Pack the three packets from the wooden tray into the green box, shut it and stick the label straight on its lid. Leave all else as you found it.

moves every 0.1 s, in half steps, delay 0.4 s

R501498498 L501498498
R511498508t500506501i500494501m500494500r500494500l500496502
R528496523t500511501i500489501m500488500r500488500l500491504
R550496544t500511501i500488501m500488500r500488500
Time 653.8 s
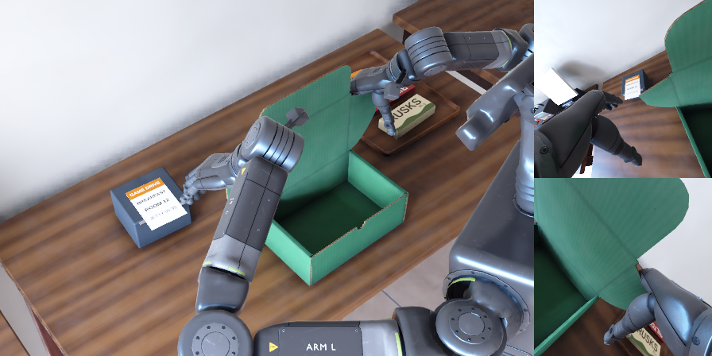C546 R541760539500600500416500555096t515488623i521606624m504606625r487607622l472604602e626740562 L476744469500600500584500445096t515512623i521394624m504394625r487393622l472396602e476721383

R567498561t500512500i500489500m500488500r500488500l500496502
R569508568499504502500t500506501i500498500m500499500r500494500l500495503
R559522568498510503500t501518500i500492500m500496500r500496500l501494503
R549542568494516505500t500502500i500498500m500497500
R549558575492522507500t500509500i500495500
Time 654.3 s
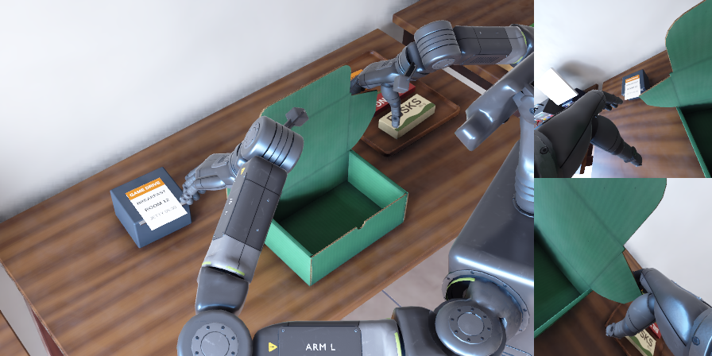C546 R548760545500600500416500555079t515499624i521593626m504594625r488594622l472596606e634738561 L476744469500600500584500445096t515512623i521394624m504394625r487393622l472396602e476721383

R553566583492524507500t499494500i500501500
R555566585494524508500
R548556573494520508500t500494499
R537544557495518506500
R522526534
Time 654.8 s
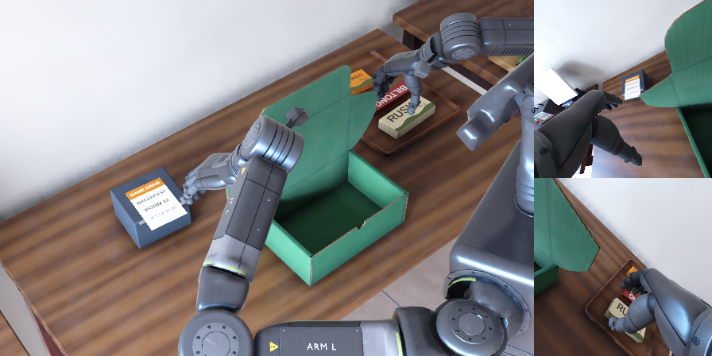C546 R561770563496600495423500564060t515512625i521586626m504588625r488589622l473590609e659727553 L476744469500600500584500445096t515512623i521394624m504394625r487393622l472396602e476721383

R509510514
R502500501500502500500
hold
hold
hold
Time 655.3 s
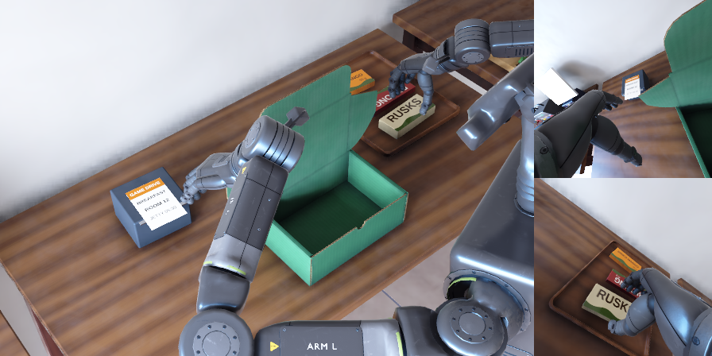C546 R570781578491599492433500574067t515506624i521587626m504588625r488589622l473590609e667720547 L476744469500600500584500445096t515512623i521394624m504394625r487393622l472396602e476721383

hold
R499494494
hold
R499494494
hold
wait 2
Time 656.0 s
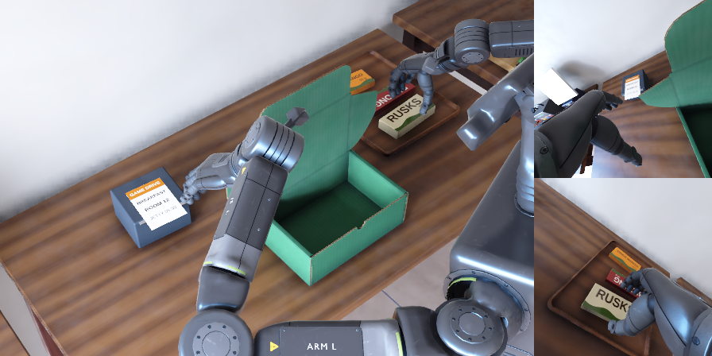C546 R570781578491599492434500575067t515506624i521587626m504588625r488589622l473590609e667720547 L476744469500600500584500445096t515512623i521394624m504394625r487393622l472396602e476721383

R501508498
R500522497
R500534497
R500538497
R501534498
R501528498
R500514497
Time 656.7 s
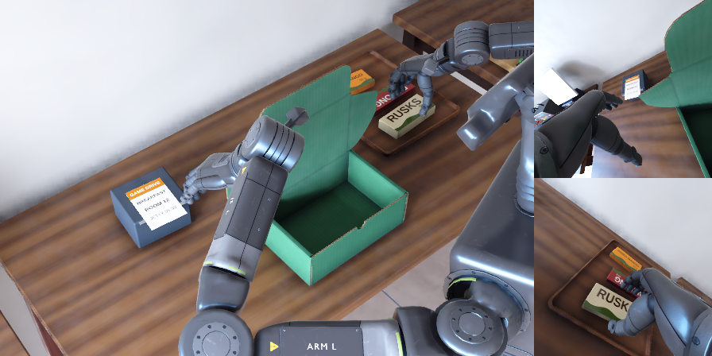C546 R570783578491599492434500575067t515506624i521587626m504588625r488589622l473590609e667720547 L476744469500600500584500445096t515512623i521394624m504394625r487393622l472396602e476721383

hold
R500498497500498500500
hold
hold
hold
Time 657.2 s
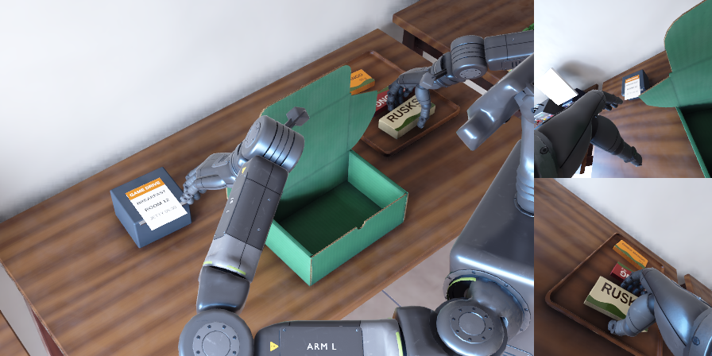C546 R570791578491599492434500575067t515506624i521587626m504588625r488589622l473590609e666722548 L476744469500600500584500445096t515512623i521394624m504394625r487393622l472396602e476721383

hold
hold
R503496500
hold
hold
R500498497
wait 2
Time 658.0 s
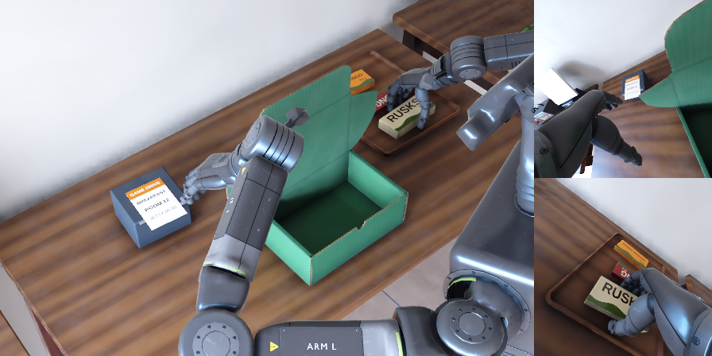C546 R570791578491599492433500574067t515506624i521587626m504588625r488589622l473590609e666722548 L476744469500600500584500445096t515512623i521394624m504394625r487393622l472396602e476721383

Rt500507500i500496500m500494500r500495500l500495500
Rt500512500i500490500m500489500r500489500l500490500
Rt500511500i500489500m500489500r500488500l499490500
Rt500499500i500496500m500495500r500495500l499496500
Rt500503500i500500499m500500499r500500499l500498500
Rt500510499i500498499m500500499r500499500
Rt500517498i500496499m500499499r500499500
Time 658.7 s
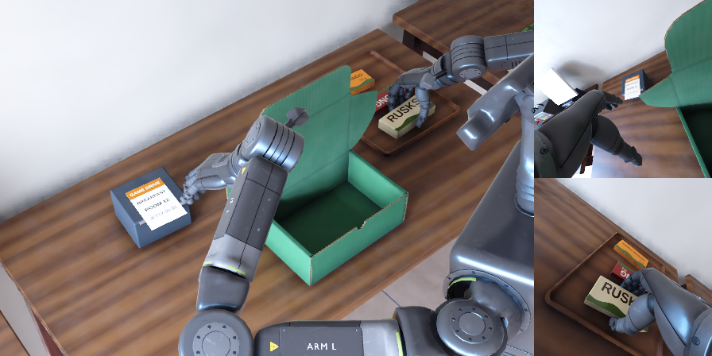C546 R570791578491599492433500574053t515513624i521581626m504581626r488581622l473582609e666722548 L476744469500600500584500445096t515512623i521394624m504394625r487393622l472396602e476721383

Ri500494500m500497500r500499500
R501486498t500515498i500492499m500495499
R502464497m500494499
R505438489502502501500
R515420476500504500500t499515498l500499500e525480479
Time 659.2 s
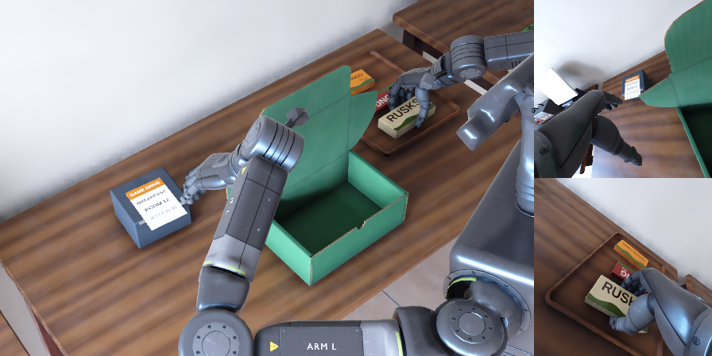C546 R570791578491599492433500574051t516514624i521580625m504580625r487580622l472579609e666722548 L476744469500600500584500445096t515512623i521394624m504394625r487393622l472396602e476721383

R524410458500508500500
R529404444500510500500
R524402433500510500500
R516402430500512500500
R504402426500512500500
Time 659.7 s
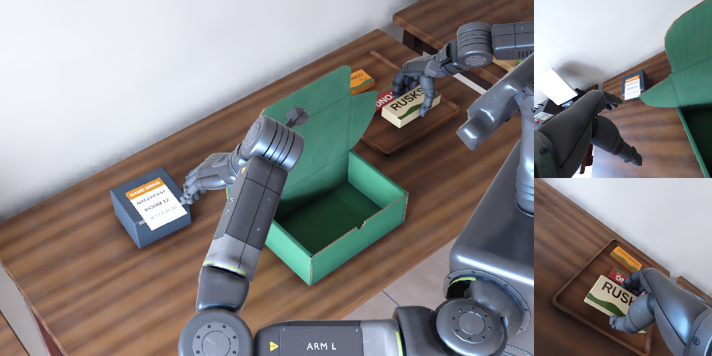C546 R572780575491599492434500576051t516514624i521580625m504580625r487580622l472579609e669719546 L476744469500600500584500445096t515512623i521394624m504394625r487393622l472396602e476721383

R491404424498512499500
R478410425498512499500
R468422429498512499500
R463434436498512499500e352592600
R459450440497508500500e341570582
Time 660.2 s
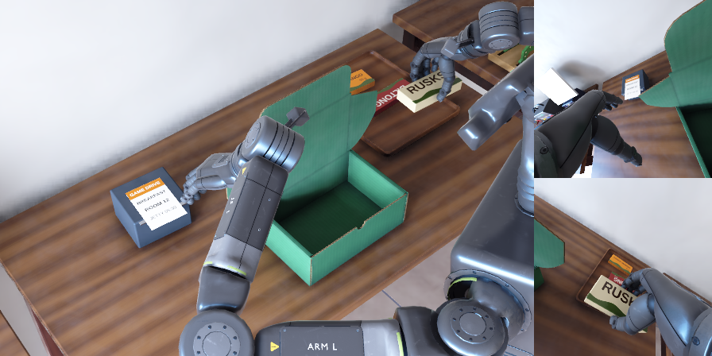C546 R576756559490599494442499582051t515514624i521580625m504580625r487580622l472579609e675714540 L476744469500600500584500445096t515512623i521394624m504394625r487393622l472396602e476721383

R457462446500506500500e357526556
R457472446e388486535
R447482437501502498500e393456524
R432496423e391440517
R420516417500498500500e384440507
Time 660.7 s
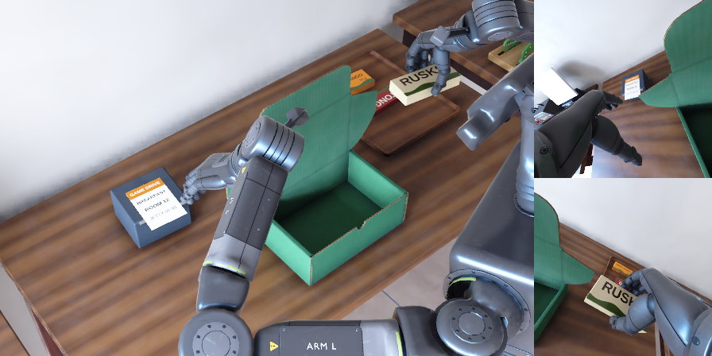C546 R568740543489599494450500587051t515514624i521580625m504580625r487580622l472579609e650729557 L476744469500600500584500445096t515512623i521394624m504394625r487393622l472396602e476721383

R417532417499494502500e392444495
R419544421499492502500e403452491
R426552426500490500500t498515498e410450484
R428556430500488500500e412456478
R428564432500488500500e408478477
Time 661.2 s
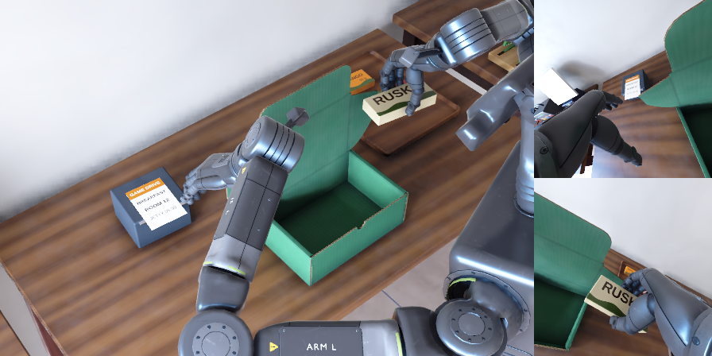C546 R553740527490599494451500587051t515514624i521580625m504580625r487580622l472579609e622720563 L476744469500600500584500445096t515512623i521394624m504394625r487393622l472396602e476721383

R428568435499486502500e406502473
R432570438497486500500
R445560447499488502500
R458544459499492502500
R478524476
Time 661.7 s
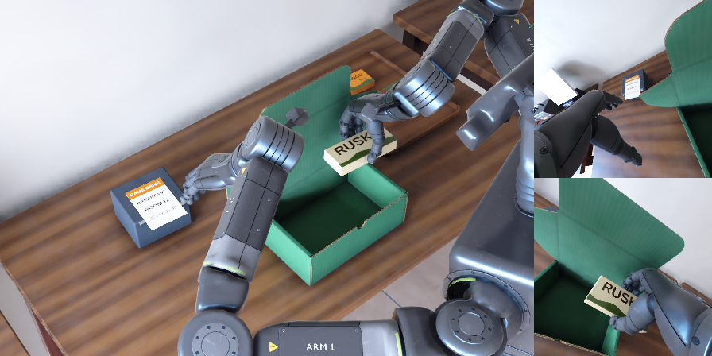C546 R534754509490599494443500582051t515514624i521580625m504580625r487580622l472579609e598709558 L476744468500600500584500445096t515512623i521394624m504394625r487393622l472396602e476721383

hold
R501500498
hold
hold
hold
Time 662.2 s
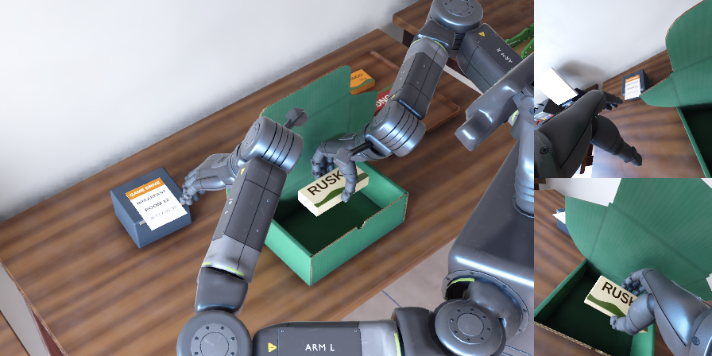C546 R523766499491599493438500578051t515514624i521580625m504580625r487580622l472579609e580714552 L476744468500600500584500445096t515512623i521394624m504394625r487393622l472396602e476721383

hold
R502498501
hold
hold
R503496500
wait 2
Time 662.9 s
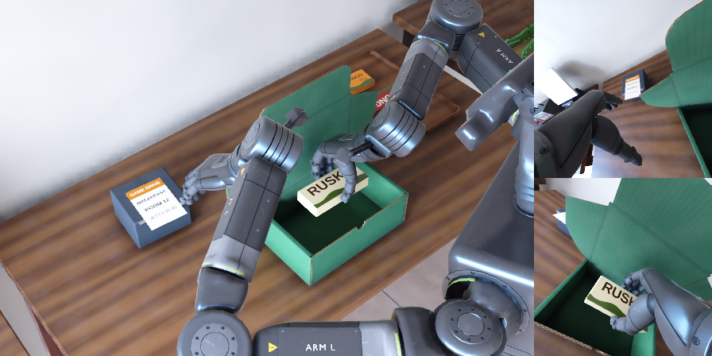C546 R523766499490599492438500578051t515514624i521580625m504580625r487580622l472579609e580715552 L476744468500600500584500445096t515512623i521394624m504394625r487393622l472396602e476721383

R503518500
R503540500
R503568500t500515498i499493500m501496500
R501580498e490544500
R501586498e490546497
R501578498e492544497
R503560500e497538498
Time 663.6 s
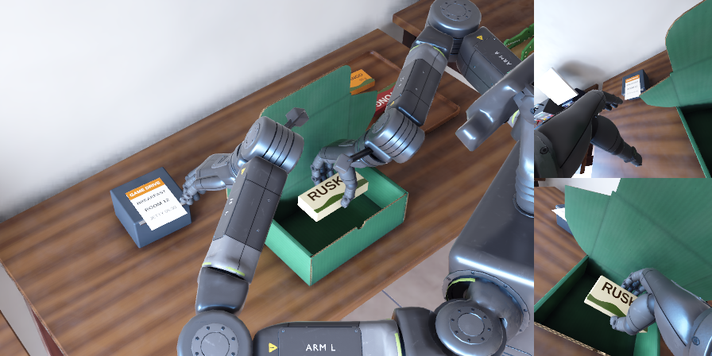C546 R523771499491599492438500578051t515514624i521580625m504580625r487580622l472579609e580717553 L476744468500600500584500445096t515512623i521394624m504394625r487393622l472396602e476721383

R503542500
R503520500
hold
hold
hold
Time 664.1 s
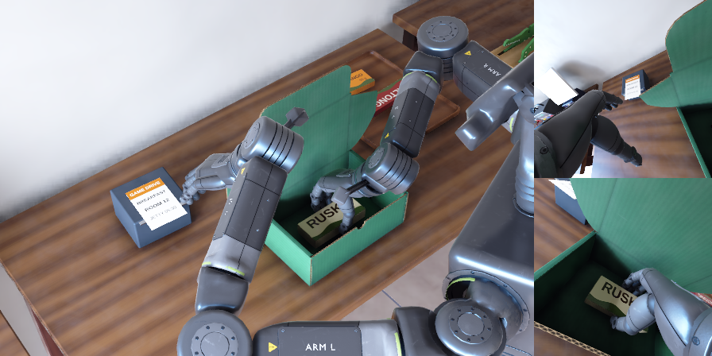C546 R523790499490599492437500578051t515514624i520580625m504580626r487580622l472579609e578728552 L476744468500600500584500445096t515512623i521394624m504394625r487393622l472396602e476721383

R500492500t500508500i500496500m500498500r500499500
R500484500t500501500i500499500m500499500r500499500l501500500
R500460500t500499500i500501500m500501500r500501500l500501500
R503436500t500499500i500502500m500502500r500502500l500502500
R507412500t500499500i500503500m500503500r500503500l500503500e511446505
R514400505t500498500i500503500m500503500r500504500l500503500e520438507
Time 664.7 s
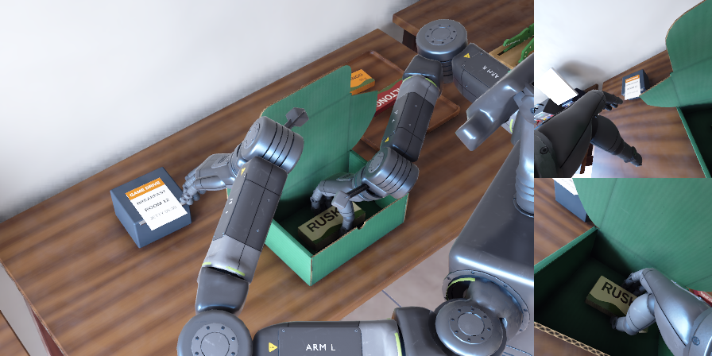C546 R523791499490599492437500578052t515513624i520580626m504580626r487580622l472579609e578730552 L476744468500600500584500445096t515512623i521394624m504394625r487393622l472396602e476721383

R528394513502504501500t500492500i500508500m500508500r500508500l500510500e532438511
R542396521502506501500t500493500i500506500e545440510
R554400527502506501500m500504500e565428513
R558402533503506500500l500502500e578424512 Le500500500
R559406538502506501500e587438509
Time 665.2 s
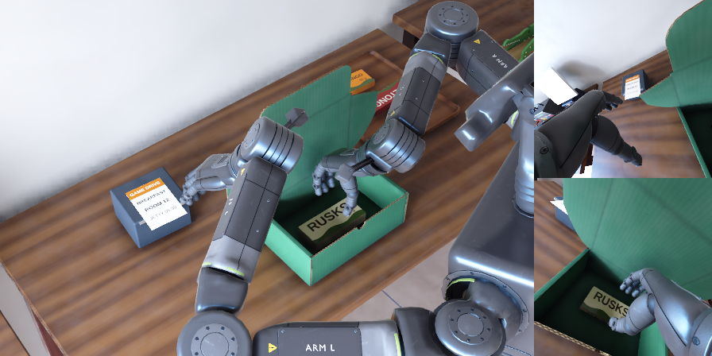C546 R524773500490599492438500578058t515510624i520584626m504584626r487584622l473583609e580720553 L476744468500600500584500445096t515512623i521394624m504394625r487393622l472396602e476721383

R559410545502508501500
R559416555502508501500
R556424566
R552440575503504500500
R543460584503504500500
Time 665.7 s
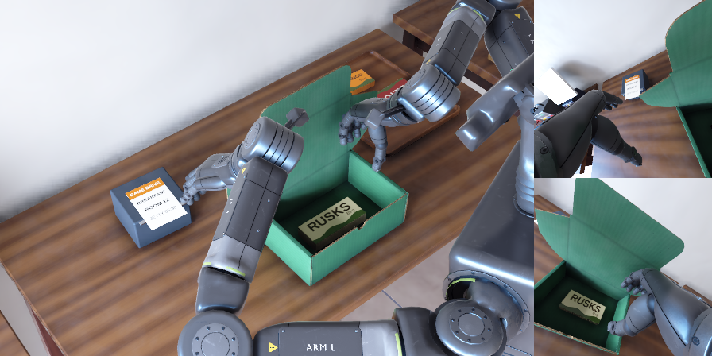C546 R537749508488599495442497582070t515504624i520589626m504589626r487590622l472591609e597704556 L476744468500600500584500445096t515512623i521394624m504394625r487393622l472396602e476721383

R534482592
R525502598500502500500
R516522603500502500500
R509536603
R502546603
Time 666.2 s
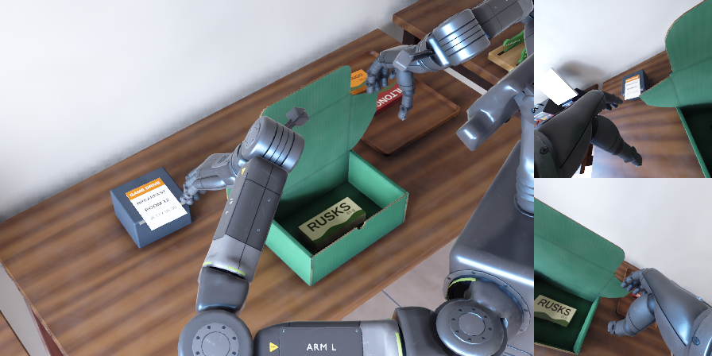C546 R549734526488599497446496584070t515504624i520589626m504589626r487590622l473590609e622705560 L476744469500600500584500445096t515512623i521394624m504394625r487393622l472396602e476721383

R497552599
R492556598
R488558595502498501500
R486562594
R483564591
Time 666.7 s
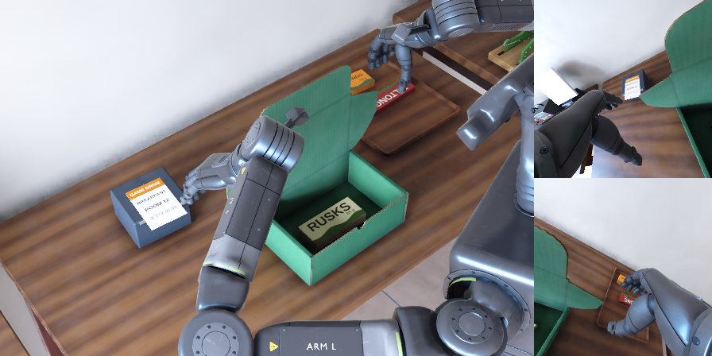C546 R552742552488599496447497584070t515504624i520589626m504589626r487590622l473590609e641718560 L476744469500600500584500445096t515512623i521394624m504394625r487393622l472396602e476721383

R478566591
R476566587
R475566586
R473568584e467506511
R473568582
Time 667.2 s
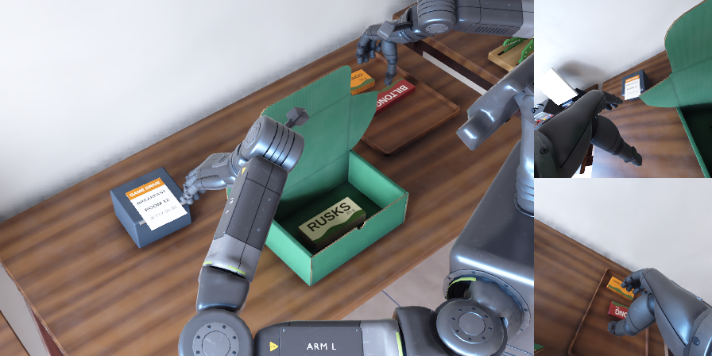C546 R549758576488599496446497584070t515504624i520589626m504589626r487590622l473590609e647724558 L476744469500600500584500445096t515512623i521394624m504394625r487393622l472396602e476721383

R471566578
R474554563
R480540545
R487520521
hold
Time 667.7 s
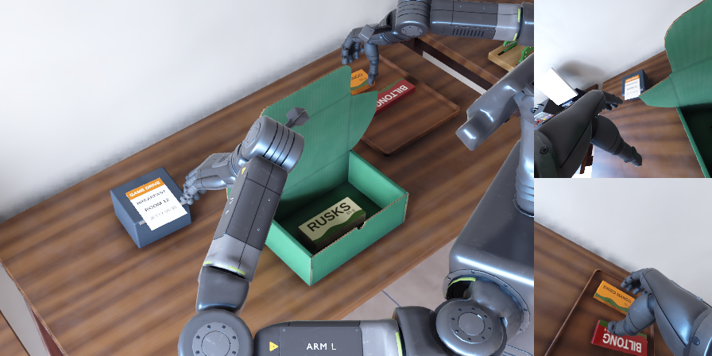C546 R543775598488599496446497584070t515504624i520589626m504589626r487590622l473590609e641726560 L476744469500600500584500445096t515512623i521394624m504394625r487393622l472396602e476721383

hold
R500496497500500500500
hold
hold
hold
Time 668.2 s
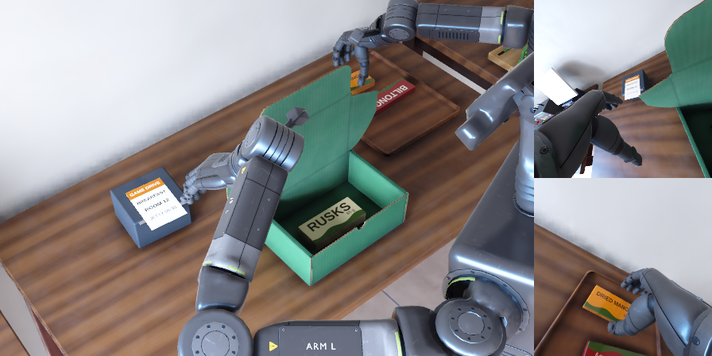C546 R540782606488599496446496584070t515504624i520589626m504589626r487590622l473590609e634728562 L476744469500600500584500445096t515512623i521394624m504394625r487393622l472396602e476721383

hold
hold
R499494494
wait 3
R500510497t500503500i501499500m500498500r500498500l500499500
R497522498i501500500m500499499
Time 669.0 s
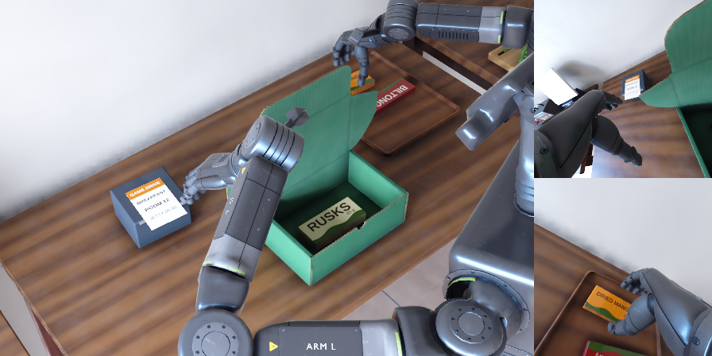C546 R540782606488599496446497584070t515504624i520589626m504589626r487590622l473590609e634728562 L476744469500600500584500445096t515512623i521394624m504394625r487393622l472396602e476721383

R497534498t500508500i500497500m500498499
R498536499t500501500i500501500
R500534497t500505500i500497500m500498500
R500526497t500497500i500499500m500500501
R501514496
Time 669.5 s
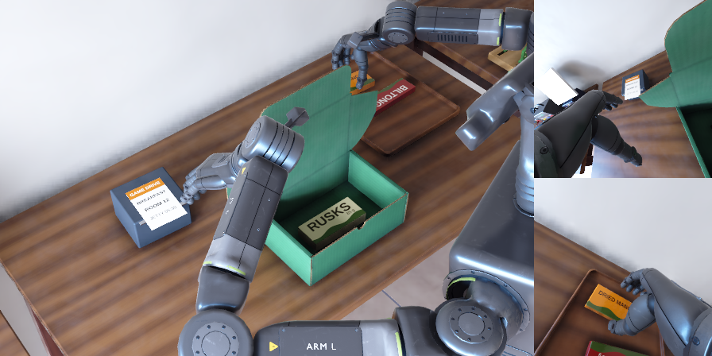C546 R539785606488599496446497584067t515507624i521589626m504588625r487588622l473586610e634729562 L476744469500600500584500445096t515512623i521394624m504394625r487393622l472396602e476721383

R501504498
hold
hold
hold
Rt500505500i500495500m500494500r500494500l499500499
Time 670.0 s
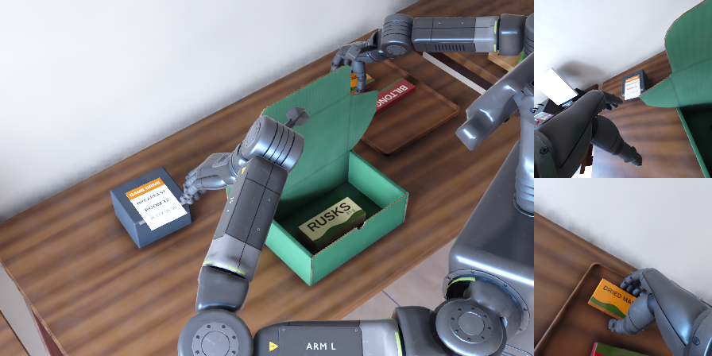C546 R539792606488599496446497584064t515508625i521586626m504587626r487588622l474586610e632731562 L476744469500600500584500445096t515512623i521394624m504394625r487393622l472396602e476721383

Rt500511500i500490500m500489500r500489500l499494499
Rt500511500i500489500m500488500r500489500l499494499
Rt500503500i500499500m500499500r500494500
Rt501508499i500499499m500500499r500499500l499499499
Rt501514498i500496499m500500499r500499500
R501486496t500514498i500494499m500498499
R501466496t500515498i500491499m500494499l500498500
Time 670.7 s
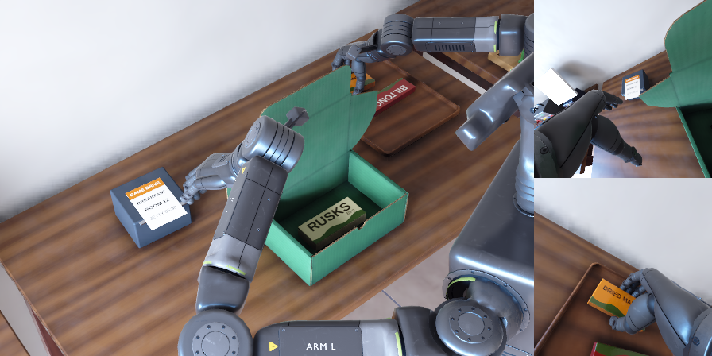C546 R539792606488599496446497584051t515513625i521578626m504578626r487578622l473579610e632731562 L476744469500600500584500445096t515512623i521394624m504394625r487393622l472396602e476721383

R501446488t499514498l500497500
R501438476r501497499e511478498
R503434452
R505428432500502500500
R511422417500504500500
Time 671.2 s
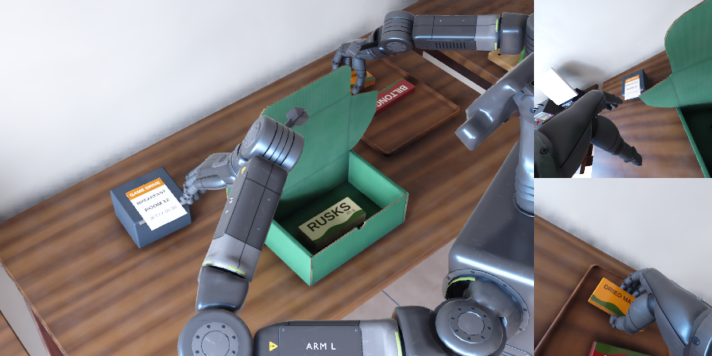C546 R539789606488599496446497584049t516515624i521579625m504579625r487579622l472577609e633731562 L476744469500600500584500445096t515512623i521394624m504394625r487393622l472396602e476721383

R517420413500504500500
R521416414500504500500
R526416417498504499500
R529414420498504499500
R532412422498504499500
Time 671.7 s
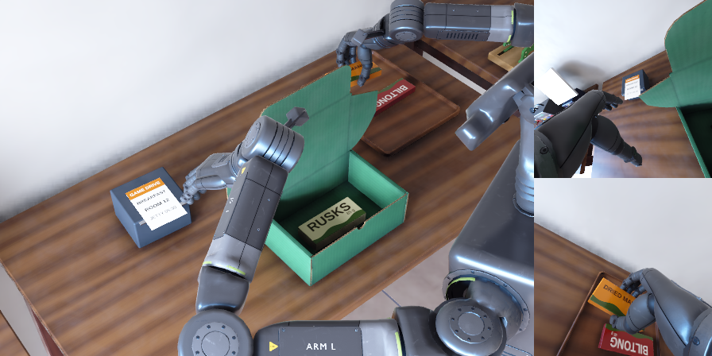C546 R541772592488599497447496585049t516515624i521579625m504579625r488578621l472576609e638726561 L476744469500600500584500445096t515512623i521394624m504394625r487393622l472396602e476721383

R534412423500504500500
R536412424498504499500
R535414422498504499500e496474499
R532416419e490468497
R525426414e480464500
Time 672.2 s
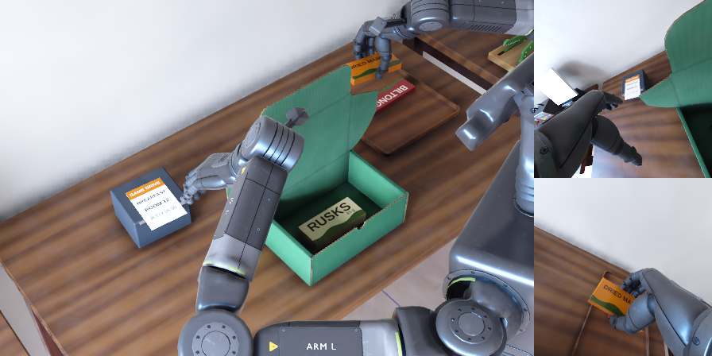C546 R548752573487599497451496587049t516515624i521579625m504579625r488578621l472576609e643723560 L476744469500600500584500445096t515512623i521394624m504394625r487393622l472396602e476721383

R518442411e469464502
R505462409e462464504
R491480407
R476504403498496499500t498515498r500498500l501499500
R463524401500492500500
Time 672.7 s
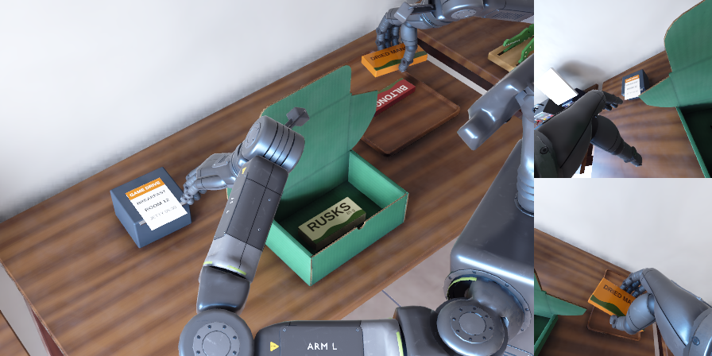C546 R555733553487599498453496588049t516515624i521579625m504579625r488578621l472576609e642717559 L476744469500600500584500445096t515512623i521394624m504394625r487393622l472396602e476721383

R452542406500490500500
R447552414500490500500
R445562420498492499500e400482494
R442568423498492499500e395490490
R442570430500490500500
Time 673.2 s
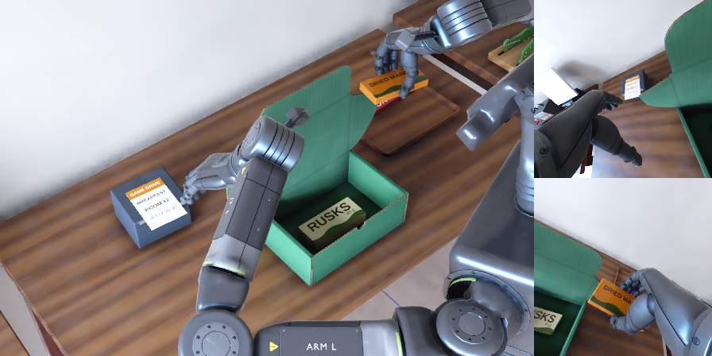C546 R551733531487599497450496586049t515515624i521579625m504579625r487579622l473576609e629708560 L476744469500600500584500445096t515512623i521394624m504394625r487393622l472396602e476721383

R441572435499490502500
R440578439499490502500
R438576442499490502500
R446566448500492500500e417528474
R461550459500494500500e438522477
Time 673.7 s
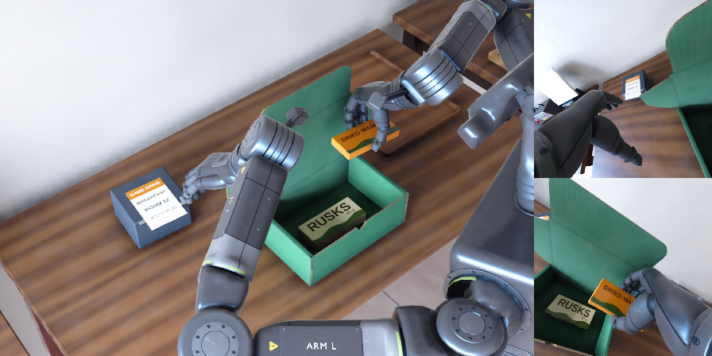C546 R536749512488599496443496582049t514515624i521579625m504579625r487579622l473576609e603705559 L476743469500600500584500445096t515512623i521394624m504394625r487393622l472396602e477720383

R476530475t501515498l499500500e462514484
R489512487
hold
hold
hold
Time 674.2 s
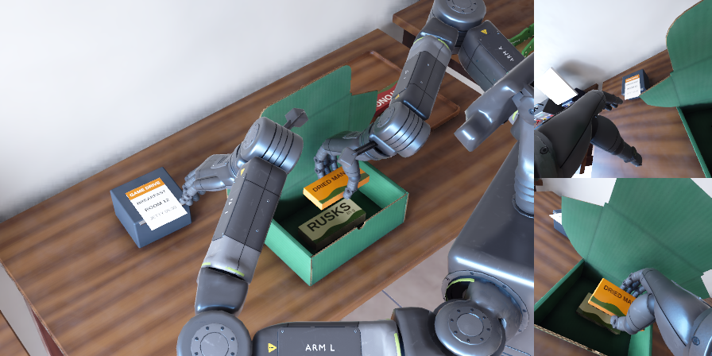C546 R523766499489599495438497578049t514515624i521579625m504579625r487579622l473576609e581712552 L476744468500600500584500445096t515512623i521394624m504394625r487393622l472396602e476721383

R502498501500498500500
hold
R502504501
R503518500
R503540500
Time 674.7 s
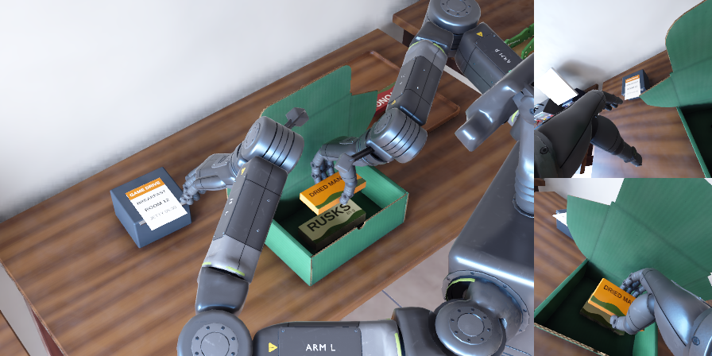C546 R523767499489599495438497578049t515515624i521579625m504579625r487579622l472576609e579713551 L476744468500600500584500445096t515512623i521394624m504394625r487393622l472396602e476721383

R504558501
R503564502e494538501
R503562502e496534502
R502550501e496528499
R503538500e496524499
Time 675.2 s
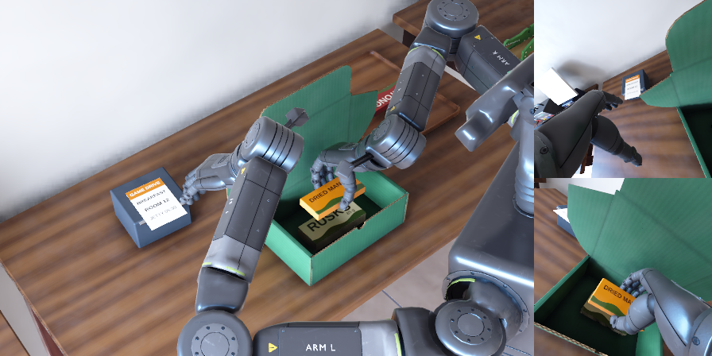C546 R523773499489599495437497578049t515515624i521579625m504579625r487579622l472576609e579716552 L476744468500600500584500445096t515512623i521394624m504394625r487393622l472396602e476721383

R501520498
hold
hold
hold
R502498501
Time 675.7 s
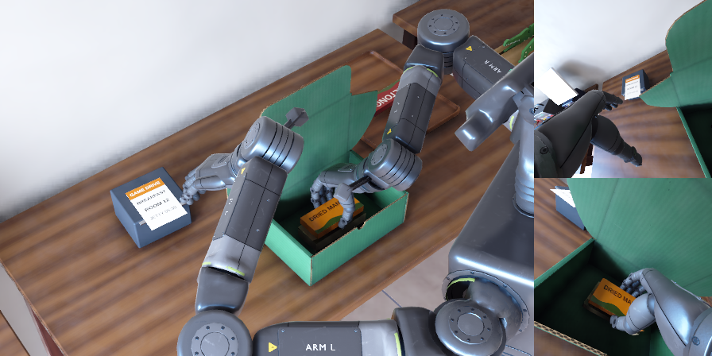C546 R523786499489599495437497578049t515515624i521579625m504579625r487579622l472576609e578724552 L476744468500600500584500445096t515512623i521394624m504394625r487393622l472396602e476721383

hold
R502496501t500508499i500496500m500498500r500499500
R503490500t499500500i500499500m500500501r500501500
R503470500t500499500i500501500m500501500l500501500
R503444500t500499500i500502500m500502500r500502500l500502500
R508418503t500499500i500502500m500502499r500502500l500503500e518450506
R519400511501500498500t500498500i500503500m500503500r500503500l500504500e531436508
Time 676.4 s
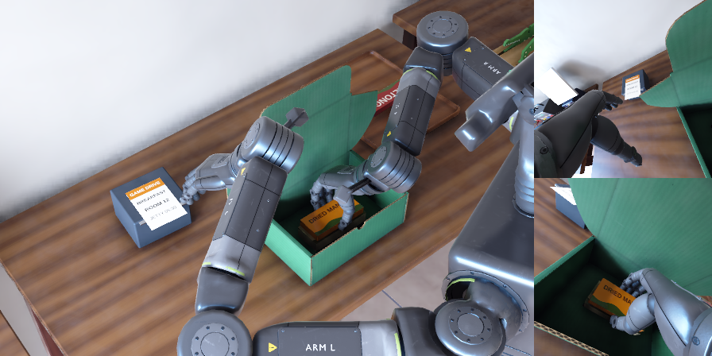C546 R523786499489599495437497578049t515515624i521579625m504579625r487579622l472576609e577725552 L476744468500600500584500445096t515512623i521394624m504394625r487393622l472396602e476721383

R533394522504500495500t500492500i500508500m500508500r500508500l500512500
R548396533503498492500i500507500m500507500l500512500
R556400541503498492500t500495500
R561404549503498492500
R563408553504498491500
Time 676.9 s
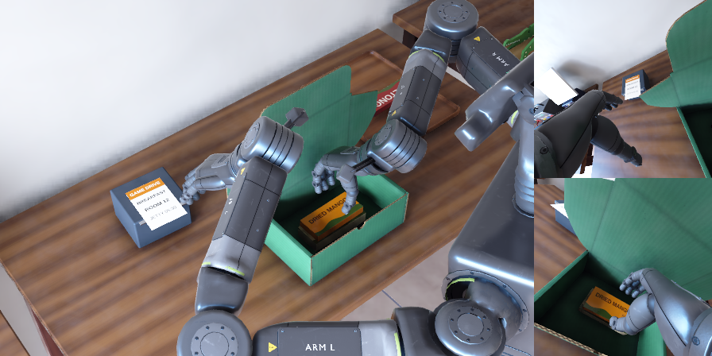C546 R524772500489599495437497578055t515512624i521582625m504582625r487582622l472579609e581716553 L476744468500600500584500445096t515512623i521394624m504394625r487393622l472396602e476721383

R563414559504498491500e601474514
R562424568503498492500e608488512
R562434578503498492500
R559454585
R553478591502500497500
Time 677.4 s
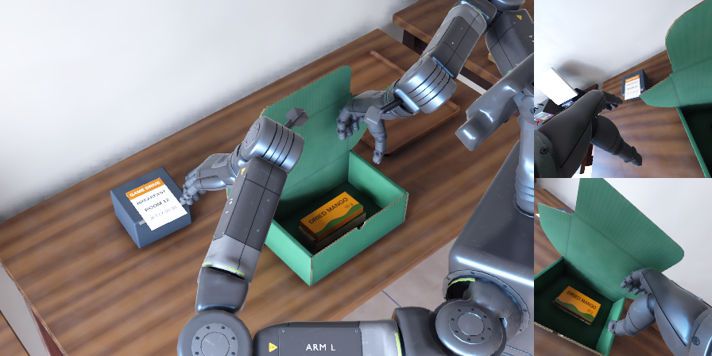C546 R538748511495600498436498577069t515505625i521588625m504589626r487589622l473589609e601705558 L476744469500600500584500445096t515512623i521394624m504394625r487393622l472396602e476721383

R548504594
R541528600
R534546599
R525560598
R520568594500502503500
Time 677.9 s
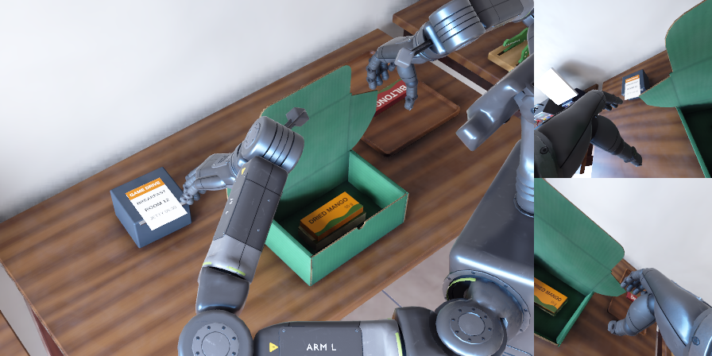C546 R552734531500600500435500576069t515505625i521588625m504589626r487589622l473589609e627708560 L476744469500600500584500445096t515512623i521394624m504394625r487393622l472396602e476721383

R516572593
R514572592
R510574591
R507576589
R503578587
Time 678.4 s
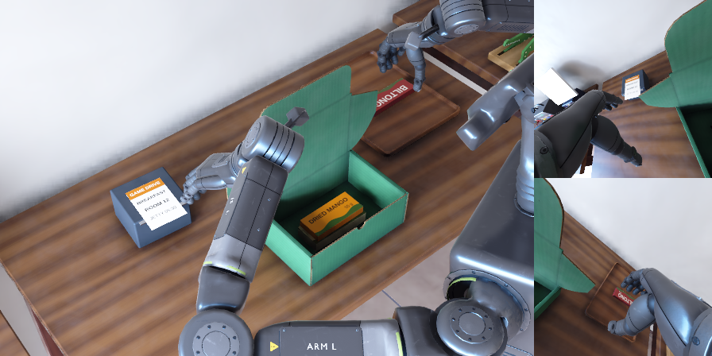C546 R560746555500600500435500576069t515505625i521588625m504589626r487589622l473589609e648721558 L476744469500600500584500445096t515512623i521394624m504394625r487393622l472396602e476721383

R501580587
R497580585
R496572574
R494556555501500498500
R494534535
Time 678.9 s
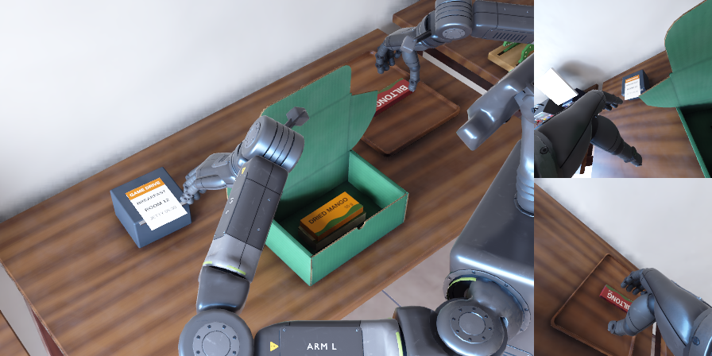C546 R562765579500600500435500576069t515505625i521588625m504589625r487589622l473589609e657727554 L476744469500600500584500445096t515512623i521394624m504394625r487393622l472396602e476721383

hold
R499500502502500501500
hold
hold
R498510496t500502500i500497500m500497500r500497500l500499500
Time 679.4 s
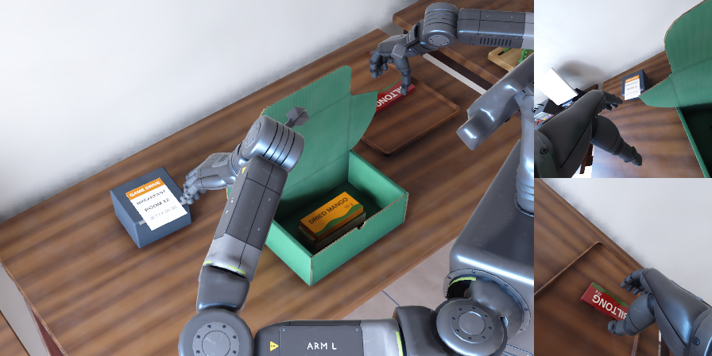C546 R562782596501600500435501576069t515505625i521588625m504589625r487589622l473589609e653728556 L476744469500600500584500445096t515512623i521394624m504394625r487393622l472396602e476721383

R499522494t500505500i500495500m500495500r500495500l500497500
R499532494i500495500m500495500r500495500l500498500
R499534494t500504500m500496500
R498534496t500503500i500498500m500499500l499501498
R500528497t501508500i500495500m500498500
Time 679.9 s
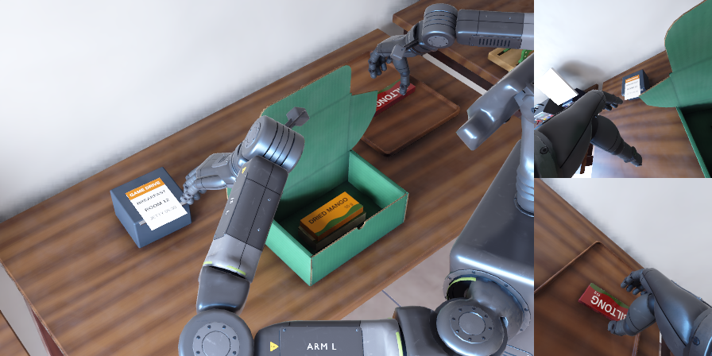C546 R561783596500600500435500576068t515505625i521588625m504588625r487588622l473588609e653728556 L476744469500600500584500445096t515512623i521394624m504394625r487393622l472396602e476721383

R501514498t500501500i500499500m500499500l499502498
Rl499502499
hold
hold
hold
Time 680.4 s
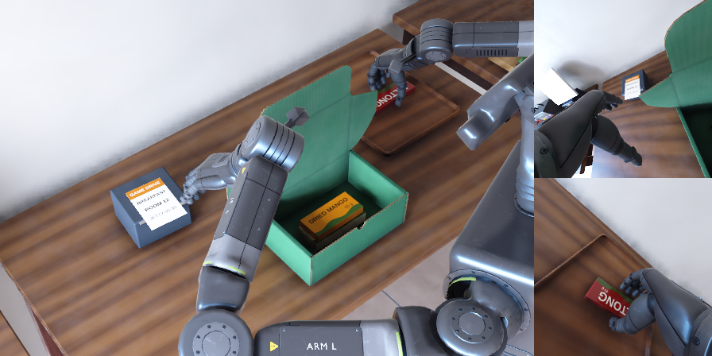C546 R561792596500600500435500576055t515512625i521582625m504583626r487583622l473583610e652730556 L476744469500600500584500445096t515512623i521394624m504394625r487393622l472396602e476721383

Rt500506500i500494500m500494500r500494500l500492500
Rt500511500i500489500m500488500r500489500l500487500
Rt500502500i500499500m500499500r500493500l500494500
Rt500506499i500498500m500499499r500494500l500496500
Rt501511498i500496499m500499499
Rt501515498i499493499m500496499
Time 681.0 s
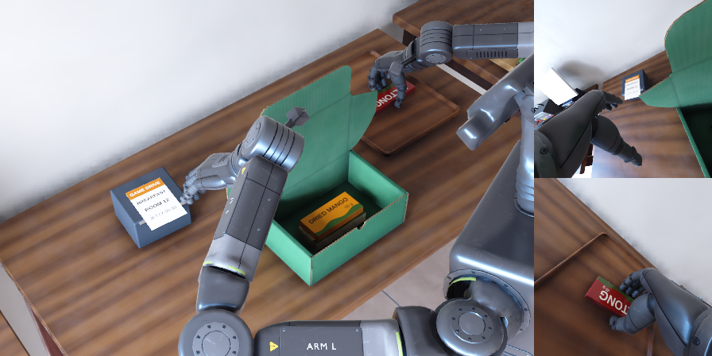C546 R561792596500600500435500576049t515515625i521578625m504579626r487580622l472580609e652730556 L476744469500600500584500445096t515512623i521394624m504394625r487393622l472396602e476721383

R500486497t500513498r500497499
R501466496t500514498i500491499m500495500l500498500
R505448489m500495499
R517440477l500498500
R529436457t500514497
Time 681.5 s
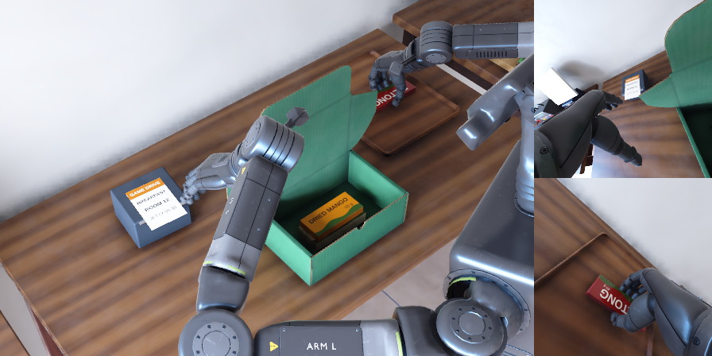C546 R561792596500600500435500576041t516520624i521576625m504575625r487574622l472574609e652730556 L476744469500600500584500445096t515512623i521394624m504394625r487393622l472396602e476721383

R542434436500498500500m500497499
R546430420
R544428413
R535426409
R525426409498502499500
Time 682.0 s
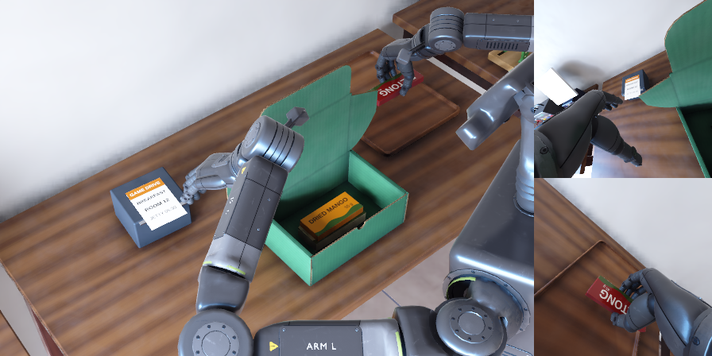C546 R565780590500600500435500576040t516519624i521575625m504574625r487573621l472572609e657728554 L476744469500600500584500445096t515512623i521394624m504394625r487393622l472396602e476721383

R511426407498504499500
R500426406
R484428404500504500500
R471430404498506499500
R455436405498508499500
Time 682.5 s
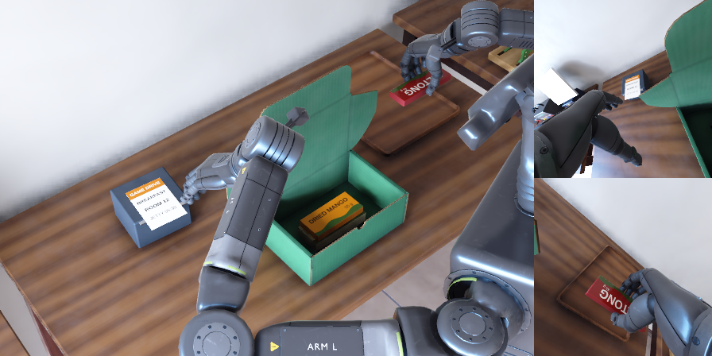C546 R574762569500600501435500576040t516520624i521575625m504574625r487573622l472572609e668727547 L476744469500600500584500445096t515512623i521394624m504394625r487393622l472396602e476721383

R443446409498508499500e375458555 Le500500500
R432462406t499514497r501498500
R427478407500504500500
R424498407e354450520
R423514412e366440501 Le500498497
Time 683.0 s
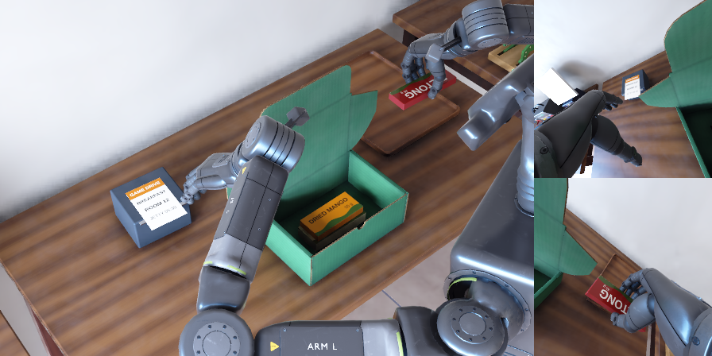C546 R568746547500600500440500580040t516520624i521575625m504574625r487573621l472572609e655724555 L476744469500600500584500445096t515512623i521394624m504394625r487393622l472396602e476721383

R424526414e379430486
R425540420500498500500e380440474
R424548424e378468473
R426556428499496502500e381496473
R429560431497494500500
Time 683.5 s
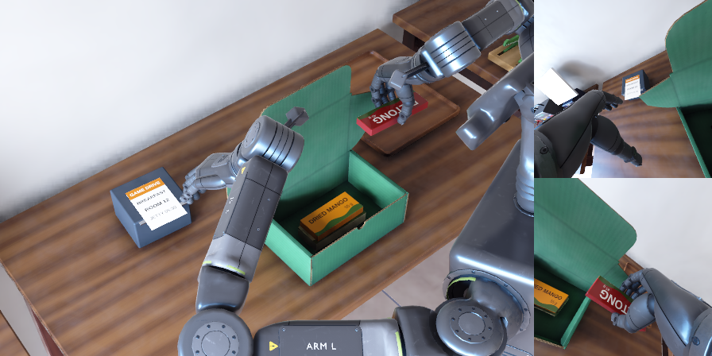C546 R550745525500600500442500581040t515520624i521575625m504575625r488574622l472572609e620711562 L476744469500600500584500445096t515512623i521394624m504394625r487393622l472396602e477721383

R431562435499494502500
R441558442
R454546454500496500500
R473528473
R489512487
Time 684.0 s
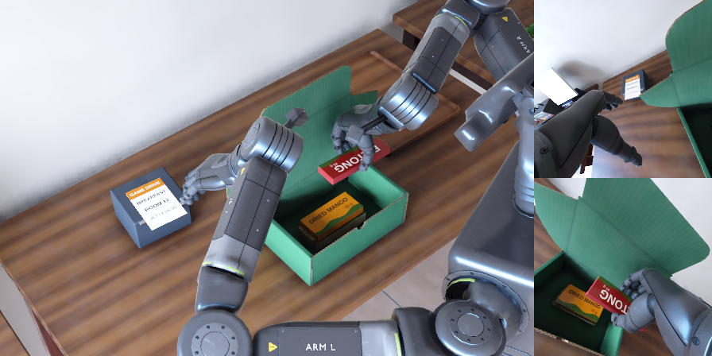C546 R531758507501600500439500579040t515520624i521575625m504575625r488574622l472572609e590704554 L476744469500600500584500445096t515512623i521394624m504394625r487393622l472396602e476721383

hold
hold
R502496501499500502500
R502500501
R502516501
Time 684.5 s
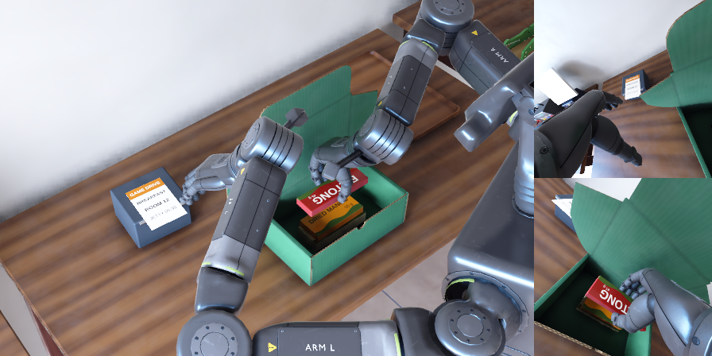C546 R522767498501600500437500578040t515520624i521575625m504575625r488574622l472572609e575709548 L476744468500600500584500445096t515512623i521394624m504394625r487393622l472396602e476721383

R503536502e496514499
R503554502
R503560502
R504556501
R502538501
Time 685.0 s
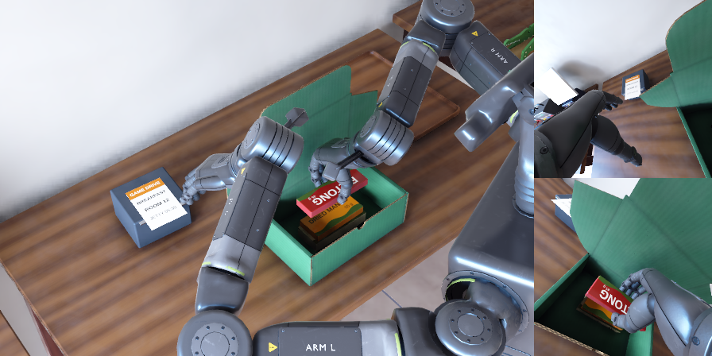C546 R522769499500600500437501578040t515520624i521575625m504575625r488574622l472572609e575710548 L476744468500600500584500445096t515512623i521394624m504394625r487393622l472396602e476721383

R503518500
hold
hold
hold
hold
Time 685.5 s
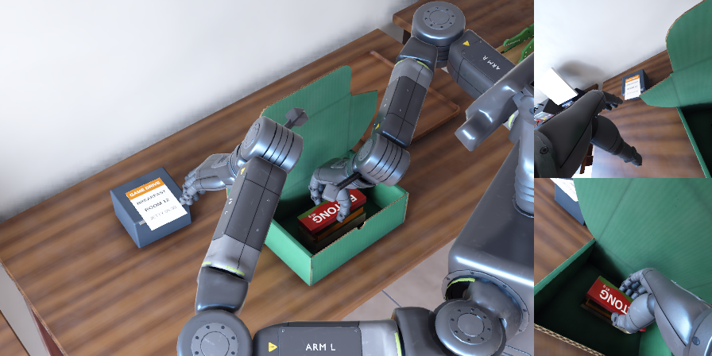C546 R522782499500600500437500578040t515520624i521575625m504575625r488574622l472572609e573717549 L476744468500600500584500445096t515512623i521394624m504394625r487393622l472396602e476721383

hold
R502498501
R502498504
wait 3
R501494498t501511498i499494499r500498500 L498498499504500505500t500498501i500502501m500503500r500503500l500502501
R501486498t500504500i500498500m500499500r500499500 L494498498509502511500t500492501i500508501m500508500r500508500l500506503
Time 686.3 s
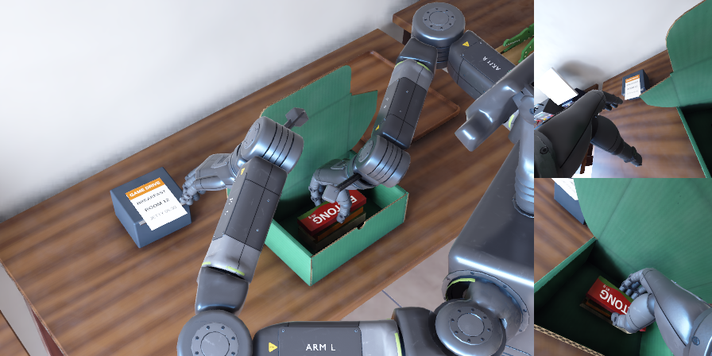C546 R523782500500600500437500578040t515520624i521575625m504575625r488574622l472572609e573718549 L476744468500600500584500445096t515512623i521394624m504394625r487393622l472396602e476721382

R503464500t500499500i500501500m500501500r500501500l500501500 L488498496514502518500t500489501i500511501m500512500r500512500l500508504
R503442500t500499500i500501500m500502500r500502500l500502500 L485498494521502523500t500488500i500512500m500512500r500512500
R508416503502496504500t500499500i500502500m500502500r500503500l500503500e524452505 L479498495526502529500t500494501i500502500m500501500r500506500l500505502
R512402507502492507500t500498500i500502500m500503500r500503500l500503500e537440507 L478498493528504533500t500482501i500509501m500504500r500504500l501504502
R521392513503486510500t500494500i500505500m500505500r500506500l500507500 L476498495528504536500t500497500i500501500m500501500
R525392516502482511500t500492500i500507500m500507500r500508500l500512500 L476500495530504537500t500488499i500507500m500505500
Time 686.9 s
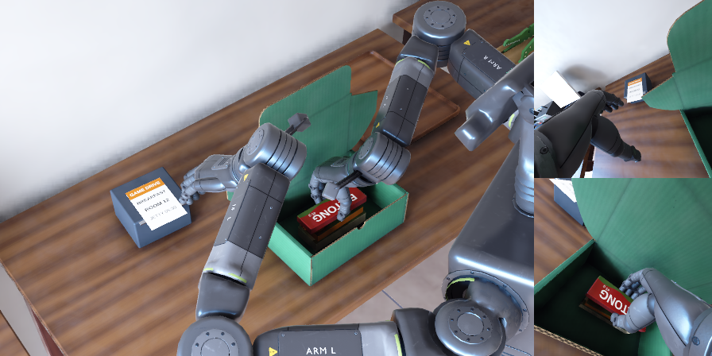C546 R523780500500600500437500578042t515518625i521575626m504575625r488574622l472572609e574717549 L474744468494600505583508445087t515504624i521403626m504402625r488401622l472401605e477722380

R529390518503480512500t500494500m500505500 L475500497530504537500t500507499i500498499m500502500
R530390520502482514500l500505500 L474502496530504537500
R530392520502482514500l500501500e581470515 L474500496531504535500
R529392521502480514500e587474514 L475502494531504535500
R526394522503480512500 L476500495526502532500
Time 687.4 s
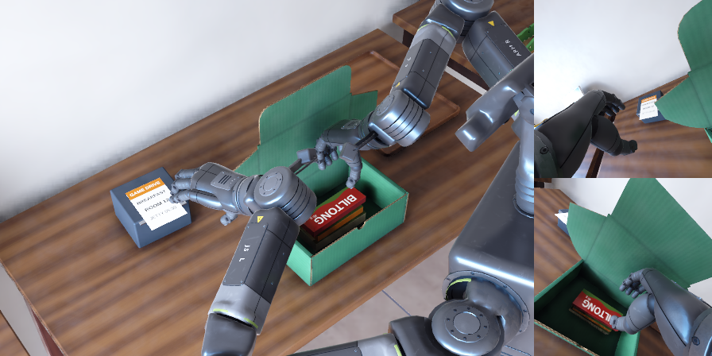C546 R526757502494600501431495572054t515512625i521581626m504581625r488581622l473581609e585704552 L467743468468590528574543449065t515490625i521411626m504408625r488409622l473407608e478729368

R523398522503482512500 L480500497523502529500
R517416520502486511500 L484500498518502523500
R513440517501488508500 L490500497513502517500
R509468509 L494498498
R505486504 L498498499503500502500
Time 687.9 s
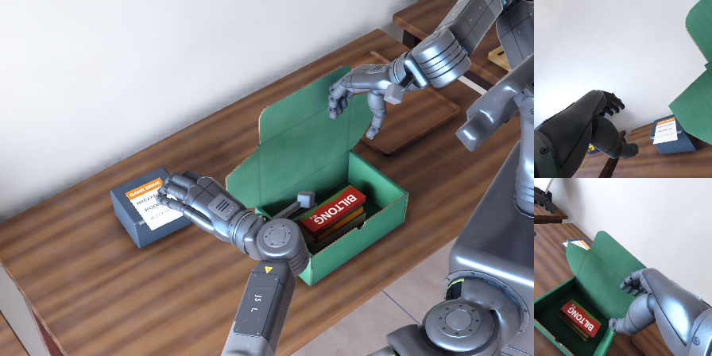C546 R532730507482598501421485560059t515509625i521584626m504584625r488585622l473586609e605697556 L460743468445567549555574461072t515496624i521410625m504410625r488409622l473407608e483739357

hold
hold
hold
hold
L503496500
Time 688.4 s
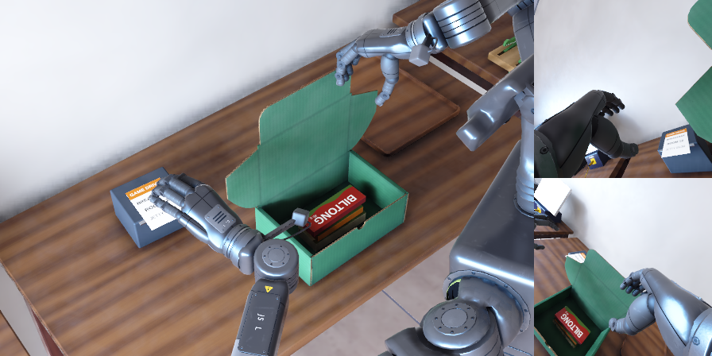C546 R534717510476597501418480553060t515509625i521584626m504584625r488585622l473586609e613697557 L457743468438556556546583468072t515496624i521410625m504410625r488409622l473407608e485743355

R502500497 L503494500
hold
L504496498
hold
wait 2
B498502497
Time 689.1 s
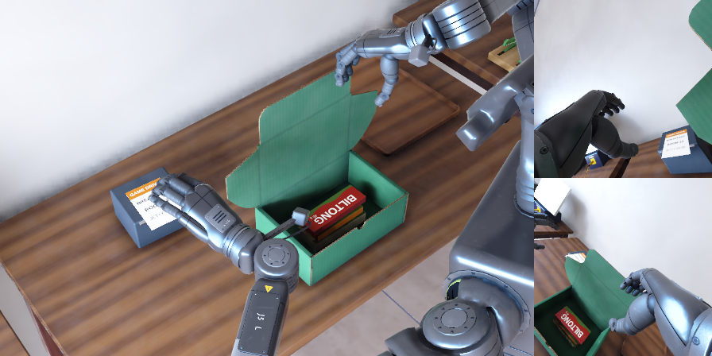C546 R534717510477597501418480553060t515509625i521584626m504584625r488585622l473586609e613697557 L457743468438555556546583468072t515496624i521410625m504410625r488409622l473407608e485743355

B491509489
B480519477
R504494491502500501500 B470529466
B462537457
B457543450
L498500499 B454546446
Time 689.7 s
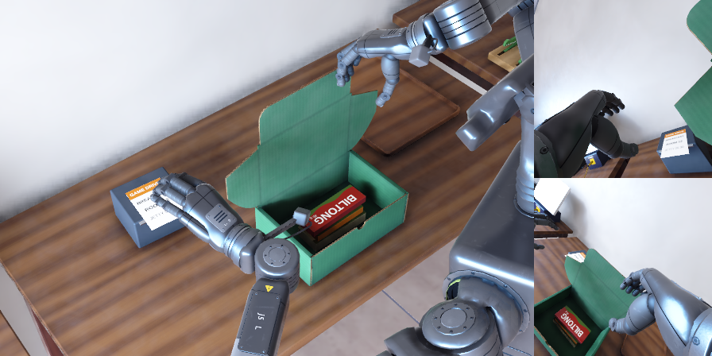C546 R535717510477597501418480554060t515509625i521584626m504584625r488585622l473586609e615697555 L458743468439556556545583467072t515496624i521410625m504410625r488409622l473407608e484743354

B454546445
B457543448
B462538454
B469531463
B478521474
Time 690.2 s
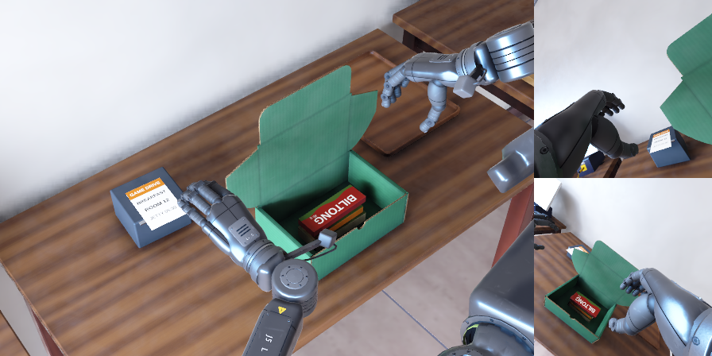C546 R554717491477597505428479566060t515509625i521584626m504584625r488585622l473586609e639697525 L471743462448555565540583461072t515496624i521410625m504410625r488409622l473407608e479743346

B488511486
hold
hold
hold
hold
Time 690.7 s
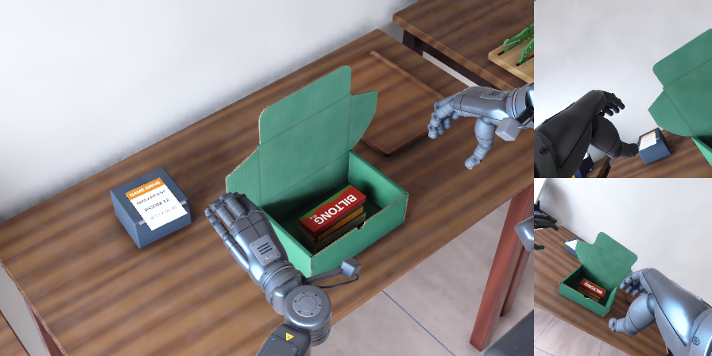C546 R568716472478597509438479576060t515509625i521584626m504584625r488585622l473586609e658697493 L482743455459555572534583456072t515496624i521410625m504410625r488409622l473407608e473743340

hold
hold
hold
R502500501
hold
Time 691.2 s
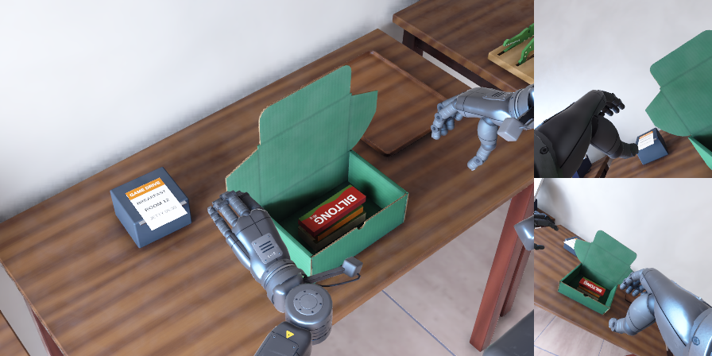C546 R569717473478597508439480576060t515509625i521584626m504584625r488585622l473586609e658697492 L482743457459556572533583455072t515496624i521410625m504410625r488409622l473407608e473743340

hold
R500498500 L503498500
R486496512 L510498507502500501500
R466492527 L517502520503500502500
R441488546 L530506537506500505500
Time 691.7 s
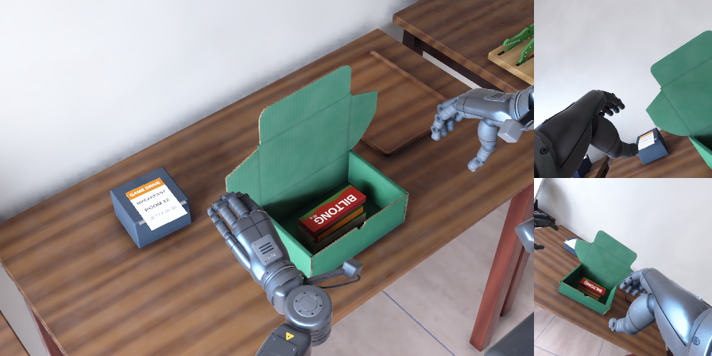C546 R569717472478597508439479576060t515509625i521584626m504584625r488585622l473586609e658697492 L482743456459556572533583455072t515496624i521410625m504410625r488409622l473407608e473743340

R424484560 L539508551508500506500
R414482571e442498507 L550508561511502505500e511534583
R412478572e439494502 L552510565511502505500e517534585
R414472571e436492500 L554508565512500507500e523534587
R415470569e430492498 L554510565511500508500e529534586
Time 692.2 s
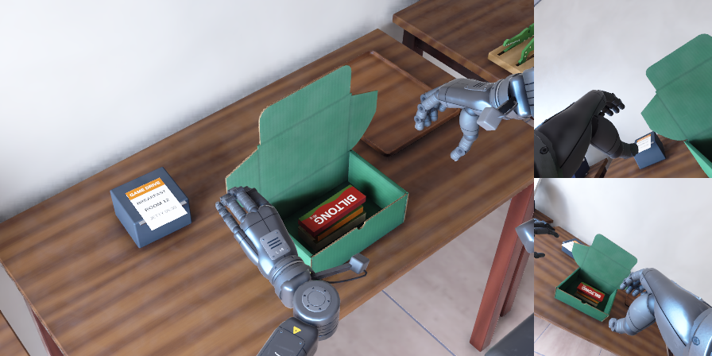C546 R561715479478597508439480576060t515509625i521584626m504584625r488585622l473586609e654697493 L486744461458553574531585458072t515496624i521410625m504410625r488409622l473407608e473746346

R412470569e428494494 L556510566511500508500e533532584
R411472571e423494491 L553512566511502508500e537530579
R411476571e418496487 L553510566512502507500e539528576
R411484571e416500483 L553510566511502505500e543524574
R411494571e411504479 L553508563511500505500e547520571
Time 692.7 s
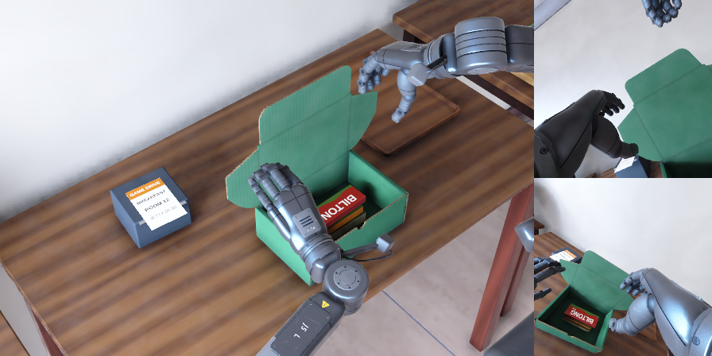C546 R539710496479597508439480576060t515509625i521584626m504584625r488585622l473586609e638696493 L498746478456543579526590465072t515496624i521410625m504410625r488409622l473407608e477754366

R412502569e406508473 L553508563511500508500e550516567
R417512566e406512469 L549510558510502507500e548514560
R426518557 L543508554508502506500e544512552
R448528541 L528506543508500503500e535506540
R469536522 L514502535505500504500
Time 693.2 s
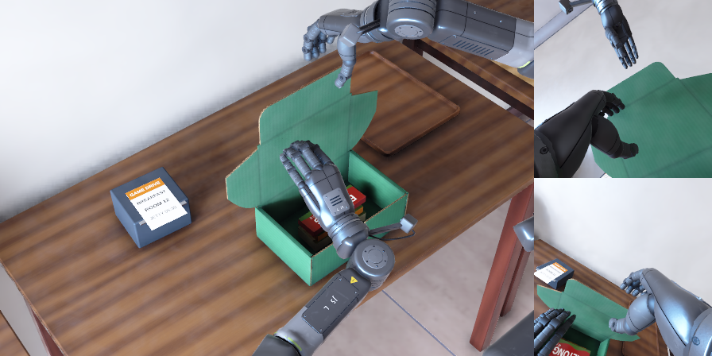C546 R516707514479597508438480576060t515509625i521584626m504584625r488585622l473586609e618695489 L511749495454533583521594474072t515496624i521410625m504410625r488409622l473407608e487761385

R489542509 L498500526
R500540497502498501500 L490498520
R512528484 L492498507
R521512471 L504500495
R533502462 L511502485
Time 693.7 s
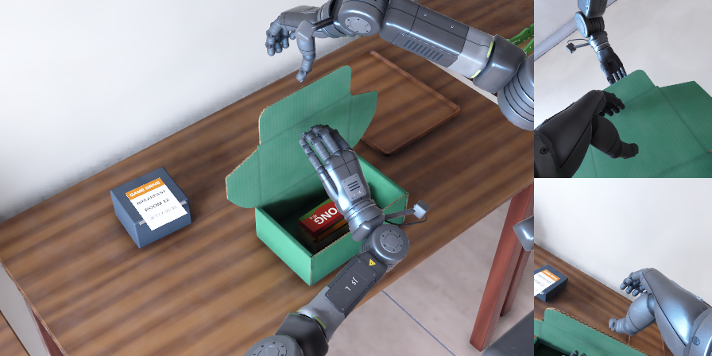C546 R502714525478597508439480576060t515509625i521584626m504584625r488585622l473586609e600699483 L518751507453526584517597480072t515496624i521410625m504410625r488409622l473407608e497763397

R536500454 L513502482
R536502454 L513504482
R537506453e541494515 L513506482
R536510454 L513506482
R536512454 L514506481
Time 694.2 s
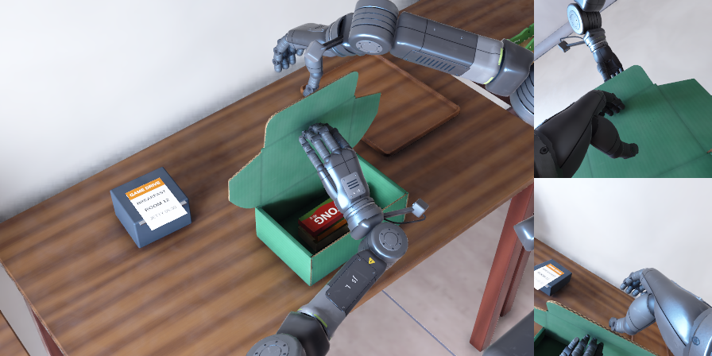C546 R507719520478597509438479576058t515511625i521584626m504584625r488585622l473586609e607702488 L518751508453526585516597480072t515496624i521410625m504410625r488409622l473407608e498763398

R532518456t499497499 L511506485
R532526459t499496499 L505506489
R530534462t499494500 L501506496m500499500r500499500e498498499
R525542466t499492500 L498506499e497496500
R518544476t499491500
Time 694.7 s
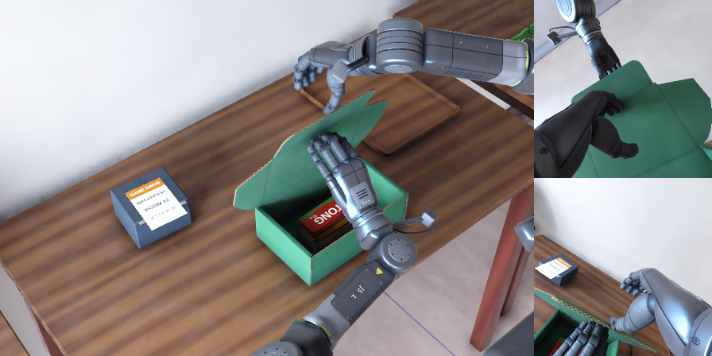C546 R515721509478597509438479576056t515513625i521584626m504584625r488585622l473586609e617701492 L522753503453525585516597480071t515496624i521410625m504410625r488410621l473407608e498766396

R513542482t499489500 L496502502m499499501
R507528490t499488500 L496500502
R501516496t498486501
R492494507t498484501 Lm500496500
R481476519t497483500 L498490499
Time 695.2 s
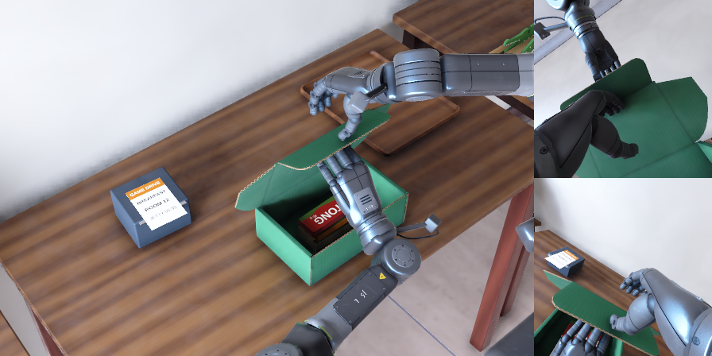C546 R521729502477597509438479576053t516516624i521584626m504584625r488585622l473586609e624704495 L523755502453526585516597480071t515497624i521410625m504410625r488409621l473407608e498766396

R466458540t497484500e465482487 L507496488m500496499
R451446556e453476480 L513504475m500496499
R450446565t498496499 L509506464496500495500m500499499
R457458563499502502500t499500499 L494500458493500490500m500501500
R481470556495504504500t500503500 L467488451486500482500m500502500
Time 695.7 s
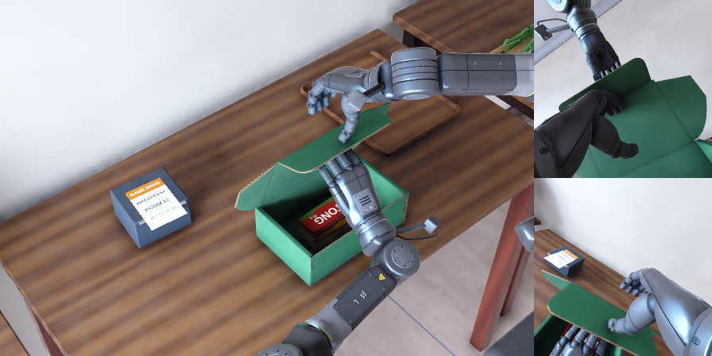C546 R520728504478597508438480576063t515506624i521584626m504584625r488585622l473586609e623705495 L523755502453525585516597480071t515497624i521410625m504411626r488409621l473407608e498767396

R509484551490504507500t501507501 L443482443481502476500e447478441
R542496561485506511500t502508501 L424474434477502471500e436464428
R566506573479510512500t501507500 L416470431475502467500e433454422
R580518581475510511500t501504500 L414470432473500466500e439450418
R584528579475510511500 L411468435470500466500e443442416
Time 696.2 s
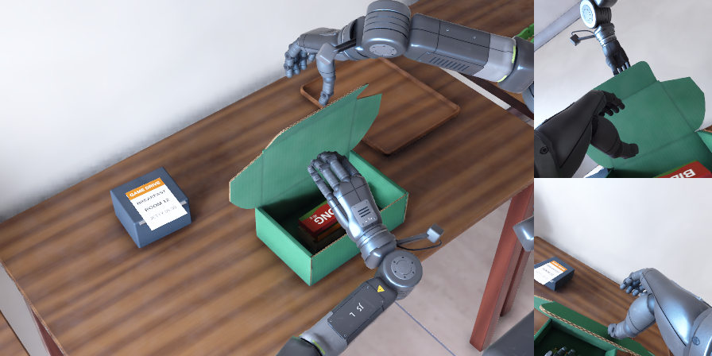C546 R511719519478597505439482577067t513501624i521584626m504584625r488585622l473586609e612701490 L521756493456535583525593473072t515497624i521410625m504409625r488409621l473407608e495768390

R588538569479508509500 L410470437469500465500e451436415
R591548555484506508500 L408470443470502463500e457430416
R594552531491504506500 L411468455470502460500
R593556516495502504500 L421468472470500460500
R578546502 L435466494468500462500
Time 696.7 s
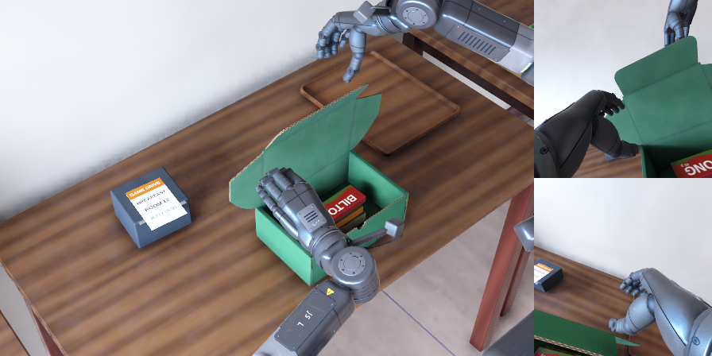C546 R527723536469594489446492584059t515510625i521584626m504584625r488585622l473586609e624707495 L500750476471563572548575454072t515497624i521410625m504410625r488409621l473407608e480757371

R557534497 L448470517470502463500
R529516494 L458468544470502463500
R511506495 L467468562471502462500
L478470563474500468500
R501498498501500498500 L489480552481500476500
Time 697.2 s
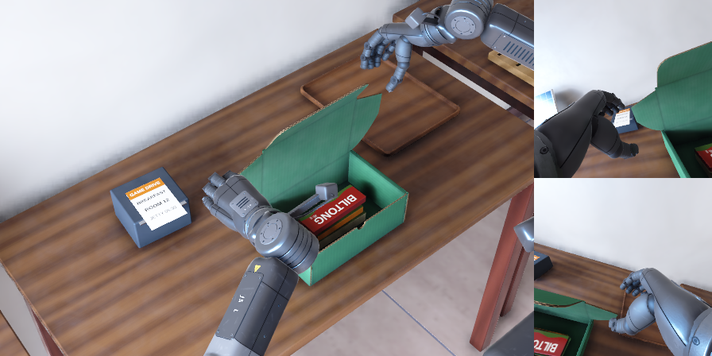C546 R548736543465592484449495586059t515510625i521584626m504584625r488585622l473586609e645718499 L481743468496585552567541438072t515497624i521410625m504410625r488409621l473407608e472741357

L496488529489500487500
hold
L500496497
hold
hold
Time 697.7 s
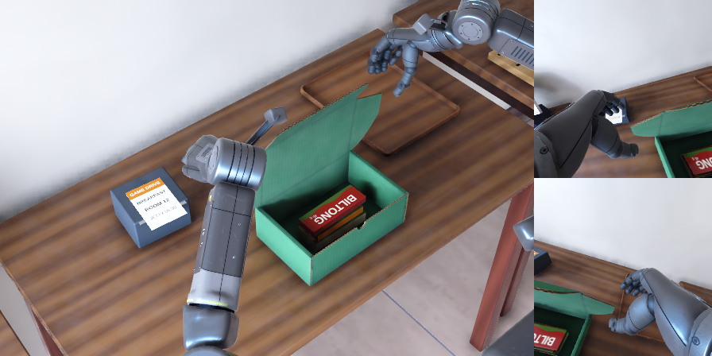C546 R550738543465592484449495586059t515510625i521584626m504584625r488585622l473586609e649720499 L476737481521592533573508432072t515497624i521410625m504410625r488409621l473407608e476731376

hold
hold
L500500497
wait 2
L500498497
hold
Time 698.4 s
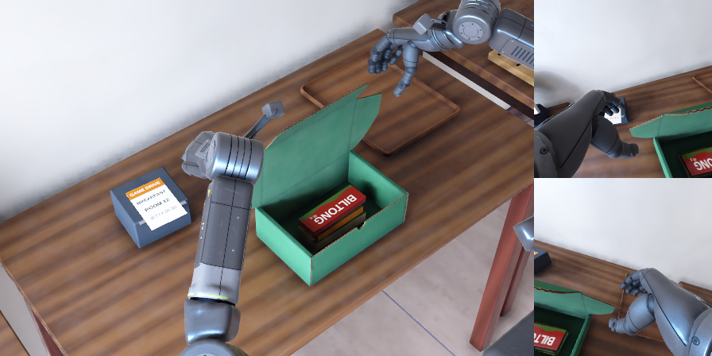C546 R550737542465592484449495586059t515510625i521584626m504584625r488585622l473586609e649719499 L476737482521592533573508432072t515497624i521410625m504410625r488409621l473407608e476730378

hold
R496506495t500505500i500495500m500495500r500495500l500494500 L503506500t500494500i500507500m500506500r500506500l500505501
R493514492t500510500i500489500m500489500r500489500l500488500 L504516501498500499500t500489500i500512500m500511500r500511500l500511501e502502501
R489524492498500499500t500511500i500488500m500488500r500488500l500488500 L508526506t500488500i500513500m500512500r500512500l500512501e502506501
R489526492t500511500i500488500m500488500r500488500l500488500 L509528509t500489500i500512500m500512500r500512500l500512500
R489532492t500510500i500494500m500495500r500494499l500495500 L509530509t500490500i500512500m500512500r500512500l500511500
R489528492t500503500i500494500m500495500r500494499l500496500e497506500 L507528508t500491500i500511500m500512500r500512500l500511500
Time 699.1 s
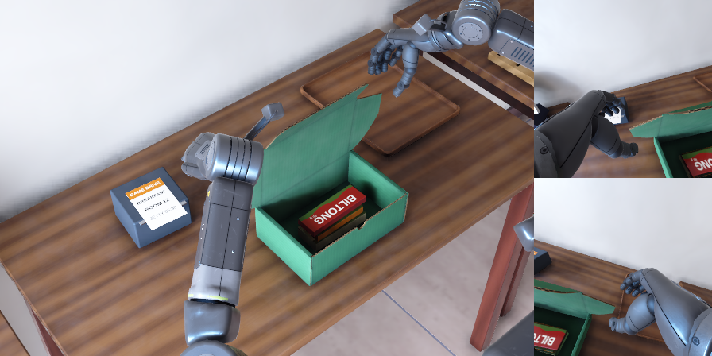C546 R550738542465592484448495586054t515512625i521581626m504581625r488582622l473582609e649720499 L476738482521592533573508432065t515494624i521414625m504413625r488412621l473411609e476731378

R490524493t500504500m500497500r500497500 L508524506t500491500i500505500m500505500r500505500l500504500
R493518492t500503499i500496499m500498500 L506518505t500497500i500503500m500504500r500504500l500503500
R496510495t500502500i500499500m500499500 L503510502t500496500
Rt500501500 Lt500498499i500502500
Ri500501500 L501498498t500491498i500505499m500503499
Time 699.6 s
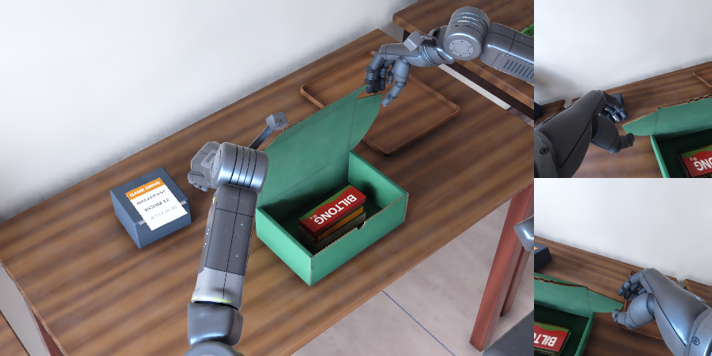C546 R547746541466593484449496586027t515525625i521567626m504567625r488567621l473569609e648722499 L477746484522592532573507432029t515477624i521433625m504433625r488432622l473430609e477733378

Lt500499500i501500500m501500500
Li500499500m500499500
hold
hold
hold
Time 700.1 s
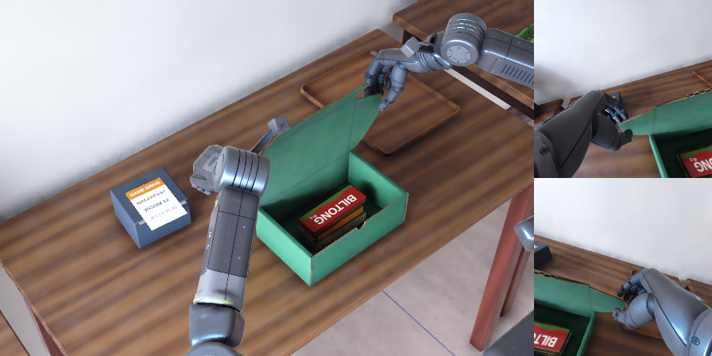C546 R546748540466593484448496586022t515528625i521565625m504566625r488566622l473568609e648722499 L478748485522592532573507432018t515469623i521437625m504436625r488434622l473432609e477735379

R500496497
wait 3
Rt500506500i500496500m500495500r500494500l500495500 Lt500495500i500504500m500505500r500505500l500505500
hold
Rt500505500i500495500m500495500r500494500l500495500 Li500504500m500505500r500505500l500505500
Rt500505500i500495500m500495500r500494500l500495500 Lt500496500i500504500m500505500r500505500l500505500
Rt500505500i500495500m500495500r500494500l500495500 Lt500496500i500504500m500505500r500505500l500505500
Rt500505500i500495500m500495500r500494500l500495500 Lt500496500i500504500m500505500r500505500l500505500
Rt500505500i500495500m500495500r500494500l500495500 Lt500496500i500505500m500505500r500505500l500506500
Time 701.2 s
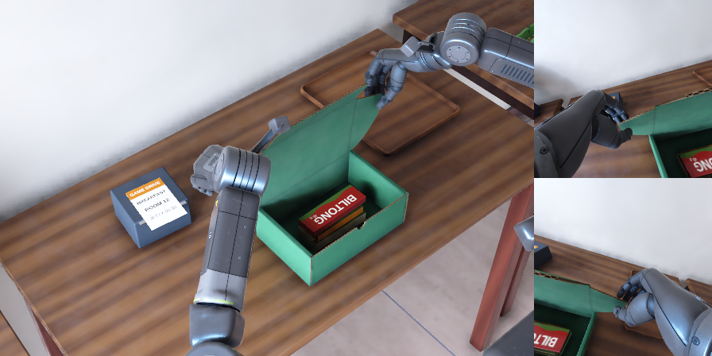C546 R546748540466593484449496586014t515533625i521562625m504561625r488561622l473564609e648722499 L478748485522592532573507432014t515468624i521439625m504439625r488438622l473436609e477735379

Ri500495500m500497500l500495500 Lt499496500i500505500m500505500r500505500l500506500
Rt500503499i500498500m500498499r500496499l500494500 Lt499500500i500505500m500500499r500504500
Rt500508497i500498498m500497498 Lt500497499i500501500m500501499r500504500l500504500
Rt501512496i499496498m500496498 Lt501492497i500502498m500503498
Rt501514495i499495498m501495498 Lt501487496i500504498m500504499
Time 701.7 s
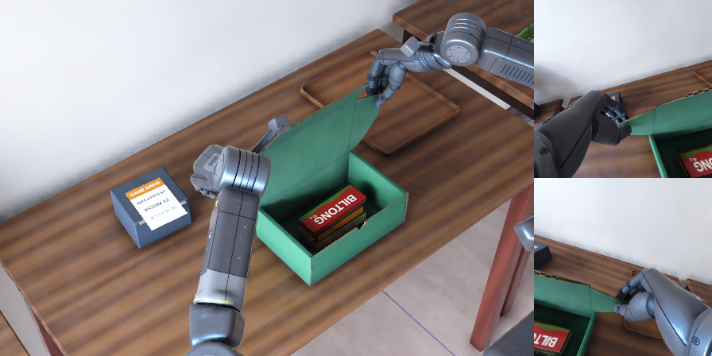C546 R546748540466593484448496586002t515538625i521554626m504555626r487552622l473556609e648722499 L478748485522592532573507432003t515463625i521445625m504445626r488446622l472444610e477735379

R502498494500506500500 L505498494501494498500i499505497m501505498
R506498485499518502500i500494497m501494497l500499500 L511498488501482496500t501489496r500501500
R513500472497536500500 L521500481501464491500i499506497m501506497
R518500459493552500500i500494498 L533500475502448487500i500506498
R515500449493562500500 L546502471507438488500
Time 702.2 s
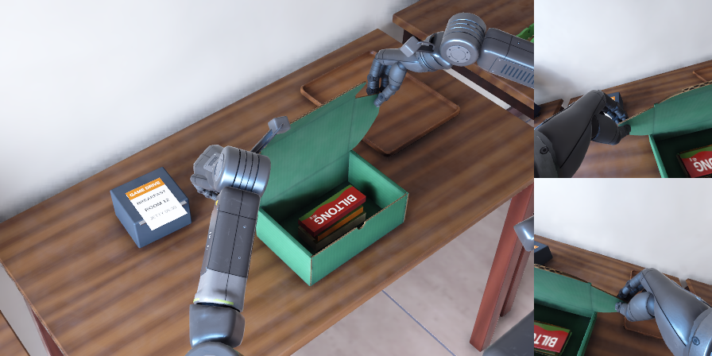C546 R546748540466593484449496586000t515540624i521553625m504555626r487549621l473551609e648722499 L478748485522592532573507432000t515460624i521447625m503445626r488451622l472449610e477735379

R508500439495566504500 L555502476515434489500
R496502435498562506500e462484502 L563504484524438495500e519512539
R486502435500558507500e446484503 L568506495528444498500
R476502438502548507500t502511496i499492497m500495498e434488502 L566508504535452503500
R469504440506540509500e433494500 L562510513541460508500
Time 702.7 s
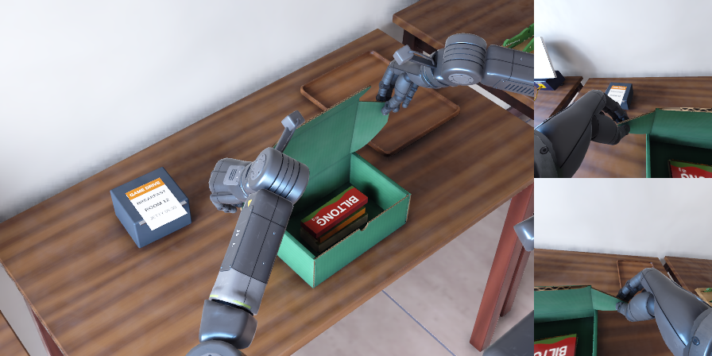C546 R550748533461592494485499599000t514541624i521553625m504556626r487549621l473550609e650721499 L484749480514589543594502465000t514460623i521447625m504444626r488451622l472449610e477736380

R473508448509528511500i499492497m500498499 L555514510544474515500t502490497i499509497m500502500
R485514459512516511500 L543520502541486518500i500508497
R502524464517506515500t498511496 L534528488541496522500t499489496i500509497m500499501
R516536462523500519500 L532540476544500527500
R524548463523498522500 L530550470543504529500t496490496e503568465
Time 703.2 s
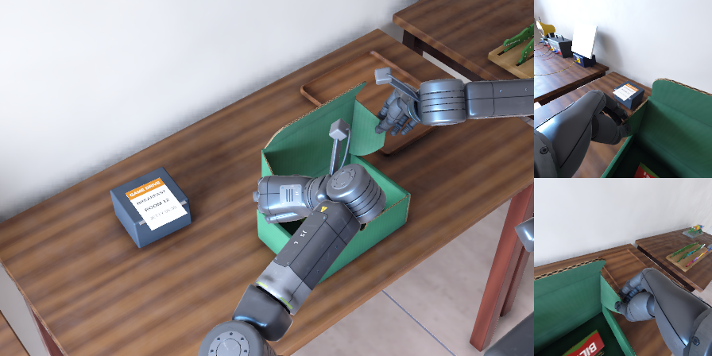C546 R546749520456589515528498596000t517541624i521557626m504551624r487549621l473550609e639718499 L498749481489573568599507508000t517460624i521444626m505449624r488452622l472449610e483740390

R525554466522498521500 L528554468538504526500e510578463
R523554472520498517500 L523554472529504521500e516578462
R519552477517498515500t496511496i500490496m500499500 L518552476524504518500e519574464
R513538485512498511500 L512538484517504515500e514554471
R505522489 L508522493
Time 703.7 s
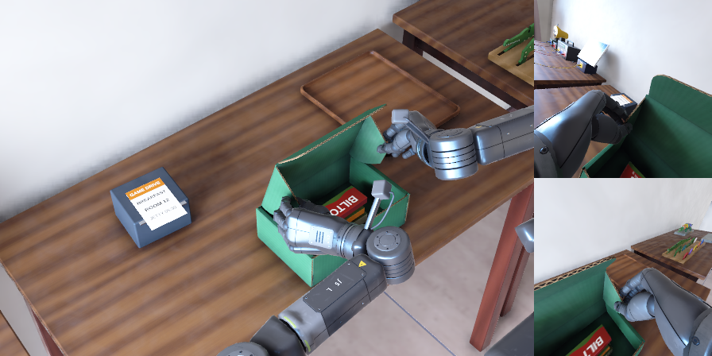C546 R549755512444577532534487593000t518540624i521557626m504551624r487549621l473550609e639723500 L505756477474540588596523518000t519459624i521442626m504448625r488452622l472449610e485753388

hold
L503502500500502500500t496491496i499511496m500502499
hold
hold
Rt497509497i499493498
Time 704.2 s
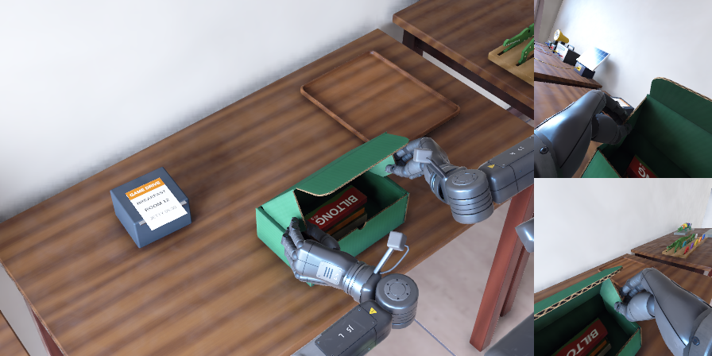C546 R552763509437567540536480591000t517540624i521557626m504551624r487549621l473550609e643731500 L507764473471523593593531521000t518460624i521442626m504447625r488452622l472449610e489767381

Rt499503499i500497499
Rt500499500i500501500m500501500r500501500l500501500 Lm500501500
R497500498t500499500i500501500m500502500r500502500l500502500
Rt500498500i500502500m500503500r500503500l500503500
Rt500498500i500502500m500503500r500503500l500503500
Rt499494500i500505500m500507501r500507500l500506500
Rt498489500i500511499m500513501r500513500l500512500
Rt498485500i500517499m500513501r500517500l499518500 Lt496490497
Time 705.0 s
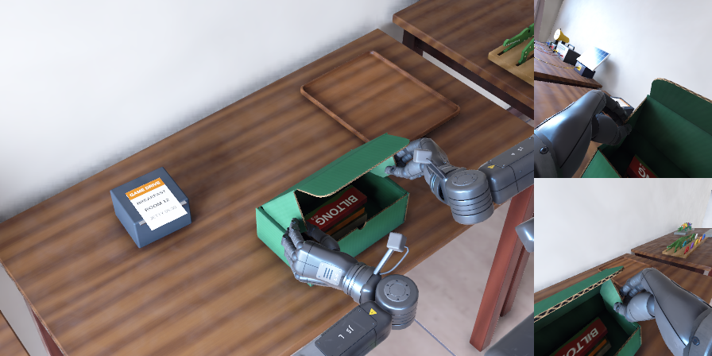C546 R552764509437567539536480591002t518539625i521559626m504551624r487550621l473551609e643731500 L507765473471523593593530521000t517460624i521443626m504448625r488452622l472449610e489767381

Rt499483500i500518499m500514501r500519501l498520500
Rt499482500i500516500m500515501r500518501l500520500
Ri500508500m500516500r500513500
Ri500502500r500509500
Rl500504500
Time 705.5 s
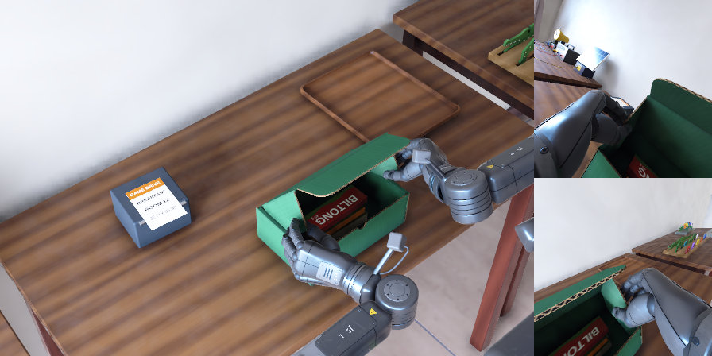C546 R552764509437567539535480592025t516528625i521571625m504565625r487564621l473565609e643731500 L507765473472523593593530521000t517461624i521443626m504448625r488452622l472449610e489767381

Rr500502500
hold
R504496498
R519486491 Lt495490496m499500500
R535474483
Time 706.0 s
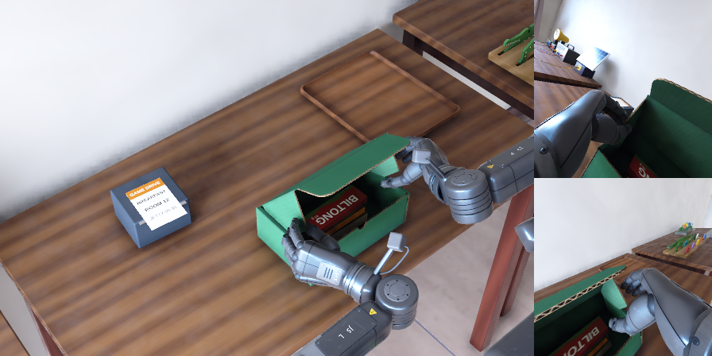C546 R552764509437567539535480592060t515510625i521585625m504584625r487585622l472587609e643731500 L507765473472523593593531521000t517460624i521443626m504448625r488452622l472449610e489767381

R542460476501496498500
R539448474501492496500e538468496
R524424471499484487500e535446496
R509402467499478482500
R497386463498470476500
R489386465498466472500
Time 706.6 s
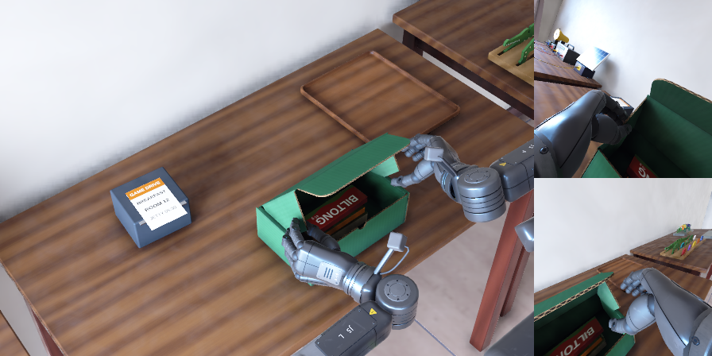C546 R557760506437567538534480592060t515509625i521585625m504584625r487585622l472587610e648729499 L507765473472523593593531521000t516460624i521443626m503448625r488452622l472449610e489767381

R476396472500464470500e497434490
R463412480498462472500e481440491
R448440489498462472500
R436466500498462472500
R411492509498460469500 L502500501
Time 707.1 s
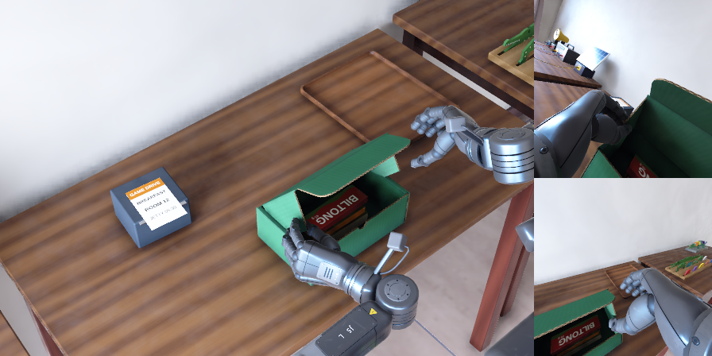C546 R560737498442577525512477597060t515509625i521585625m504584625r487585622l472587610e653715498 L507765473472523593593531521000t516460624i521443626m503448625r488452622l472449610e489767381

R395510512497454463500
R386524501498448459500
R393530486500446460500e395490488
R422532471504458471500
R453534463509472484500
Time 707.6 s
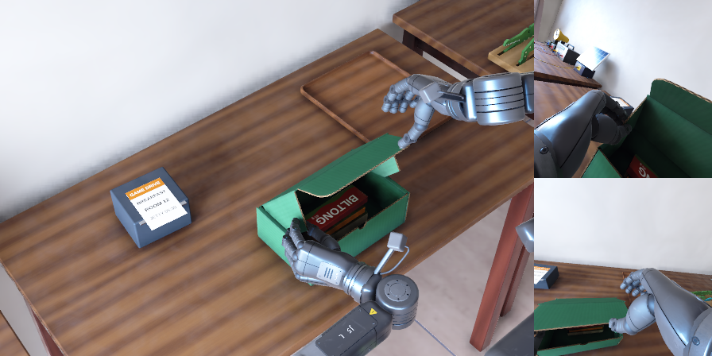C546 R546725496458591508475481595060t515509625i521585625m504584625r487585622l472587610e644705497 L508765473472523593593531521000t516460624i521443626m503448625r488452622l472449610e489767381

R484542458518488503500 Lt494491496i500511496m501503498
R497552460524494515500
R503560472523498519500
R500566490518500516500 Lt495489496m500501500
R490566510510502510500e501532508
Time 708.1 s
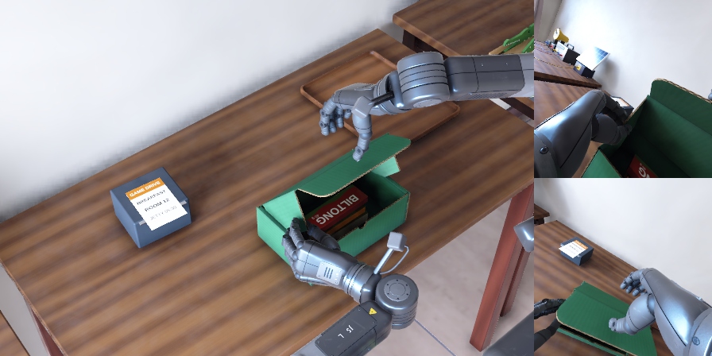C546 R525732492485599498438492578060t515509625i521585625m504584625r487585622l472587610e623704494 L507765473472523593593530520000t516461624i521443626m503448625r488452622l472449610e489767381

R481562526
R472548534495500496500t503501499
R472538534487500491500
R481522523t503503500
R493510510495502496500t503505500
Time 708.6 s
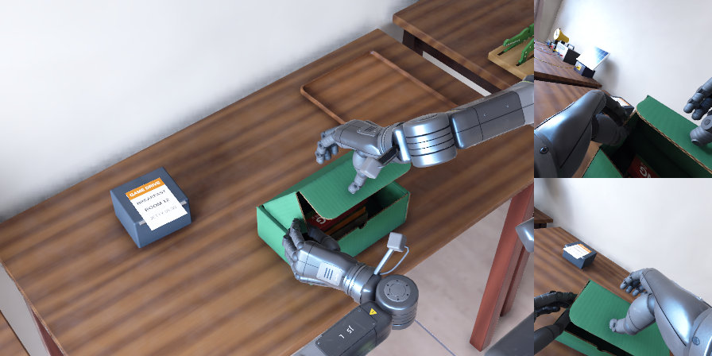C546 R523746487474596513438473574061t513508625i521585625m504584625r487585622l472587610e624711496 L507765473472524593593530521000t516462624i522444626m504449624r488452622l472449610e489768381

Rt503506501
hold
Rt503507501
hold
Rt503507500
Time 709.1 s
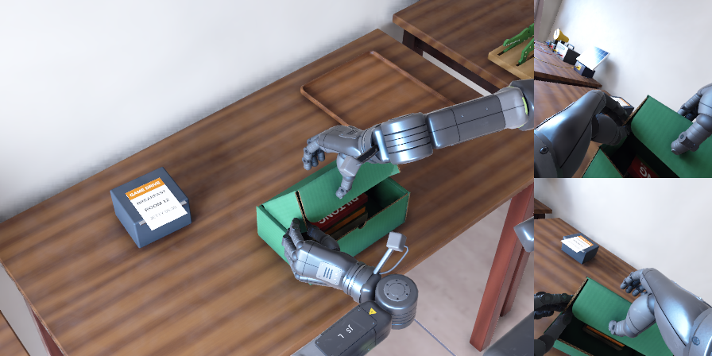C546 R519754493478597507437480575064t514506624i521585625m504584625r487585622l472587610e621714496 L507765473472524593593530521000t516462624i522444626m504449624r488452622l472449610e489768381

hold
hold
Rt503506500
Lt496490497i499509497m501500500
Lt498496499i499504499m501500500
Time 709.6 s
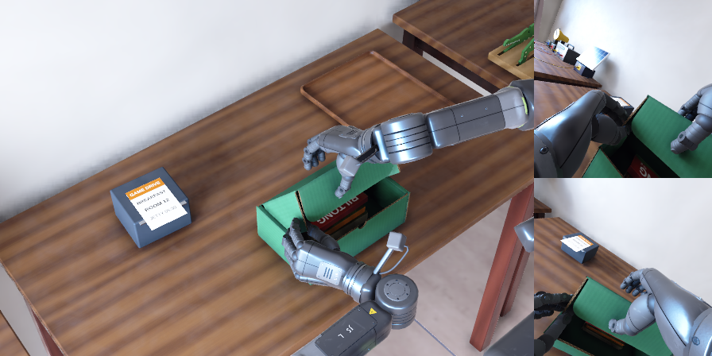C546 R519754493478597507437480575062t515508624i521585625m504584625r487585622l472587610e620714496 L507765473472524593593530521000t516462624i522444626m504449624r488452622l472449610e489768381

R502500501497502498500 Lt500501500i500500499m499500500
R502502501494502495500t503506501 Li500499500m499499500r500499500l500499500
R504504501490502493500 Lt500502500i501499500m500498500r500498500l500498500
R504506501490504493500 L506496485t500502500i500499500m500498500r500497500l500497500
R504506501489504492500t501503500 L510494465t500504500i500497500m500496500r500495500l500495500e503522475
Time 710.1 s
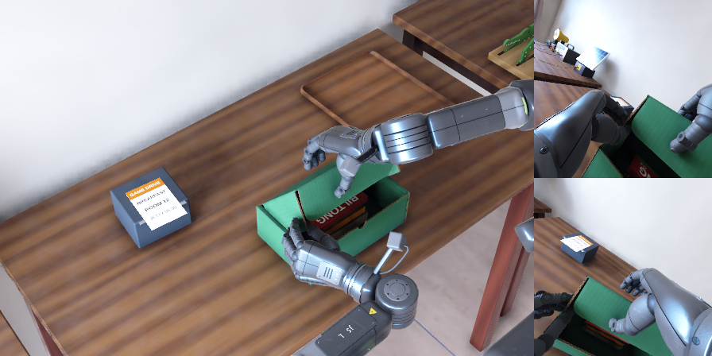C546 R519754493479597507437481575060t515509624i521585625m504584625r487585622l472587610e620714496 L507765473472523593593531521001t516462625i521443626m505448625r488452622l472449610e489768381

R504506501491504491500t500502500 L511492448498500503500t499509500i500492499m500488500r500487500l500488500e504534461
R504504501493502492500t499501500 L505492442494502505500t499512500i500490500m500487500r500482501l500485500e501534451
R506510495502502501500 L487492451486504512500t499509500m500489501r500487500e488518442
R510516490513502509500t497500499 L465492467477510521500t500504500i499497500r500492500l501492500e475496432
R516528485521500515500t497500499 L439494488469514532500m500497500l500495500e456460428
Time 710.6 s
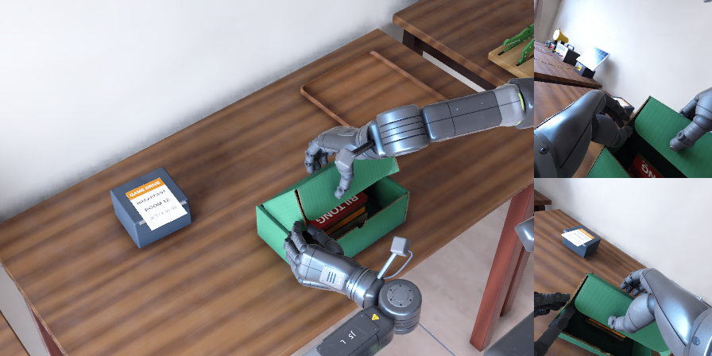C546 R520755493485599499438491578057t518512625i521585625m504584625r487585622l472587610e619714496 L509764469472524593593531520009t516466625i522439626m504445625r488447622l472445609e489769379

R517532483523500517500 L419496505462518539500
R516536485521500518500t497501500m499499500 L405498525458518541500
R515538486523500519500t497501500m499498500 L399502540457516538500
R515540486524500518500e506530505 L399504553461514536500e470434480
R515536486523500517500 L400504558464514533500e477440498
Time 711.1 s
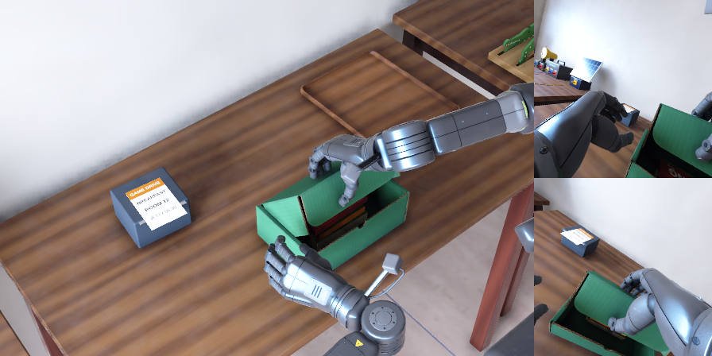C546 R522759491480598507439482577060t517510624i521585625m504585625r487585622l472587610e621716497 L501764461474536590587548506029t515476625i521431626m504431625r488430622l472429610e484770364

R511526491513500512500t497503500i500499500 L402504560464514533500e482446507
R508514496505500506500 L403506558464516533500e488452513
Rm500497500 L401504554464516536500e490452520
Rt498505500i499498501 L402506550462516534500e493454527
Rm500496500 L415504542468514531500e496460529
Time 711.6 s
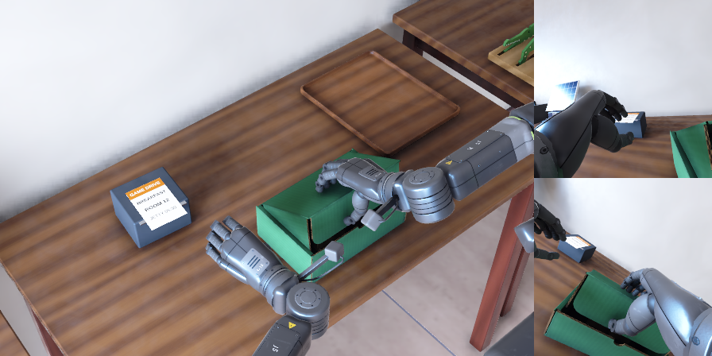C546 R524766488465590525443459571063t515508624i521585625m504586625r487585622l472587610e623722498 L476766471471556577567570475030t515476625i521431625m504431625r488430622l472428610e475754356

Rt498504500m501498500 L436502530475510524500
Rt500506500i500497500l500495500 L463500517485506514500
Rt500509500i500496499m500498500
L500498503499500502500
Rt500508500r500499500
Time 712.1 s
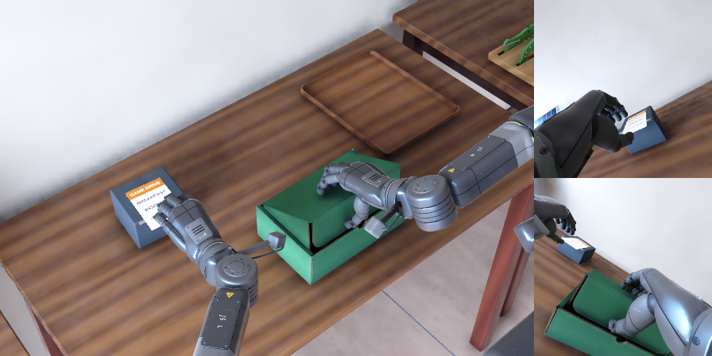C546 R524767488464589526444457570063t515508624i521585626m504586625r487585622l472587610e624724498 L452768483463568563542573446030t515476625i521431625m504431625r488430622l472428610e473742360

hold
Ri500496500
Rt500506500i500497500m500498500
Rt500505500 L503496500
Rt499504500m500499500
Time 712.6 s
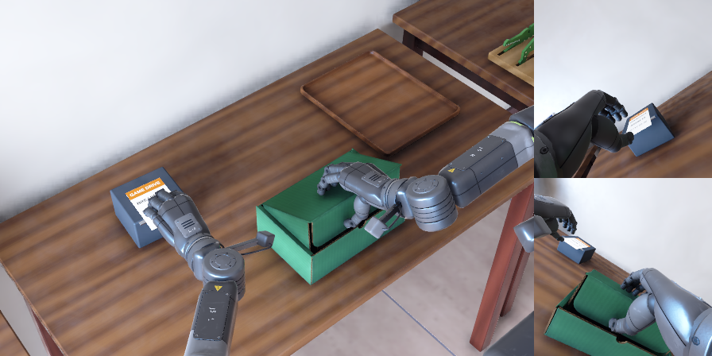C546 R524767488464589526444457570061t515509624i521584625m504586625r487585622l472582610e624724498 L449768484461570560538572442030t515476625i521431625m504431625r488430622l472428610e473740363

Ri500498500
Rm500498500
hold
Ri500497500
R503500500497500498500t500503500i500498500m500499500 L502498501502500501500t500495500i500504500m500503500r500505500l500504500
R504500501489500492500t500501500i500499500r500499500 L502506501506500505500t500494500i500505500m500505500r500506500l500505500
R504502501480500483500t500499500i500501500m500501500r500501500l500501500 L503518500513500509500i500505500l500505500
R506506499466498472500t500499500i500501500m500501500r500502500l500502500 L503534500519500514500t500497499i500502499m501500500
R506508499459498468500i500502500m500501500r500502500l500502500 L503538500525500516500t499500500i500501500m500500501
R504514498456498468500e488486496 L503538502525500516500t500499500i500501500m500501500
R504522498464500471500e484492495 L501530506521500513500t500494498i500504499m500502499
R504524498474500481500e485500497 L496518512513500509500t501500500i501500500m500502500
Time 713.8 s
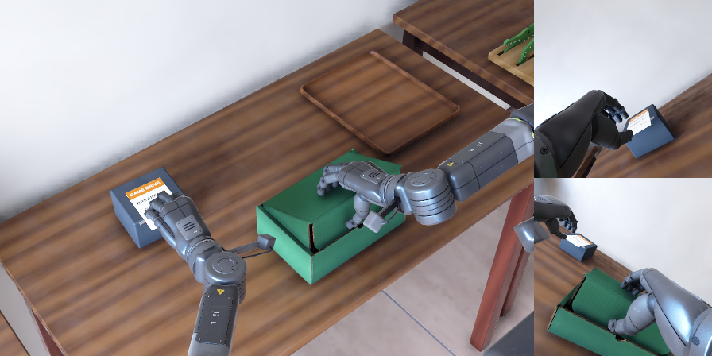C546 R525767487468593521442464573065t515507624i521585625m504587625r487586622l472583610e624723498 L449770484459566563536575445020t515470625i521436626m504435625r488435622l472432610e474744362

R504516498484500488500 L491506519508500506500t500502500i500499500m500501500
R504496498 L487502521
R504472498m499497501 L489498522
R503458500t500499500l500502500 L489496519
R503460500m500499500l501502500 L491496516e505494524
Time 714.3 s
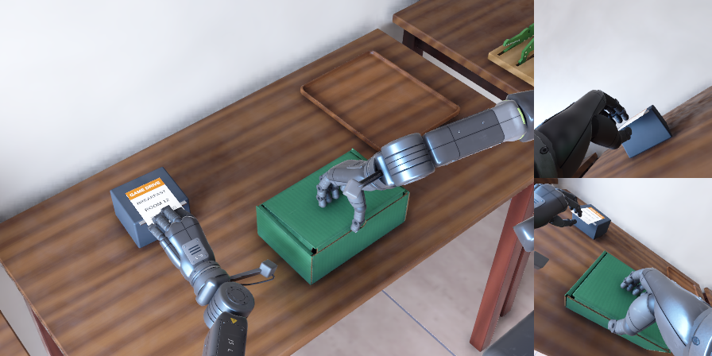C546 R526771486491599492437501577067t515507625i521587625m504590625r487588622l472585610e621720497 L448777486452549573527587459014t515466623i521439625m504436625r488436622l472433610e478758364

R500476500 L494496508
Rl500501500
Rl500502500
L503498500
Rl500502500
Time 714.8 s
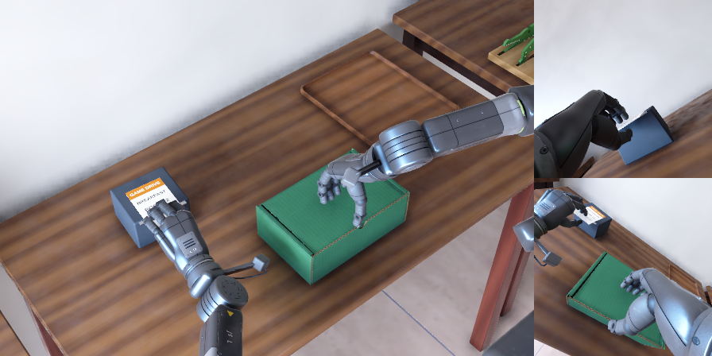C546 R526766486494599488437505577066t515506625i521587625m504588625r487588622l473586609e621717497 L445778491452547574526588461018t515470624i521437625m504437625r488436622l472433610e480759369

hold
hold
R504498501
hold
hold
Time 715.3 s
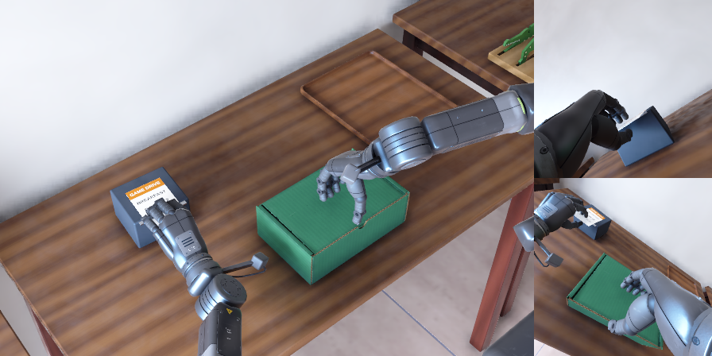C546 R526765486494599488437505577066t515506625i521587625m504587625r487588622l473589609e621717497 L445778491452547574526588461018t515470624i521437625m504437625r488436622l472433610e480758370

hold
Rt500503500i500495500m500496500r500496500l499499500 Lt500497500i500503500m500504500r500505500l500505500
Rt500509500i500490500m500491500r500491500l499493500 Lt500496500i500504500m500505500r500506500l500506500
Rt500511500i500487500m500488500r500488500l499492499 Lm500505500r500506499l501506500
Rt500511500i500488500m500488500r500488500l500494499 Lt500497500i500504500m500505500r500506499l501506500
Rt500510500i500488500m500488500r500488500l500493499 Lt500497500i500504500m500505500r500506500l500506500
Rt500510500i500489500m500488500r500488500l500489500 Lt500497500i500504500m500505500l500506500
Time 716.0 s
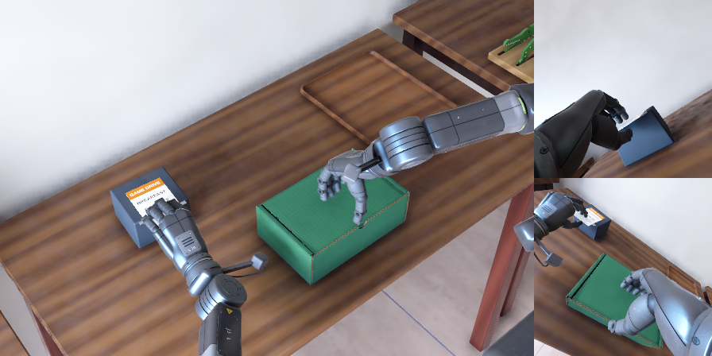C546 R526765486494599488437505577065t515506625i521586625m504587625r487587622l473587610e621717497 L445778491452547574526588461017t515470624i521437625m504437625r488437622l472435610e480758370

Rt500510500i500493500m500490500r500494500l500489500 Lt500497500i500504500m500505500r500504500
Rt500510500i500495500m500495500r500494500 Lt500497500i500504500m500500499
Rt500504500i500497500m500497500l500495500 Li500505500m500499499
Ri500499500m500499500 Lt500497499i500501499m500502499r500503500l500503500
Rt500505498i500497499m500498499 Lt500493497i500502498m500504499r500502499
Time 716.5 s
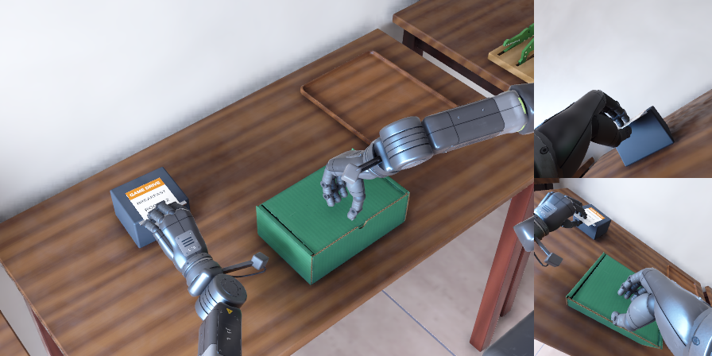C546 R526765486494599488437505577030t515523625i521567625m504568625r487568622l473573609e621717497 L445778491452547574526588461004t515464624i521444625m504445626r488447622l472445610e480758370

Rt500501499i499500500m500499500l500499500
R503498502t500505499i500498500m500499500 L501494498t500494498i500503499r501502499
R507496510498498499500t500505499i500498500m500499500 L502476497m500504499
R512492524498494499500 L504452495
R522488541498490499500t499497501i500502500m500501500 L506426492
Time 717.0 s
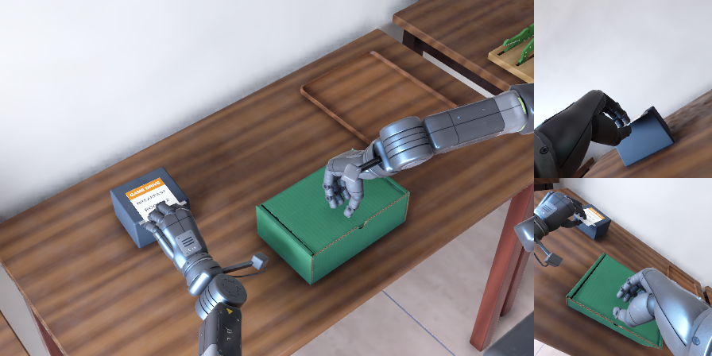C546 R526765486494599488437505577015t515531624i521561625m504561625r487562622l473565609e621717497 L445778491452547574526588461001t515463624i521446625m504446625r487449622l472449610e480758370

R528486553498488499500 L510414490e481458486
R534484565497486498500 L516412492e483454490
R534484569495484496500 L525422496e486460495
R536484573495484496500 L540438500e493472500
R534486569496484499500 L557456500500498500500e495482506
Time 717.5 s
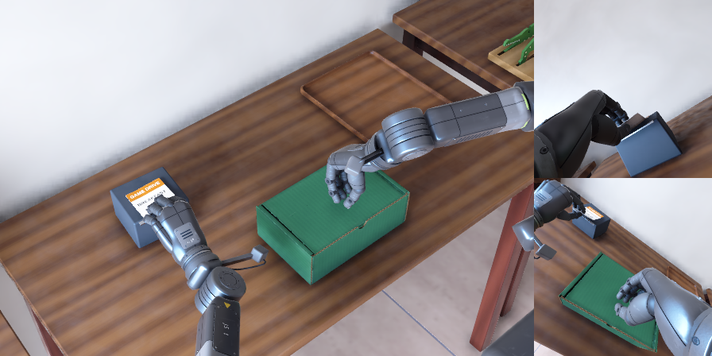C546 R528765491495599487434506575008t515537623i521559625m504560625r487562622l473564609e625717498 L445771491452547574526588460000t515460623i521447625m504449625r488451621l472450610e478755368

R533484566497486500500 L581474505e503494517
R529488558498486499500 L601486507500496500500e507504528
R523488544498490499500 L613494508e514510538
R514494528498494499500 L618498507500496500500e517514545
R508494513 L616498508502496501500e521516553
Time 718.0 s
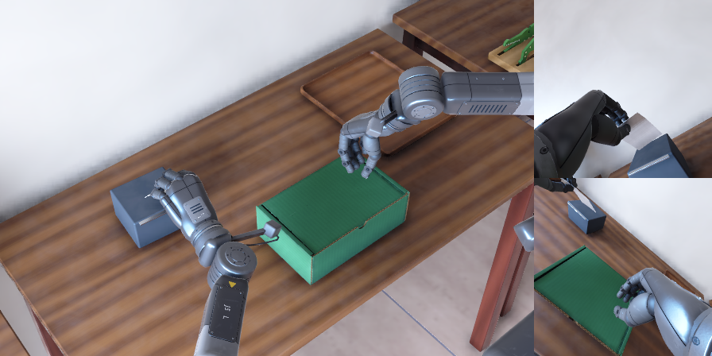C546 R536761507499599483425511565014t515532624i521562625m504561625r487562622l473564609e634718499 L452754490451547573526588461000t515460623i521447625m504449625r488451621l472450610e475746366

L617498509500496500500e528520560
R501496498 L616496508500496500500e533520564
L620496509500496500500e539520568
L618498507e545520570
L617496509500496500500e553518573
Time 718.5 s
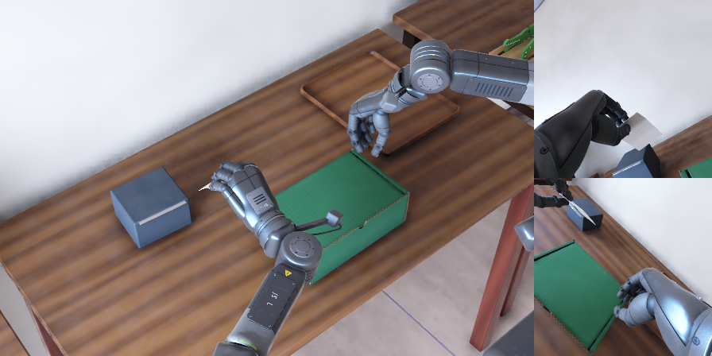C546 R541759517501598481420512559014t515532624i521562625m504561625r487562622l473564609e637719499 L479752492449547572527588462000t515460623i521447625m504449625r488451621l472450610e478748375

L614496507500496500500e558516573
L607498506500496500500e561516569
L585498505e553512553
L559498504e537508537
L528496498
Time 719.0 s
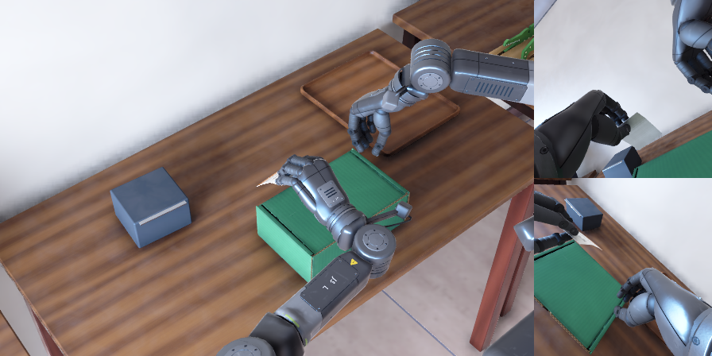C546 R541759518501598482420512559014t515532624i521562625m504561625r487562622l473564609e638719499 L508752495447547570529588463000t515460623i521447625m504449625r488451621l472450610e488753392

L510498497
hold
hold
hold
Lt501497500m500503499
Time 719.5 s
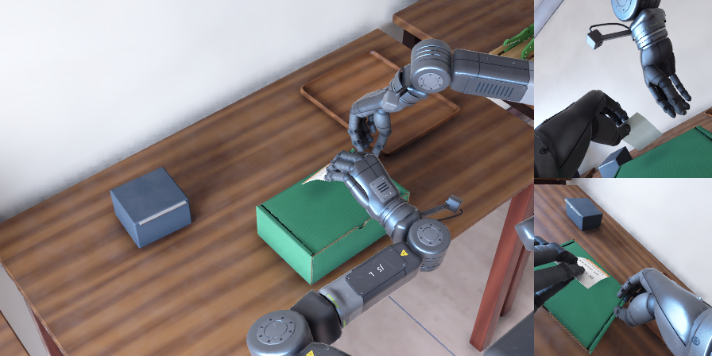C546 R541759518501598482421512559014t515532624i521562625m504561625r487562622l473564609e637719499 L527752496445547569529588463000t515460623i521447625m504449625r488451621l472450610e499756404

R500498497
R498498496 L496498495
Lt500496499i499504499l500502500
hold
hold
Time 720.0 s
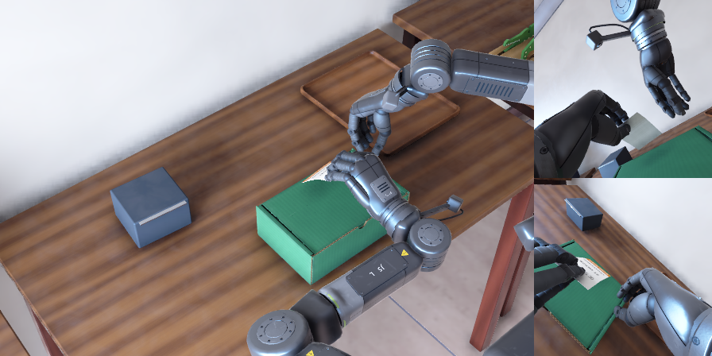C546 R541759518501598482420512559014t515532624i521562625m504561625r487562622l473564609e637719499 L527752496445547569529588463000t515460623i521447625m504449625r488451621l472450610e499756404

R496500495500496500500 L501514496
R491502491500492500500 L503532492
R485506487500488500500 L505546489t500495499m501503499
R480508483500484500500 L507548483e508524493
R479510482500484500500 L513548479e508522493
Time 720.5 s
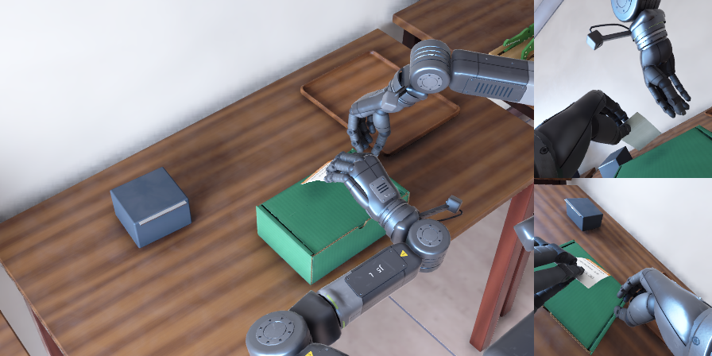C546 R541759517501598482420512559014t515532624i521562625m504561625r487562622l473564609e637719499 L527752496446547569529588463000t515461624i520448625m504450625r488451621l472451610e498756403

R481508481500484500500 L514546478e509524491
R485506484500486500500 L514544481e510526493
R488504489500490500500 L510540483e510522493
R493502492 L507526490
hold
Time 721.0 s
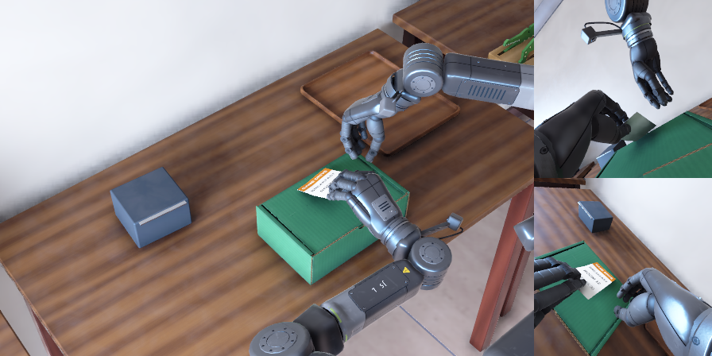C546 R537761515503598482415512551014t515532624i521562625m504561625r487562622l473564609e634721499 L528762494445547569529588463000t515461624i520448625m504450625r488451621l472452610e500761401

R500498497
L500496497
hold
L496496495500502500500
L493498492500506500500
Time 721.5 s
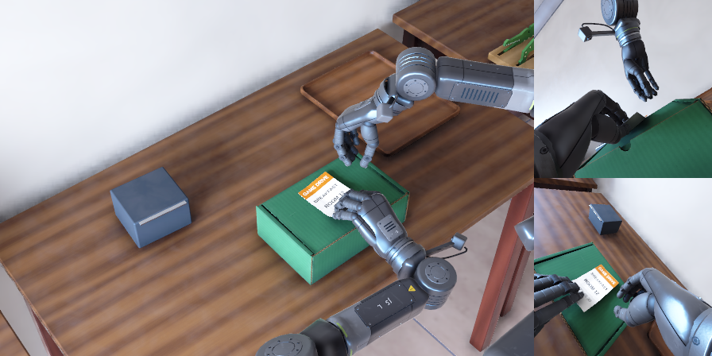C546 R535763513505598482411513545014t515532624i521562625m504561625r487562622l473564609e632722499 L531771491445547569529588463000t515461624i520448625m504450625r488451621l472452610e501766400

L490498490500510500500
L488498489500512500500
L493496490500510500500
hold
L500498497
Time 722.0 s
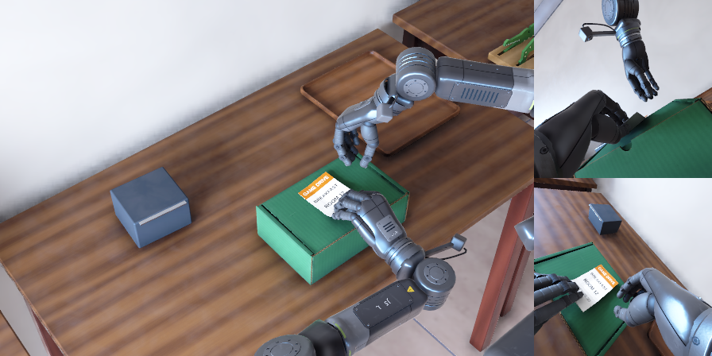C546 R535763513505598482411512545014t515532624i521562625m504561625r487562622l473564609e632722499 L530770490447547570529588462000t515461624i520448625m504450625r488451621l472452610e500765399

hold
hold
R483500485 L500498497501502498500
R466502472 L498498496
R442508457 L496498495500502500500
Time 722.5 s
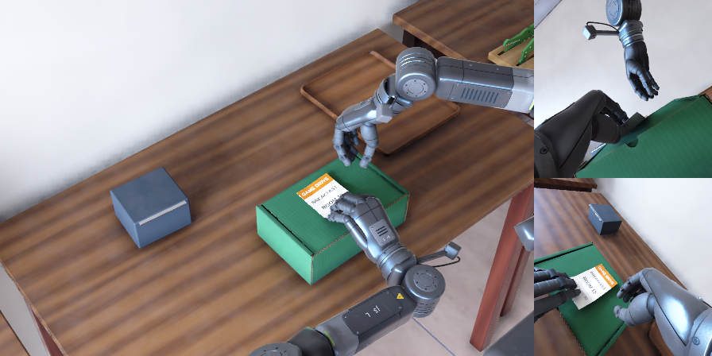C546 R535763513505598482411512545014t515532624i521562625m504561625r487562622l473564609e632722499 L529770489451547573526588460000t515461624i520448625m504450625r488451621l472452610e496764395

R434512452e438496490 L495498496502502501500
R440520453
R456524465 L500498497
R474530478
R487534488
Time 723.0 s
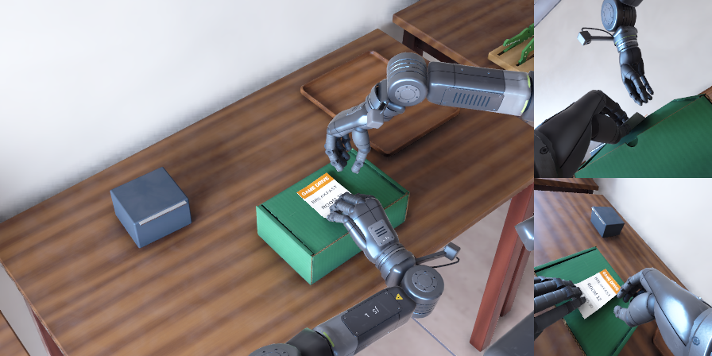C546 R529764509505598482411512545014t515532624i521562625m504561625r487562622l473564609e627722498 L529771489452547574526588460000t515461624i520448625m504450625r488451621l472452610e496764394

R496532495
R500524497
R502516497501498498500m500501501r500501500 Lt500494498i501502500m500504498
Rm500502502
Rm500503502r500503501
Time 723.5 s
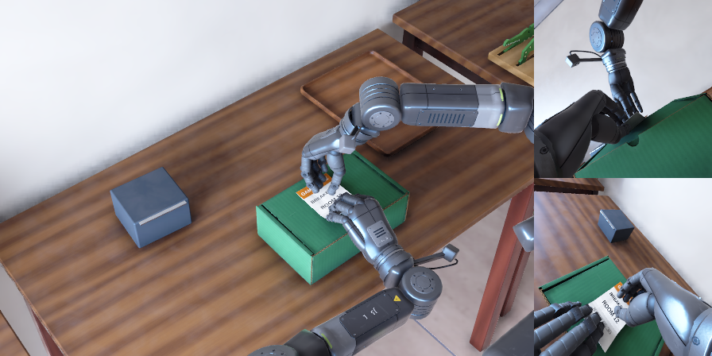C546 R519771502505598482411513545014t515532624i521562625m504561625r487562622l473564609e617724496 L528771489452547574525588461000t515461624i520448625m504450625r488451621l472452610e495765394

Ri500500501
Rm500504503r500504501
Rm499505503 Lt500497499i500501500m500502499
Rr500504501 Lt501500500i499500500m500501500
Rm499506503 Lt500501500i500499500m500499500r500499500l500499500
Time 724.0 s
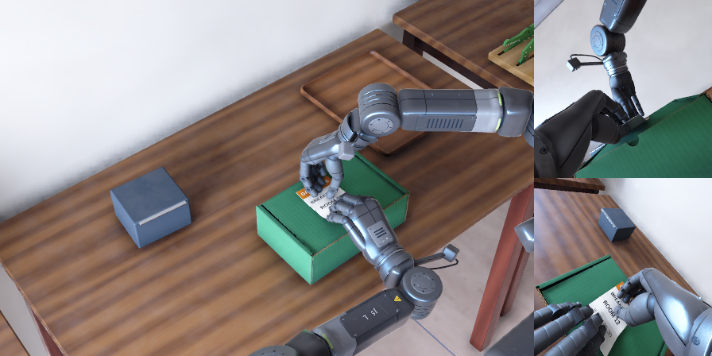C546 R518773502504598483411511544013t515532624i521561625m504559624r488560621l473564609e617725496 L528771489452547574525588461000t515461624i521448625m504449626r488451621l472452610e495765394

Rr499503502 Lt500502500i500498500m500498500r500498500l500498500
Rm500507503 Lt500502500i501497500m500497500r500497500l500497500
Ri500501500m500507504 Lt500503500i500496500m500497500r500496500l500496500
R504514498m500508504 Lt500509500i500491500m500490500r500489500l499490500
Lt499509500r500491500l500488500
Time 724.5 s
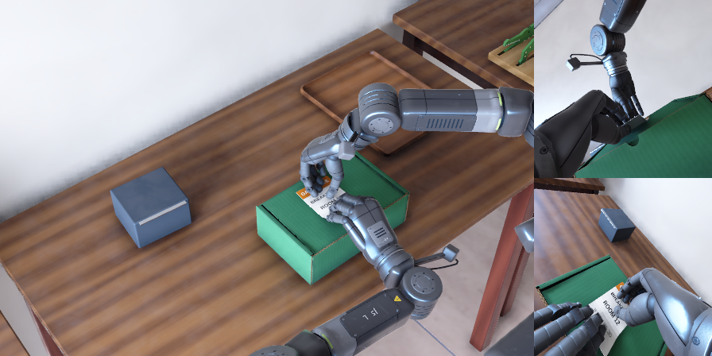C546 R518772502504598483411511544012t515532624i521561626m504559624r488562621l473564609e617725496 L528771489452547574525588461000t516462625i521448626m504449626r488451621l472451610e495765394

Rm500509504 Lt499508499r500493500
Lt499506499l501494500
Rm500510504 L504498495
L509498487
Rm500511504 L515500479t498504501e501498498
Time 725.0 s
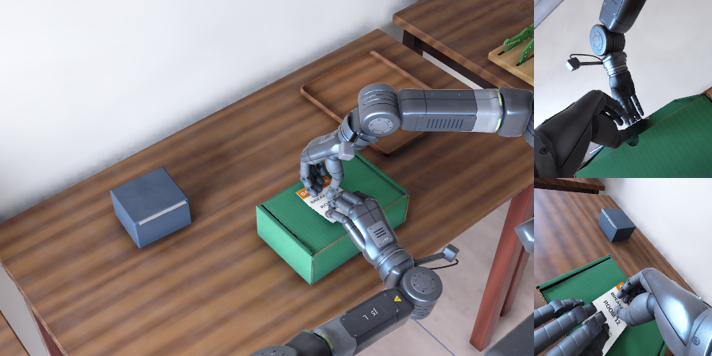C546 R518772502504599484411511544013t515532624i521561626m504559624r488562621l473564609e617725496 L528771489452547574525588461014t516469624i521440625m504440626r488440621l472441610e495765394

L522500474
Rm499512505 L528496466
Rm499513505r500505502 L532494456
Rm499514505r500506502 L525490449
Rr499507502 L507484446t498503500e481498481
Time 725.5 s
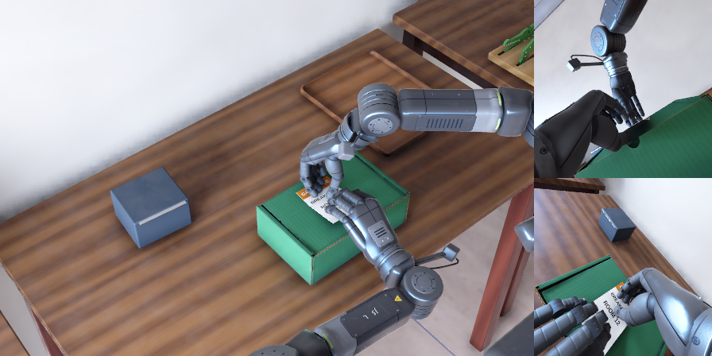C546 R518772501504598483411512544012t515532624i521561625m504559624r488560621l473564609e617725496 L529770488452547574526588461018t516470624i521438626m504438626r488438621l473435610e495764394

Rm499515505 L481482451t500499500e471488472
Rm499514505 L470482460t501495500e466484465
L474486471
Rm499514506 L486490485
Rm499515506r500504501
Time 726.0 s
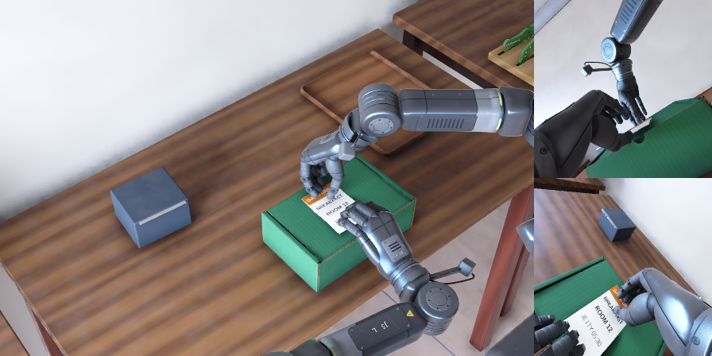C546 R519772501504599483411511544013t515532624i521561625m504560624r488562622l473564609e617725496 L533769479452547575525588461021t514474624i521438626m504438626r488438621l473435610e495766392

hold
L500500500
Rm500516506
hold
Rr500503501 L500500500
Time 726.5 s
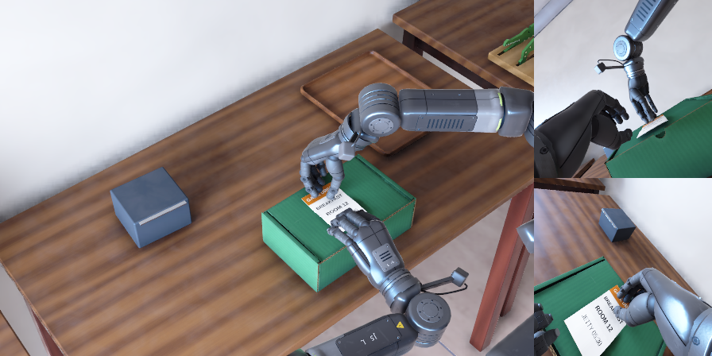C546 R519772501504599483411511544013t515532624i521561625m504560624r487563622l473564609e617724496 L529766472452547575525588461016t515469624i521438626m504438626r488438621l473435610e490763386

Rm499517506 L499502502
Rr500502501
hold
Rm499518506
hold
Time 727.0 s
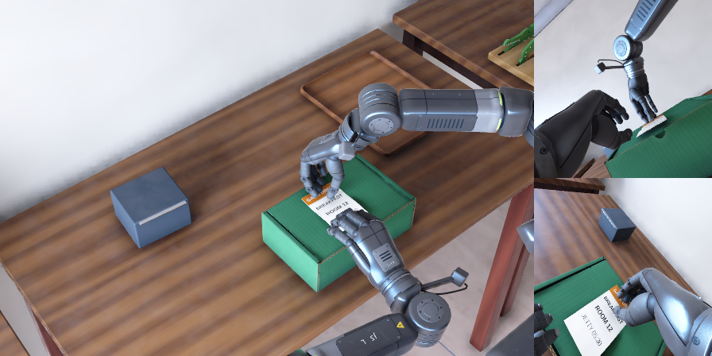C546 R519772501504599483411512544013t515532624i521561625m504560624r488563622l473564609e617724496 L529766472452547574525588461016t515469624i521438626m504438626r488438621l473435610e490763386

R502516497r500501501 L498498499t500503500i500497500m500497500r499496500l500497500
R503512482m499519507 L483498490t500508500i500491500m500492500r499491500l500492500
R504510464 L463498480500498500500t500513500i500486500m500487500r500486500l500487500
R505508442496502499500 L439498468500494500500t500514500i500486500m500486500r500488501l500487500e463484448
R511510431r500498499 L426498458500494500500r500491500l500491499e459478438
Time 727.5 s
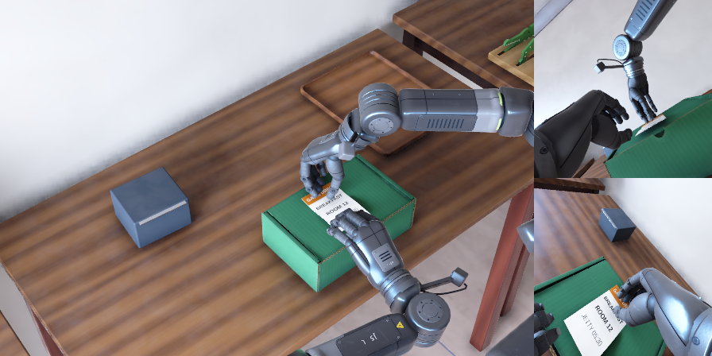C546 R519772501504599483411512544013t515532624i521561625m504560624r488563622l473564609e617724496 L529766473452547574525588461016t515469624i521438626m504438626r488438621l473435610e490764386

R525512429497500498500m500512504 L418496453500494500500e456474425
R536516434m501509503 L418498453500494500500r500498500e462476420
R543518437m501504502 L419496455500492500500e467474419
R547520443m502496500 L420498457500492500500e473472418
R549522457m502489499 L431498462500494500500e479474430
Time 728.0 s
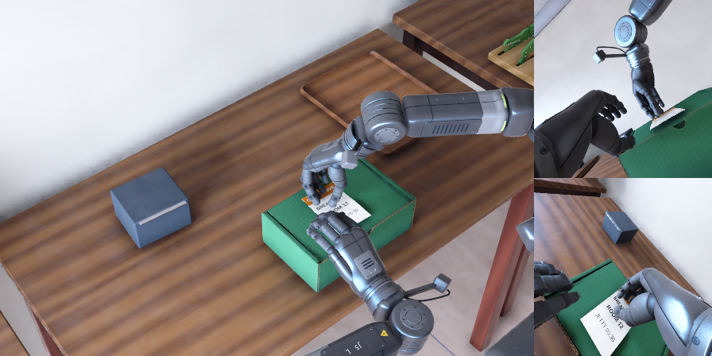C546 R519771494503599483412511546018t515532624i521561625m503570628r488564623l473564609e618723497 L518766467450547573526588461048t515484624i521421626m504422626r487422622l473420610e484761377

R549520477m501487498 L448498469500496500500
R549516504m500488498 L475498484
R547514524m499491499e541502505 L492498494
R526510539m499494499
R504506545m499497500
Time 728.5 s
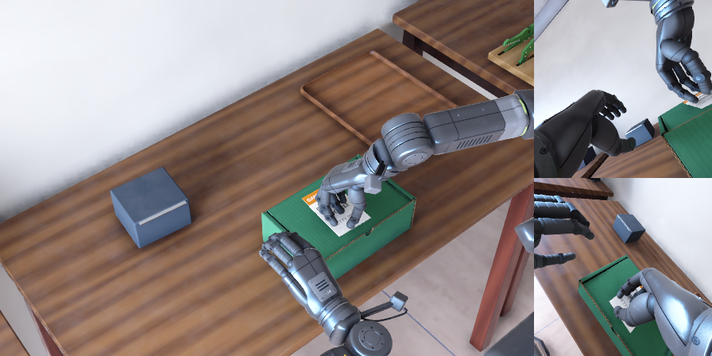C546 R528771481502599484411509545022t515532624i521561625m504577630r488562622l473564609e625722498 L498766456447547570529588463050t515486624i521420626m504420626r487420622l473418609e476754358

R482504549
R468502551m500503501
R462500552
R462500552m500505502
R463500547m500506502
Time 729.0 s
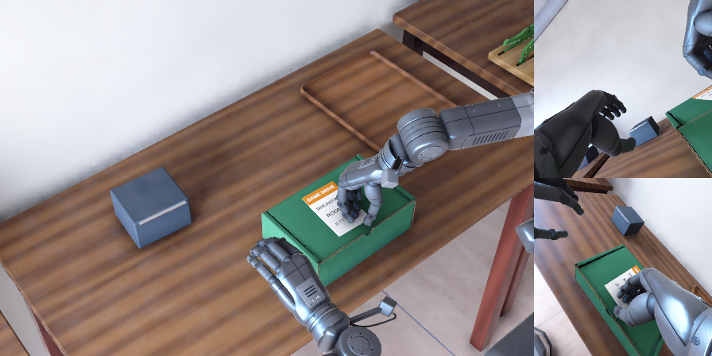C546 R534773486504598483411512545013t515532624i521561625m504559625r488562622l473564609e632723499 L495766454446547570529588463050t515486624i521420626m504420626r487420622l473418609e475753354

R463500537m500507502e459500492
R460502518r499502501e455498490
R458502496m500507502r499503501
R459504478m499507503 L500498500
R463502473m499507503r500503501
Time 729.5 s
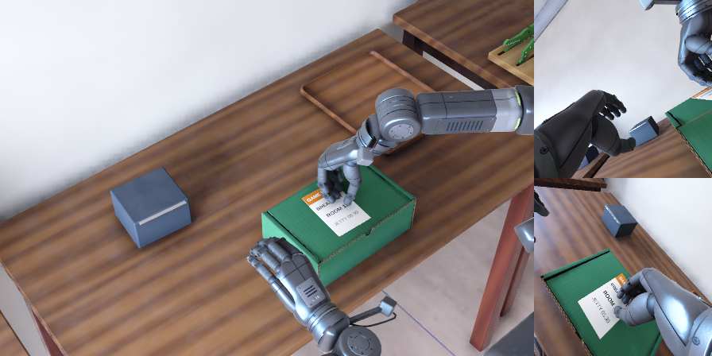C546 R525772498505598482412513545012t515532624i521561625m504558625r488560621l473564609e624724498 L495766454446547570529588463050t515486624i521420626m504420626r487420622l473418609e475753354

R477504478
Rm500507503
hold
hold
hold
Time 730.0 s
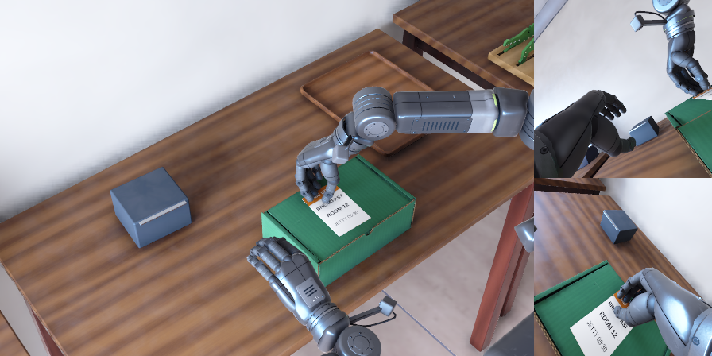C546 R515772498505598483412512545014t515532624i521561625m504560625r487562622l473564609e614724495 L495766454446547570529588463050t515486624i521420626m504420626r487420622l473418609e475753354

Rm500507503r501500500
L501496498
Rr500499499
R502504497
Rm500508503
hold
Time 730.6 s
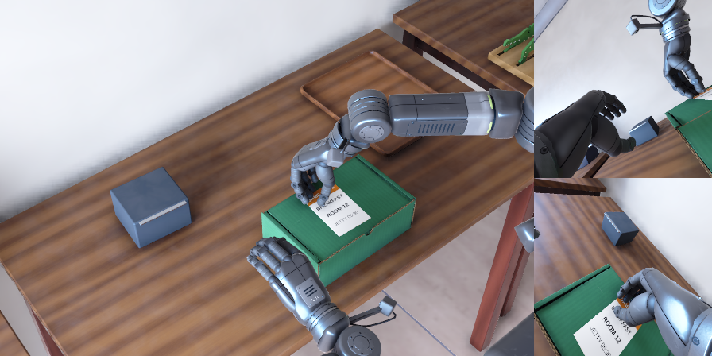C546 R514772497504598483412512545014t515532624i521561625m504561625r488563622l473564609e613724495 L495766454446547570529588463050t515486624i521420626m504420626r487420622l473418609e475753354

hold
R502484497t500494500i500506500m501514503r500506500l500506500
R502464497t500489500i500511500m501519502r500511500l500510500
R507444500t500484500i500515500m501525500r500514500l499515500
R518440503500502500500t500487500i500512500m500509498r500512500l500512500
R539448508500506500500m499500499e534472508
R558460515500510500500i500503500m499495499e551474512
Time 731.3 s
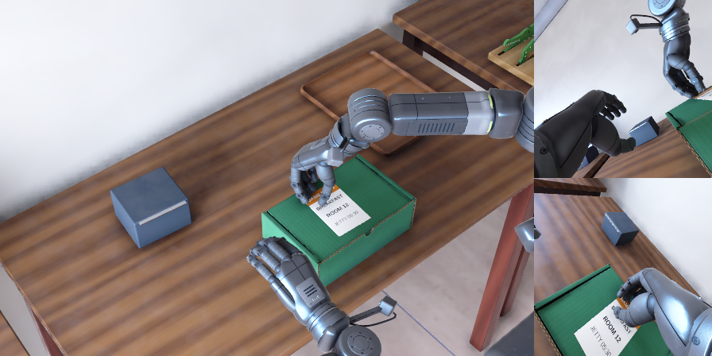C546 R514771497505598482412512545023t515529624i521565626m504570627r487565621l473567609e613723495 L495766454446547570529588463050t515486624i521420626m504420626r487420622l473418609e475753354

R582470523500514500500e577484517
R599474528500516500500m500498500e590490516
R609476528500518500500m500499500e602494513
R609478528498518499500e600492506
R607478526498518499500
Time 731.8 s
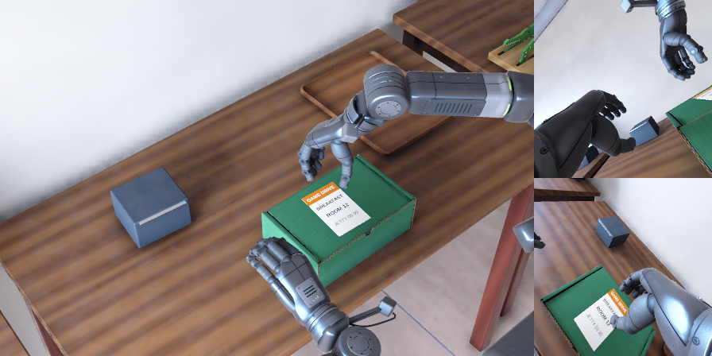C546 R522759499504598482414512549050t515515624i521579626m504581625r487579621l473581609e619717496 L495766454446547570529588463050t515486624i521420626m504420626r487420622l473418609e475753354

R602478527498516499500
R583482521500514500500
R561486515500510500500
R532492506
R512496501
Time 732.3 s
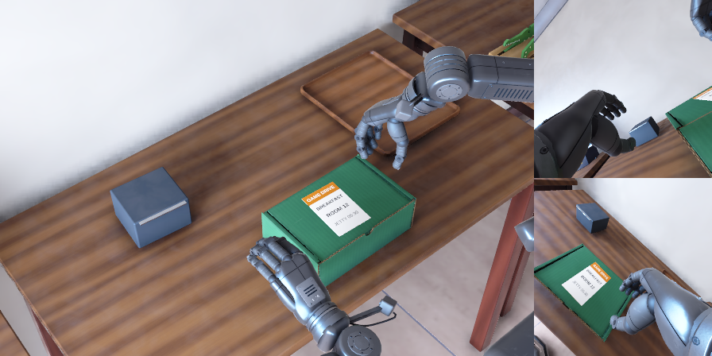C546 R548753506501598482422512562050t515514624i521579626m504579625r487579621l473581609e643715499 L495766454446547570529588463050t515486624i521420626m504420626r487420622l473418609e475753353

R501498498
L501498498
hold
hold
hold
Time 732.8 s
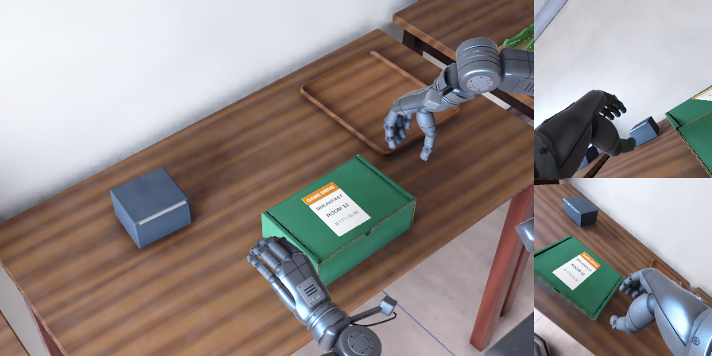C546 R558751509499598482426512566050t515514624i521579626m504579625r487579621l473581609e655716498 L495766454446547570529588463050t515486624i521420626m504420626r487420622l473418609e475753354

hold
hold
hold
hold
hold
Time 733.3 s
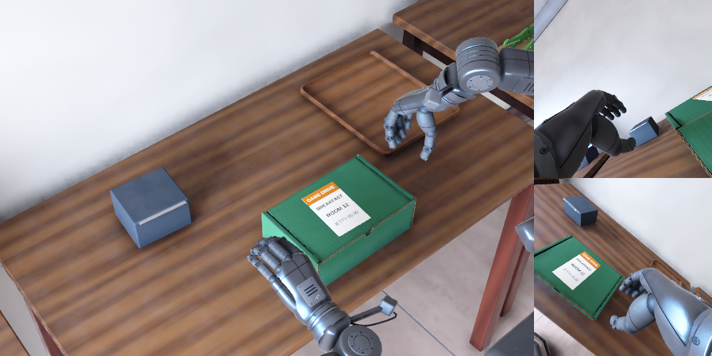C546 R558751509500598482426512566050t515514624i521579626m504579625r487579621l473581609e655716498 L495766454446547570529588463050t515486624i521420626m504420626r487420622l473418609e475753354

hold
hold
hold
hold
hold
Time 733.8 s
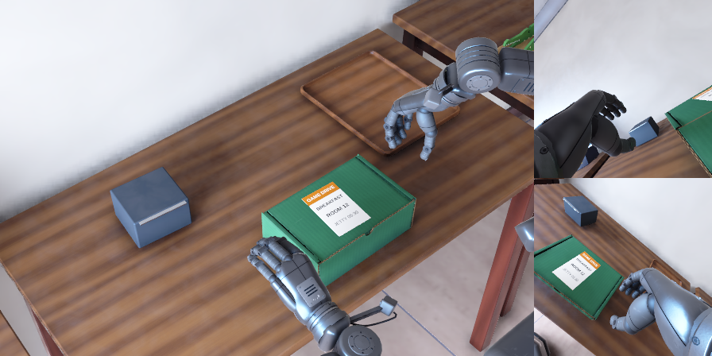C546 R558751509500598482426512566050t515514624i521579626m504579625r487579621l473581609e655716498 L495766454446547570529588463050t515486624i521420626m504420626r487420622l473418609e475753354

done
